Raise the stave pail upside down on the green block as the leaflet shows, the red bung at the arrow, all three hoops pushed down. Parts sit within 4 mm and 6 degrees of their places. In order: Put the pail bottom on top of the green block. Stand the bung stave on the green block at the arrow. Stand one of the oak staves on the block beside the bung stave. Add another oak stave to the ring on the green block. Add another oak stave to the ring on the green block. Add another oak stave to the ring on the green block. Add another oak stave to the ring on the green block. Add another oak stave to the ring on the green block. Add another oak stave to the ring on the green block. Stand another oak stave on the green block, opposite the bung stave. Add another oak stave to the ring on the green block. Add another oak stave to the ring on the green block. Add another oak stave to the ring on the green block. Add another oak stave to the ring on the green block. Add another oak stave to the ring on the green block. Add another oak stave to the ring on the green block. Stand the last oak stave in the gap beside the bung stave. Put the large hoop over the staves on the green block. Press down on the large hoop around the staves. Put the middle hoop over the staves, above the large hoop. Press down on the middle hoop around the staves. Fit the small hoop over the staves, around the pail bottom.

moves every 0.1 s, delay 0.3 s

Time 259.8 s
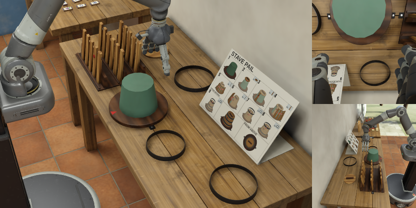C541 R505780647500600500462500593152t500408676i530590678m500590678r470590678e424668610

hold
Ri500503499r500503499
Ri500513494r500513494
Ri500520490r500520490
Ri500528483r500528483
Ri500522485r500522485
Ri500512491r500512491
Ri500506495r500506495
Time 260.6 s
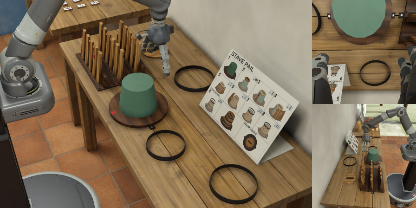C541 R505780647500600500462500593152t500408676i530605671m500590678r470605671e424668610

Ri500503497r500503497
Rt500496498i500504496m500498500r500504496
Rt500492495i500505496m500499500r500505496
Rt500499499m500485505
Rt500520508m500485504
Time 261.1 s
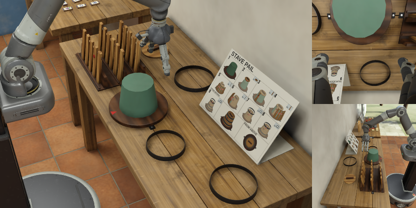C541 R505779646500600500462500593152t500407676i530622659m500590678r470622659e424668610

Rt500522509i500501499m500485504r500501499
Rt500521508m500485503
Rt500513504m500485503
Rt500509502m500485502
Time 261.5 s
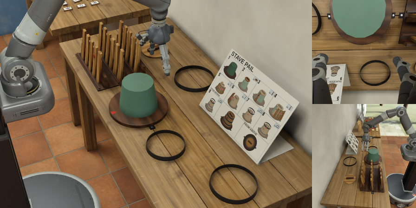C541 R505779646500600500462500593142t500411677i530627655m500577682r470627655e424668610

Rt500506501m500485501
Rt500506501m500488501
Rt500506500m500490500
Rt500506500m500493499
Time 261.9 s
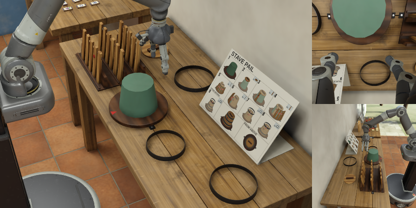C541 R505779646500600500462500593108t500428683i530626655m500560685r470626655e424668610

Rt500506500m500495499
Rt500504499i500498502m500501499r500498502
Rt500494492m500524493
Rt500501493i500499501m500516494r500499501
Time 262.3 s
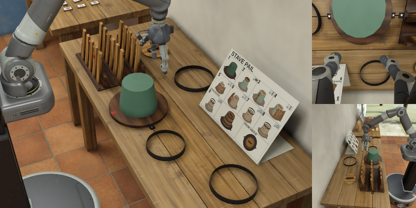C541 R505779646500600500462500593089t500435683i530626655m500547685r470626655e424668610

Rt500505494
Rt500512497m500496498
Rt500513499m500491499
Rt500510499m500490499
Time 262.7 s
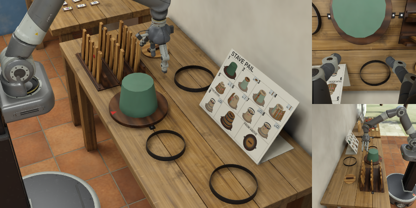C541 R505779646500600500462500593103t500436678i530625657m500562680r470625657e424668610

Rt500505500m500489500
Rm500488500
Rt500507500m500488500
Rt500511500m500488500
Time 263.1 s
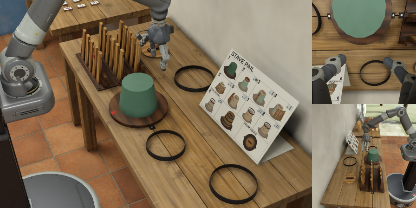C541 R505779646500600500462500593081t500449676i530625657m500553678r470625657e424668610

Rt500512500m500488500
Rt500512500m500488500
Rt500511500m500495500
Rt500506500m500495500
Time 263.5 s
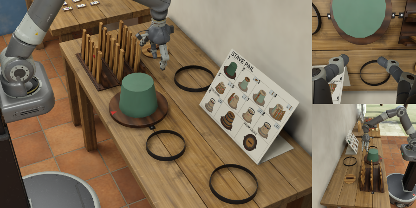C541 R505779646500600500462500593060t500456676i530625657m500539678r470625657e424668610

Rt500501500m500499500
Rt500506498i500497503m500489497r500497503
Rt500502499i500499500m500498499r500499500
Rt500507498i500497502m500492498r500497502
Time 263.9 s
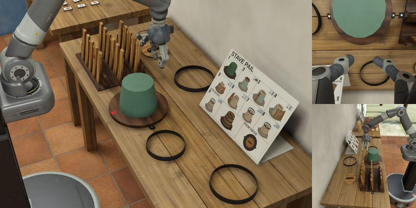C541 R505779646500600500462500593041t500466676i530625657m500531678r470625657e424668610

Rt500500501i500501499m500504502r500501499
Rt500500501i500503497r500503497
Ri500503497r500503497
Ri500505496m500502500r500505496
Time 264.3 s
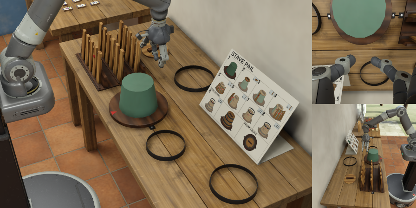C541 R505779646500600500462500593031t500470675i530619662m500524676r470619662e424668610

hold
Ri500505496r500505496 B505500500
Ri500504496r500504496 B518500500
B533500500
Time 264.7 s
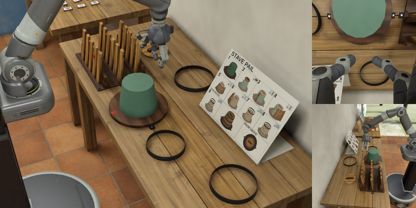C541 R505779646500600500462500593036t500469676i530620661m500529678r470620661e424668610

B544500500
Ri500501499r500501499 B546500500
B540500500
B527500500
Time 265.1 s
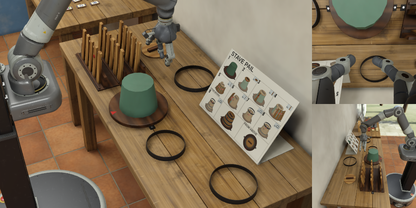C541 R515779650500600500462500593037t500469676i530624657m500529678r470624657e431667613

hold
hold
hold
hold
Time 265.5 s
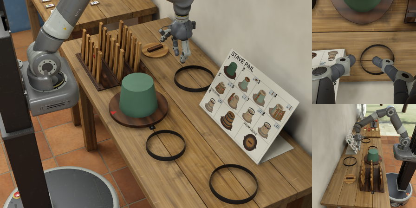C541 R529780656500600500462500593037t500469676i530625656m500529678r470625656e447668620

hold
hold
R499500502
R496503514
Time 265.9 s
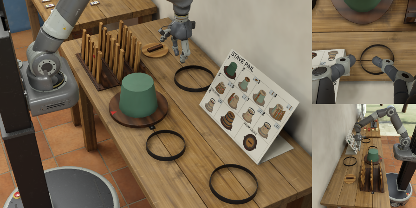C541 R529780656500600500462500593037t500469676i530625656m500529678r470625656e447668620

R492505529
R487508543500498500500
R485513551500497500500
R484516554500497500500
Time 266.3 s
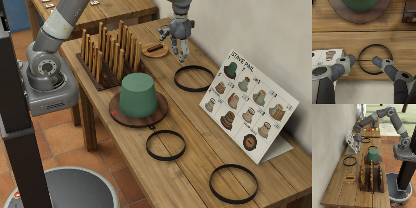C541 R527780660500600500462500593037t500469676i530625656m500529678r470625656e447668621

R484517555500496500500
R484518554500496500500
R484519554501496499500
R485522553501496499500
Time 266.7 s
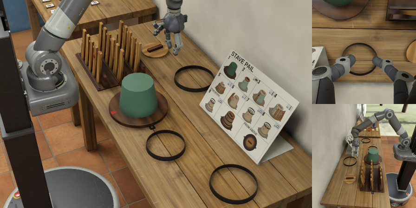C541 R521786683500600500458500591037t500469676i530625656m500529678r470625656e449672630

R485524551501496500500
R485525551501496500500
R485524551501496499500
R485522552501496499500
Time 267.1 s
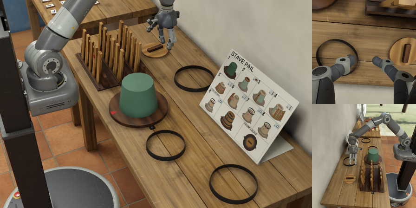C541 R514795707500600499453500588037t500469676i530625656m500529678r470625656e451680643

R485521553501497500500
R486521552501497500500
R486520550501497499500
R488515540501498499500
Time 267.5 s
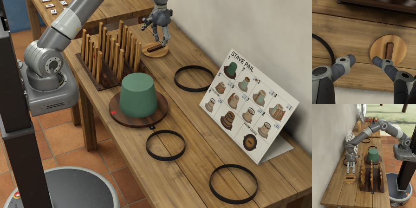C541 R507806730500600499448500585037t500469676i530625656m500529678r470625656e453693657

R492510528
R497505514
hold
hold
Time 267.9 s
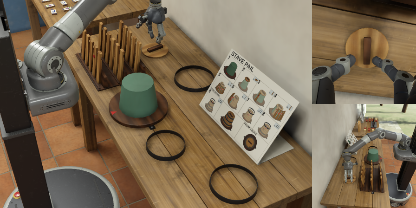C541 R501814750500600499445500584037t500469676i530625656m500529678r470625656e451710670

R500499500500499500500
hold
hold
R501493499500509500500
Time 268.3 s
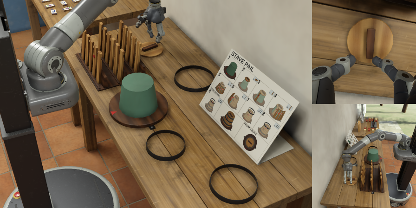C541 R501815752500600500445500584037t500469676i530625656m500529678r470625656e451714673

R501486499500519500500
R499485500500530500500
R497487501500540500500
R497489501500545500500
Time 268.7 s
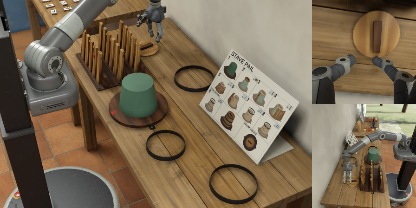C541 R501813752500600500453500588037t500469676i530625656m500529678r470625656e450714673

R496491500500546500500
R495492500500545500500
R495493501500545500500
R495496501500545500500
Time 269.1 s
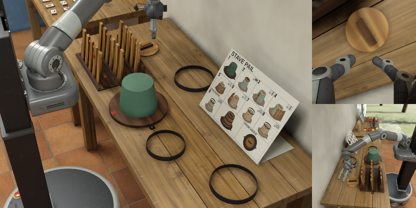C541 R500807752500600500513500599037t500469676i530625656m500529678r470625656e447710674

R494499501500546500500e486497507
R494500501500546500500
R493502501500545499500
R494505500500545500500
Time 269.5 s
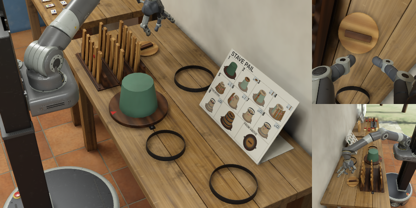C541 R497805753500600500575500566037t500469676i530625656m500529678r470625656e443708675

R495506501500545500500
R495509501500545500500
R494510501500545500500
R495511501500545499500
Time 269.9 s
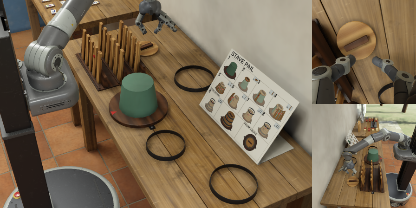C541 R495806753500600500600500501037t500469676i530625656m500529678r470625656e437708678

R496511501500542499500
R498512500500532500500
R499511500500522500500
R500507500501511500500
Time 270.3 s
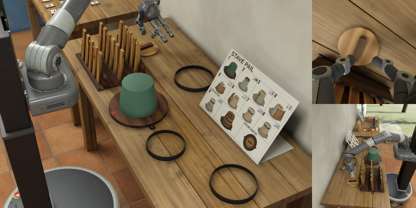C541 R492811753500600499577499436037t500469676i530625656m500529678r470625656e432710682

R499502500
hold
hold
R495510501500499500500
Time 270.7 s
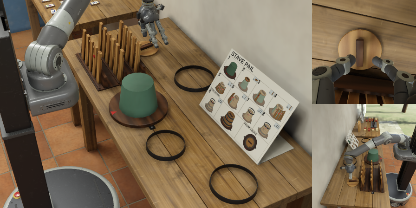C541 R492815754500600500556500417037t500469676i530625656m500529678r470625656e430713684

R490520502500498500500
R490524502
R493522501500499500500
R497519500
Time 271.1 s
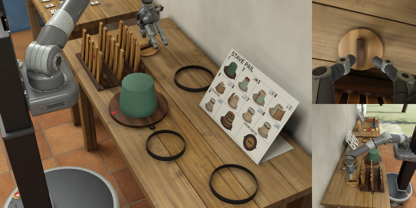C541 R490818754500600500557500418037t500469676i530625656m500529678r470625656e430713684

R499516500
R500509500
hold
hold
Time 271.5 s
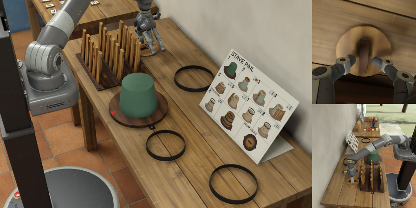C541 R488827754500600500558500419037t500469676i530625656m500529678r470625656e429717686

hold
Rt500504500m500496500
Rt500512500m500488500
hold
Rt500504499i500499501m500495499r500499501
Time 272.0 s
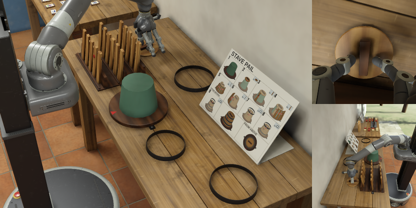C541 R488828754500600500558500419036t500469676i530625656m500529678r470625656e429718686

Rt500510496i500494505m500485494r500494505
Rt500518492i500493506m500473487r500493506
Rt500522490i500492506m500467484r500492506
Ri500492506m500469484r500492506
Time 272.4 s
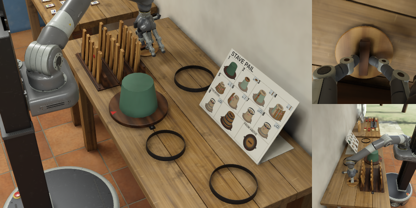C541 R488828754500600500558500419020t500477676i530624657m500520678r470624657e429718686

Rt500522491i500492506m500468484r500492506
Ri500492505r500492505
Ri500492505r500492505
R500497500i500492505r500492505
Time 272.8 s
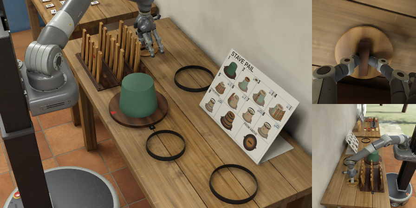C541 R488829754500600500558500419016t500479675i530615664m500518677r470615664e429718686

R500486500i500492505r500492505
R500471500i500492505r500492505
R500455500i500491504r500491504
R500447500
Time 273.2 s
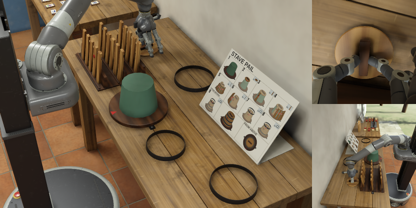C541 R488828754500600500558500419015t500480675i530605671m500518677r470605671e429718686

R500458500
R499477500
R499491500
hold
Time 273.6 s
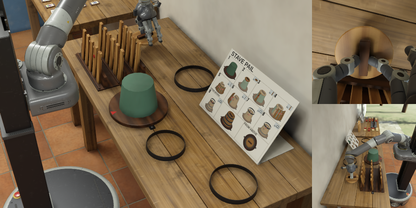C541 R488808754500600501558500419015t500480675i530595676m500518677r470595676e427709683

hold
hold
hold
R500495500e498498501
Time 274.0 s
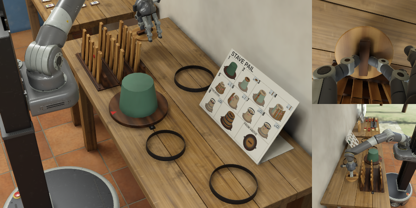C541 R487805754500600500558500419015t500480675i530595676m500518677r470595676e427706682

R500489500e498491501
R500482500e499483501
R500476499e500478500
R500472499e500476499
R500475499e500478499
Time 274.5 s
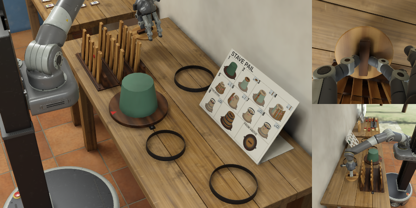C541 R488802754500600500558500419015t500480675i530595676m500518677r470595676e426705682

R500479500e500480500
R500480500e500480500
R500480500e500480500
R500480500e500480500
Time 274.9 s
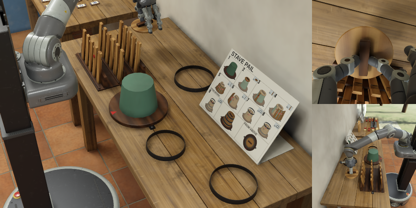C541 R488791754500600500558500419015t500480675i530595676m500518677r470595676e426695682

R500479500e500479500
R500479500e500479500
R500483499e500481501
R500490499e500487501
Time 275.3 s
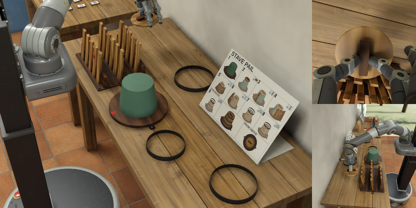C541 R488783754500600500558500419015t500480675i530595676m500518677r470595676e426686682

hold
hold
hold
hold
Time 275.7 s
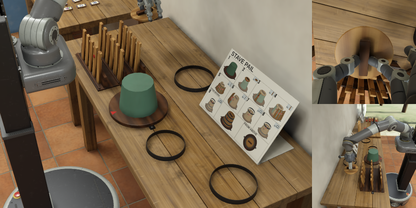C541 R488776754500600500558500419015t500480675i530595676m500518677r470595676e426678683

hold
R500499500 B499500497
B496500485
B491500468
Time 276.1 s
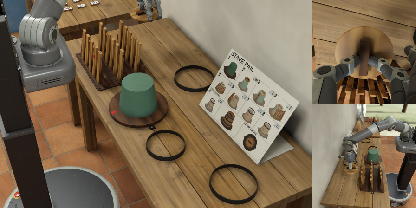C541 R488776754500600500558500419015t500480675i530595676m500518677r470595676e426678683

R502499497 B486501452
B482501441
B481501437
B481501437
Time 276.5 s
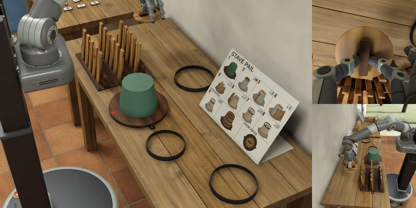C541 R493776749500600500554500416015t500480675i530595676m500518677r470595676e428678680

R500499500 B483501442
B486501452
B490500467
R499499502 B495500484
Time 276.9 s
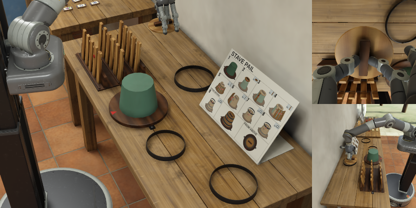C541 R513776722500600500537500407015t500480675i530595676m500518677r470595676e436678667

R498499503
hold
hold
hold
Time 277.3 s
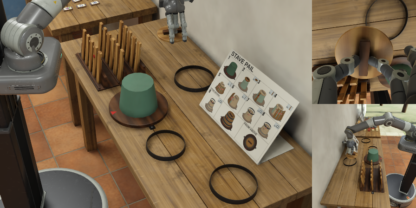C541 R522776705500600500527500404015t500480675i530595676m500518677r470595676e440678659

hold
hold
R489498489500496500500
R477496478500490500500
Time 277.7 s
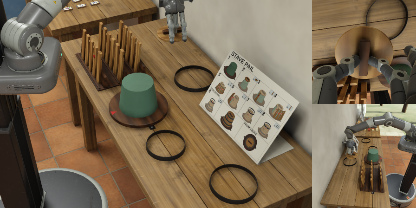C541 R521776706500600500527500404015t500480675i530595676m500518677r470595676e439678659

R468493469500477500500
R463493463500464500500
R460495460500458500500
R458497459499455500500
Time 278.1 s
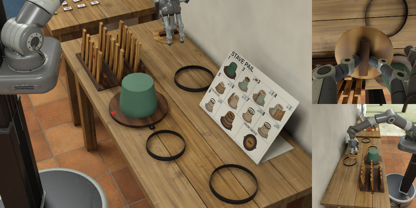C541 R515775700500600500539500408015t500480675i530595676m500518677r470595676e435670658

R459500459499454500500
R462504459499455501500
R463512460499458501500
R464519463499462501500
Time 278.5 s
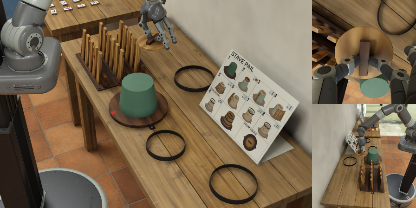C541 R497774682501600501587499452015t500480675i530595676m500518677r470595676e426650645

R470518472499474501500
R478514482499487501500
R488508491499495501500
R496503497
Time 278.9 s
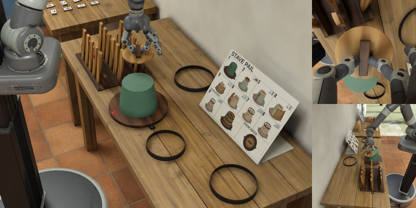C541 R481780665501600501599499511015t500480675i530595676m500518677r470595676e423639631

hold
hold
R503500484500495500500
R507500468500490500500
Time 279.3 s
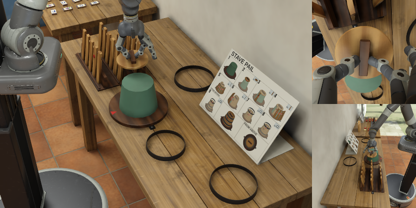C541 R476783662500600500598500519015t500480675i530595676m500518677r470595676e422638629

R509500459500488501500
R510501457500488501500
R509503459500489500500
R508505464500491500500
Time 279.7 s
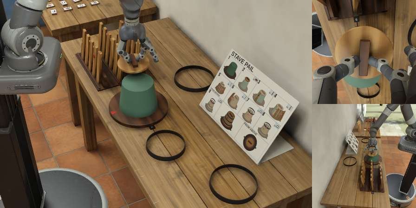C541 R478783653500600500596500529015t500480675i530595676m500518677r470595676e424637625

R505508473499495500500
R504510483
R502510492
R501508496
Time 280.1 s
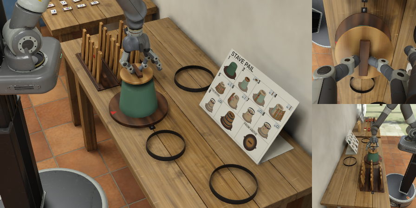C541 R482785636500600500590500543015t500480675i530595676m500518677r470595676e428636616

R500506499500500500500
R500505500
hold
hold
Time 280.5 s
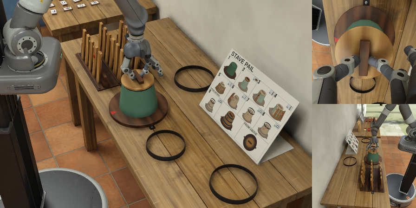C541 R483790632500600499590501543015t500480675i530595676m500518677r470595676e431638616

R499500500t500516493m500475489
Rt500506498m500491497
Rt500499500m500501500
R500500500t500498500m500502500
Rt500497500m500503500
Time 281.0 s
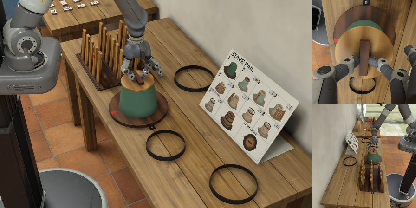C541 R483791632500600499590501543017t500479675i530595676m500519677r470595676e432639616

Rt500496500m500503500
Rt500496500i500502499m500503500r500502499
Rt500496500
hold
Rt500498500
Rt500499500m500501500
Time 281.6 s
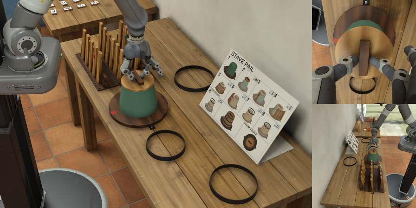C541 R483791632500600499590501543024t500475675i530595675m500523677r470595675e432639616

hold
R500498500t500501500
R500488500
R497477503t500500501i500511494m500501500r500511494
R486475516t500499501i500515491r500515491
R475480530500500501500i500521487m500502501r500521487
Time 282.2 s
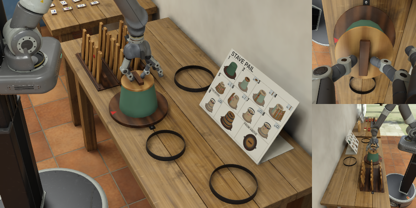C541 R483790632500600499590501543028t500473675i530597675m500524677r470597675e432638616

R468488540499500502500t500499500i500514491r500514491
R465494544t500499500i500509494r500509494
R463498545499500502500i500507495r500507495
R463499545i500506495r500506495
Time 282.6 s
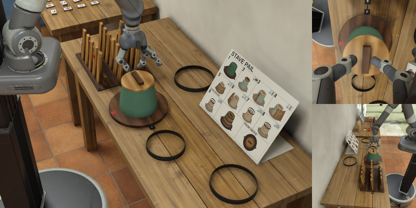C541 R477781639499600500590501543029t500472676i530611667m500525677r470611667e423633615

R463500545500500502500
R463502545
R464506545500500502500
R464509544e492509526
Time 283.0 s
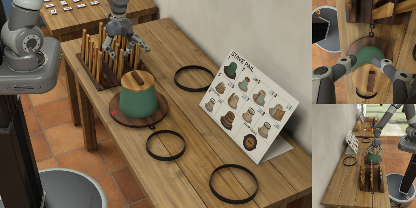C541 R461779659497600498590503543031t500472676i530623659m500526678r470623659e415632622

R465511543500500502500e491510527
R466510541
R473509533
R481507523501500501500
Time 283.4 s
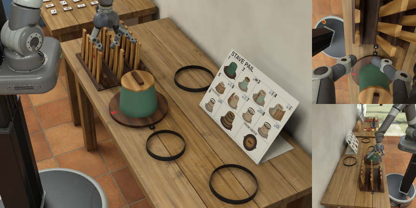C541 R444782679495600497590506543031t500472676i530624657m500526678r470624657e411635632

R490504511
hold
hold
hold
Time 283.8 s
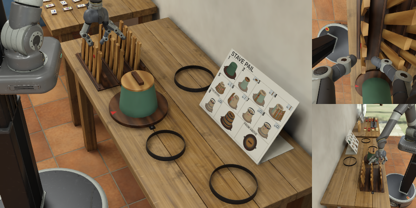C541 R432786694494600497590507543031t500472676i530624657m500526678r470624657e408639642

hold
hold
R500507500t500502499m500497499
R501515500t500508498i500497503m500488496r500497503
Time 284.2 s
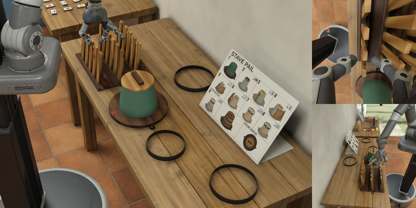C541 R431786695493600497590507543031t500472676i530624657m500526678r470624657e408639642

R501518500t500502500i500500501m500496499r500500501
R500515500500499499500t500508498i500496504m500488497r500496504
R500508499t500498501i500502499m500505502r500502499
R500502499500500500500t500498501m500505502
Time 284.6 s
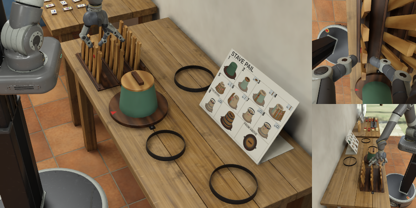C541 R432790695493600497590507543022t500475675i530623658m500520676r470623658e409641644

hold
R500500500
Rt500508500i500504496m500494501r500504496
Rm500494501
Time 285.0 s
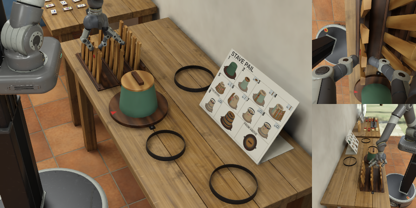C541 R432794695493600497590507544023t500475675i530624658m500522677r470624658e410643647

Rm500494501
Rt500504500i500504496m500492499
Rm500493499
Rm500492499
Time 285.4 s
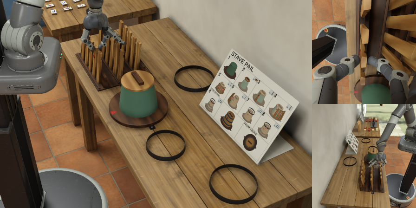C541 R431794695493600497590507543014t500481676i530625657m500518679r470625657e410643647

Rt500503500m500491498
Rt500504500m500490498
Rt500506499m500489496
Rt500508498m500487495
Rt500510497
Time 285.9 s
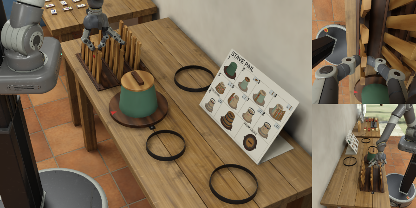C541 R432793695493600497590507543009t500481676i530626656m500513679r470625657e410643647

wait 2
R498487499
R496474496
R493467482500500499500
R492467467500500499500
R504475456501500499500
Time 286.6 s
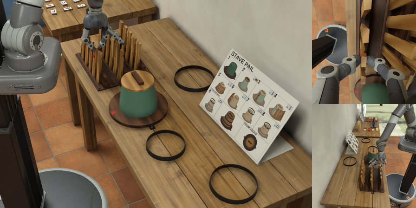C541 R431791695493600497590507543008t500482677i530626656m500513680r470625657e409642645

R519485449
R527491446500500499500
R527493446
R525496445499500499500
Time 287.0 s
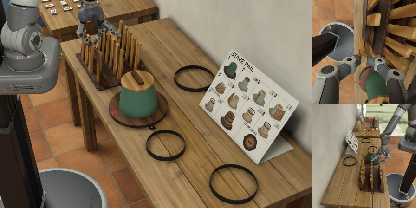C541 R430778682495600498590505544008t500482677i530626656m500513680r470625657e403632630

R524500445500499499500
R524505445500499499500
R525508445500500498500
R526511447
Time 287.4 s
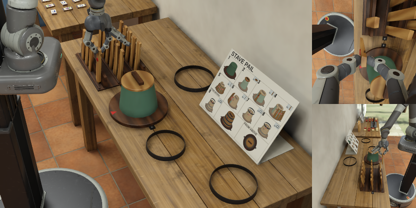C541 R441775658497600499590503544008t500482677i530626656m500513680r470625657e403627616

R526512452
R524512464499500499500
R520509476
R511505488
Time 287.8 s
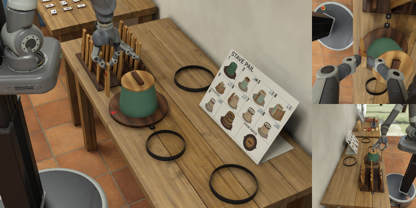C541 R453778634498600501590501544008t500482677i530626656m500513680r470625657e407626609

hold
hold
hold
R501509501500501499500
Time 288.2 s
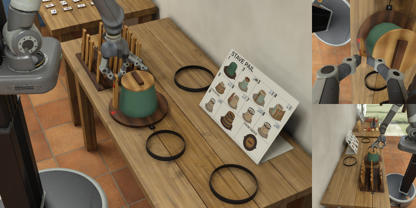C541 R461782622499600500590501544008t500482677i530626656m500513680r470625657e414628607

R503518502500502498500
R506516503
R508509505500501499500
R507504504
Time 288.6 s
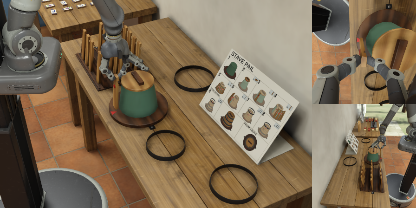C541 R461784622500600500590500544008t500482677i530626656m500513680r470625657e415629609

R506502503
R503502501
R501503500
hold
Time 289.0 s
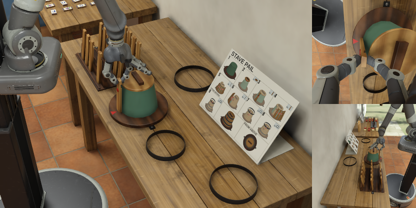C541 R464789624501600500591499542008t500482677i530626656m500513680r470625657e421631612

hold
hold
Rt500500499i500501499m500498499
Rm500499500r500501499
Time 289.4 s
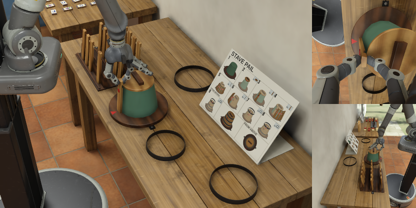C541 R465790624501600500591499542008t500483677i530626656m500513680r470625656e422632612

Rt500499500i500501500m500501500r500501500
Rt500499500m500501500r500501500
R500498500t500497500m500503499
R501493501t500496500m500504499
R501485501t500491500i500500501m500510499r500499501
R500479504t500494499i500499501m500508499
R492476519t500497499m500505499
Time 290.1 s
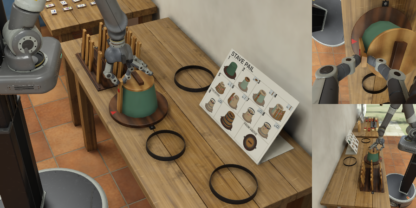C541 R465790624501600500591499542012t500480677i530626656m500516680r470626656e422632612

R483478535499500501500m500501499
R477485547499499502500
R475492553499499503500
R475498554499500503500i500503497e493504522
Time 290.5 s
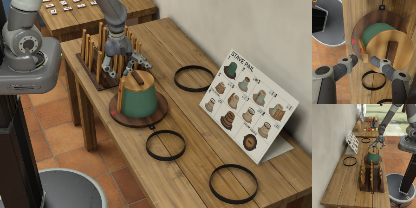C541 R464781628502600500591499542027t500474676i530624658m500524678r470625657e414628610

R474501554e495506525
R474505554500500502500e498508526
R474508553500499503500
R476514550500499503500
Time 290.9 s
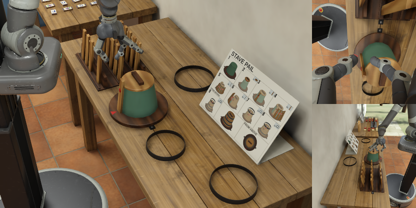C541 R453777650498600498590502543026t500474676i530622659m500524678r470625657e407628617

R478518545
R486522530501500501500
R494524513
R499523503
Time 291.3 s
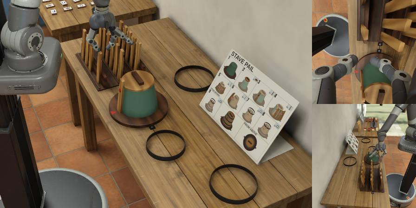C541 R442781674495600496590506543026t500474676i530622659m500524678r470625657e407633630

R500519500
R500510499
hold
hold
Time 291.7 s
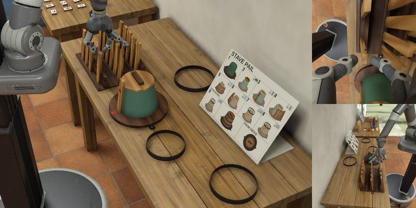C541 R437791682494600496590507543026t500474676i530622659m500524678r470625657e410639640

hold
Rt500509500i500505496m500494501r500502498
hold
Ri500505496m500494501
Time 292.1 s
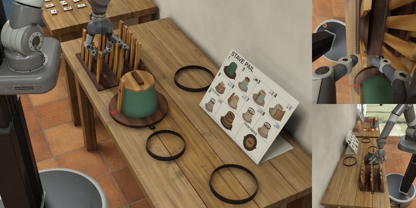C541 R437793682494600497590506543026t500474676i530622659m500524678r470625657e412640641

R500500500i500501498m500492500r500502498
Rm500492499
Ri500501499m500492499
Rt500502500m500490498
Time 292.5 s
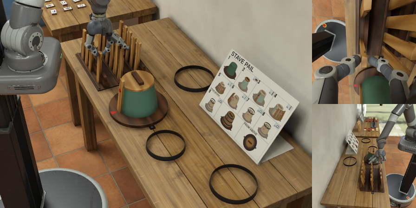C541 R437793682494600497590506543014t500482676i530626655m500519679r470626656e412640641

Rt500503499i500505495m500489497
Rt500504499m500488496
Rt500506498m500487495
Rt500508497i500503497
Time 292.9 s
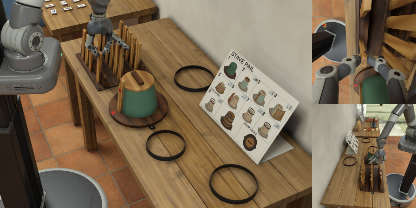C541 R437793682494600497590506544009t500482676i530625657m500514679r470626656e412640641

Rt500510496
R500499499
R500489499
R500477496
R501473480500497500500
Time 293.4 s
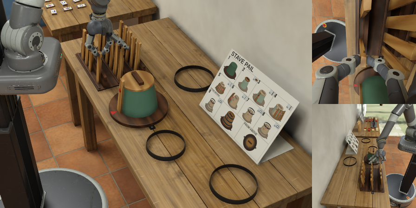C541 R437793682494600497590506544008t500482676i530625656m500513679r470626656e412640641

R503476463500495499500
R509482453500493499500
R515488449500492499500
R518493447500492499500
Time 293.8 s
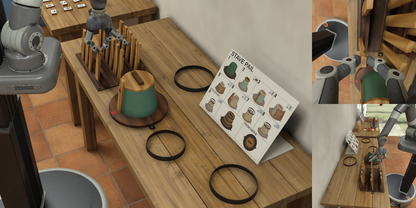C541 R438785678495600497589506545008t500482676i530626656m500513679r470626656e408635634

R517495447500492499500
R515497446500491499500
R515499446500491499500
R518500447500491499500
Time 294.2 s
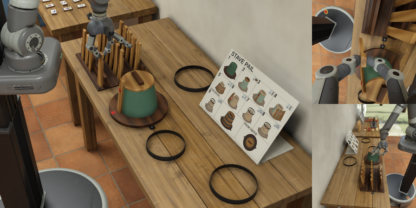C541 R443779656497600498583503555007t500482676i530626656m500513680r470626656e406628619

R522501449500491499500
R527504454500491499500
R531507462500492499500
R530509474500495499500
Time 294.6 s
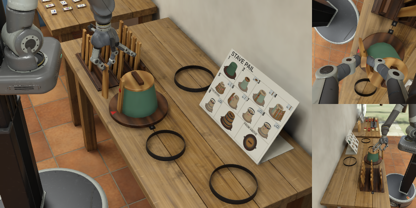C541 R451779633499600500575501567007t500482676i530626656m500513680r470626656e406626608

R524508486
R513504495499499499500
hold
R500499500
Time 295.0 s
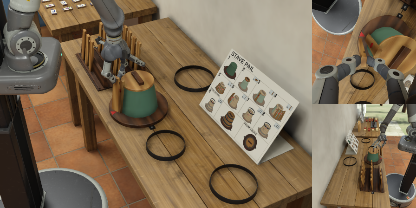C541 R463781616499600501567500575007t500482676i530626656m500513680r470626656e414627603

hold
hold
hold
R501509501501501499500
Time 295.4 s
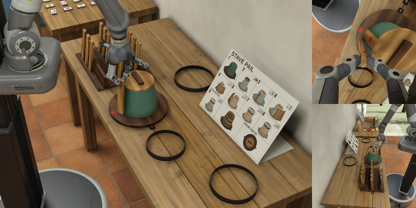C541 R467782614500600500566500575007t500482676i530626656m500513680r470626656e417629604

R502517502502501498500
R504516504
R505510506501500499500
R505505506
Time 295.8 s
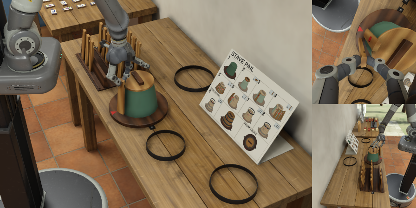C541 R467784615501600501566499575007t500482676i530626656m500513680r470626656e418629604

R505502505
R503501504501500500500
R501500502501500501500
R500501500
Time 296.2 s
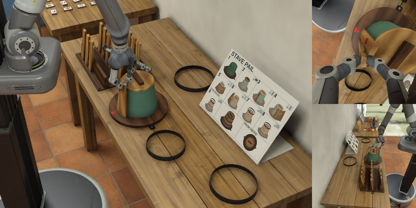C541 R469789617502600502567497575007t500482676i530626656m500513680r470626656e424632606

R500503499e502501504
hold
hold
hold
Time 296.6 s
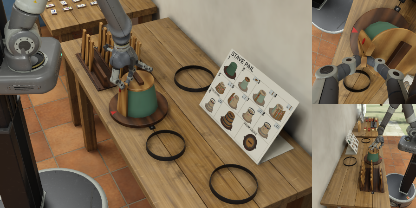C541 R470790618501600503567497575007t500482676i530626656m500513680r470626656e425633606

Rt500501500i500502498m500498499r500501499
Rt500501500i500501499m500499500
R499501500t500499500i500501500m500501500r500501500
Rt500498500m500501500
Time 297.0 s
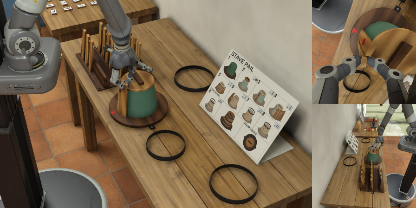C541 R470790618502600503567497575007t500482676i530626656m500513680r470626656e425633607

R500498501t500496500m500502500
R501493501t500495500m500504500
R501484502t500491500i500502498m500510499r500499501
R498476507t500495499i500501499m500508498
R488476524500502501500
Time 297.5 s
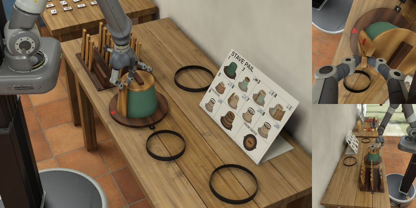C541 R470790618501600503567497575012t500480676i530624658m500516680r470626655e425633607

R479482542499505501500i500502498m500501499r500499501
R474489552498506501500t500501500
R472495556498507502500
R472498556499507502500
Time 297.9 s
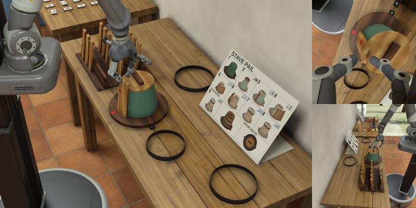C541 R468781623501600504568496574027t500474676i530623659m500524678r470626656e416629606

R472499556499507502500
R472500556499507502500
R472501557499507501500
R472502556500507501500
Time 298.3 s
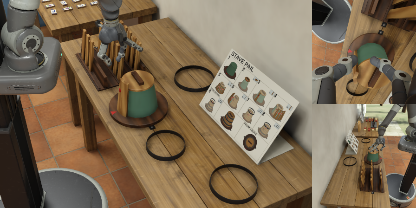C541 R456778647500600500575500566026t500474676i530623659m500524678r470625657e409628615

R472503555500507502500
R472504555500507502500
R472506556500508502500
R473509555500508502500e493518536
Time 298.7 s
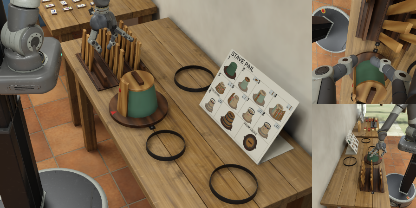C541 R443778672498600498582503557026t500475676i530623659m500524678r470625657e406631627

R475513550500507502500
R482519535500504501500
R491524518
R497524506
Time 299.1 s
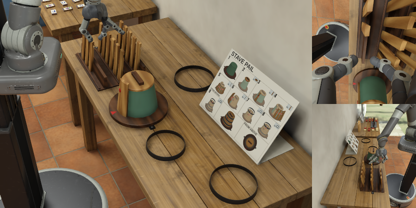C541 R431781697495600497588506547026t500475676i530623659m500524678r470625657e403638642

R500520501
R501511499
R501503499
hold
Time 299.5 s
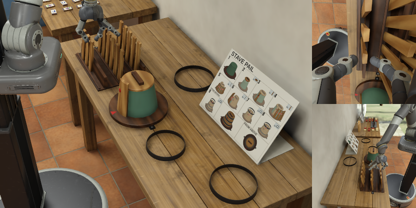C541 R425791707494600496590507544026t500475676i530623659m500524678r470625657e403646653

hold
hold
Rt500509500i500505496m500493501r500502498
Rm500494501
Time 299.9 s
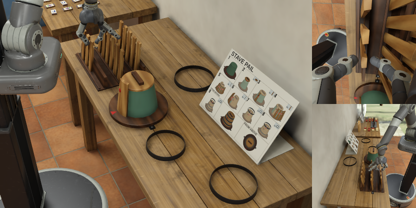C541 R425794707494600497590507544026t500475676i530623659m500524678r470625657e404647654

Rm500493501
Ri500501499m500491499r500502498
hold
Rm500491498
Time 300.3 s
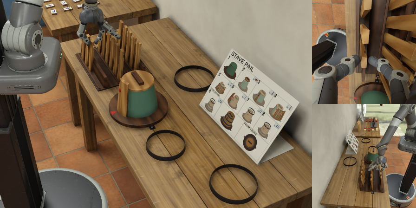C541 R425794707494600497590507544014t500481676i530626656m500519679r470626656e404647654

Rt500502500m500489497
Rt500503500m500489497
Rt500505499m500487495
Rt500507498m500487494
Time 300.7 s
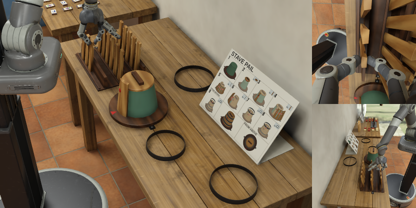C541 R425794707494600497590507544009t500482676i530626655m500514679r470626656e404647654

Rt500509497
hold
R500498499
R500486497
R500474491
R502472473500497500500
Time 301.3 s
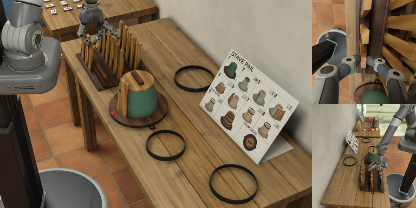C541 R425794707494600497590507544008t500482677i530626655m500513679r470626656e404647654

R506478453500493500500
R513485444500489499500
R519490442500487499500
R521493442500487500500
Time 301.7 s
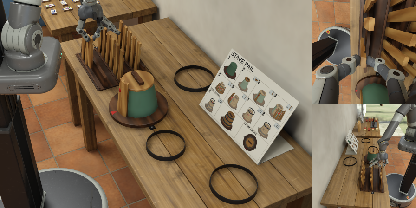C541 R426784699494600497588507547008t500482677i530626655m500513679r470626656e403640646

R522494443500487500500
R523494443500487499500
R523494442500488499500
R523495442499488499500
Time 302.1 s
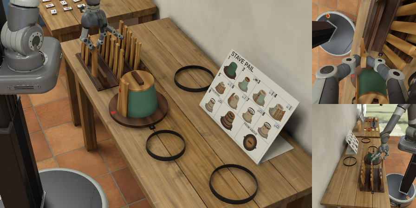C541 R434780673496600498578505563008t500482677i530626655m500513679r470626656e404631629

R523496442499487499500
R523499443500487499500
R524501443500487499500
R526503444500487499500
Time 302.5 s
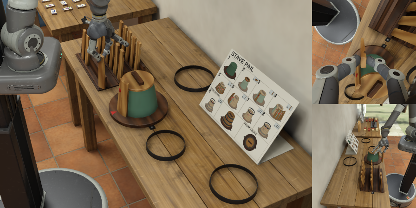C541 R445777647498600498564503577008t500482677i530626655m500513679r470626656e404626614

R529505446500487499500
R536508453500487499500
R543510464500488499500e532511499
R540510480499492500500
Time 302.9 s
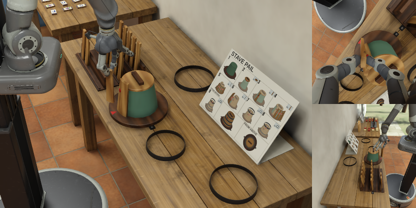C541 R456778622499600500547501589008t500482677i530626655m500513679r470626656e406625604

R531508494
R517504500499499499500
R505501501
hold
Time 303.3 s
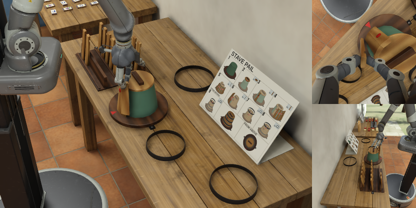C541 R473782609499600500533500594008t500482677i530626655m500513679r470626656e419629602

hold
R500508503
R500515505499500499500
R501515506
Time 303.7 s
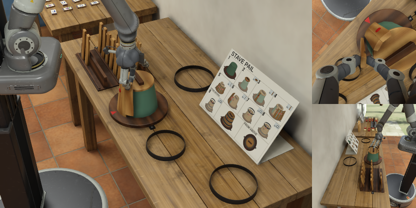C541 R475783609499600500532500595008t500482677i530626655m500513679r470626656e422631603

R501511507
R502506508
R503502508
R502501505
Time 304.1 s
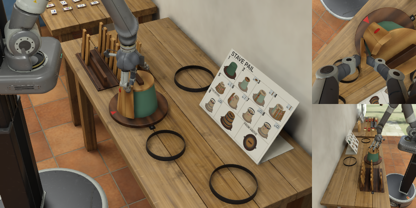C541 R476788612500600499532501595008t500482677i530626655m500513679r470626656e426633606

R500502502500500501500
R500502500
R500502500
hold
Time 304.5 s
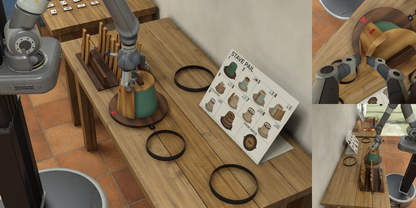C541 R476790614500600499532501595008t500482677i530626655m500513679r470626656e428634608

hold
Rt500503498m500496498
Rt500504498m500495498
R500501500m500495498
Rt500502499m500498499r500501500
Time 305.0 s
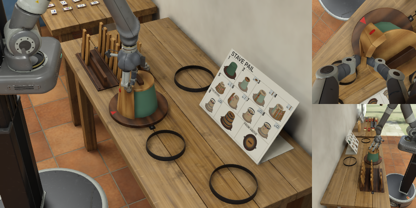C541 R476790614499600499533502595008t500481677i530626655m500513679r470626656e429635608

Rt500499500m500501500
Rt500498500m500502500
Rt500497500m500503500
R500498501t500496500m500505500
R501493501t500491500i500499501m500512500r500499501
R500485502t500495500m500509500
R497479505m500505500
R489479520500502500500t500501499i500499501r500499501
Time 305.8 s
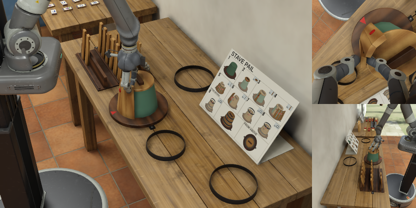C541 R476790615499600499532501595014t500478677i530626655m500516678r470626655e429635608

R481482537499505500500
R475488548499509501500
R472495552499511501500
R472498552499512501500
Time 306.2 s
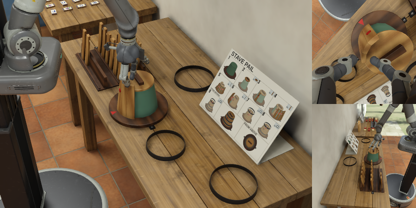C541 R474782619500600499534501594027t500473676i530625656m500524678r470625656e421631608

R471499552500512501500
R471499552500512500500
R472500552500511500500
R472501552500511501500e489505525
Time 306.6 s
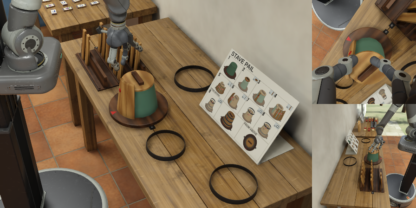C541 R462779641499600497548503587026t500474676i530625657m500524678r470625657e413629615

R472501552500512501500
R471501553500512501500
R472501552500511501500
R472502552501511501500
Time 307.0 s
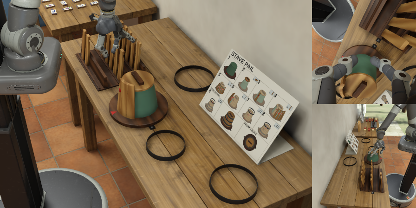C541 R450779664498600496563504577026t500474676i530625657m500524678r470625657e408631626

R472503552501512501500
R472503551500512500500
R472504551500512500500
R472508550500511501500
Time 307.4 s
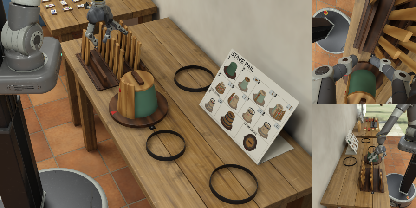C541 R437780688496600496577506564026t500474676i530625657m500524678r470625657e403635637

R475512546501510501500
R483518532501506500500
R491522516501502500500e496516519
R497522505
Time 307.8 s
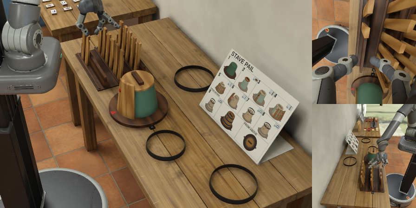C541 R424782711495600495587507549026t500474676i530625657m500524678r470625657e398643651

R500519500
R501510499
R501503499
hold
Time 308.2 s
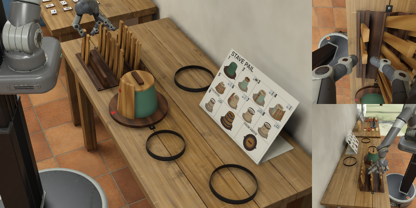C541 R419791720494600496590507544026t500474676i530625657m500524678r470625657e396651660

hold
Rt500509500i500501499m500493500r500502498
Rm500493501
Rm500493501r500502498
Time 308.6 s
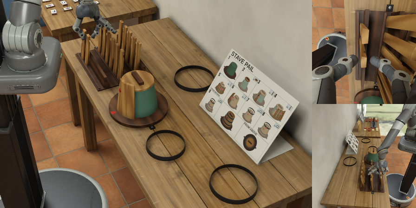C541 R419794720494600497590507544026t500474676i530625657m500524678r470625657e397652661

Ri500501499m500492499r500502498
Rm500493499
Rm500491498
Rt500502500m500489497
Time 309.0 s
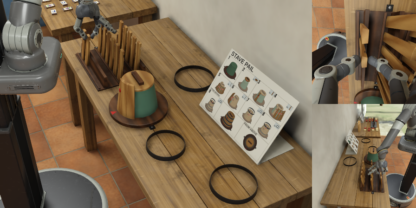C541 R419794720494600497590507544013t500482676i530626656m500518679r470625656e397652661

Rt500504499m500488496
Rt500505499m500487495
Rt500507498m500487494
Rt500509497
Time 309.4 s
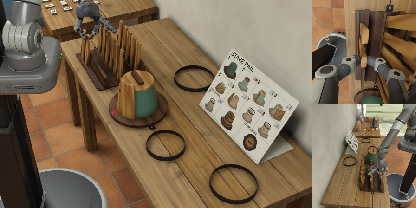C541 R419794720494600497590507544009t500481677i530626655m500513679r470626656e397652661

hold
R500498499
R499486497
R500474491
R503472472500497500500
R508476453500492500500
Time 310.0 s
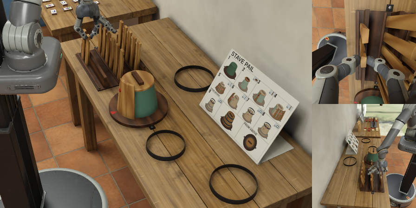C541 R419793720494600496590507544008t500482677i530626655m500513679r470626656e397652661

R514483444500488499500
R518488443500486499500
R521491443500484499500
R523493443500484499500
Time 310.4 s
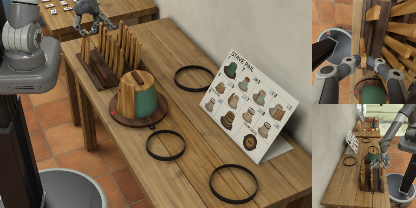C541 R422781705495600497586506551008t500482677i530626655m500513679r470626656e397641649

R523494443500484499500
R523493443500484499500
R523493443500484499500
R522494443500485500500
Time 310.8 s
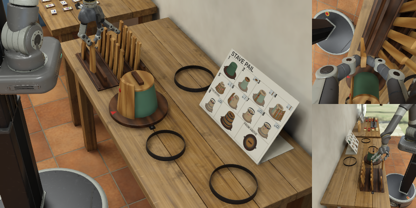C541 R431778679498600498571503570008t500482677i530626655m500513679r470626656e400632632

R522495443500485500500
R522496443500485499500
R522496443500485499500
R523497443500485499500
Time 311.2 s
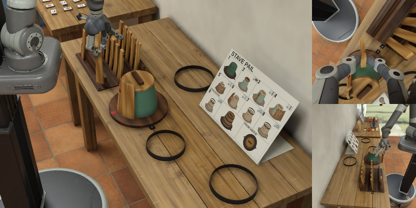C541 R441775654499600499552501586008t500482677i530626655m500513679r470626656e401626616

R525498444500485499500
R528500445500485499500
R534504450500484500500
R542509458500484500500e532509505
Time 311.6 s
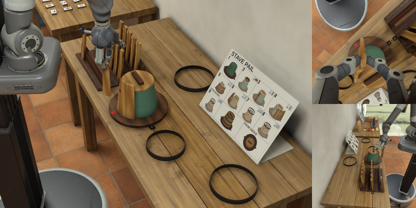C541 R451774629500600501530499595008t500482677i530626655m500513679r470626656e400624604

R550514470500484499500
R551517483500485499500
R542516496500491499500
R530512505500497499500
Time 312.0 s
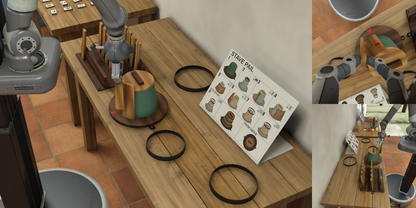C541 R468776608499600503505497600008t500482677i530626655m500513679r470626656e409625601

R515506507499499499500
hold
R500500501
hold
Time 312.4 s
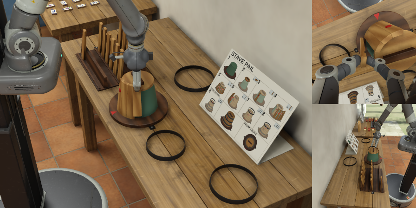C541 R484782607499600503494497600008t500482677i530626655m500513679r470626656e426633604

R500501500
R500508502500500499500
R500515503
R500515505499500499500
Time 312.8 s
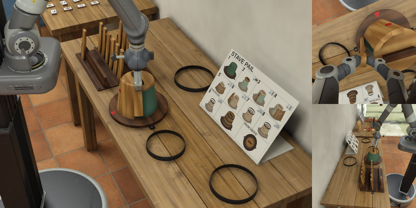C541 R484783607500600503493497600008t500482677i530626655m500513679r470626656e427633605

R500511507
R499506509
R499502508
R500501505
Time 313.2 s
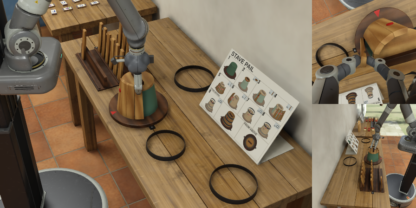C541 R484788609501600502493498600008t500482677i530626655m500513679r470626656e430635606

R500501502
R499502501500500501500
R499502500
hold
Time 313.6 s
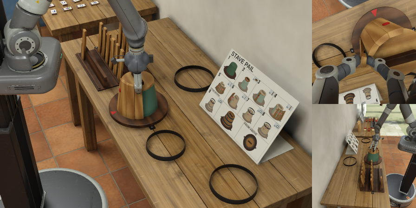C541 R484790612501600502493498600008t500482677i530626655m500513679r470626656e431636608

R500501500
hold
hold
Rt500501499m500498499
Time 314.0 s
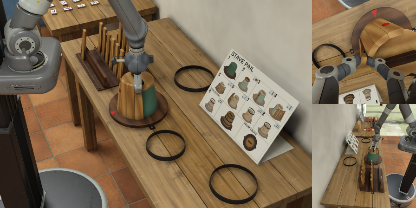C541 R484790612500600502493498600008t500482676i530626655m500513679r470626656e432637609

Rt500501500m500499500r500501499
Rt500499500m500501500r500501500
Rt500498500m500501500
R500498501t500497500m500502500
R500494502t500496500m500504500r500500501
R500488503t500492499i500499501m500509499
R499483506t500495499
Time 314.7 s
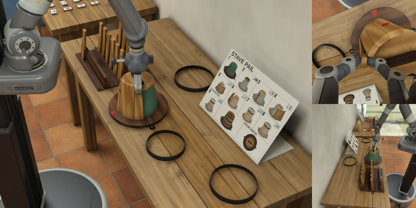C541 R484790612500600502493498600011t500481677i530626655m500515679r470625656e432637609

R499478520500504500500m500505499
R500477535499510500500i500499501
R500483549498517500500
R499492557498521501500e490504533
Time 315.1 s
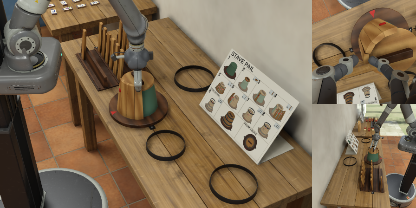C541 R484785614500600502494498600024t500475676i530626656m500522678r470624657e428634608

R499497560498523501500e494509537
R500499561499523500500e495511536
R499500560499523500500
R499501560499523501500
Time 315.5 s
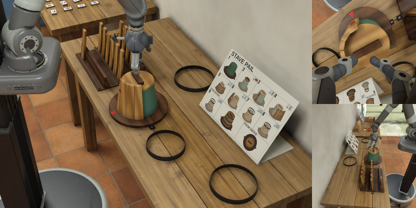C541 R484778633500600500517500598026t500474676i530625657m500523678r470623658e421634618

R499502560499522501500
R500503560499523501500
R499505560500523501500
R499506559500523501500e496526536
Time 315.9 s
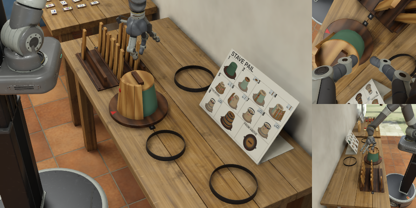C541 R483778661499600497551503586026t500474676i530625657m500523678r470623658e419640635

R500510557500523501500
R500515552500521500500
R500520534500514500500
R500523516501505500500
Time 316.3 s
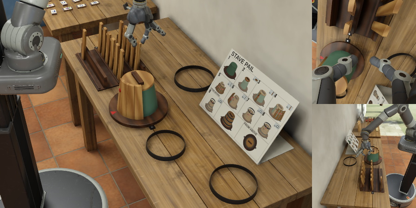C541 R483780687496600496578506562026t500474676i530625657m500523678r470623658e418650651

R500523505
R500519500
R500511499
hold
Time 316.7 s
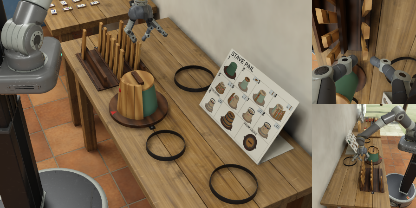C541 R482788704494600495590508543026t500474676i530625657m500523678r470623658e419662662

hold
hold
Rt500509500i500501499m500493501r500504496
Rm500494501
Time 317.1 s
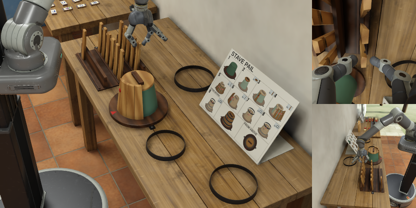C541 R482794704494600496590507544026t500474676i530625657m500523678r470623658e421665663

Rm500493501r500504496
Ri500501499m500491499r500504496
hold
Rt500502500m500492498
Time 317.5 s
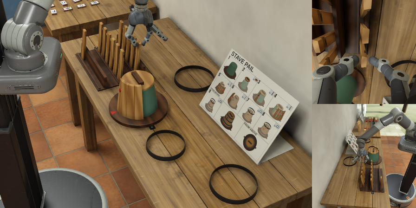C541 R483794704494600497590507544017t500479676i530625656m500519679r470624658e421665663

Rt500503500m500489497
Rt500505500m500489497
Rt500507499m500488496
Rt500509498m500487494
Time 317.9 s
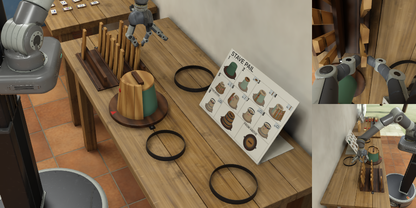C541 R483794704494600497590507544009t500481676i530626655m500513679r470625656e421665663

Rt500510497m500487495
hold
R500498499
R500487497
R500474491500499500500
R504470473500493500500
R510474455501485499500e500472474
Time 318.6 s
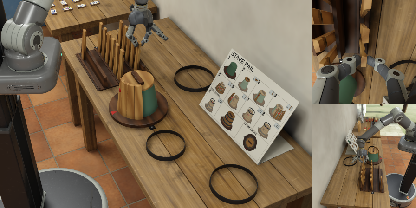C541 R483793704494600497590507544008t500482677i530626655m500513680r470625656e421664663

R522480449501479499500
R531485450500476499500
R536489450500475499500
R537490450501475499500
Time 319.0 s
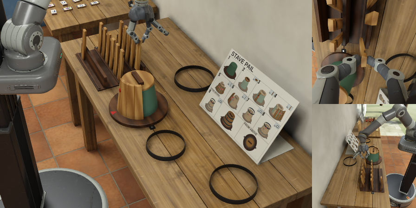C541 R485782693496600497584505554008t500482677i530626655m500513680r470625656e419654654

R537490450501475500500
R536492450501475500500
R534495448501474499500
R528497445501473499500e518497469
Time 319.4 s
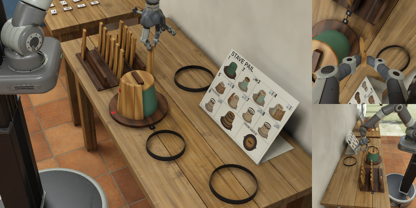C541 R500776670499600498557503582008t500482677i530626655m500513680r470625656e428648641

R516500441502473500500e513494467
R504503440502473500500e507490463
R491505440502473499500e501487462
R479507443502473500500e495486464
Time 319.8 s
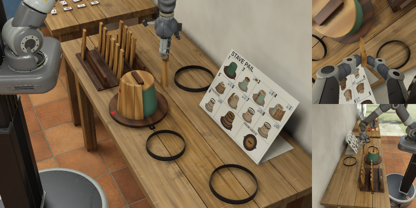C541 R515774647500600499520501598008t500482677i530626655m500513680r470626656e438646627

R467511452501475501500
R460514463501478501500
R463513478501486500500
R470510490500495500500
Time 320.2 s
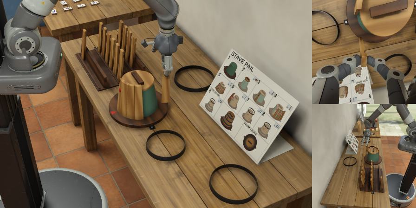C541 R511776621500600503478497597008t500482677i530626655m500513680r470626656e439641610

R483506497
hold
hold
R500500499500500501500
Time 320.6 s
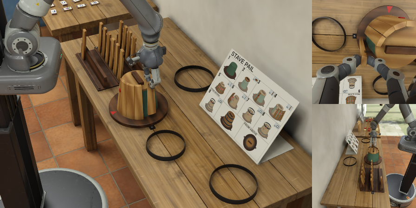C541 R496782609499600504456496590008t500483677i530626655m500513680r470626656e434637602

R500499500
hold
R500501500
R500509501501499500500
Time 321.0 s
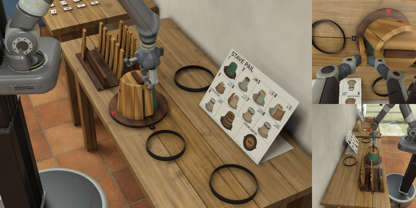C541 R494782609498600504456496590008t500483677i530626655m500513680r470626656e434636602

R499517503501498500500
R498516506501498500500
R497510508
R496504508
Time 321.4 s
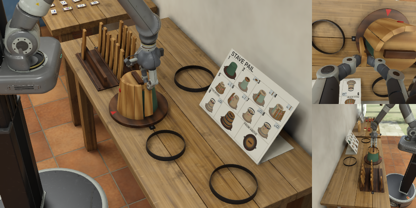C541 R494784610498600504456495590008t500483677i530626655m500513680r470626656e435637602

R496502507
R498501503500500501500
R499501500
R499502500
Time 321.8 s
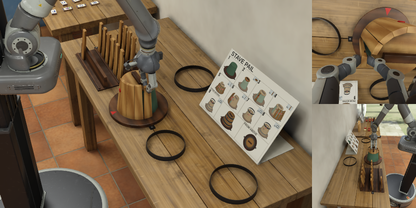C541 R493789613498600505454494589008t500483677i530626655m500513680r470626656e438639603

R499502500
R500501500
R500501500
hold
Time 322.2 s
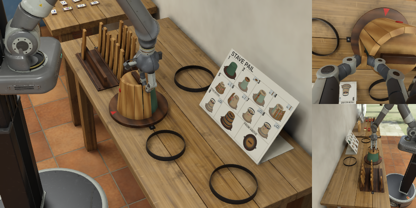C541 R493790613497600505454494589008t500483677i530626655m500513680r470626656e438640603

hold
Rt500500499m500498499r500501499
Rt500499500m500499500r500501500
Rt500498500m500501500
Rt500498500m500502500
R499498501t500497500m500504500r500501499
R499495503t500493500m500508499
R498491504t500493499i500499501m500509498r500500499
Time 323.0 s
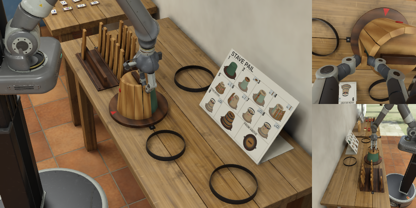C541 R493790613497600505454494589010t500481677i530626655m500515680r470625657e439640603

R498487506t500495499m500506498
R497480516500502500500t500498499r500501499
R495475528500506500500i500499501r500505496
R493481543498516500500m500499500r500505496e480493525
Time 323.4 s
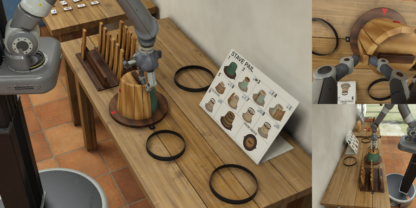C541 R492788615497600505454494589022t500476677i530626655m500521679r470624658e437639603

R492490554498526500500m500499500r500502498e484499535
R491496560498528500500e488503536
R491498560497528500500r500500499
R491499560498528500500r500503497
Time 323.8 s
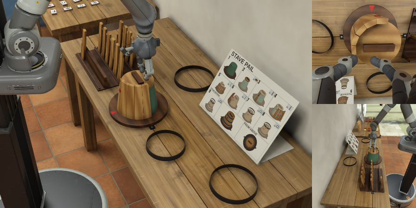C541 R490779626498600505466495594027t500474676i530625657m500524678r470625657e429635609

R491501560498527500500
R492501559498527500500
R491502560498527500500
R491502560498527500500
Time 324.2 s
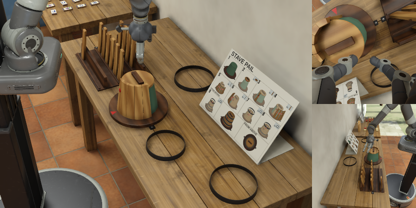C541 R486778653499600501510499600026t500474676i530625657m500523678r470621660e424637625

R491503559499527501500e490522538
R491504559499528501500
R491506559499528501500
R492509557499528501500
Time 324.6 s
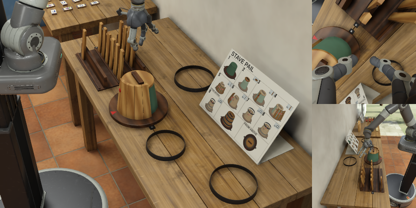C541 R482779680499600497550503587026t500474676i530625657m500523678r470623659e420644642

R493513552499526501500
R495519535500516501500
R498524517
R500523505502501500500
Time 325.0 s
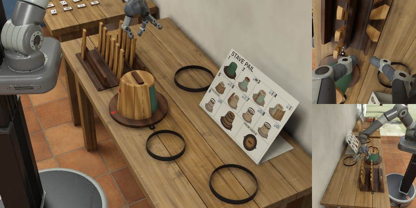C541 R478781706495600496582506557026t500474676i530625657m500523678r470623659e416657659

R500519500
R500510499
R500503499
hold
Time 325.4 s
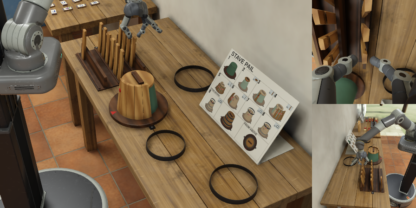C541 R476791717493600496590508544026t500474676i530625657m500523678r470623659e418667666

hold
Rt500509500i500501499m500494501r500505496
hold
Rm500494501
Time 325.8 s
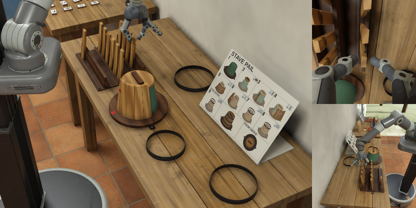C541 R476794717494600497590507544026t500474676i530625657m500523678r470623659e418668667

Ri500501499m500492500r500501499
Rm500492499
Rm500492499
Rt500503500m500489497
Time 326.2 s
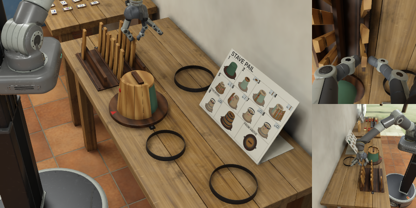C541 R476794717494600497590507544014t500481676i530626656m500518679r470626655e418668667

Rt500505499m500488496
Rt500507498m500486494
Rt500509497
Rt500510496
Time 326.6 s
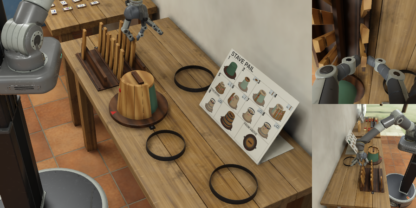C541 R476793717494600497590507544009t500481677i530626655m500513679r470626655e418668667

Rt500512495
R500498499
R499487497
R499474491500498500500e492483492
R502470473500491500500
R506475454500483499500
R515481444501474499500
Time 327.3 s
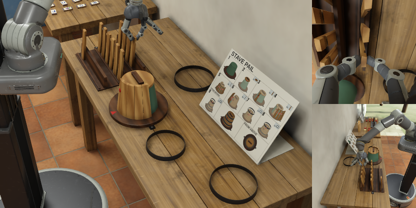C541 R476791716494600497590507544007t500482676i530626655m500513679r470626655e418667666

R522486443501469499500
R530489446500468499500
R535492449500468500500
R538494450500468500500e523493473
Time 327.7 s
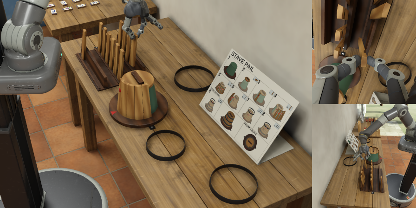C541 R479780699496600497575505565007t500483676i530626655m500513679r470626655e417653654

R539494451501468500500e522495473
R538495451501468500500
R538497450501467500500
R533499447501467500500
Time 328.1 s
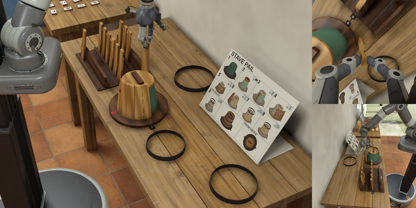C541 R494776675499600497534503594007t500483676i530626655m500513679r470626655e427647640

R525501444502467500500
R513504441502466500500
R502506439502466500500
R487510443501469501500e500491466
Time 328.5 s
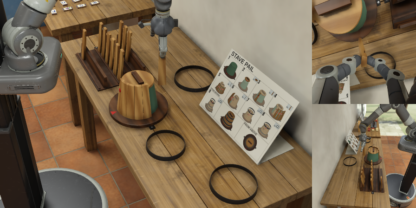C541 R511775653500600499484501599007t500483676i530626655m500513679r470626655e438646626

R476512450501472501500e495490472
R472512465501482500500
R476509479500493500500
R486505491
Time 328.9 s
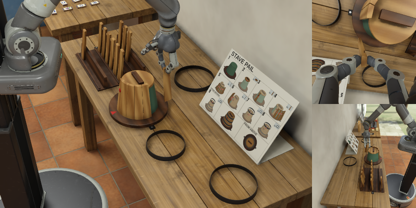C541 R512778627499600502437498578007t500483676i530626655m500513679r470626655e441643608

R496501499
hold
hold
R499509500501500502500
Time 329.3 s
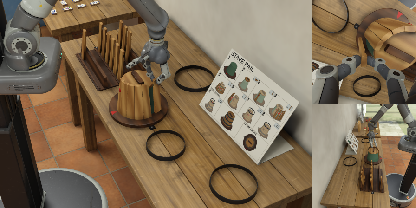C541 R502782616498600502425497566007t500483676i530626655m500513679r470626655e439640602

R498518502502499504500
R497516503502499503500
R495510505502500502500
R492504506501500501500
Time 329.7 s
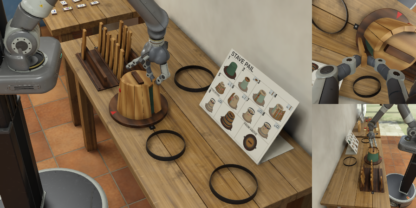C541 R502784616497600503425496566007t500483676i530626655m500513679r470626655e440641602

R494502505
R497501503
R498501500499500501500
R499502499
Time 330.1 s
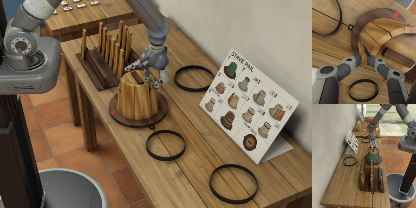C541 R499789618493600505425492565007t500483676i530626655m500513679r470626655e444643602

R500503500
hold
hold
Rt500500501m500497499
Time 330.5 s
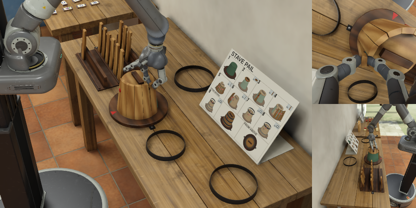C541 R498790619492600504425492565007t500483676i530626655m500513679r470626655e444644603

Rt500500501m500499500
R500501500t500499500m500501500
Rt500499499m500502500
R499497501t500497499m500503499
R498493502t500496499m500504499
R497487503t500491500i500499501m500509499r500499501
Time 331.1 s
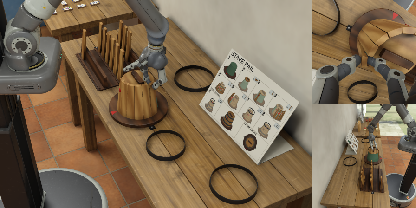C541 R499790619492600504425492565010t500482677i530626655m500515680r470626655e444644603

R496481506500501500500t500495500m500507499
R493478522500507500500
R489479540499514499500i500499501m500501500r500499501
R487486554498523499500
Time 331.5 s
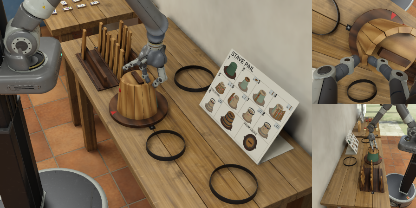C541 R498787620492600504425492565019t500478676i530626655m500520679r470626655e442642603

R485494560498531499500e483498536
R485498561498533499500
R485498561498533499500
R484499560498533499500
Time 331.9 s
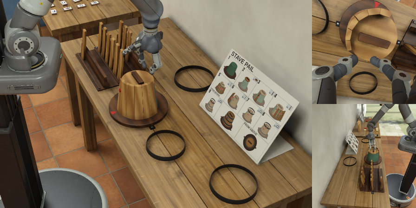C541 R493779635495600504441494580026t500475676i530625657m500524678r470625657e434638610

R484500561498533499500
R484502561498533500500
R485502561498532500500e484517542
R485502561498532500500
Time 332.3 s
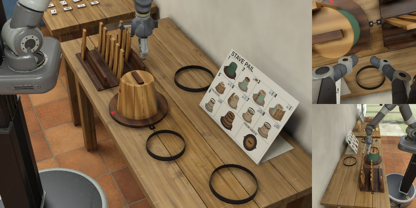C541 R487778663498600502488497599026t500475676i530625657m500524678r470625657e427639627

R485503561498533500500
R485504561498533501500
R485505560498533501500
R486508559499534501500
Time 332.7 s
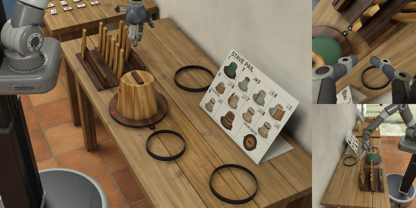C541 R480779690498600499538502592026t500475676i530625657m500524678r470625657e420647645

R486512555499531502500
R490518539500520501500
R496524522501508500500
R499523508
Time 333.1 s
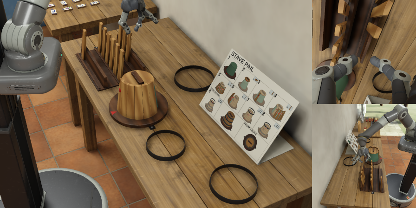C541 R473781717496600496580506560026t500475676i530625657m500524678r470625657e415660662

R500520501e501510506
R501512498501500500500
hold
hold
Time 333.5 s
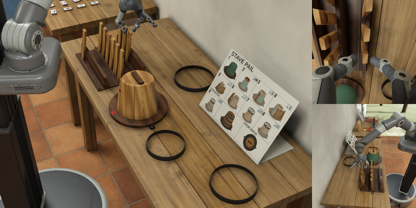C541 R470791729494600496589507544026t500475676i530625657m500524678r470625657e415672670

hold
hold
hold
Rt500509500i500501499m500493501r500501499
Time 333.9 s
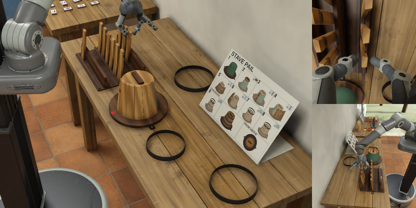C541 R470794729493600497589507544026t500475676i530625657m500524678r470625657e415673671

hold
Rm500493500
Ri500501499m500491499r500501499
hold
Rm500491498
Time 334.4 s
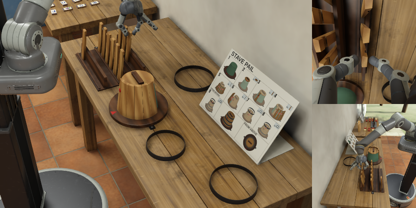C541 R470794729494600497589507544017t500480676i530625656m500520679r470625656e415673671

Rt500502500m500489497
Rt500504499m500488496
R500500500t500505498m500487495
Rt500507497m500487495
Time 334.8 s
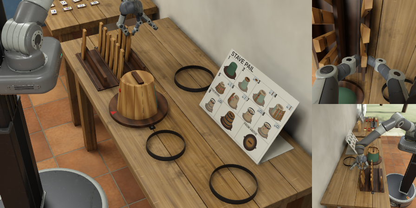C541 R470794729494600497589507544009t500482676i530626655m500514679r470626655e415673671

Rt500509496
hold
R500498499
R499486497
R500472492500498500500
R502467474500490499500
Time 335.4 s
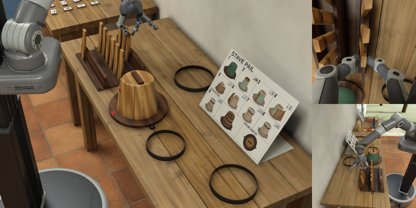C541 R470794729494600497589507544008t500482676i530626655m500513679r470626655e415673671

R505470455500480499500
R512476445500470500500
R520481443500464500500
R526486445500461500500
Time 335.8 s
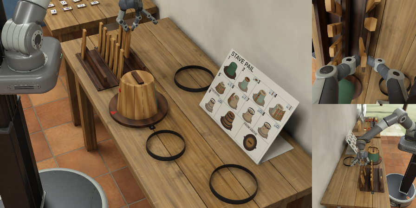C541 R471783721495600497584506554008t500482676i530626655m500513679r470626655e414664666

R529489446500460500500e516481468
R533494447500460500500e519487471
R536498449500461500500e523493471
R539501449501461500500e525496470
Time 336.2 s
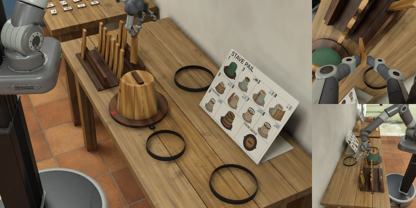C541 R480775696498600497542504591007t500482676i530626655m500513679r470626655e418649650

R538503449501460500500
R535504449500461500500
R532505450500462500500
R528507448501462501500
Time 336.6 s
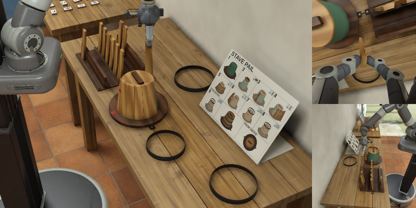C541 R496774673500600498481502598007t500482676i530626655m500513679r470626655e428645636

R522508445501462501500
R510510443501462500500
R497511444501464500500
R488511454500476500500e499493475
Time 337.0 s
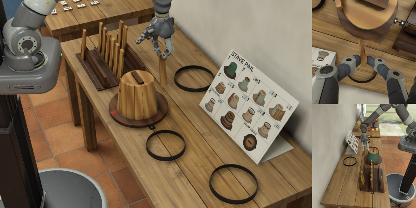C541 R510777650500600499429501570007t500482676i530626655m500513679r470626655e439645621

R485508468500490500500e495494487
R489505484
hold
hold
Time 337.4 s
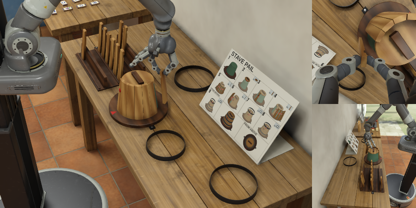C541 R508782628500600500406500533007t500482676i530626655m500513679r470626655e442643606

R500500500
R499501500500499501500
R498507500
R497515500500498502500
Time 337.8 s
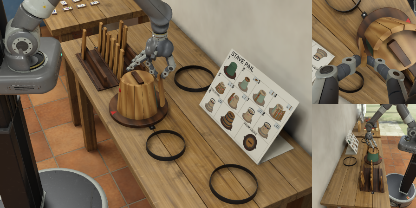C541 R506783626500600500405500532007t500482676i530626655m500513679r470626655e441642605

R494516501501498503500
R492512502
R491506502
R491502502
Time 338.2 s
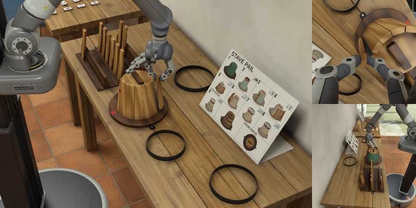C541 R505787626497600500405497530007t500482676i530626655m500513679r470626655e444644605

R495501502499500500500
R499501501499499501500
R500502500
R500502499
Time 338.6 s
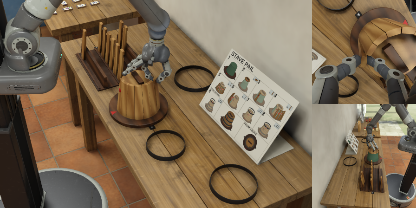C541 R501790627497600501405497530007t500482676i530626655m500513679r470626655e444645605

R500501499
Rt500501500m500497498
R500501500t500502500m500495497
Rt500504500
Rm500494497
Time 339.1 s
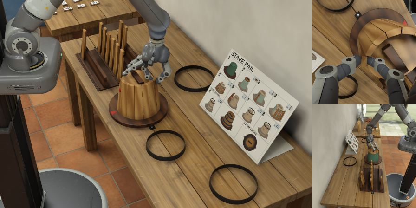C541 R501790627496600500404496529008t500482676i530626655m500513680r470626655e445645605

Rt500502499m500497499
Rt500499499m500500501
Rt500498499m500502500
Rt500497499m500503500
R499499500t500496500m500505500
R499495500t500491500i500499501m500512500r500499501
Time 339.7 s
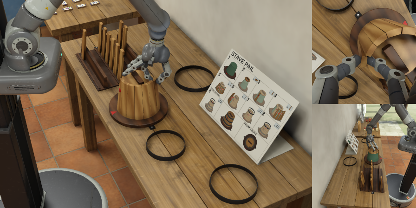C541 R501790627496600500404496529010t500481677i530626655m500514679r470626655e445645605

R499487501t500494500m500509500
R498479503500501500500t500498499m500505499
R493478518500507500500i500499501r500499501
R487481538499515500500t500501500
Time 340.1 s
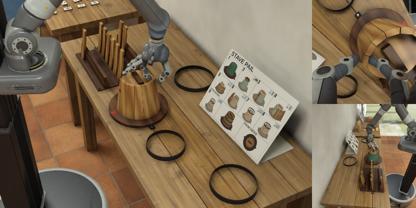C541 R501789627496600500404496529023t500475676i530626656m500522679r470626656e444645605

R484487551499524499500
R482493556499532499500e483497534
R481497556499536499500
R482499557499536499500
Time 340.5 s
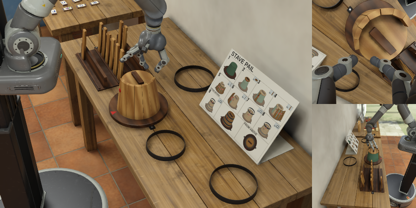C541 R497780638496600500411497545027t500474676i530625657m500524678r470625657e438640608

R482500557499535499500m500499500
R482500557499535499500
R481500556499535499500
R482500556499535499500
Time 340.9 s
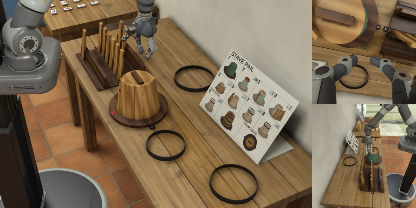C541 R489779664498600500447499585027t500474676i530625657m500524678r470625657e431641624

R482501557499535500500e482516539
R482502557499535500500
R481502557498535500500
R482502557499536500500
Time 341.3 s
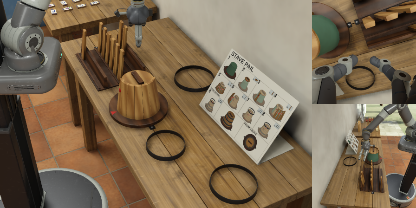C541 R481779689499600498499502600026t500474676i530625657m500523678r470625657e424645640

R482503556499536500500
R482505556499536501500
R483508555500535501500
R484511552500533500500
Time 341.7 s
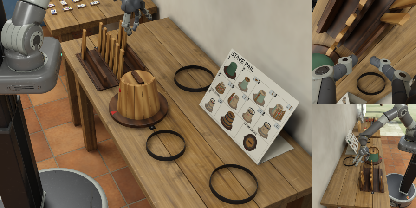C541 R473780714497600496552505585026t500474676i530625657m500523678r470625657e417655657

R488516538500522500500
R493522521501509500500
R498523508
R500520501
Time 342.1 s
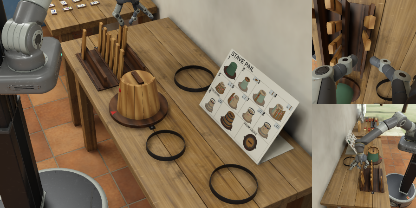C541 R465784738494600496587507548026t500474676i530625657m500523678r470625657e412671671

R501512499
hold
hold
hold
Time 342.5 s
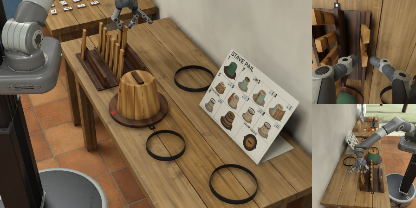C541 R464793742494600497589507544026t500474676i530625657m500523678r470625657e413679675

R500500500
hold
Rt500509500i500501499m500494501r500501498
hold
Rm500493501
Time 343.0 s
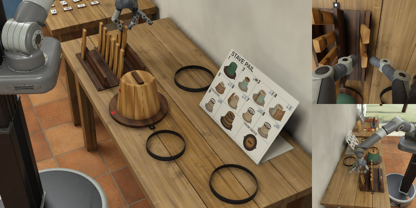C541 R464794742494600497589507545026t500474676i530625657m500523678r470625657e413679675

Ri500501499m500492500r500501500
Rm500493499r500499502
Rt500502500m500491498r500500501
Rt500503499m500488496
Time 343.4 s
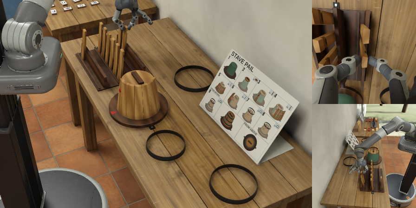C541 R464794742494600497589507545012t500482676i530626656m500517679r470625655e413679675

Rt500505498m500487495r500501499
Rt500506497m500487494r500502498
Rt500508497m500487495
Rt500510496m500487494
hold
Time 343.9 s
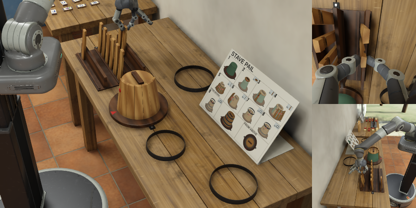C541 R464794742494600497589507545008t500481676i530626655m500513679r470625657e413679675

hold
R500486497e495492498
R499473492500502500500
R499469476500511500500
R503472460500522500500
R508476453500534500500
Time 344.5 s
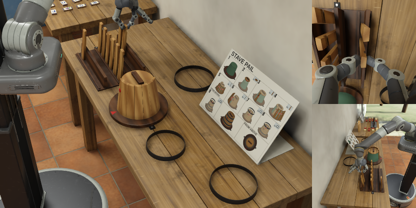C541 R464790741494600498589506544008t500482676i530626655m500513679r470625656e412678675

R511480452500544500500
R516484452499548500500e486478487
R520487453499547500500
R524490456499547499500
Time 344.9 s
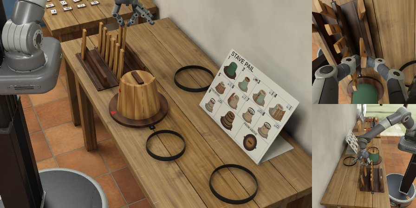C541 R466778724494600501600506505008t500482676i530626655m500513679r470625656e407662667

R526493457498547499500
R526497456498547500500
R527499457499547500500
R527501457499547500500e501509508
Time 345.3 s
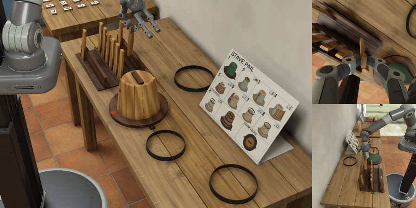C541 R476773704497600504577505436008t500482676i530626655m500513679r470625656e403654661

R526503457498547500500e503514511
R525505459498546500500e506516511
R525507457498547500500
R524508457498547500500
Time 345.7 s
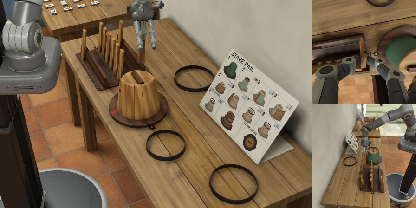C541 R488773684499600504513504401008t500482676i530626655m500513679r470625656e403655662

R524508456498546500500
R523509457499546500500
R521509456499546500500
R517510455499545500500
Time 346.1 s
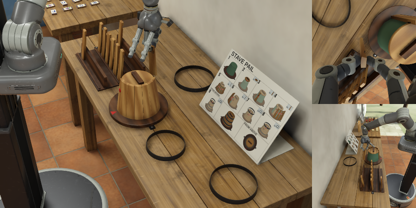C541 R499776665501600501443501418008t500482676i530626655m500513679r470625656e408663667

R512510455500541500500
R504509461500526500500
R498507470499511500500
R497504484
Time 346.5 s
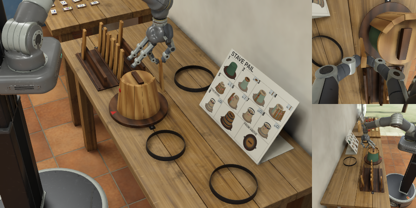C541 R507780645500600499403500475008t500482676i530626655m500513679r470625656e417674670

hold
R499500500500500500500
hold
R500501500
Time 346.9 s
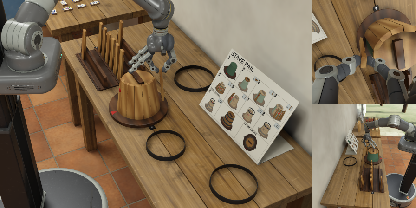C541 R507783635500600499400500492008t500482676i530626655m500513679r470625656e422677670

R499508500
R496516499500501501500
R493515499
R492509499
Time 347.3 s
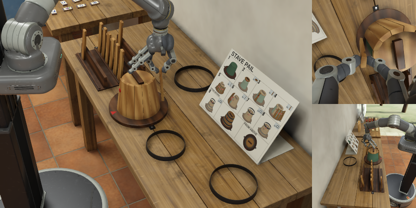C541 R507784635500600499400500492008t500482676i530626655m500513679r470625656e422677670

R491504499
R492502499
R496501499
R499501499499500500500
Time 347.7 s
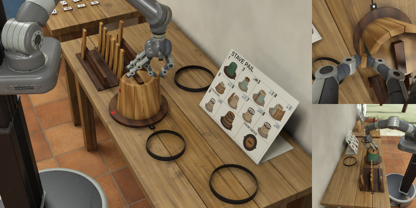C541 R504789634499600499400499493008t500482676i530626655m500513679r470625656e423679671

R500502499
R500503500
hold
hold
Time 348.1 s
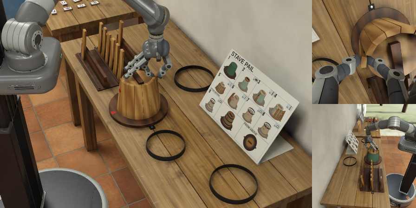C541 R502790634499600499400499493008t500482676i530626655m500513679r470625656e421679672

Rt500501500m500498500
Rm500499500r500501499
Rt500499500m500501500r500501500
Rt500498500m500502500
R499498500t500497499m500503499
R498494500t500496500m500504500
R498485501t500493499i500499501m500509499r500499500e493494501
R496478505500499500500t500496500r500499501
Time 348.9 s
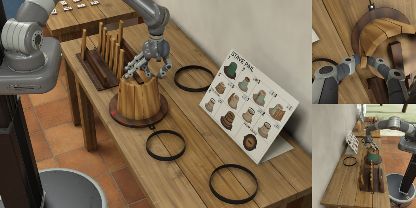C541 R502790634499600499400499493011t500480676i530626655m500514679r470625656e421680672

R491479522500490500500
R486483539500479500500i500499501m500502500
R482489548500466499500
R481495551500456499500
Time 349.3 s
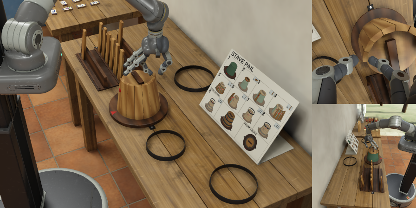C541 R501784635499600499400499492023t500475676i530626656m500522678r470625657e418677672

R481498552501453500500
R481499553501453500500
R481499553501453500500
R481499553502453500500
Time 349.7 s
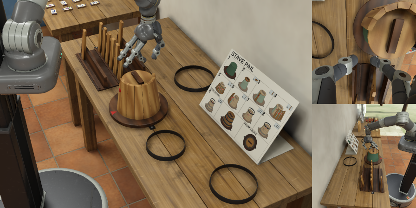C541 R494779655501600499416500446026t500474676i530625657m500524678r470625657e405668672

R481499554502453500500
R481500553501453500500e497496497
R480501554501453501500e500499499
R480501554502453501500e505501500
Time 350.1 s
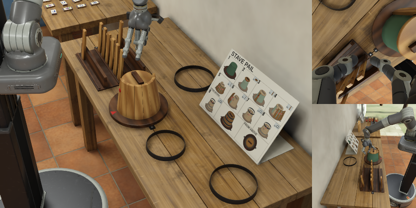C541 R485779679501600501475502403026t500474676i530625657m500524678r470625657e399661668

R481501553502453501500e507504501
R481502553501453501500e509508504
R481502553501453502500e511512506
R481503553501453502500e512517509
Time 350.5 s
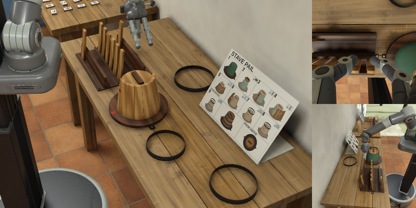C541 R476779703499600503547503412026t500474676i530625657m500524678r470625657e399660667

R482503552501453502500e512521510
R481504552501454502500
R482507551501455501500
R484510546501459501500
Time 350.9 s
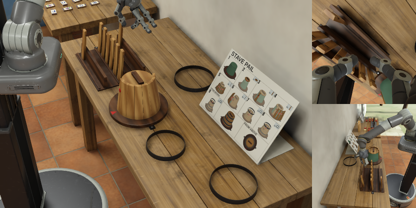C541 R468780727495600501594505467026t500474676i530625657m500524678r470625657e404666670

R488516533501474501500
R493523519501490500500
R497523507
R500519501
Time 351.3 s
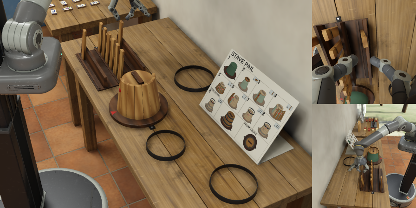C541 R460783749494600497593507535026t500474676i530625657m500524678r470625657e409680677

R500511499
R500504499
hold
hold
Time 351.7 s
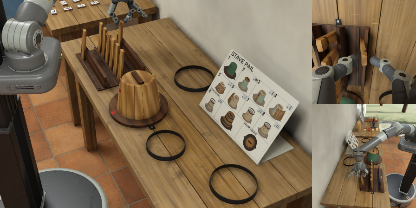C541 R458793754494600496590507544026t500474676i530625657m500524678r470625657e411689680

Rt500509500i500501499m500493501r500501498
Rm500494501
Rm500493501r500502498
Ri500501499m500491499
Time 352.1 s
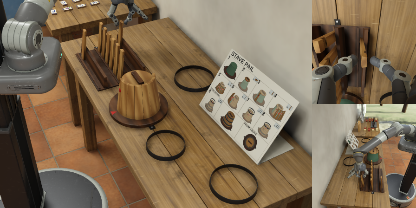C541 R458794754494600497590507543026t500475676i530625657m500524678r470625657e411689680

hold
Rm500491498
Rt500502499m500489497
Rt500504499m500489497
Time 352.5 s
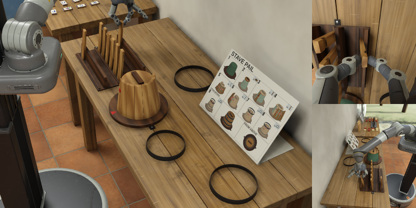C541 R458794754494600497590507543010t500482676i530626656m500516679r470627655e411689680

Rt500506498m500488495
Rt500508498m500487495
Rt500510497
hold
R500498499
R500487497
R500474493500501500500
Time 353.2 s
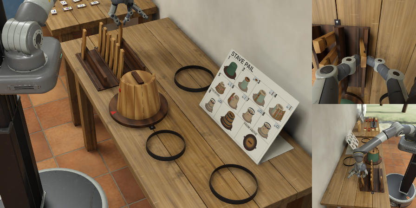C541 R458794754494600497590507543008t500482677i530626655m500513679r470627655e411689680

R501471478500509500500
R503474462500518500500e485457484
R507477452500530500500
R512479447499541500500
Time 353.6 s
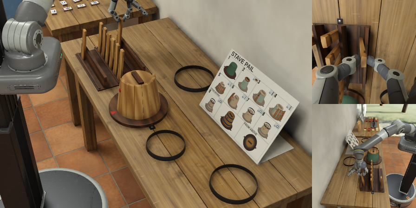C541 R458786752494600497591506541008t500482677i530626655m500513679r470627655e410684678

R519482445499546499500
R523485445499548499500
R525489446499548500500e491483489
R527493448498547500500
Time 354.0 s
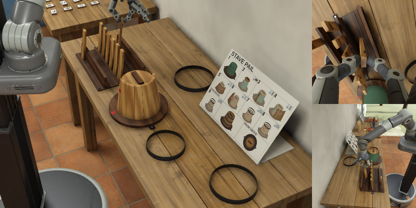C541 R462777730494600501599506490008t500482677i530626655m500513679r470627655e404665670

R529496450498547499500
R530498450498547499500
R530499450498547500500
R529501450498547500500
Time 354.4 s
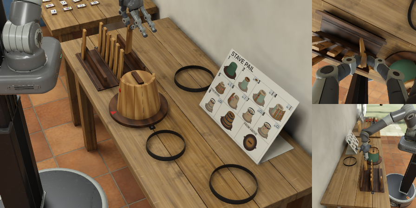C541 R474772707497600503567505426008t500482677i530626655m500513679r470627655e400656664

R528505451498547499500e506513509
R527508451498547500500e509518512
R526510450498547500500e514520512
R526511449498547500500e518522511
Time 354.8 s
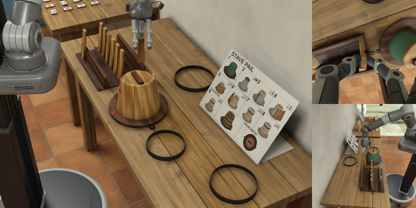C541 R487773685499600503499503400008t500482677i530626655m500513679r470627655e402656664

R523513449499545500500e521523509
R521514449499542500500e524523506
R515512455499529500500e522518502
R509510466499513500500
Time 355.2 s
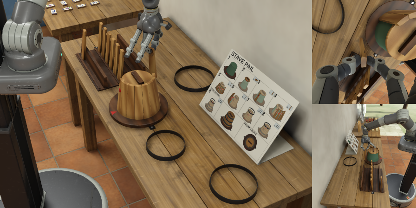C541 R498777662500600501432501427008t500482677i530626655m500513679r470627655e408665669

R503506480500504499500
hold
hold
R500499500499500500500
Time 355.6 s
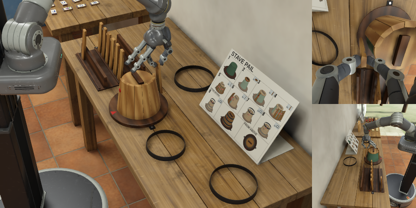C541 R504782645500600500410500457008t500482677i530626655m500513679r470627655e417672670

hold
R500500500
R499506499500500501500
R498515498500500502500
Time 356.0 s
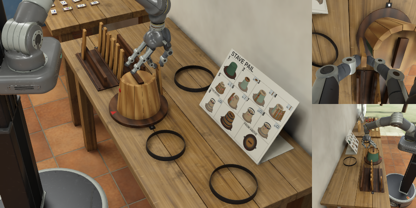C541 R504782644500600500410500457008t500482677i530626655m500513679r470627655e418672670

R497517497
R494512496500500501500
R491506495
R492502496
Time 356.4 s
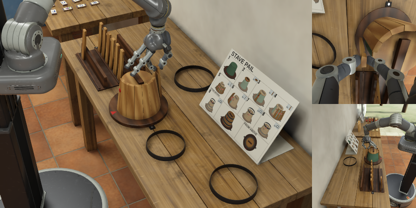C541 R504787643498600500410498457008t500482677i530626655m500513679r470627655e419674670

R496501498
R499501498499500500500
R500502499
R500502500
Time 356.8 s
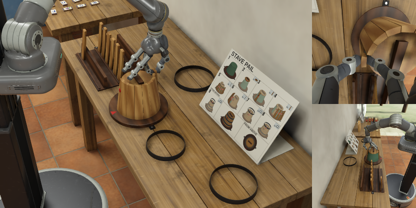C541 R501789642498600500410498457008t500482677i530626655m500513679r470627655e419675670

R500502500
hold
hold
Rt500501500m500498499
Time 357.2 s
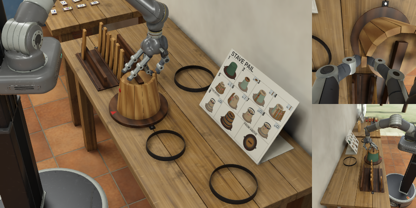C541 R501790641498600499410498457007t500482676i530626655m500513680r470627655e419675671

Rt500501500m500499500
Rt500499500m500501500
Rt500498500m500501500
R499498499t500496500m500503500
R498494499t500495499m500507499
R498486500t500491499i500499501m500510499r500499501
R498479501500498500500t500495499m500507498
R494478507500486499500m500504499
R488481514500473499500i500499501m500501500r500499501
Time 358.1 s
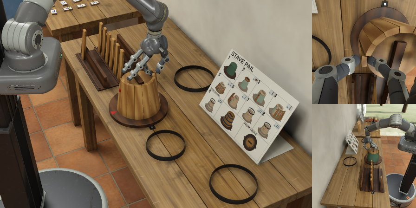C541 R500789641498600499410498457015t500479677i530626655m500517680r470627655e419675670

R483487519500464500500t500501500
R483491521501457500500
R482494523501454500500m500499500
R481496523501454500500
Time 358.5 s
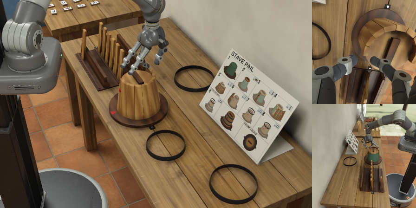C541 R497780644499600499421499438027t500474676i530625656m500524678r470626656e413666668

R480497525502454500500e491479484
R480498525502454500500
R480500525501454501500
R480501525501454501500
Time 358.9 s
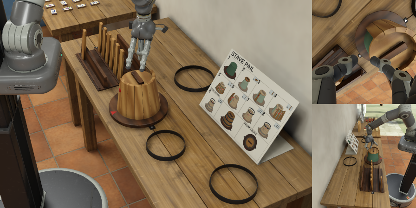C541 R489777654500600500479500402026t500474676i530625657m500524679r470625657e407654660

R480502525501454501500
R480503523501454501500
R482504523501454502500
R482506523501454502500e504499497
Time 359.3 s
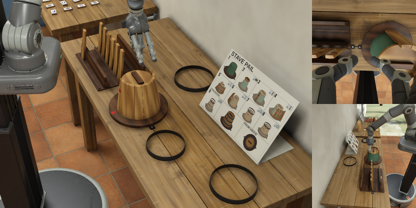C541 R480777666499600502550502413026t500475676i530625657m500524678r470625657e404646653

R483507523501454502500
R482507522500455502500
R485509519500456501500
R487512517500460501500
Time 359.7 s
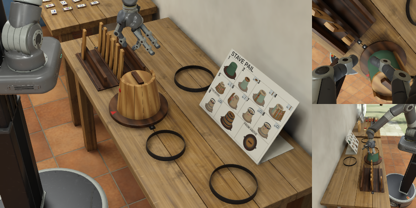C541 R472779676496600501595504468026t500475676i530625657m500524678r470625657e406644650

R491517511500475501500
R495522506500490501500
R498522502
R500519500501500500500
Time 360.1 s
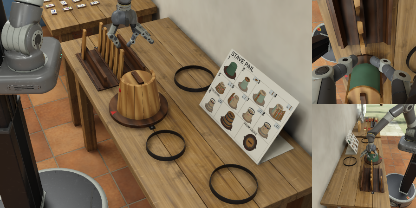C541 R465784685494600497594506535026t500475676i530625657m500524678r470625657e408645650

R499510499
R500502499
hold
R500500500
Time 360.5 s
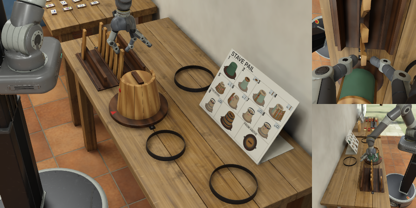C541 R463793687494600496590507544026t500475676i530625657m500524678r470625657e412650654

Rt500509500i500501499m500493500r500501499
Rm500493501
Rm500493501
Ri500501499m500492499
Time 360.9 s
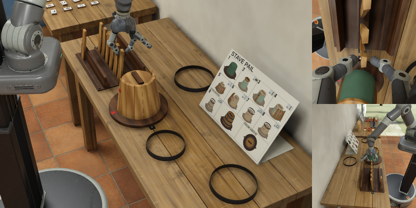C541 R463794687494600497590507543025t500475676i530625657m500523678r470625657e412650654

Rm500493499
Rm500490498
Rt500503500m500489497
Rt500504499m500488495
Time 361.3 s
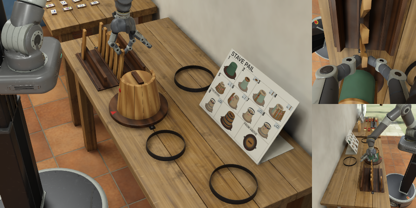C541 R463794687494600497590507543010t500482676i530626656m500516679r470626656e412650654

Rt500506498m500487494
Rt500508497
Rt500510496m500487494
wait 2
R500485499e492493496
R499470496500503500500
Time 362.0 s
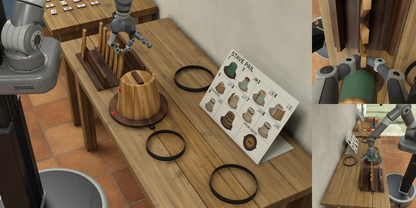C541 R463794687494600497590507543008t500482676i530626655m500513679r470626656e412650654

R499461489500516499500
R501460482500531499500
R508467480500541500500
R516477481500547500500
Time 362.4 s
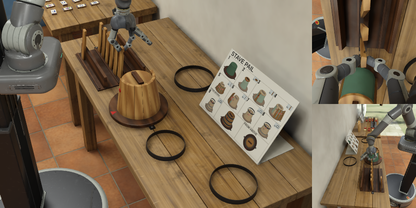C541 R463787686494600497591507542008t500482676i530626655m500513679r470626656e409647652

R523488482499550499500e495502504
R526496482499550499500e498508512
R527501482499549499500e502512516
R529504481499549499500e505515518
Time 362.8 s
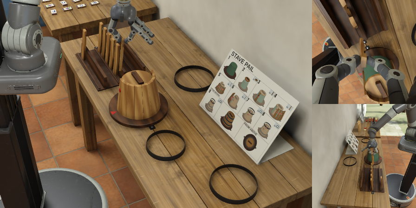C541 R467773678495600501599505484008t500482676i530626655m500513679r470626656e403639644

R529506480499549499500e506518520
R527507480499549499500
R524509480499549499500
R523511479498550500500
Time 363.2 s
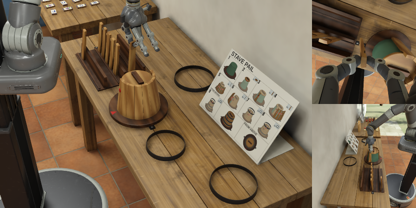C541 R479772670497600503558504419008t500482676i530626655m500513679r470626656e403644651

R522512478498549500500
R521513478499546499500
R518513479499534499500
R513512482500521500500
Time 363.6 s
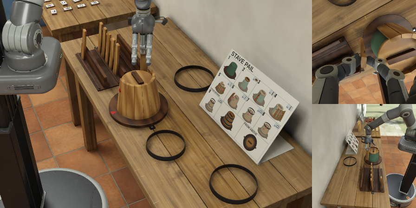C541 R490776661499600501485501401008t500482676i530626655m500513679r470626656e407655660

R507507489500510500500
R502502496
hold
hold
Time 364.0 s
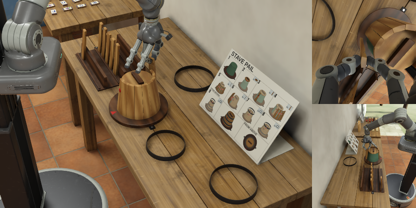C541 R498782652500600500436500423008t500482676i530626655m500513679r470626656e413665666

R499509499e501507504
R497517497
R495515495499500501500
R494509494
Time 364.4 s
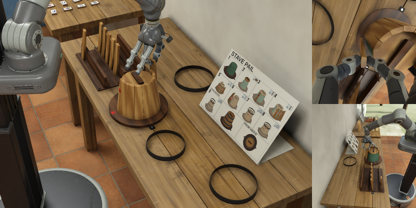C541 R499783651500600500434500425008t500482676i530626655m500513679r470626656e414665667

R494504493
R495501494
R498500497500500499500
R500501499
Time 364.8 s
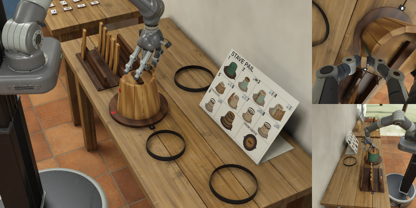C541 R497789649499600499434499425008t500482676i530626655m500513679r470626656e415668668

R500502499
R500503499499500500500
hold
hold
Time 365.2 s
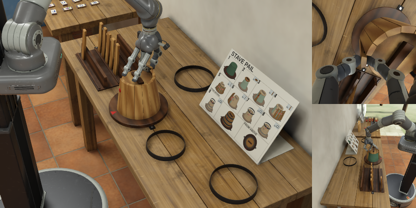C541 R496790648500600499434499425007t500482676i530626655m500513679r470626656e415668668

Rt500501500m500498499
Rm500499500
Rt500499500m500501500
Rt500498500m500501500
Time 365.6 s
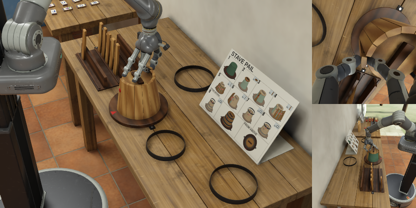C541 R496790647500600499434499425008t500482676i530626655m500514679r470626656e415669668

R500498500t500496499m500502499
R499494499t500495499m500503499
R498486499t500492500i500499501m500509499r500499501
R497479501500498500500t500495500
R492478509501488500500m500505500
R487480518501475500500i500499501
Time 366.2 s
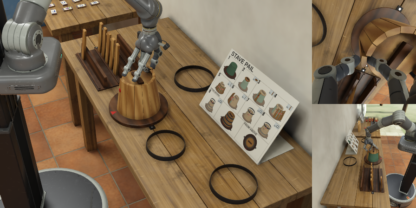C541 R496789647500600499434499425014t500479676i530626655m500516679r470626656e414668668

R482486524501464500500
R479492529501457500500
R478495530501454500500
R477496531501454500500
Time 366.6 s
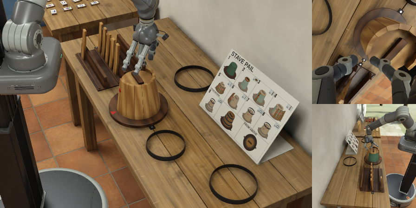C541 R492780651500600500450500413026t500474676i530625656m500524678r470625656e408659664

R477497531501455501500e492486488
R477499532501455501500e495489490
R477501532502454501500e499491490
R477502531502454502500
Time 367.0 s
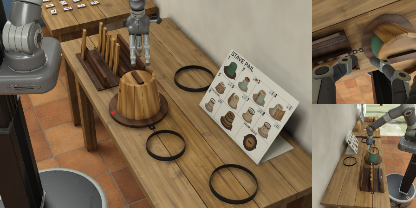C541 R482777665500600502518501402027t500474676i530625657m500524678r470625656e403649657

R478504530501454502500
R479505530501455501500
R479506531501455502500
R479507529500455502500
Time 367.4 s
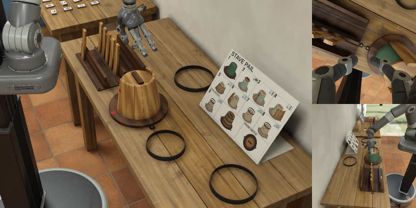C541 R472777679497600503578504438027t500474676i530625657m500524678r470625657e402645653

R481511526500456501500
R483514522500460501500e504509509
R489518514500475501500e504512512
R494522508500491501500
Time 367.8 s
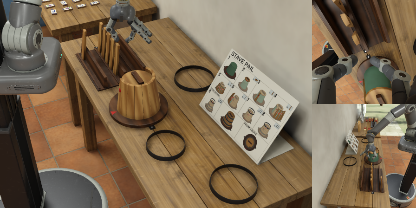C541 R462780692494600499600506505027t500474676i530625657m500524678r470625657e404646653

R498522502
R500519500501500500500
R500511500
hold
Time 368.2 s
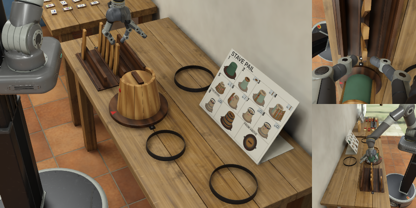C541 R457788699493600496590508544027t500474676i530625657m500524678r470625657e406651657

hold
hold
hold
hold
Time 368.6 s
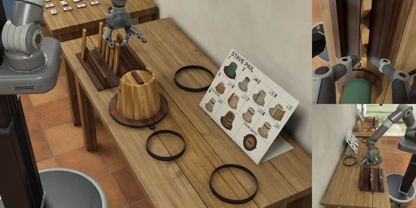C541 R457794699493600497590507544027t500474676i530625657m500524678r470625657e408654659

Rt500509500i500501499m500494501r500501499
hold
Rt500508500m500493500
Ri500501499m500491499
Rm500492499
Rm500492499
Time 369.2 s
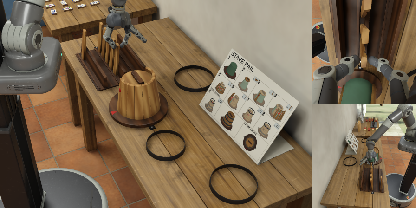C541 R457794699493600497590507544016t500480676i530625656m500519679r470626656e408653659

Rt500503499m500490497
Rt500505499m500488496
Rt500507499m500487495
Rt500508498m500487494
Rt500510497
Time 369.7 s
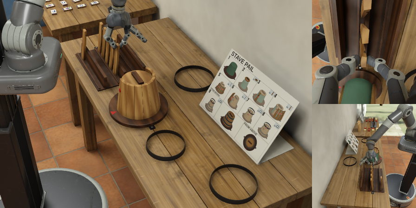C541 R457794699493600497590507544009t500481676i530626655m500513679r470626656e408653659

Rt500511496
R500498499
R499486498
R499471496500503500500
R499460486500516499500
R500458476500530499500
R509466472500541499500
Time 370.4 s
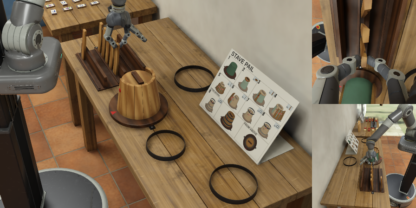C541 R457791699493600497590507544008t500483677i530626655m500514679r470626656e407652658

R519478472500548500500e490490490
R526490473499550500500e495500501
R530498474499550499500e500506508
R532503473499550499500
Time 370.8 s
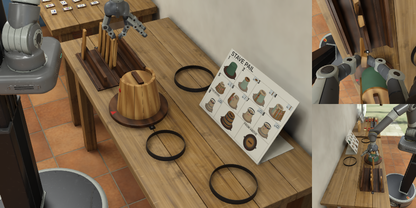C541 R458774690495600500600505504007t500483677i530626655m500514679r470626656e400641648

R532506471498549499500
R530510470498549499500
R526513470498549499500
R523514469498549499500
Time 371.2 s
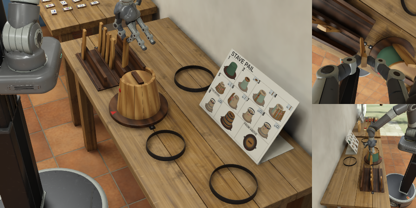C541 R471772678497600503573505432007t500483677i530626655m500514679r470626656e400643650

R522514469499546499500e508524521
R519513473499534499500e511521517
R516511479499520499500
R509507488499509499500
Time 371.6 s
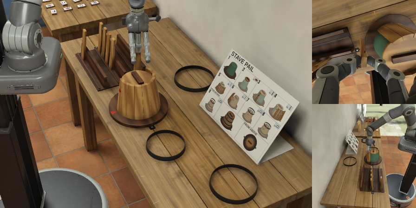C541 R483778665499600501505501400007t500483677i530626655m500514679r470626656e404651658

hold
R499499501500500500500
hold
hold
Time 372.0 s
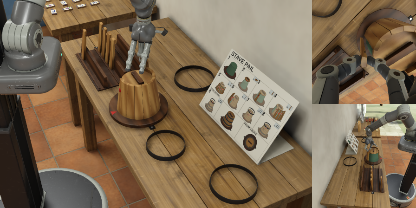C541 R490783655500600500468500405007t500483677i530626655m500514679r470626656e408658663

R500509498500499500500
R500517497
R499516494
R498510492499499500500
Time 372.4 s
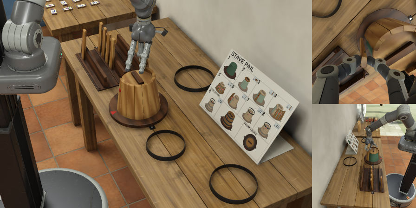C541 R490782656500600500468500405007t500483677i530626655m500514679r470626656e408658663

R497505491
R497502492
hold
R500501499
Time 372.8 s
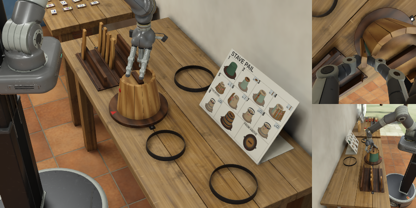C541 R490789653500600500469500405007t500483677i530626655m500514679r470626656e411661664

R501502500500500499500
R500502500
hold
R500500499
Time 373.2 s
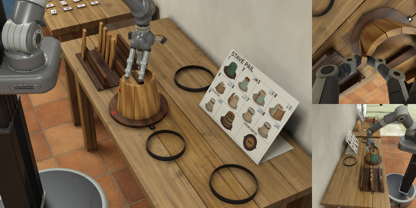C541 R489790651500600499470499405007t500483676i530626655m500514679r470626656e412660664

hold
hold
R500501500t500500499m500497499
Rt500500499m500499500
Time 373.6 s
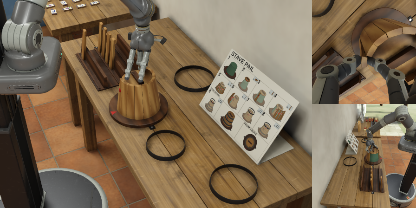C541 R489790651501600500470500405007t500483676i530626655m500514679r470626656e412660664

Rt500499500m500501500
R500500500t500499500m500502500
R500498499t500497500m500503500
R499494499t500496500m500504500
R499486499t500492500i500499501m500509499r500499501
R498480501500499500500t500494500m500507499
R492478511500489500500t500496500
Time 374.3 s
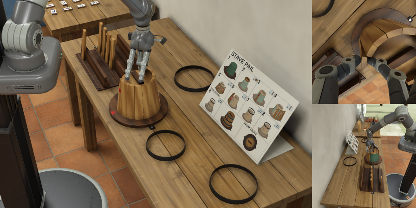C541 R489790651501600499470500405012t500481676i530626655m500516679r470626656e411660664

R485479523501477500500i500499501
R479485534501465501500
R476491539501457501500
R475496541501455501500m500499500
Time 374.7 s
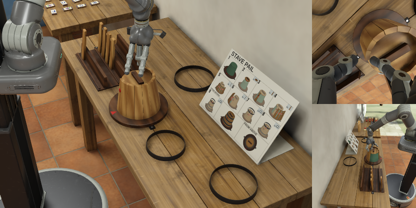C541 R487782653501600500477500403026t500474676i530626656m500524678r470625656e407655661

R474498542501455501500e491492492
R474499543502454501500e494495495
R474500542502455502500
R475502542501455502500
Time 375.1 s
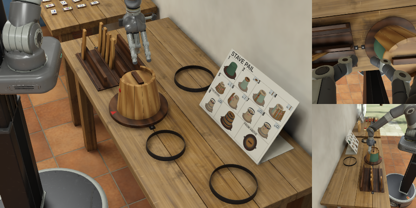C541 R477778669500600502537502407027t500474676i530625657m500524678r470625656e401647655

R475505541501455502500
R474507541501455502500
R475508540500455502500
R478510536500457502500
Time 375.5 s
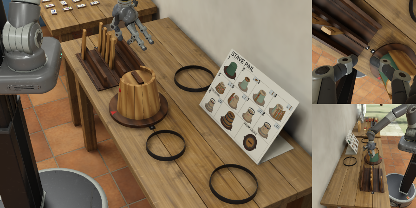C541 R466778688496600502589504455026t500474676i530625657m500523678r470625656e400646654

R481515531500461502500e504514513
R487520520501476501500
R494523509501492500500
R499521502501499500500
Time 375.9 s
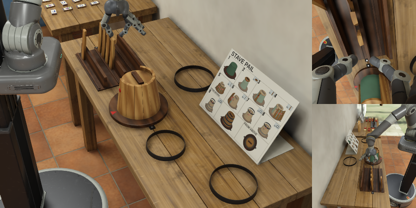C541 R455781706494600498597507523026t500474676i530625657m500523678r470625656e402649657

R501518500
R500511500
hold
hold
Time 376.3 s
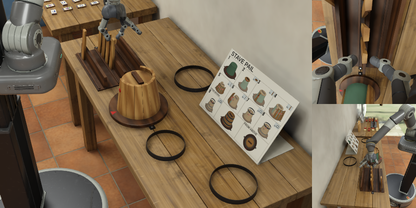C541 R451791712493600496589508544026t500474676i530625657m500523678r470625656e403656663

hold
Rt500509499i500501499m500493500r500501499
Rm500493501
Rm500493501
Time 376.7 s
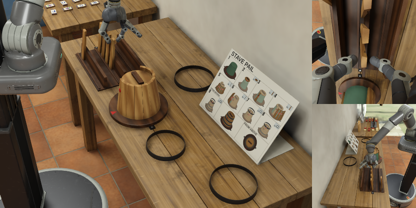C541 R451794712493600497590507544026t500474676i530625657m500523678r470625656e404657664

Rt500504500i500501499m500492499
hold
Rt500502501m500492498
Rt500504500m500489497
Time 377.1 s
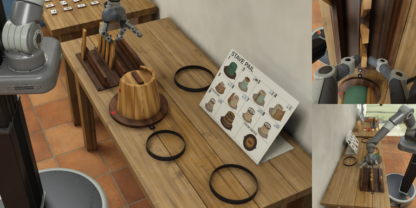C541 R451794712493600497590507544013t500481676i530626656m500517679r470626656e404657664

Rt500506500m500489497
Rt500507498m500488495
Rt500509497m500487495
Rt500510495
hold
R500498499
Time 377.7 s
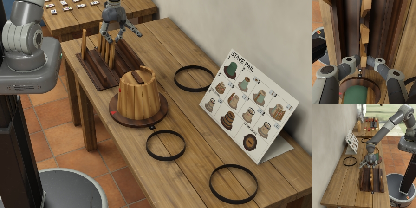C541 R451794712493600497590507544008t500482677i530626655m500513679r470626656e404657663

R500488499
R499475496500501500500
R498467484500510500500
R499464471500522499500
R506467463500533499500
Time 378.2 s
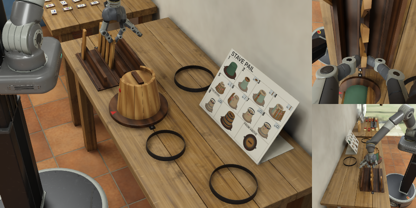C541 R451792712493600497590507544007t500482676i530626655m500513679r470626656e404656663

R514474460500540499500e486480479
R523484461499543498500
R529491463498545498500
R532496463498545499500
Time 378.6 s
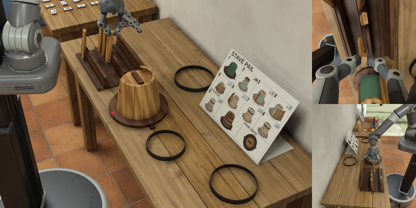C541 R451777701494600500599506514007t500483676i530626655m500513679r470626656e398644652

R531500463499544499500
R528506463498543498500
R525512463497543498500e503514517
R523517464498543498500e505518521
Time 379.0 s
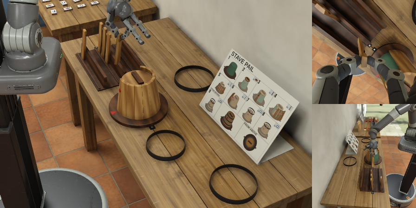C541 R463772684497600502585503448007t500483676i530626655m500513679r470626656e396641648

R520519465498540499500
R516517469498527499500
R512513477499513499500
R506507488500505499500
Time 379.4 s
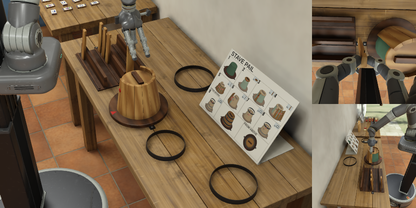C541 R475777668500600500533500406007t500483676i530626655m500513679r470626656e399646654

hold
hold
R499499500499499500500
hold
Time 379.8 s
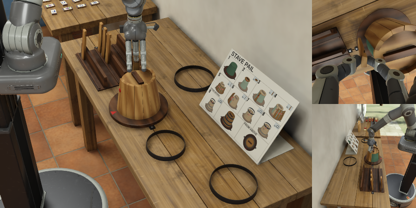C541 R481783658500600499506499400007t500483676i530626655m500513679r470626656e404651658

R500500500
R500502500
R501509500497500500500
R501516499495500500500
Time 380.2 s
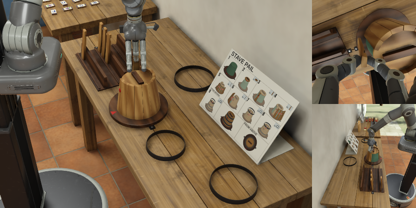C541 R480782657501600498507498400007t500483676i530626655m500513680r470626656e403651658

R501516497495500500500
R502510493497500500500
R501505491
R500502492500500499500
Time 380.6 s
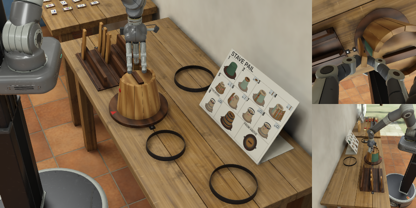C541 R481786657500600494507494400007t500483676i530626655m500513680r470626656e404655662

R500501496
hold
R501502500
R501503499
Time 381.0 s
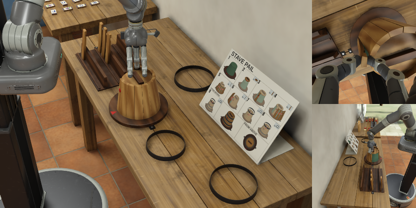C541 R481790654501600491507491401007t500483676i530626655m500513680r470626656e405657663

R500502500500500499500
hold
hold
hold
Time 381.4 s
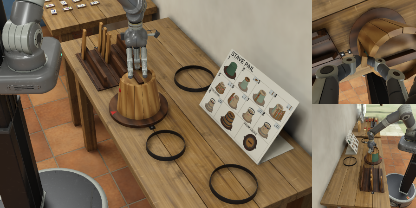C541 R481790654501600491507491401007t500483676i530626655m500513680r470626656e406657663

Rt500501500m500498499
Rt500501500m500499500
Rt500499500m500501500
R500500499t500498500m500501500
R500498498t500496500m500502500
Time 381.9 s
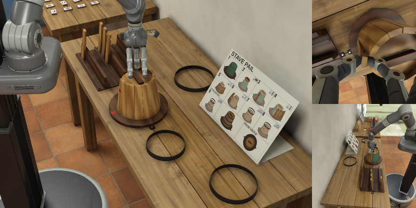C541 R481790654502600491507491401009t500483676i530626655m500515680r470626656e405657663

R500494497t500495500m500503500
R500487496t500491500i500499501m500509499r500499501
R499481499500498500500t500495499m500508498
R491477514501488501500t500497500m500505499
R482477533501477501500i500499501m500501499
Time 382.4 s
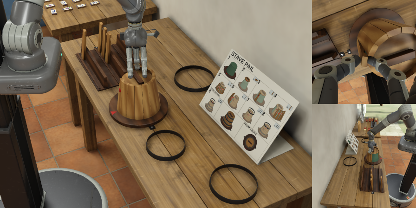C541 R481789653502600491507491401015t500479676i530626655m500517680r470626656e405656663

R476484546502467501500
R473492553503459502500
R473497554503457503500
R473499556503457503500e496497497
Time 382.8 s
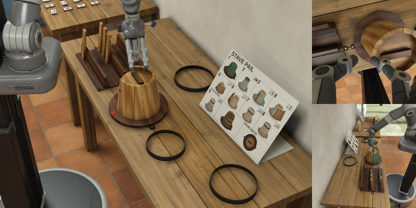C541 R478780660503600493525492403026t500474676i530625656m500524679r470625656e399649658

R472501556502458503500e499502503
R471502556502458504500e503505505
R473504555502457505500e506509509
R474507554501457504500e508514513
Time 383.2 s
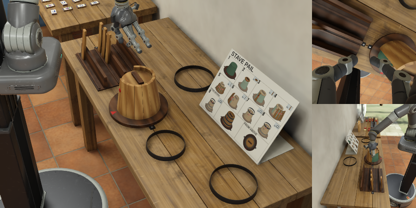C541 R465778684502600499579497439026t500474676i530625657m500523678r470625656e395645654

R474510554500456504500e510518517
R475514549500458504500e510523520
R484520533500473503500
R492525516500489501500
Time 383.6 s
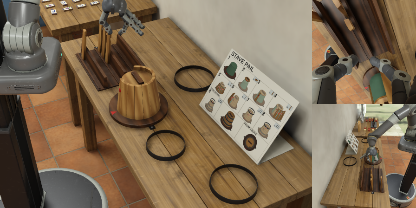C541 R453780709497600500600503501026t500474676i530625657m500523678r470625656e396649658

R497524505
R500520500
R501512499
hold
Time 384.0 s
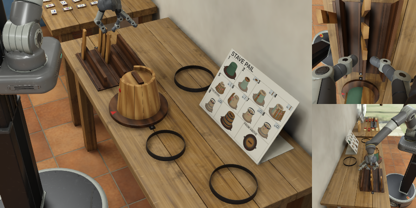C541 R445788724494600496590508544026t500474676i530625657m500523678r470625656e399659667

R500499499501500500500
hold
Rt500509500i500501499m500493501r500501499
R500500500m500494501
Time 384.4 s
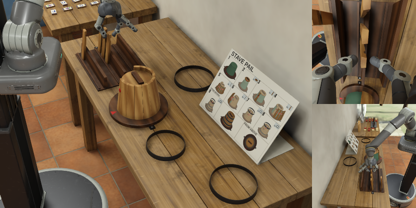C541 R445794725494600496590507543026t500474676i530625657m500523678r470625656e400662669

Rm500493501
Ri500501499m500491499
hold
Rt500502499m500492498
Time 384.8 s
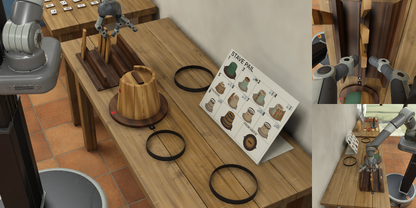C541 R445794725494600497590507544017t500479676i530625656m500519679r470626656e401662668

Rt500503499m500489497
Rt500505498m500488496
Rt500506497m500488495
Rt500508497m500487495
Rt500510496m500487494
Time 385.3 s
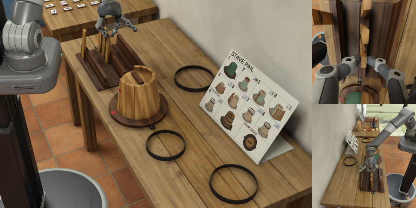C541 R445794725494600497590507544008t500481677i530626655m500513679r470626656e401662668

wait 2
R500486498
R499472492500502500500
R500469472500513499500
R502474453500526499500
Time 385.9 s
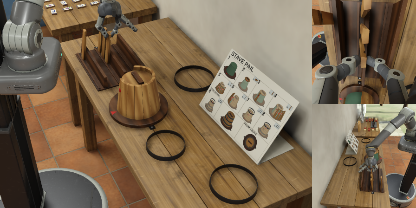C541 R445794725494600497590507544008t500482676i530626655m500513679r470626656e401662668

R508480443501534498500
R514485440500537498500e488474473
R518489439499539498500
R520491440498539497500
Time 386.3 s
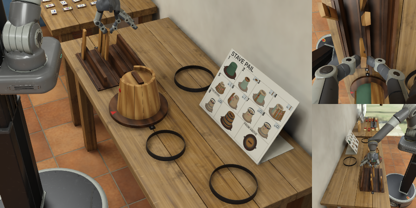C541 R445782713494600499597506524008t500482676i530626655m500513679r470626656e397650659

R521495440498540497500
R523500441498541498500
R528508445497541498500
R533514452497539498500e510514518
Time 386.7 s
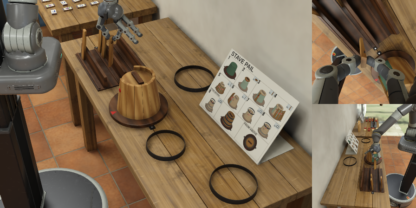C541 R453776686499600501594502466008t500482676i530626655m500513679r470626656e393639647

R530515464497528498500e514516520
R522512476498515499500e516512512
R512507487499506499500
R504502495
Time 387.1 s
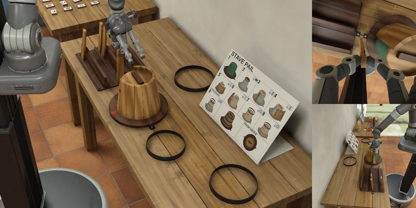C541 R465779662501600499556498417008t500482676i530626655m500513679r470626655e395640648

hold
hold
R502509499499499500500
R503517498498499500500
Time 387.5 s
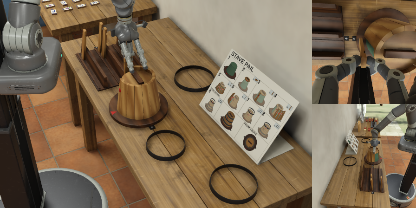C541 R471783655502600497543496410008t500482676i530626655m500513679r470626655e400643651

R504516496
R504510494499500499500
R503505492
R502502493
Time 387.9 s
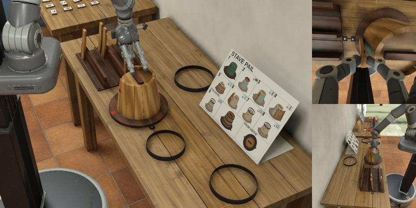C541 R472786655502600495544495410008t500482676i530626655m500513679r470626655e402646653

R502501496
R502501499500500499500
R501501500
R500502500
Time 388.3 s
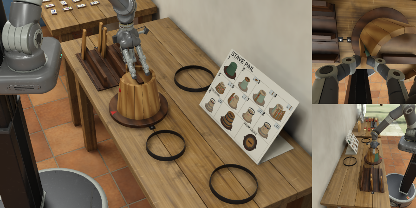C541 R473790652503600494544494411008t500482676i530626655m500513679r470626655e404648654

hold
hold
hold
Rt500501500m500499500
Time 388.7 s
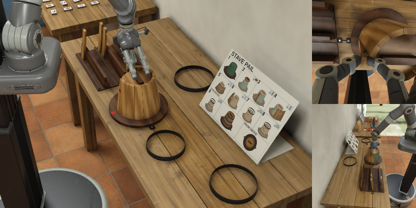C541 R473790652504600494544493411007t500482676i530626655m500513679r470626655e405648655

R500501500t500499500m500499500
Rt500498500m500501500
Rt500497500m500502500
R501497498t500496500m500503500
R501494496t500492500m500510499
R502490496t500494500i500499501m500508499r500499501
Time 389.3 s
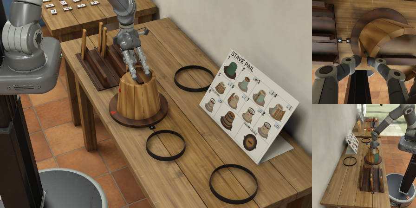C541 R473791652504600494544493411010t500481676i530626655m500514679r470626655e405648655

R501485498500499500500t500497500
R495479511501495500500
R488475527501489501500i500499501
R482482543501480501500
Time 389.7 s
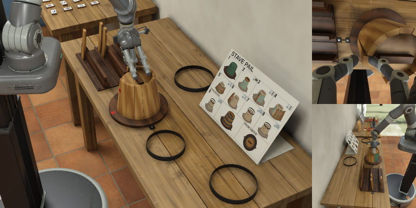C541 R474788651504600494544493410024t500475676i530626655m500522679r470626656e404647653

R479491554501472502500
R477497558501469503500
R476498558502469503500e493504507
R476499557502470502500
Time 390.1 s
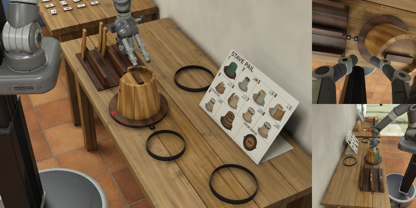C541 R469779662504600497560495420027t500474676i530625656m500524678r470625656e397641649

R476501558502470502500
R477502558501470503500
R477503557501470503500
R477504558501469503500
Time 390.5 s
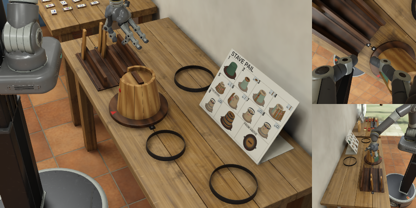C541 R459778688501600500590499456027t500474676i530625657m500524678r470625656e394643652

R476505558501469503500
R477509556500469503500
R479513552500471503500e505530525
R486520536500481502500
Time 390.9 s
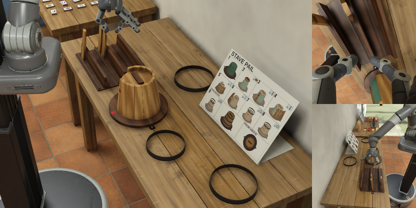C541 R448779714497600500600503503027t500474676i530625657m500524678r470625656e395649659

R493524519501492501500
R498524506
R500520500
R501512499
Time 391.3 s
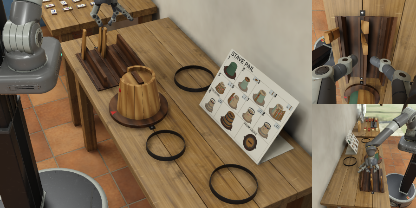C541 R439785735494600496590507542027t500474676i530625657m500524678r470625656e397662669

hold
hold
R500499499500500500500
hold
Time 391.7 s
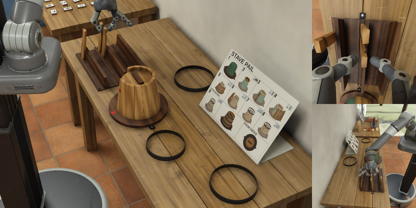C541 R438794737494600497590507544027t500474676i530625657m500524678r470625656e398667673

hold
Rt500509500i500501499m500493501r500501499
hold
Rm500493501
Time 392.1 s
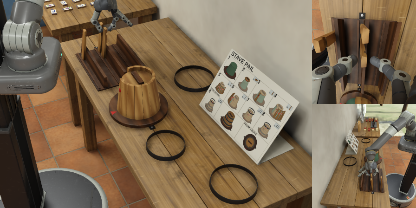C541 R439794737494600497590507544027t500474676i530625657m500524678r470625656e398667672

Ri500501499m500491499
hold
Rt500502500m500492498
Rt500503499m500489496
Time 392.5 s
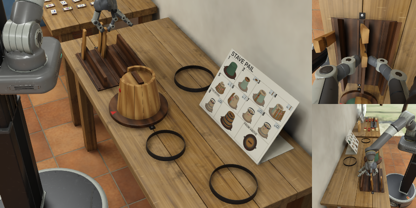C541 R439794737494600497590507544012t500482676i530626656m500517680r470626656e398667672

Rt500505498m500487495
Rt500507497m500487494
Rt500509496m500487494
Rt500510496m500487494
hold
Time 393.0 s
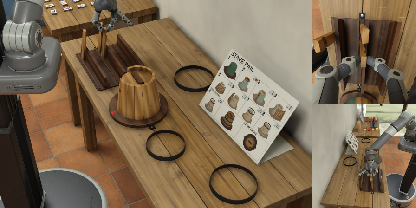C541 R439794737494600497590507544008t500481677i530626655m500513679r470626656e398667672

R500498500
R499488499
R499477494500501500500
R500474477500506499500
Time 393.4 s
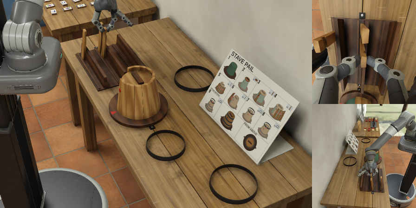C541 R439794737494600497590507544008t500482676i530626655m500513679r470626656e398667672

R502478460500512499500
R508485450501518499500
R514491446500521499500e494474476
R518494446499522499500e496479479
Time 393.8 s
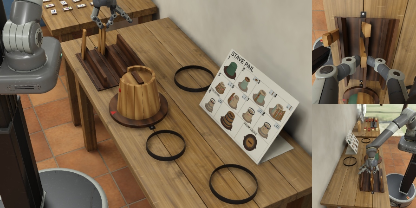C541 R438786733494600497591506540008t500482676i530626655m500513679r470626655e396660668

R518495447499522499500e499481480
R519495446499521498500e500483480
R519496446499521498500e501485481
R519498447499522498500e502488484
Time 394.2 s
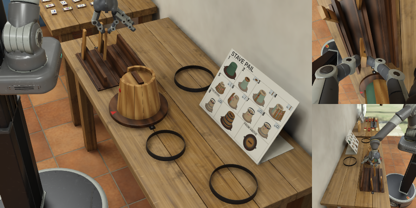C541 R444781710496600500599504511008t500482676i530626655m500513679r470626655e394647657

R520500447499523498500e504491487
R520503447499523499500e505494490
R519504447498523499500e506496491
R516504447498522498500e506496492
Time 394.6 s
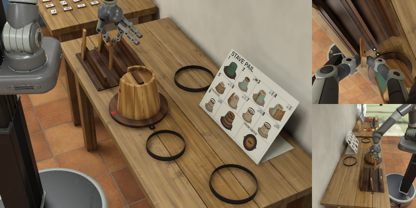C541 R453779686499600501597501477008t500482676i530626655m500513679r470626655e395640648

R512505450498520498500
R508505459499513499500
R505504471499506499500
R503502485
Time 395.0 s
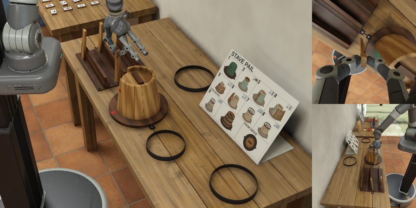C541 R461781662501600500583499444008t500482676i530626655m500513679r470626655e398637643

hold
hold
hold
R502509499499500500500
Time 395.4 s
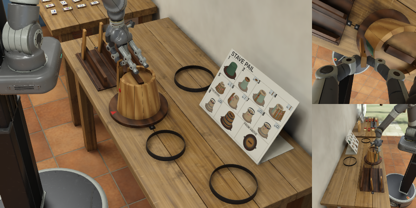C541 R463783649502600499575498434008t500482676i530626655m500513679r470626655e401636640

R503517498499499501500
R505515497499499501500
R507509495
R506504494500500499500
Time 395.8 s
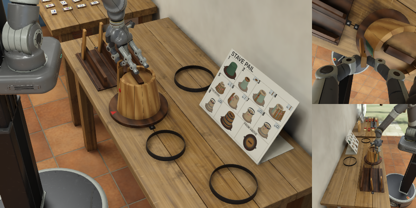C541 R464784649502600498575497434008t500482676i530626655m500513679r470626655e402637642

R506502494
hold
R501501499501500499500
R500501500
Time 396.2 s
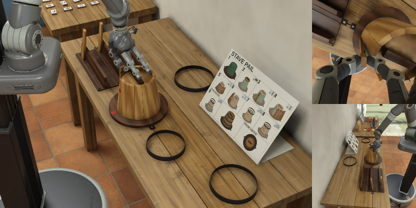C541 R466789647502600497576497435008t500482676i530626655m500513679r470626655e407640644

R500502500
hold
hold
hold
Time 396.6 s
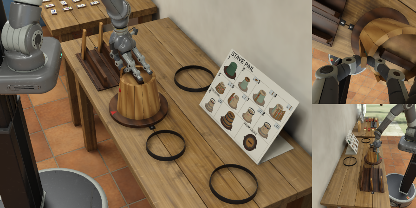C541 R467790646503600498576496435007t500482676i530626655m500513679r470626655e408640644

Rt500501500m500498499
Rm500499500
R500501500t500499500m500501500
R500500500t500498500m500501500
R501498499t500496500m500502500
R502494498t500496499m500503499
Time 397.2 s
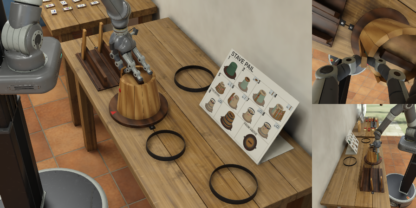C541 R467790646503600498576496435009t500482676i530626655m500514679r470626655e408641644

R502487498t500492500i500499501m500509499r500499501
R501481501t500496500m500508499
R495478517500496501500t500497500m500505500
R488479537500491501500i500499501
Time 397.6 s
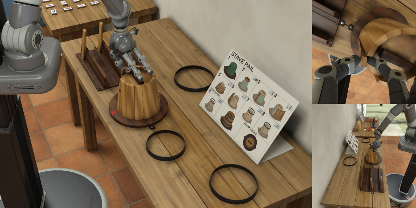C541 R468789646503600498576496435014t500479676i530626655m500516679r470626655e408640643

R483486551500486501500
R481494557501482502500
R481498558501480502500e489508515
R481499558501480502500
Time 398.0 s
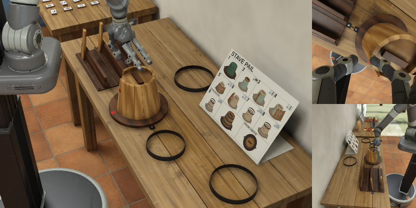C541 R465780654502600499580497440026t500474676i530625656m500524678r470625656e400636641

R479499559501480502500
R479500559501481502500
R480501558501481502500
R480502558501481502500
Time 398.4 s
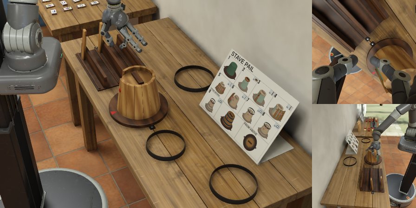C541 R457778679500600499594500466026t500474676i530625657m500524679r470625656e395639647

R480502559501481502500
R481503558501481502500e499522524
R480504558501480502500e499526525
R480505559501480502500
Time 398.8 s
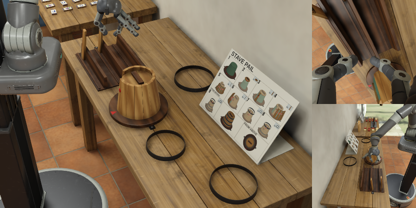C541 R447779706498600499600502496026t500474676i530625657m500524679r470625656e393646655

R481508557500480502500
R483512553500482502500
R488519537501489501500
R494523520501495500500
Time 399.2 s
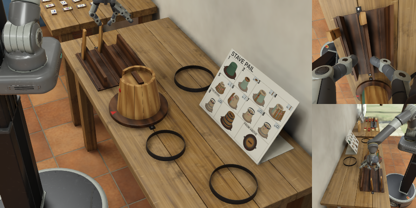C541 R438780732495600498596506526026t500474676i530625657m500524679r470625656e393658666

R498523507
R501520501
R501512499
hold
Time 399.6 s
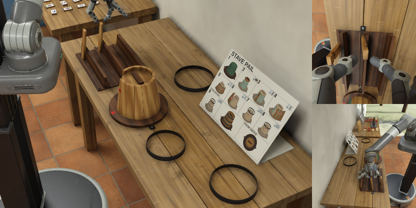C541 R432788749494600495589508544026t500474676i530625657m500524679r470625656e395672676

hold
hold
R500500500
Rt500509500i500501499m500493501r500501499
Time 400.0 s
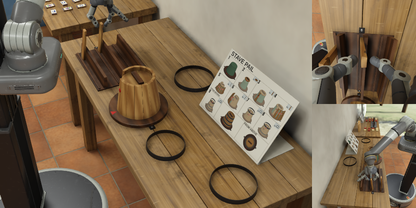C541 R432794750494600496590507544026t500474676i530625657m500524679r470625656e396675677

hold
Rm500492500
Ri500501499m500491499
hold
Rt500502500m500491498
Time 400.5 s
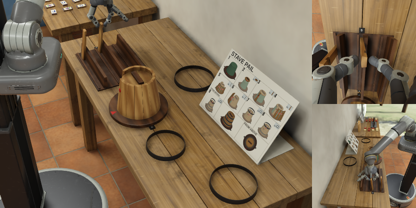C541 R432794750494600496590507544017t500479676i530625656m500519680r470626656e396675677

Rt500504499m500488496
Rt500505499m500487495
Rt500507498m500487494
Rt500509497
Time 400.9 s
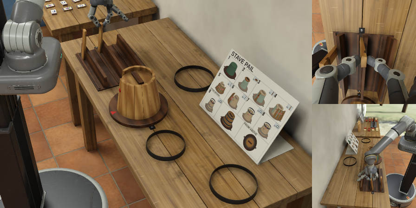C541 R432794750494600496590507544009t500481677i530626655m500514679r470626655e396674677

Rt500511496
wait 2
R500486497
R500474491500501500500
R503471473500504500500
R506476455500507500500e492460475
R513482445500510500500e494461472
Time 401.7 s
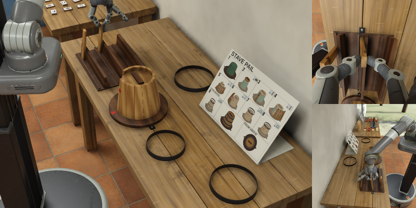C541 R432792749494600496590507544008t500483676i530626655m500514679r470626656e396673676

R518488443500512499500
R521492443500513499500
R521492443499513499500
R522493442499513499500
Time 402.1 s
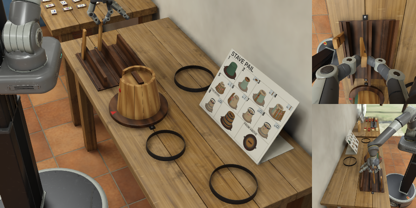C541 R435781732494600498594506535008t500483676i530626655m500514679r470626655e393657666

R522493442499512499500
R522494443499512499500
R522496443499513499500e504485479
R520498442499513499500e503488481
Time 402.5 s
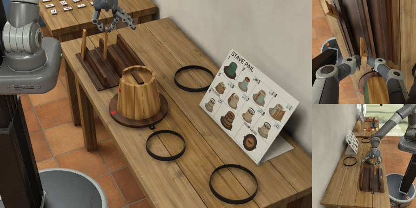C541 R445777707495600500599504515008t500483676i530626655m500514679r470626655e395644653

R517501442499513499500
R513505441499514499500
R508508440499514499500
R505511441499513499500
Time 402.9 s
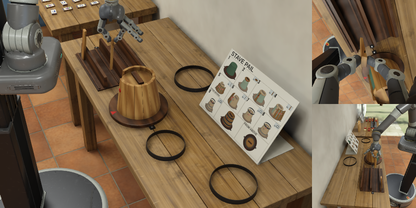C541 R454776681497600501600503496008t500483676i530626655m500514679r470626655e397637643

R504512445499511499500
R504510455499507499500
R503507468499503499500
R501504484
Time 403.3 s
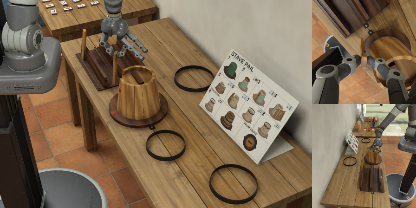C541 R458779655498600501597502475008t500483676i530626655m500514679r470626655e401633634

hold
R500500500
hold
R501501500
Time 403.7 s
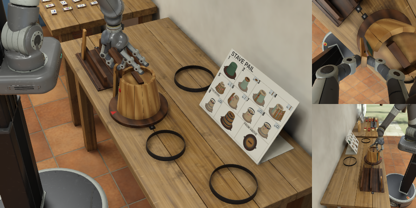C541 R460783640500600501595501468008t500483676i530626655m500514679r470626655e405632630

R502509500499500500500
R503516499499499500500
R506515498499499500500
R508510496
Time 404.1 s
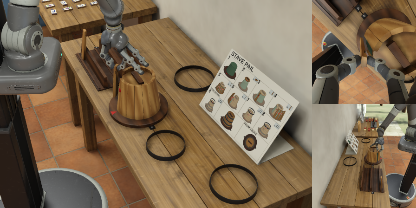C541 R460783640500600500595500468008t500483676i530626655m500514679r470626655e405632630

R507505496
R507502498e504503503
R505500500501500499500e501501501
R501501500
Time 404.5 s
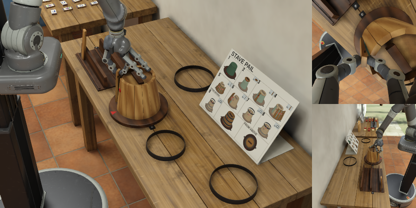C541 R462789639499600498595500469008t500483676i530626655m500514679r470626655e411636635

R499502499
R500502500
hold
hold
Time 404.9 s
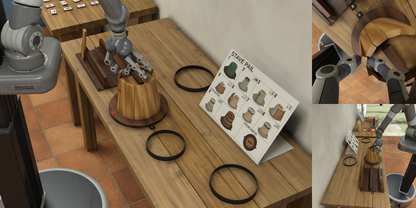C541 R464790639500600499595500469007t500483676i530626655m500514679r470626655e412637635

hold
R500501499t500501500m500498500
Rt500501500m500499500
Rt500498500m500501500
R500501500t500497500m500503500
R501498500t500496500m500504500
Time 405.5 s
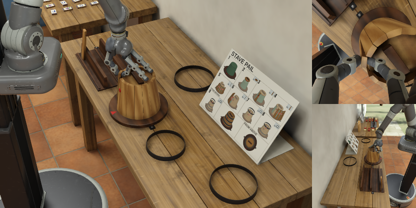C541 R464790639500600499595500469008t500483676i530626655m500514679r470626655e412637635

R501494500t500492499m500510499
R501486500501500500500i500499501m500509499r500499501
R499479504t500496499m500506499
R490477519500497500500t500499500m500502500
R480480537500493501500i500499501r500499501
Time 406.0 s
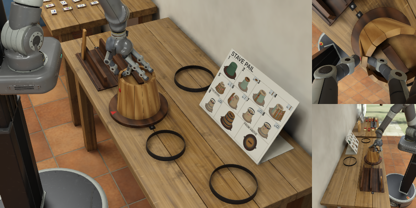C541 R464789639500600499595500469017t500478676i530626655m500519679r470626655e411636635

R473488548500490501500m500499500
R472495551499488501500
R472498553500487502500
R471499553500487502500e485506517
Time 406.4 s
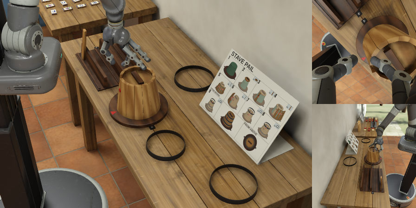C541 R460780647500600501597500474027t500474676i530625656m500524678r470625656e402632631

R471500553500487502500e485508519
R470500553501487502500e488508518
R471501552501487502500e490509518
R472501552501487502500e490512520
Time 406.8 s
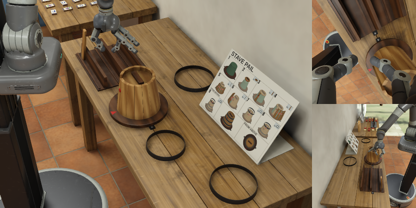C541 R447778670498600499600502493026t500474676i530625657m500524678r470625657e395633637

R472502553501488501500e490514521
R471503553500488501500
R471504552500487502500
R472505551501487502500
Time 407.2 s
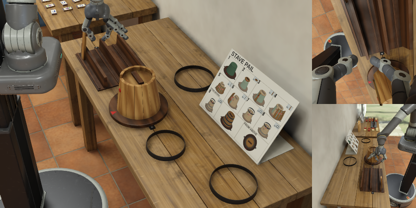C541 R434779694496600499599504513026t500474676i530625657m500524678r470625657e389638646

R473508550501487501500
R474512546500488501500
R482519532501493501500
R492524516
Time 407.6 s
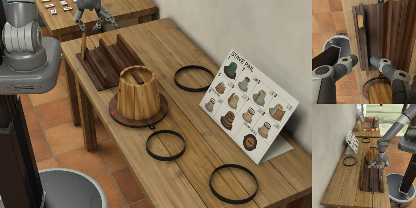C541 R421780717494600497594506532026t500474676i530625657m500524678r470625657e385646657

R498522505
R500518500501500500500
R501511499e499506505
hold
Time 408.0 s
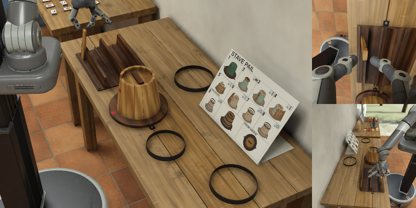C541 R413788732494600496590507543026t500474676i530625657m500524678r470625657e384656666

hold
hold
hold
hold
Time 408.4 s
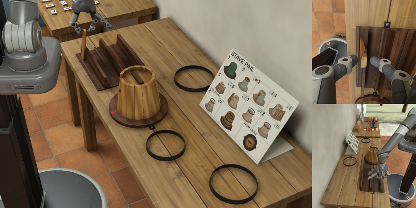C541 R413794732494600496590507543026t500474676i530625657m500524678r470625657e384659669

Rt500509500i500501498m500494501r500501498
hold
Rm500493501r500502498
Ri500501499m500491499r500501499
Ri500499501r500500501
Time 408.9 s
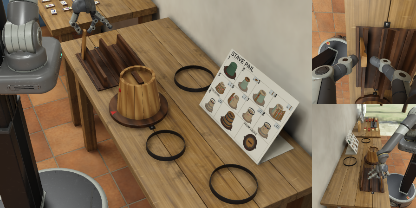C541 R413794732494600497590507543024t500475676i530625657m500523679r470625657e384659668

Rm500492498r500500501
Rt500503500i500499501m500489497
Rt500504499m500488496
Rt500506498m500487494
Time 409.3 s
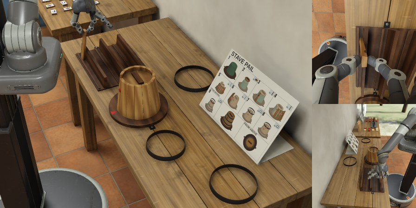C541 R413794732494600497590507543010t500482676i530626655m500515679r470626655e384659668

Rt500508497m500487494
Rt500510496
hold
R500498499
R500487498
R500475493
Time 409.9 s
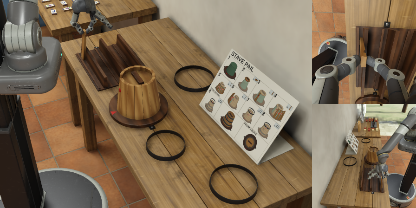C541 R413794732494600497590507543008t500482676i530625656m500513679r470626656e384659668

R502473474500502500500
R506477455500504500500
R513483446500505499500
R520488444500506499500
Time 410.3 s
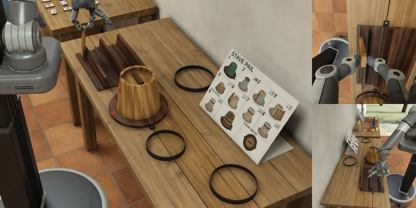C541 R413787730494600497590507543008t500482676i530625656m500513679r470626656e384655665

R523492445499506499500
R524493445499506499500e506481472
R523493444499506499500e506483472
R524494444499507499500e508484472
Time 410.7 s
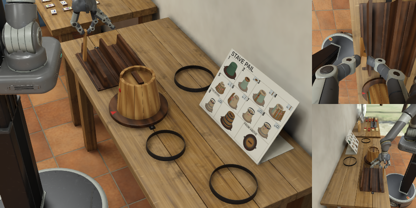C541 R420780706495600499593505535008t500482676i530625656m500513679r470626656e385641651

R525494445500507499500e509486473
R525495445500506499500
R526499446499506499500
R528502447499507499500
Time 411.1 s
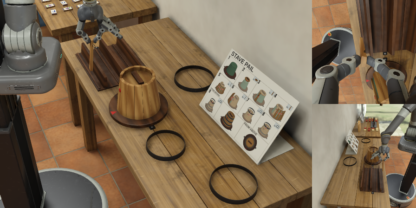C541 R431777681496600500597504526008t500482676i530625656m500513679r470626656e389633637

R530506448499507498500
R531508449499506498500
R530510450499506499500
R528511452499506499500
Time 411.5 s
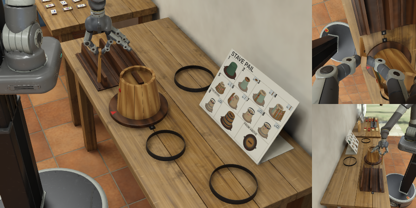C541 R443777658498600501599502516008t500482676i530625656m500513679r470626656e394628626

R522510461499504499500
R516507473
R509503486500501499500
hold
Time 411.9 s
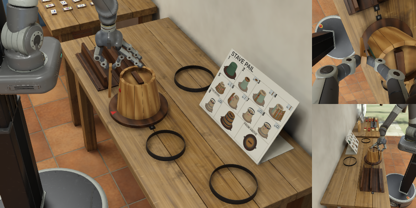C541 R455781636499600500600501507008t500482676i530625656m500513679r470626656e403629623

hold
hold
R501510499499499499500e504506511
R503518499498499498500
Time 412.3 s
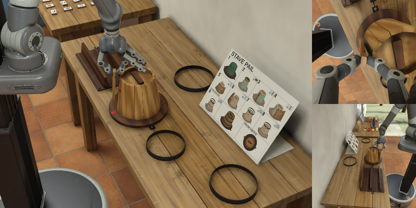C541 R459783631500600501600500506008t500482676i530625656m500513679r470626656e407630622

R507516501
R509509501
R508504499
R506502500
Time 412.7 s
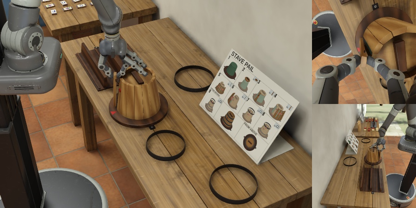C541 R460788631501600499600499507008t500482676i530625656m500513679r470626656e409632627

R504502501
R502503500
hold
hold
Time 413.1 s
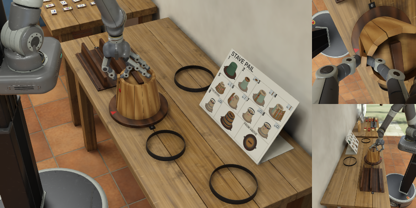C541 R463790631501600499600499507007t500482676i530625656m500513679r470626656e414634629

Rt500502500m500496499
Rm500493498
Rm500494498
Rt500501499m500498499
Rt500500499m500501499
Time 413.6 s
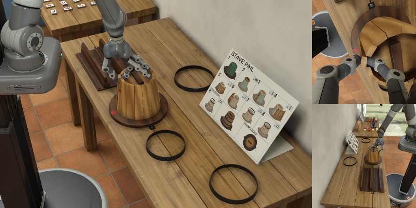C541 R463790631501600499600499507009t500482677i530625656m500514679r470626656e414635629

Rt500499499m500502499
Rt500497500m500503500
R500498500t500496500m500504500
R501493500t500492500m500510500r500499501
R502486500t500495500m500508500
R504479503m500505500
R514476514500505500500
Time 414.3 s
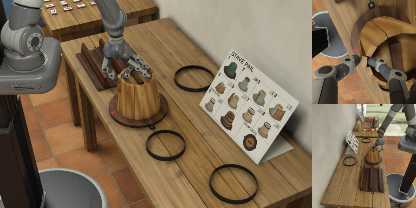C541 R463790631501600499600499507015t500479676i530625656m500517679r470626656e414635629

R526478527500510500500m500500499
R537487536500515501500
R542496539500519501500
R543504540500520500500
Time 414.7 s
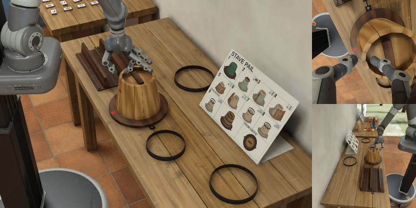C541 R466782633502600499600498504027t500474676i530625656m500524679r470625657e409632627

R542511539500520500500
R540520537501521500500e523538539
R539528534501521499500
R537533532501521499500
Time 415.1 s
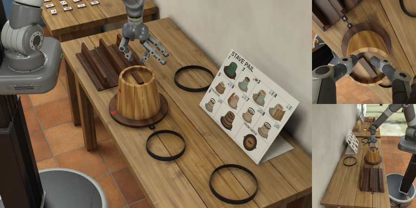C541 R484779650500600498597499477027t500474676i530625656m500524678r470625657e414640640

R536535530501521499500
R535537530501522499500
R534538530502522498500
R533538529502521498500
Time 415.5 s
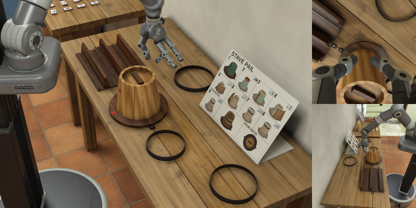C541 R501790666499600498585500447027t500474676i530625656m500524678r470625657e425660657

R531536527501520499500
R525529522501513499500
R518521516502506498500
R510510507
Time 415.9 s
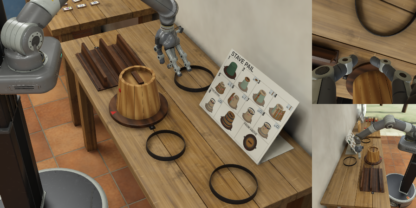C541 R516807680499600498562500422027t500474676i530625656m500524678r470625657e435683665

hold
R501500499
R500500500
B501500500
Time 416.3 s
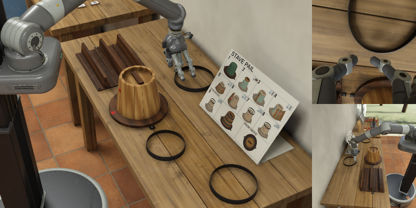C541 R524816687499600499552500414027t500474676i530625656m500524678r470625657e442698666

B510500500
B525500500
B538500500
B545500500
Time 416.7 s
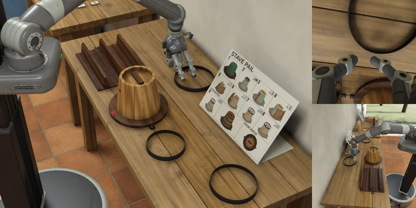C541 R524816687500600500552500415027t500474676i530625656m500524678r470625657e442698666

B544500501
B534500501
B519500500
hold
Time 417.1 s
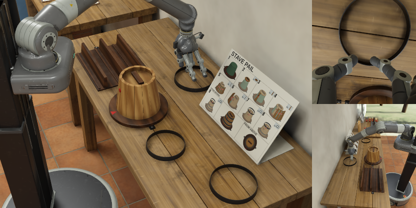C541 R540816687500600500552500414027t500474676i530625656m500524678r470625657e457697667

hold
hold
hold
hold
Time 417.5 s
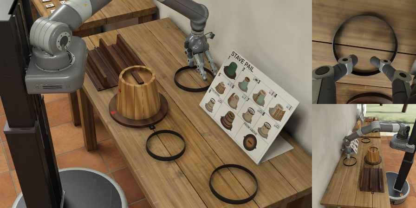C541 R549817688500600500552500415027t500474676i530625656m500524678r470625657e466698667

hold
hold
hold
Rt500499500m500501500
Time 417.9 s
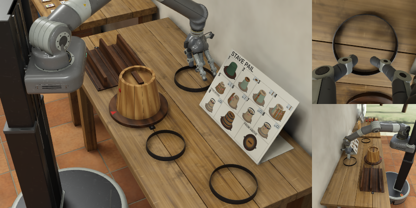C541 R549816688500600500552500414027t500474676i530625656m500524678r470625657e466697667

Rt500483504i500499501m500516504r500499501
Rt500451503i500497503m500537504r500497502
Rt500424490i500495503m500577490r500496502
Rt500424478i500495503m500578480r500499500
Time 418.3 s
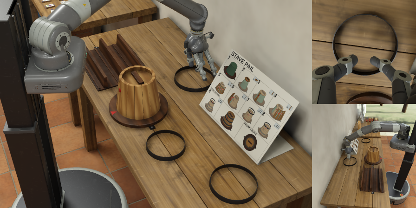C541 R549816688500600500552500414027t500474676i530625656m500524678r470625657e466697667

Rt500450479r500497501
Rt500471483m500526485
Rt500486490m500509493
hold
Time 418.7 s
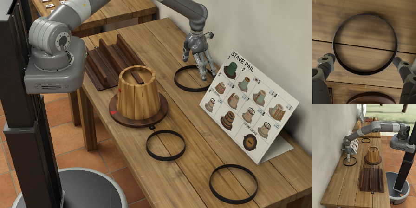C541 R549816688500600500552500414152t500410674i530620660m500592675r470621659e466697667

Rt500499499
Rt500498498
R500502500
R501512499
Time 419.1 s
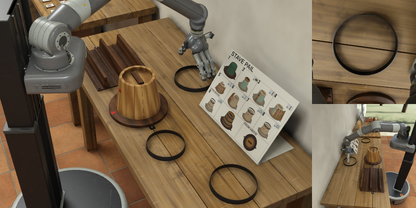C541 R549816688500600500552500414152t500382658i530619660m500618660r470619660e466697667

R502521498t500499499
R503524498499500499500
R502522499
R500520499
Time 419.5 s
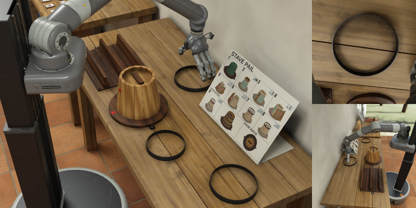C541 R549818688500600500552500414152t500381657i530619660m500618661r470619660e467699667

R500518499
R500516500
R500514500
R500508500
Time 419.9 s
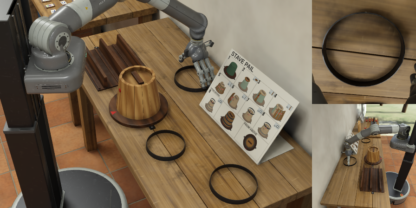C541 R550829687500600498552498415152t500381656i530619660m500618661r470619660e469707667

hold
hold
hold
Rt500506505i500494503m500494503r500494503
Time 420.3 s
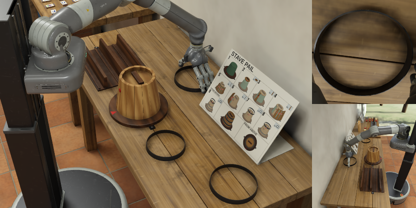C541 R550835687500600499552499414152t500381656i530619660m500618661r470619660e470711667

Rt500513511i500487508m500487509r500487508
Rm500487509
Rt500513510i500490507m500489508r500489507
Rt500501500i500494504m500498500
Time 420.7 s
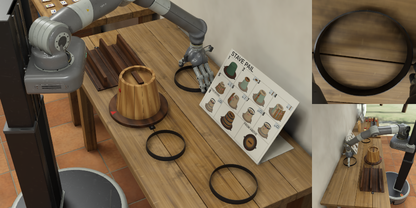C541 R550834687501600499552499414152t500383658i530615662m500614662r470615662e470711667

Ri500495504r500495504
Rt500507505i500498501m500493504r500499501
Rt500518510i500495502m500489506r500495502
Rt500527514i500491504m500486508r500491504
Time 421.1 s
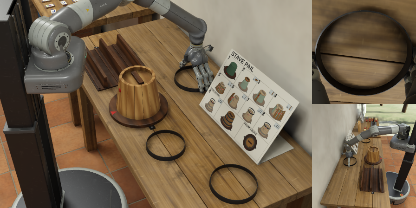C541 R550834687501600499552499415152t500390664i530605669m500608667r470605669e470710667

Rt500528514i500489505m500484509r500489505
Rt500527513m500483509
hold
Rm500482509
hold
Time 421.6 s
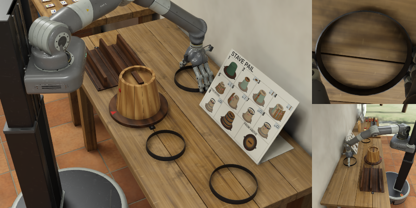C541 R550834688500600499552499415152t500392666i530603670m500608667r470604669e470710667

hold
R499487498
R496472496
R488457490
R478450483e477448504
R473448479e474445501
R470450476500500501500e473446496
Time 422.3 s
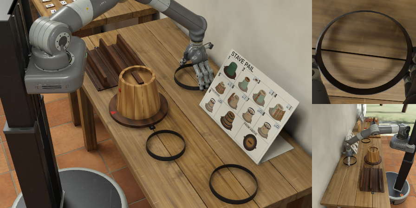C541 R549828687501600499552499415152t500392666i530603670m500608667r470604669e468705667

R470452475
R469453475
R468453474
R466456472
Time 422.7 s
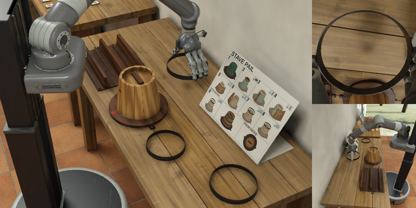C541 R538807678501600500552499414152t500392666i530603670m500608667r470604669e457680667

R462465468
R458476465t500525512m500481509r500489505
R454486463
R453493462
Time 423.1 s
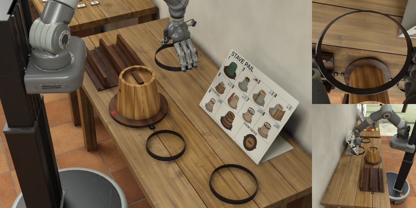C541 R524787666502600500552499414152t500392666i530603670m500608667r470604669e444658660

R453498461500501501500
R453501461e480478475
R456507464
R462514470
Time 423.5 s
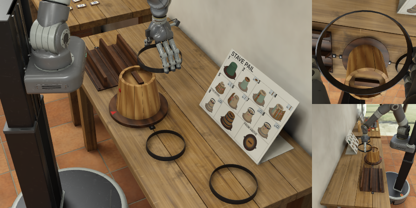C541 R504779650501600500552499415152t500392666i530603670m500608668r470604669e431642648

R478521482
R492525493
R499526499
R500525500500500501500
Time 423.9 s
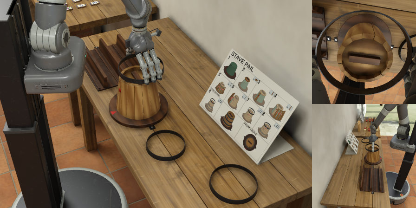C541 R485783634501600501551500414152t500392666i530603670m500608668r470604669e426634638

R500524499
R500521499
R500512500
Ri500490505m500480510
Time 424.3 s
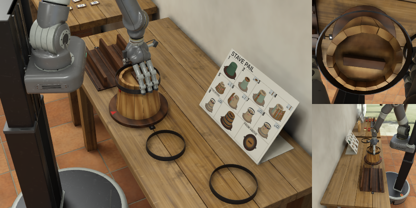C541 R483795633500600500551500414152t500392666i530603670m500608668r470604669e435639642

hold
hold
hold
hold
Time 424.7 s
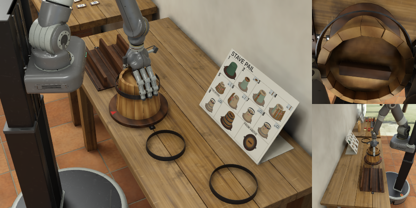C541 R483800633499600501551501414152t500392666i530603670m500608668r470604669e441643644

Rt500518509i500493503m500485507r500492503
Rt500506503i500498501m500495502r500497501
Rt500499499i500501499m500501499r500501499
Rt500498498i500502498m500502498r500502498
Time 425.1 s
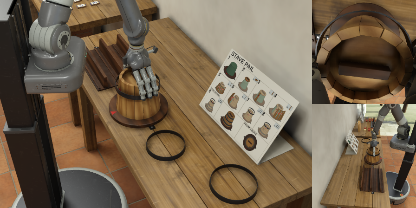C541 R483800633500600501551501414152t500392666i530603670m500608668r470604669e441643644

Rt500495497i500504497m500505497r500505497
Rt500495496i500505496m500506496r500506496
Rt500493494i500508495m500506495r500507496
Rm500503497
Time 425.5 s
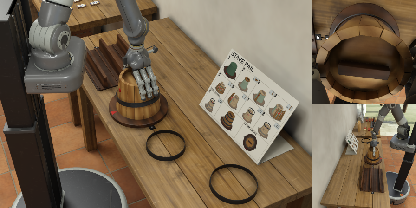C541 R483800633500600501551501414152t500392665i530604669m500608667r470604669e441643644

Rt500497497r500504498
Rt500499499
Rt500500501i500501499r500501499
hold
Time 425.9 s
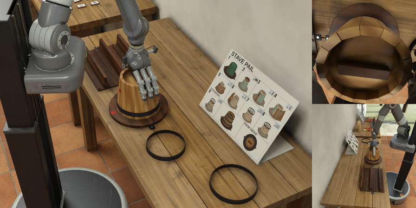C541 R483800632500600500551501414152t500385660i530611664m500614662r470611664e441643644

hold
Rt500501500
hold
R500499500
R500490501505500503500
R499481502510500506500
R499475501513500508500
R499475501515500509500
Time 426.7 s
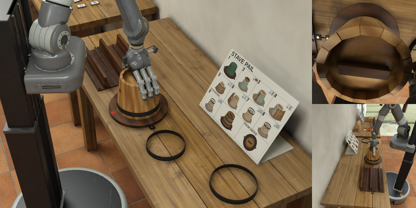C541 R483800633500600500551501414152t500385660i530613663m500613663r470613663e441642644

R500481500515500509500
R501490497515500510500
R504500495515500510500
R506509492515500509500e544522490
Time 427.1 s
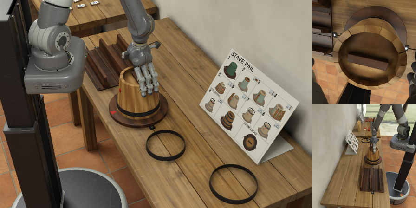C541 R482790634489598519550522416152t500385660i530613663m500613663r470613663e443636630

R505515491516500509500e550529489
R505518491515500509500e552534484
R505524492513500508500e549537482
R503529494510501506500e543538484
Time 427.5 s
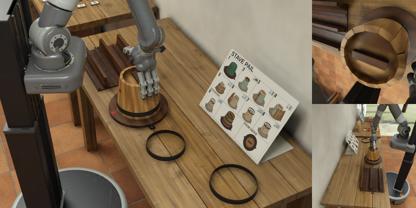C541 R483789632476589539546546424152t500385660i530613663m500613663r470613663e457641624

R500524498506501503500e528528491
R499515500
R499510501
R499508501m500499500
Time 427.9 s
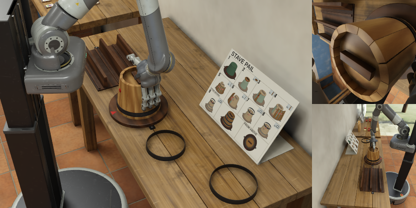C541 R485799630466576556539565435152t500385660i530613663m500613663r470613663e478656617

R499505501m500499501
hold
Rm500499501
R499501501
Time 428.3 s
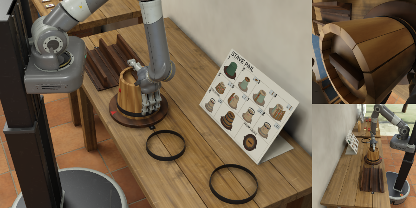C541 R485804629466575557539566436152t500385660i530613663m500614662r470613663e482661616

R499498501m500496502
R499485501500500500500
R499472501497500499500
R496468504492500495500m500497501
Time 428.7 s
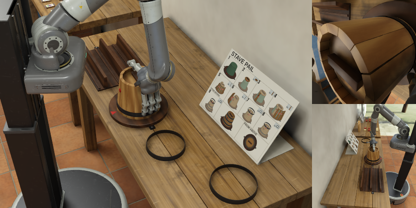C541 R485805629467575557539566436152t500385660i530613663m500616662r470613663e482661617

R494469509487500492500m500501500
R493475511483500491500
R493482511482499491500m500502499e444467511
R496488508483499490500e452475505
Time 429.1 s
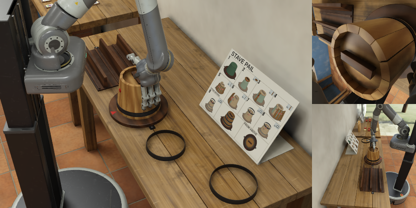C541 R484795630470580552541560432152t500385660i530613663m500612663r470613663e472650619

R498492504483500490500
R499496501484500491500
R501499500485499491500
R502500498485500491500
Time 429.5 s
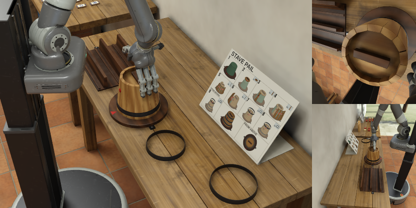C541 R482787634482594530548535420152t500385660i530613663m500613663r470613663e448636624

R502500498485500491500
R501501498485499491500
R502501498485500491500
R502501498485500491500
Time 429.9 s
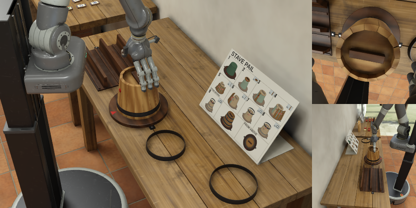C541 R482786633496600507551508414152t500385660i530613663m500613663r470613663e434633630

R502501498485500491500
R500503500485499491500
R498506503485499491500
R497509506485500491500
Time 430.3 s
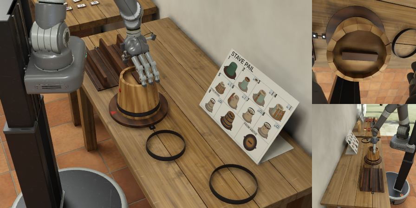C541 R483786631509599485550483415152t500385660i530613663m500613663r470613663e421637644

R496511507485500491500
R495514509485499491500
R495518508486500491500e461556531
R496523506488500493500e476549523
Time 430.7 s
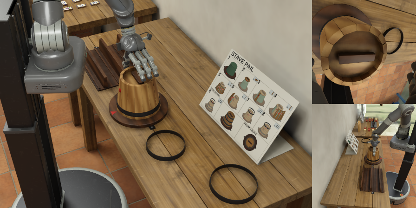C541 R483788632522591464546458422152t500385660i530613663m500613663r470613663e403652663

R497527504491500495500e490541518
R499523501495500497500e500523511
R500515499e507508505
R500510499
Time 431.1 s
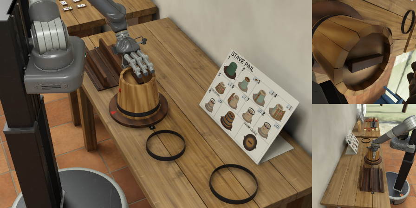C541 R481796635533577446539437433152t500385660i530613663m500613663r470613663e386675677

R500508500t500501501
R500506500
Rt500502502
hold
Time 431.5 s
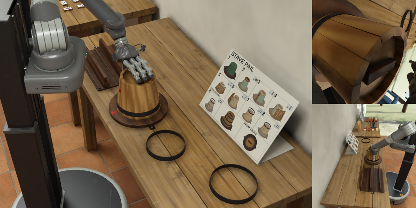C541 R481804635535574442538433436152t500384659i530613663m500613663r470613663e387682681

Rt500503503
R501499499t500504503
R501487499500500501500
R500472498502500502500t500504503
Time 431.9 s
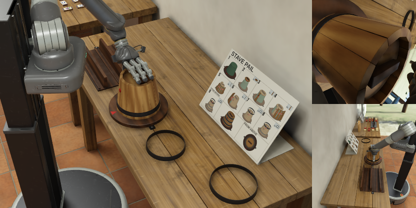C541 R481805636534575443538433436152t500383659i530613663m500613663r470613663e388683681

R502468496507500504500t500502502
R504472493512500507500t500500499e524447474
R506477490514500508500t500499499e534444467
R506483490515500508500
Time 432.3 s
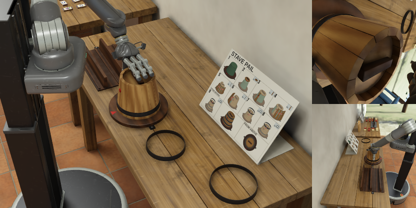C541 R481799635533576444539435435152t500386661i530613663m500613663r470613663e388676678

R505486491515500510500
R503486494516500511500
R501485499517501510500
R505482493515501508500
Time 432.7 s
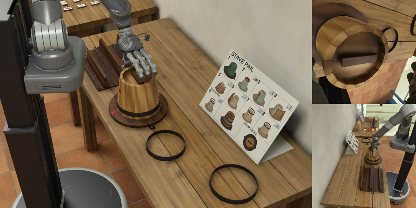C541 R483789632524589462546455423152t500386661i530613663m500613663r470613663e403652663

R515479483512500507500
R525484472507500505500
R532494464503501502500
R534500461501501501500
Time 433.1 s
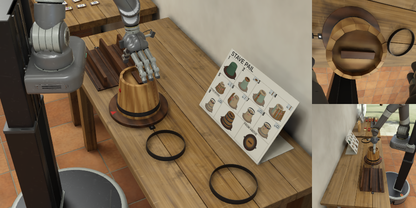C541 R484782630510598485551482416152t500385660i530613663m500613663r470613663e420634639

R535502460501500501500
R535503458
R536504457
R537506456501500500500
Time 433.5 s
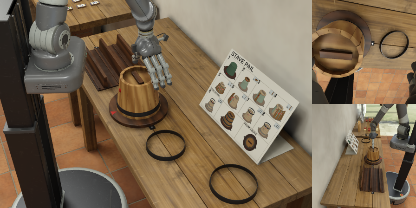C541 R497778616505600492551491415152t500385660i530613663m500613663r470613663e433632628

R538511455
R538515454501501500500
R537518455
R537519456501500500500
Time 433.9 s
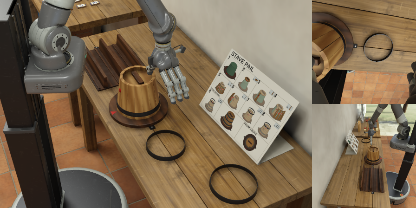C541 R513780597503600494552493415152t500385660i530613663m500613663r470613663e450637623

R537520456
R537521456501500499500
R537521456501500499500e535533474
R537521456501500499500
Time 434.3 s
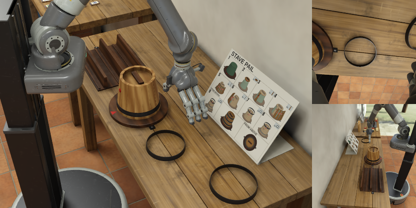C541 R530788577502600495552495415152t500385660i530613663m500613663r470613663e470647614

R537522457501500499500
R537522457501500499500
R537522457501500499500
R537522458
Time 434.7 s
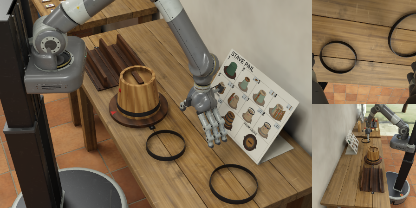C541 R547798557501600497552497415152t500385660i530613663m500613663r470613663e486663602

R535521460500500499500
R533520462500500500500
R529517468
R523513475
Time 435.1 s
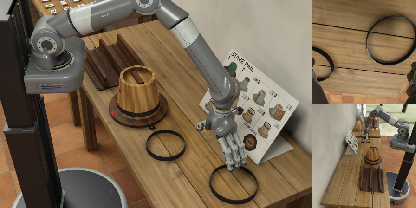C541 R563808538500600499552499415152t500385660i530613663m500613663r470613663e497682587

R515507485500501498500
hold
R502500501
hold
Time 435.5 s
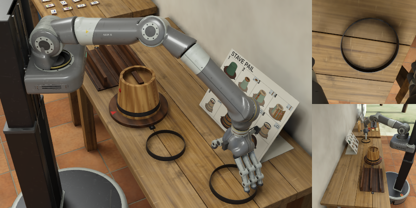C541 R575816523499600500552501415152t500385660i530613663m500613663r470613663e501704572

hold
hold
R500513499m500499500
R500526498499500499500t500504502i500498501m500498501r500498501
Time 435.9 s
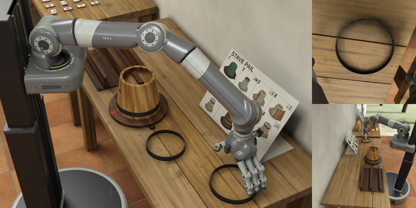C541 R577816522500600500551500414152t500385660i530613663m500613663r470613663e501706571

R500530497t500502502i500497502
R501525499t500504503m500498502r500498502
R500523500t500507505i500496503m500496503r500496503
R500520500t500499500i500499500m500500501r500499500
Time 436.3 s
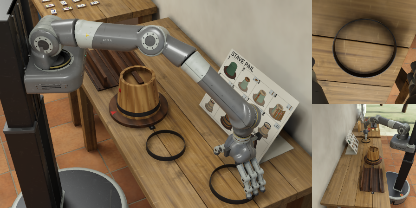C541 R577822522500600499551499414152t500386661i530613663m500611664r470613663e501710570

R500511500t500498499
Ri500501499r500501499
hold
Ri500501500
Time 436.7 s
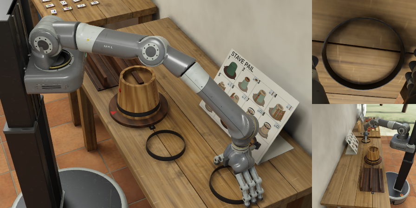C541 R577833521501600499551499414152t500390664i530609665m500609666r470609665e501719568

Rt500505504i500497503m500493505r500497503
Rt500513509i500489508m500485510r500489508
Rt500513509i500488509m500485510r500489508
Rt500513508i500488508m500486508r500488508
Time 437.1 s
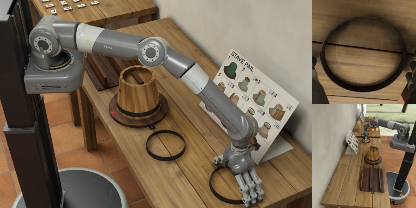C541 R577833521501600499551499414152t500388663i530610664m500611665r470610664e501719568

Rt500511507i500489507m500499501r500490507
Rt500498499i500495503r500490506
Ri500495503r500496503
Rt500507503i500498501m500494503r500498501
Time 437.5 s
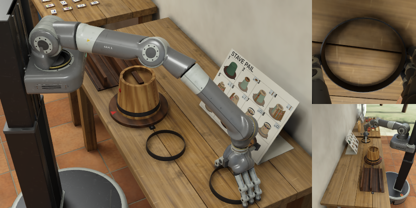C541 R577833521501600499551499414152t500398670i530599673m500599673r470600672e501719568

Rt500518509i500494503m500489505r500495502
Rt500528512i500490504m500485506r500489504
Rt500529511i500488504m500484506r500487504
Ri500487504
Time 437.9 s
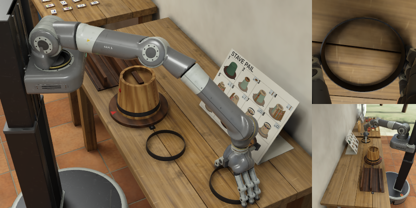C541 R577833521501600499551499414152t500397669i530594676m500599673r470596676e501719568

Ri500488504m500484506
R500502499499500500500m500483507
hold
R500499500
R498487502
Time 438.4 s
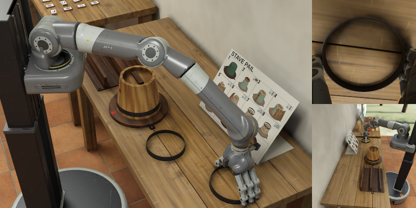C541 R577833521501600499551499414152t500400671i530594676m500599674r470595675e501719568

R494474507
R487468517
R478471526e499450531
R473473533
R468473538
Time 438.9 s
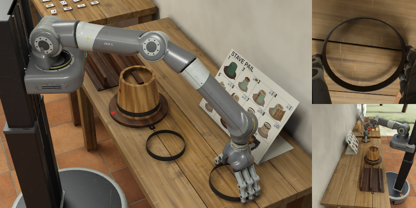C541 R576828523501600499551499414152t500400672i530594676m500599673r470595675e502711571

R465473542
R463473543
R464474543
R464474543501500502500
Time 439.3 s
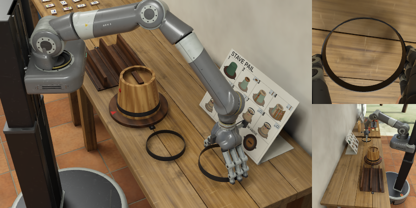C541 R564816536502600498551498414152t500400672i530594676m500599673r470595675e499687585

R464474543
R464474543
R464474543
R464474543
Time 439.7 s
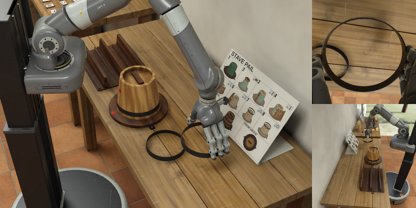C541 R548804555502600499551498414152t500400672i530594676m500599673r470595675e489666598

R464475543
R464476543
R464477544
R464477544e458477519
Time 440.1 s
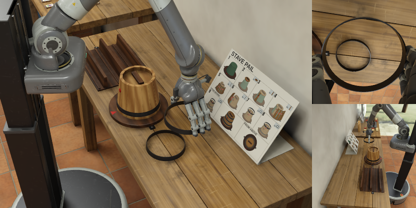C541 R532793574502600499551498414152t500400672i530594676m500599673r470595675e474650610

R463481545
R462487546
R461491546
R461495547501499502500
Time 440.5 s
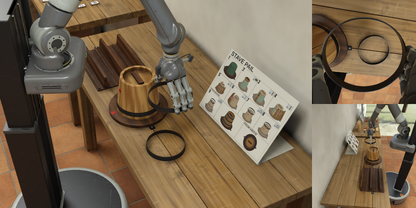C541 R515783594502600499551498414152t500400672i530594676m500599673r470595675e455638618

R461499547
R462503547
R467509540
R478519526
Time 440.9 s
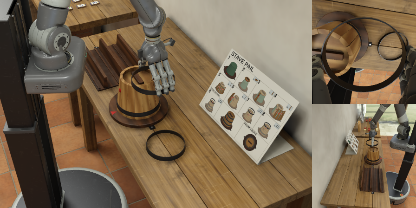C541 R498778614501600499552499414152t500400672i530594676m500599673r470595675e438631622

R489526513
R497527504
R500525500t500526510m500481507r500486505
R500523499
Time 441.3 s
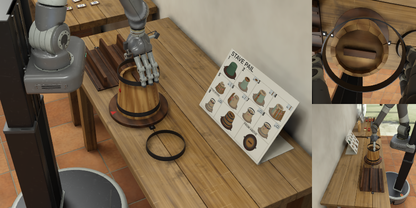C541 R484783631500600499552499415152t500400672i530594676m500599673r470595675e431631627

R501517500
R501508500
hold
hold
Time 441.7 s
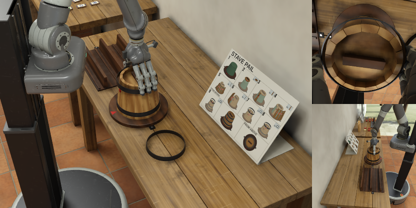C541 R483795632500600499552500415152t500400671i530594676m500599674r470595675e441636633

hold
R500500499t500514506i500494502m500490504r500493503
Rt500501500i500499500m500499500r500499500
Rt500499499i500501499m500501499r500501499
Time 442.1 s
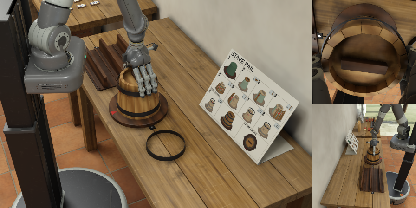C541 R483797633500600500552500415152t500400671i530594676m500598674r470595675e443638633

Rt500498498i500503498m500503498r500503498
R500500500t500497498i500504498m500504498r500504498
Rt500493495i500511493m500508495r500508495
Rt500492495i500511493m500507495r500510494
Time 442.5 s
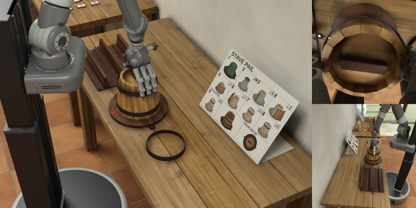C541 R483797632500600500552500415152t500398670i530594676m500599673r470595675e443637633

Rt500494496i500509494r500508494
hold
Rr500503498
Ri500501499
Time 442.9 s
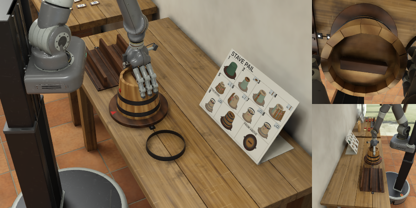C541 R483797632500600500552500415152t500393667i530603670m500605669r470602670e443637633

hold
hold
R500493501505500503500t500494495i500506496m500506496r500505496
R499486502510500506500
R499482501513501508500t500495496
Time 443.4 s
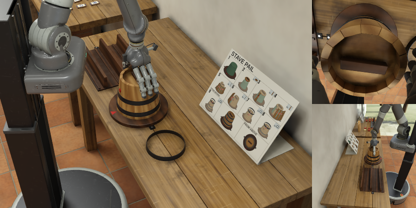C541 R483797632500600500552500415152t500390665i530607667m500608667r470608666e443638633

R499481501515500509500
R500484502515500509500
R500491500515500509500
R501499498515500509500
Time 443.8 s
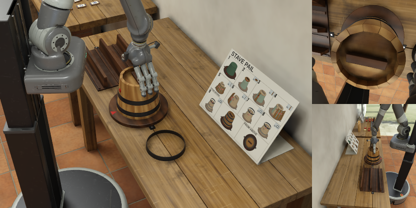C541 R482791633491598515551517416152t500385660i530613663m500613663r470612663e445634623

R503506497515500509500e535517488
R502507497513500508500e533518491
R501506499510501506500
R500506500507501504500
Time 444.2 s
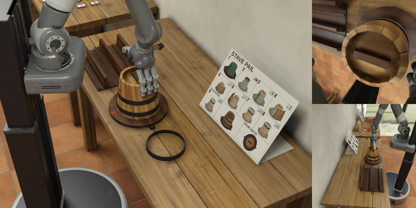C541 R482788634479591536547542422152t500385660i530613663m500613663r470612663e453635614

R499507499504500502500
R500508500m500499500
R500508500
R499505500m500497501
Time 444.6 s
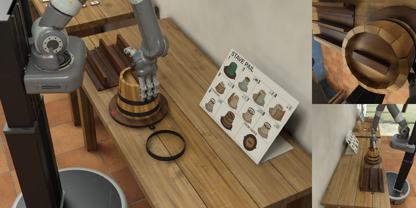C541 R482791633472583547543555429152t500385660i530613663m500615662r470612663e465642610

hold
Rm500498501
hold
R499499502500500501500
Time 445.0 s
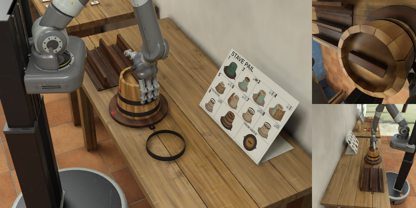C541 R483793633472584547544555429152t500385660i530613663m500614662r470612663e467644610

R499491502496500498500
R498483502491500495500
R496483503486500492500
R497487504483500490500m500501500
R499493503483500490500
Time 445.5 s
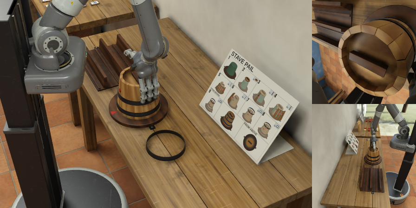C541 R483792633473586544545552427152t500385660i530613663m500613663r470612663e464641611

R500497500484500490500
R502499498484500490500
R502499497484500491500
R502500498485500491500e477500520
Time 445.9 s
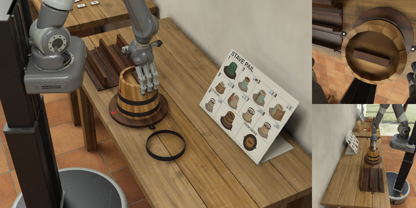C541 R482787634486596523550527418152t500385660i530613663m500613663r470612663e446632617

R502501498485500490500e478502522
R502500497485500491500e477505528
R501500498485499491500e476509534
R501502500484499490500e474513539
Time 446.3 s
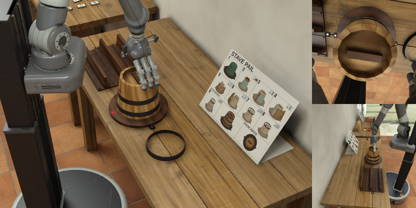C541 R483786632500600501551501414152t500385660i530613663m500613663r470612663e435631625

R501504500484500490500
R500506502485500491500
R498508504485500491500
R498507503487500491500
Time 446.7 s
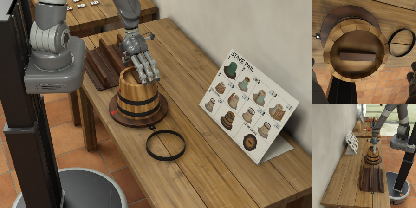C541 R484787631513597479550475417152t500385660i530613663m500613663r470612663e425634638

R500506501490499493500
R500506499493499496500
R500508499496500498500
R500509500498500499500
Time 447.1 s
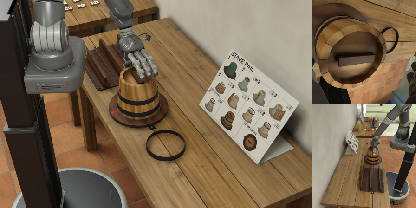C541 R483789632526587459545452425152t500385660i530613663m500613663r470612663e410647658

R500508500
R500505499t500501501
hold
Rt500503502
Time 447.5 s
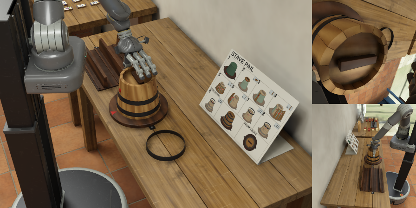C541 R483792632529583453543444429152t500384659i530613663m500613663r470612663e406654666

hold
hold
R501492498504500502500t500504503
R501482497510500506500
R502481495515500510500t500502501e530457449
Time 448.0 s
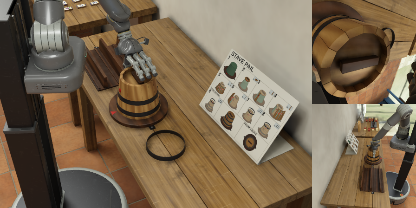C541 R483794632529584453543445429152t500383659i530613663m500613663r470612663e407655666

R502484495518500511500t500499500e534460443
R500483500520501512500t500498499e532464437
R499480501520501512500e526470436
R507481487514500508500e519480447
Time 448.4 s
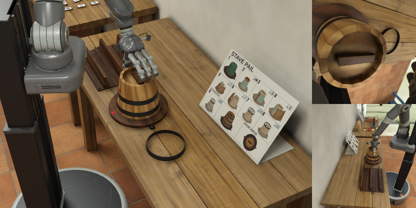C541 R484788631522591465548459422152t500386661i530613663m500613663r470612663e415642652

R515484470506500504500
R520489460502500502500
R522495455501500501500
R524501451501501501500
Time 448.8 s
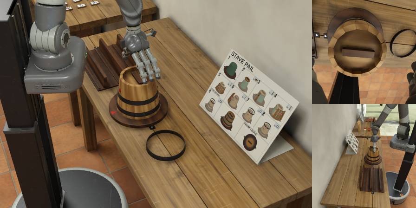C541 R485780629507599491551489415152t500385660i530613663m500613663r470612663e426629627

R524504451501501501500
R523505452501500501500
R522508453501500501500e532511493
R521514453501501501500e537517501
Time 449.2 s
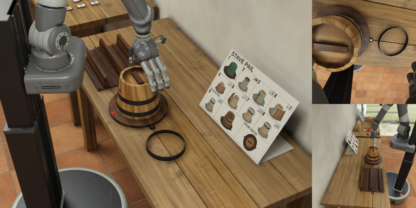C541 R494778610505600494552493415152t500385660i530613663m500613663r470612663e434628617

R521523457501500500500e543521498
R517535466501500500500e548525489
R513544474502500500500e549529482
R511551479502500500500e548533477
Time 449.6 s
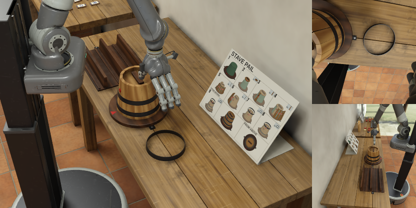C541 R504782589502600497551496414152t500385660i530613663m500613663r470612663e449633614

R510554484501501500500e545536473
R508546489e534530475
R505533493501500499500e523522481
R502517497e511511489
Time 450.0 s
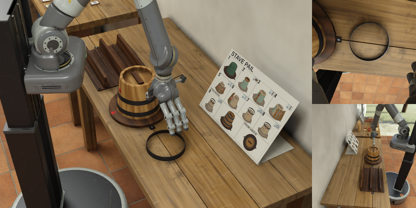C541 R511801576500600499552499414152t500385660i530613663m500613663r470612663e471647608

Re502502495
hold
hold
R500512500499500500500t500506505i500496503m500497502r500495504
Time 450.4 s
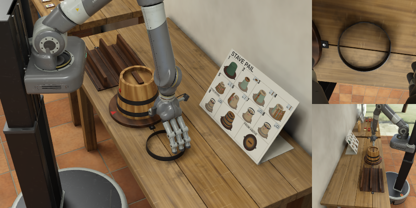C541 R513816572500600501551501414152t500385660i530613663m500613663r470612663e483658600

R500525500t500507505i500490507m500490507
R500528501499500499500t500507506m500490507
R500524500t500507505r500494504
R499521500t500503502i500499501m500498501r500498502
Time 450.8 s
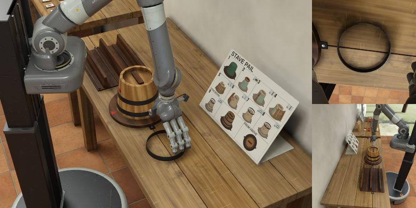C541 R513818572500600500551500414152t500385661i530613663m500613663r470612664e484659599

R500518500t500510505i500495503m500495503r500493504
R500510500t500502501i500499500m500499500r500499500
R499502500500500500500t500507504i500497501m500497502r500498501
Rt500510505i500496501m500495502r500497501
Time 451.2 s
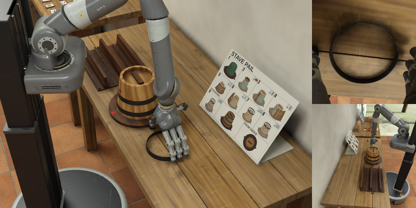C541 R513830572501600499551499414152t500393667i530604670m500604670r470606668e490667594

Rt500513506i500495503m500494503r500495503
Rt500497499i500501500m500499501r500500501
R500500500t500501502i500495505m500494505r500493506
Rt500501502i500493505m500493505r500492506
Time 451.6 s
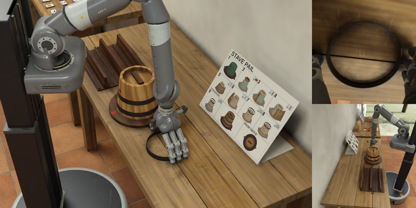C541 R513832572501600499551499414152t500400671i530600671m500600672r470603670e491669593

Rt500508503i500490505m500490504r500488506
Rt500510502i500488503m500488502r500486503
Ri500490502m500501500r500488502
Rt500490496m500503500r500494501
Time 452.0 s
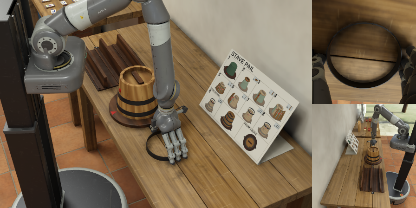C541 R513832572501600499551499414152t500403673i530596675m500594676r470597675e491669593

Rt500488495i500499500m500494502r500499500
Rt500499500i500495502m500488503r500495502
Rt500514505i500490503m500483504r500489503
Rt500522508i500487504m500484504r500486504
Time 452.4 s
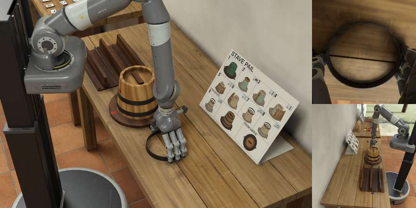C541 R513832572501600499551499414152t500406674i530585678m500593677r470585678e491669593

hold
Rt500526510i500482501m500476502r500482501
hold
hold
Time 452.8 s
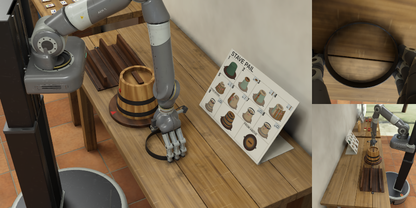C541 R513832572501600499551498414152t500404673i530580680m500585678r470580679e491669593

Ri500487501m500481503r500487501
hold
R500499500
R500487500
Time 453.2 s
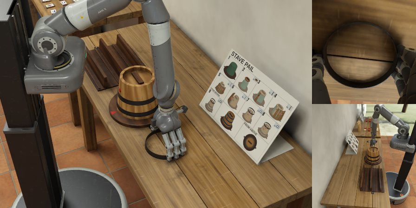C541 R513832572501600499551499414152t500401672i530577679m500582677r470577679e491669593

R500472501
R498456505
R495446508
R493442511
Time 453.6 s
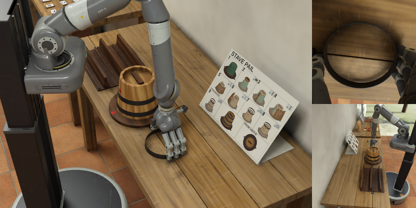C541 R513830572501600499551499414152t500401672i530577678m500582677r470577678e490667594

R492442513
R491443517
R488447521
R484456531t500528510m500480503
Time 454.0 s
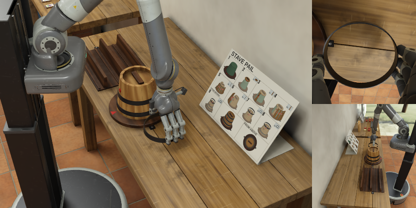C541 R511808575502600499551498414152t500401672i530577678m500582677r470577678e476650605

R481467540e454477510
R478478548e459482507
R476487551
R475493554
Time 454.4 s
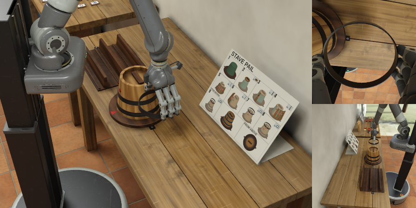C541 R506785585502600499551498414152t500401673i530577678m500582677r470577678e453635613

R475498555
R474504553t500527510m500479504
R475508550
R480511540
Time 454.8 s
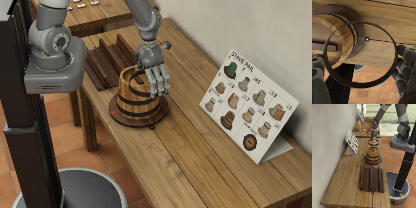C541 R495778608501600499551498414152t500401672i530577678m500582677r470577678e436629617

R486511528
R493507514
hold
R500499500
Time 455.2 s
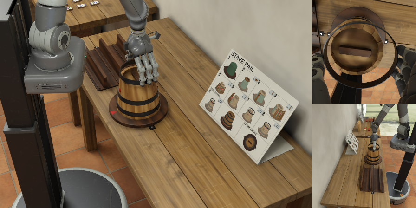C541 R484781629501600498551498414152t500401672i530577678m500582677r470577678e430629624

hold
hold
R502502497501500501500
R504506494502500501500
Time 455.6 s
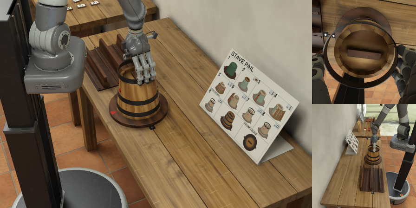C541 R483783633501600499551498414152t500401672i530577678m500582677r470577678e430630626

R504510495
R501512498t500526509m500478504
R500512500
R499511500
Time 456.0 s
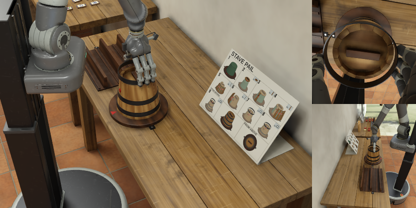C541 R483785632500600500551500414152t500401672i530577678m500582677r470577678e433631626

R500508499
R500506500t500524509i500488502
R500505500
R500505500
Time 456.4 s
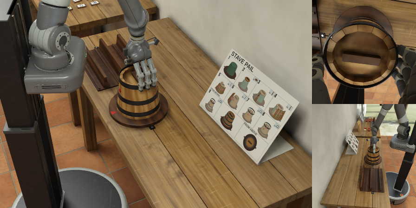C541 R484790631500600500551500414152t500401672i530577678m500582677r470577678e438633629

hold
hold
hold
R499501501t500513506i500493502m500488503r500493502
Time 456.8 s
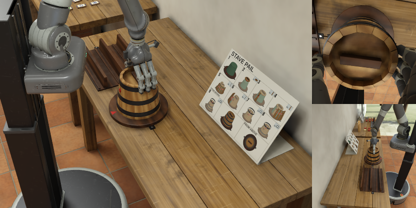C541 R484793631500600500551500414152t500401672i530577678m500582677r470577678e440635630

Rt500501500i500499500m500499500r500499500
Rt500499500i500501500m500501500r500501500
Rt500497499i500502500m500502500r500502500
Rt500496498i500503500m500503500r500503500
R500500500t500495496i500510500m500503501r500510500
Rt500491493i500517496m500515496r500517496
Rt500496497i500517495m500513496r500516495
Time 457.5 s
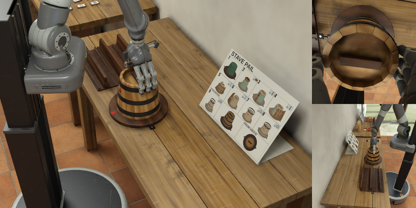C541 R484793631500600501551500414152t500399671i530580678m500585677r470580678e441635630

Rt500501501i500510496
Rt500506504
hold
hold
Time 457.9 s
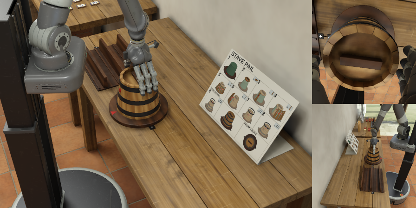C541 R484793631500600501551501414152t500392667i530596675m500597674r470595675e441635630

hold
hold
hold
hold
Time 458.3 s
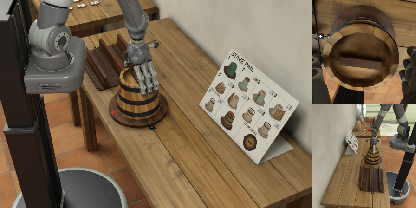C541 R484793631500600501551501414152t500398670i530600673m500600673r470599673e441635630

R500488500t500493495i500507495m500507495r500507495
R500476500t500487490i500514490m500514490r500514490
R499465500
R499458500t500491493m500508494
R500453500i500503497
R500453500
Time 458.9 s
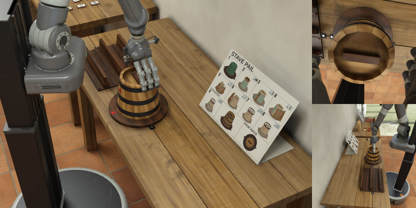C541 R484786631500600501551501414152t500391665i530608667m500608667r470608667e436632627

R500462499
R500473499
R501486500
hold
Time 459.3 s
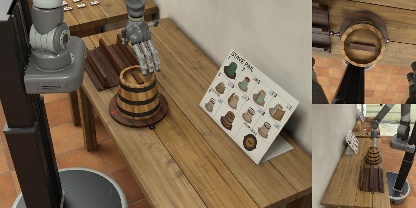C541 R484766631501600501551501414152t500385661i530613663m500613663r470613663e422624611

R500500500
hold
hold
hold
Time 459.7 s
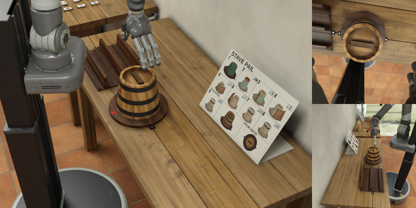C541 R484761631500600501551501414152t500385660i530613663m500613663r470613663e418622604

hold
hold
hold
hold
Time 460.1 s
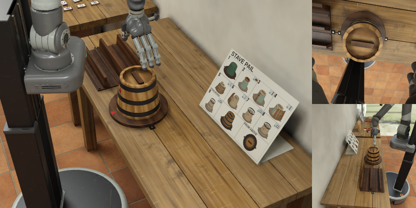C541 R484761631500600501551501414152t500385660i530613663m500613663r470613663e418622604

hold
hold
hold
hold
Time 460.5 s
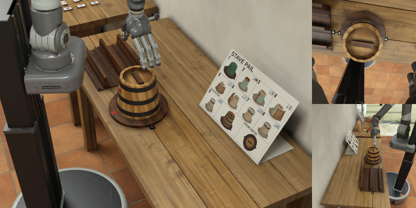C541 R484761631500600501551501414152t500385660i530613663m500613663r470613663e418622604

done
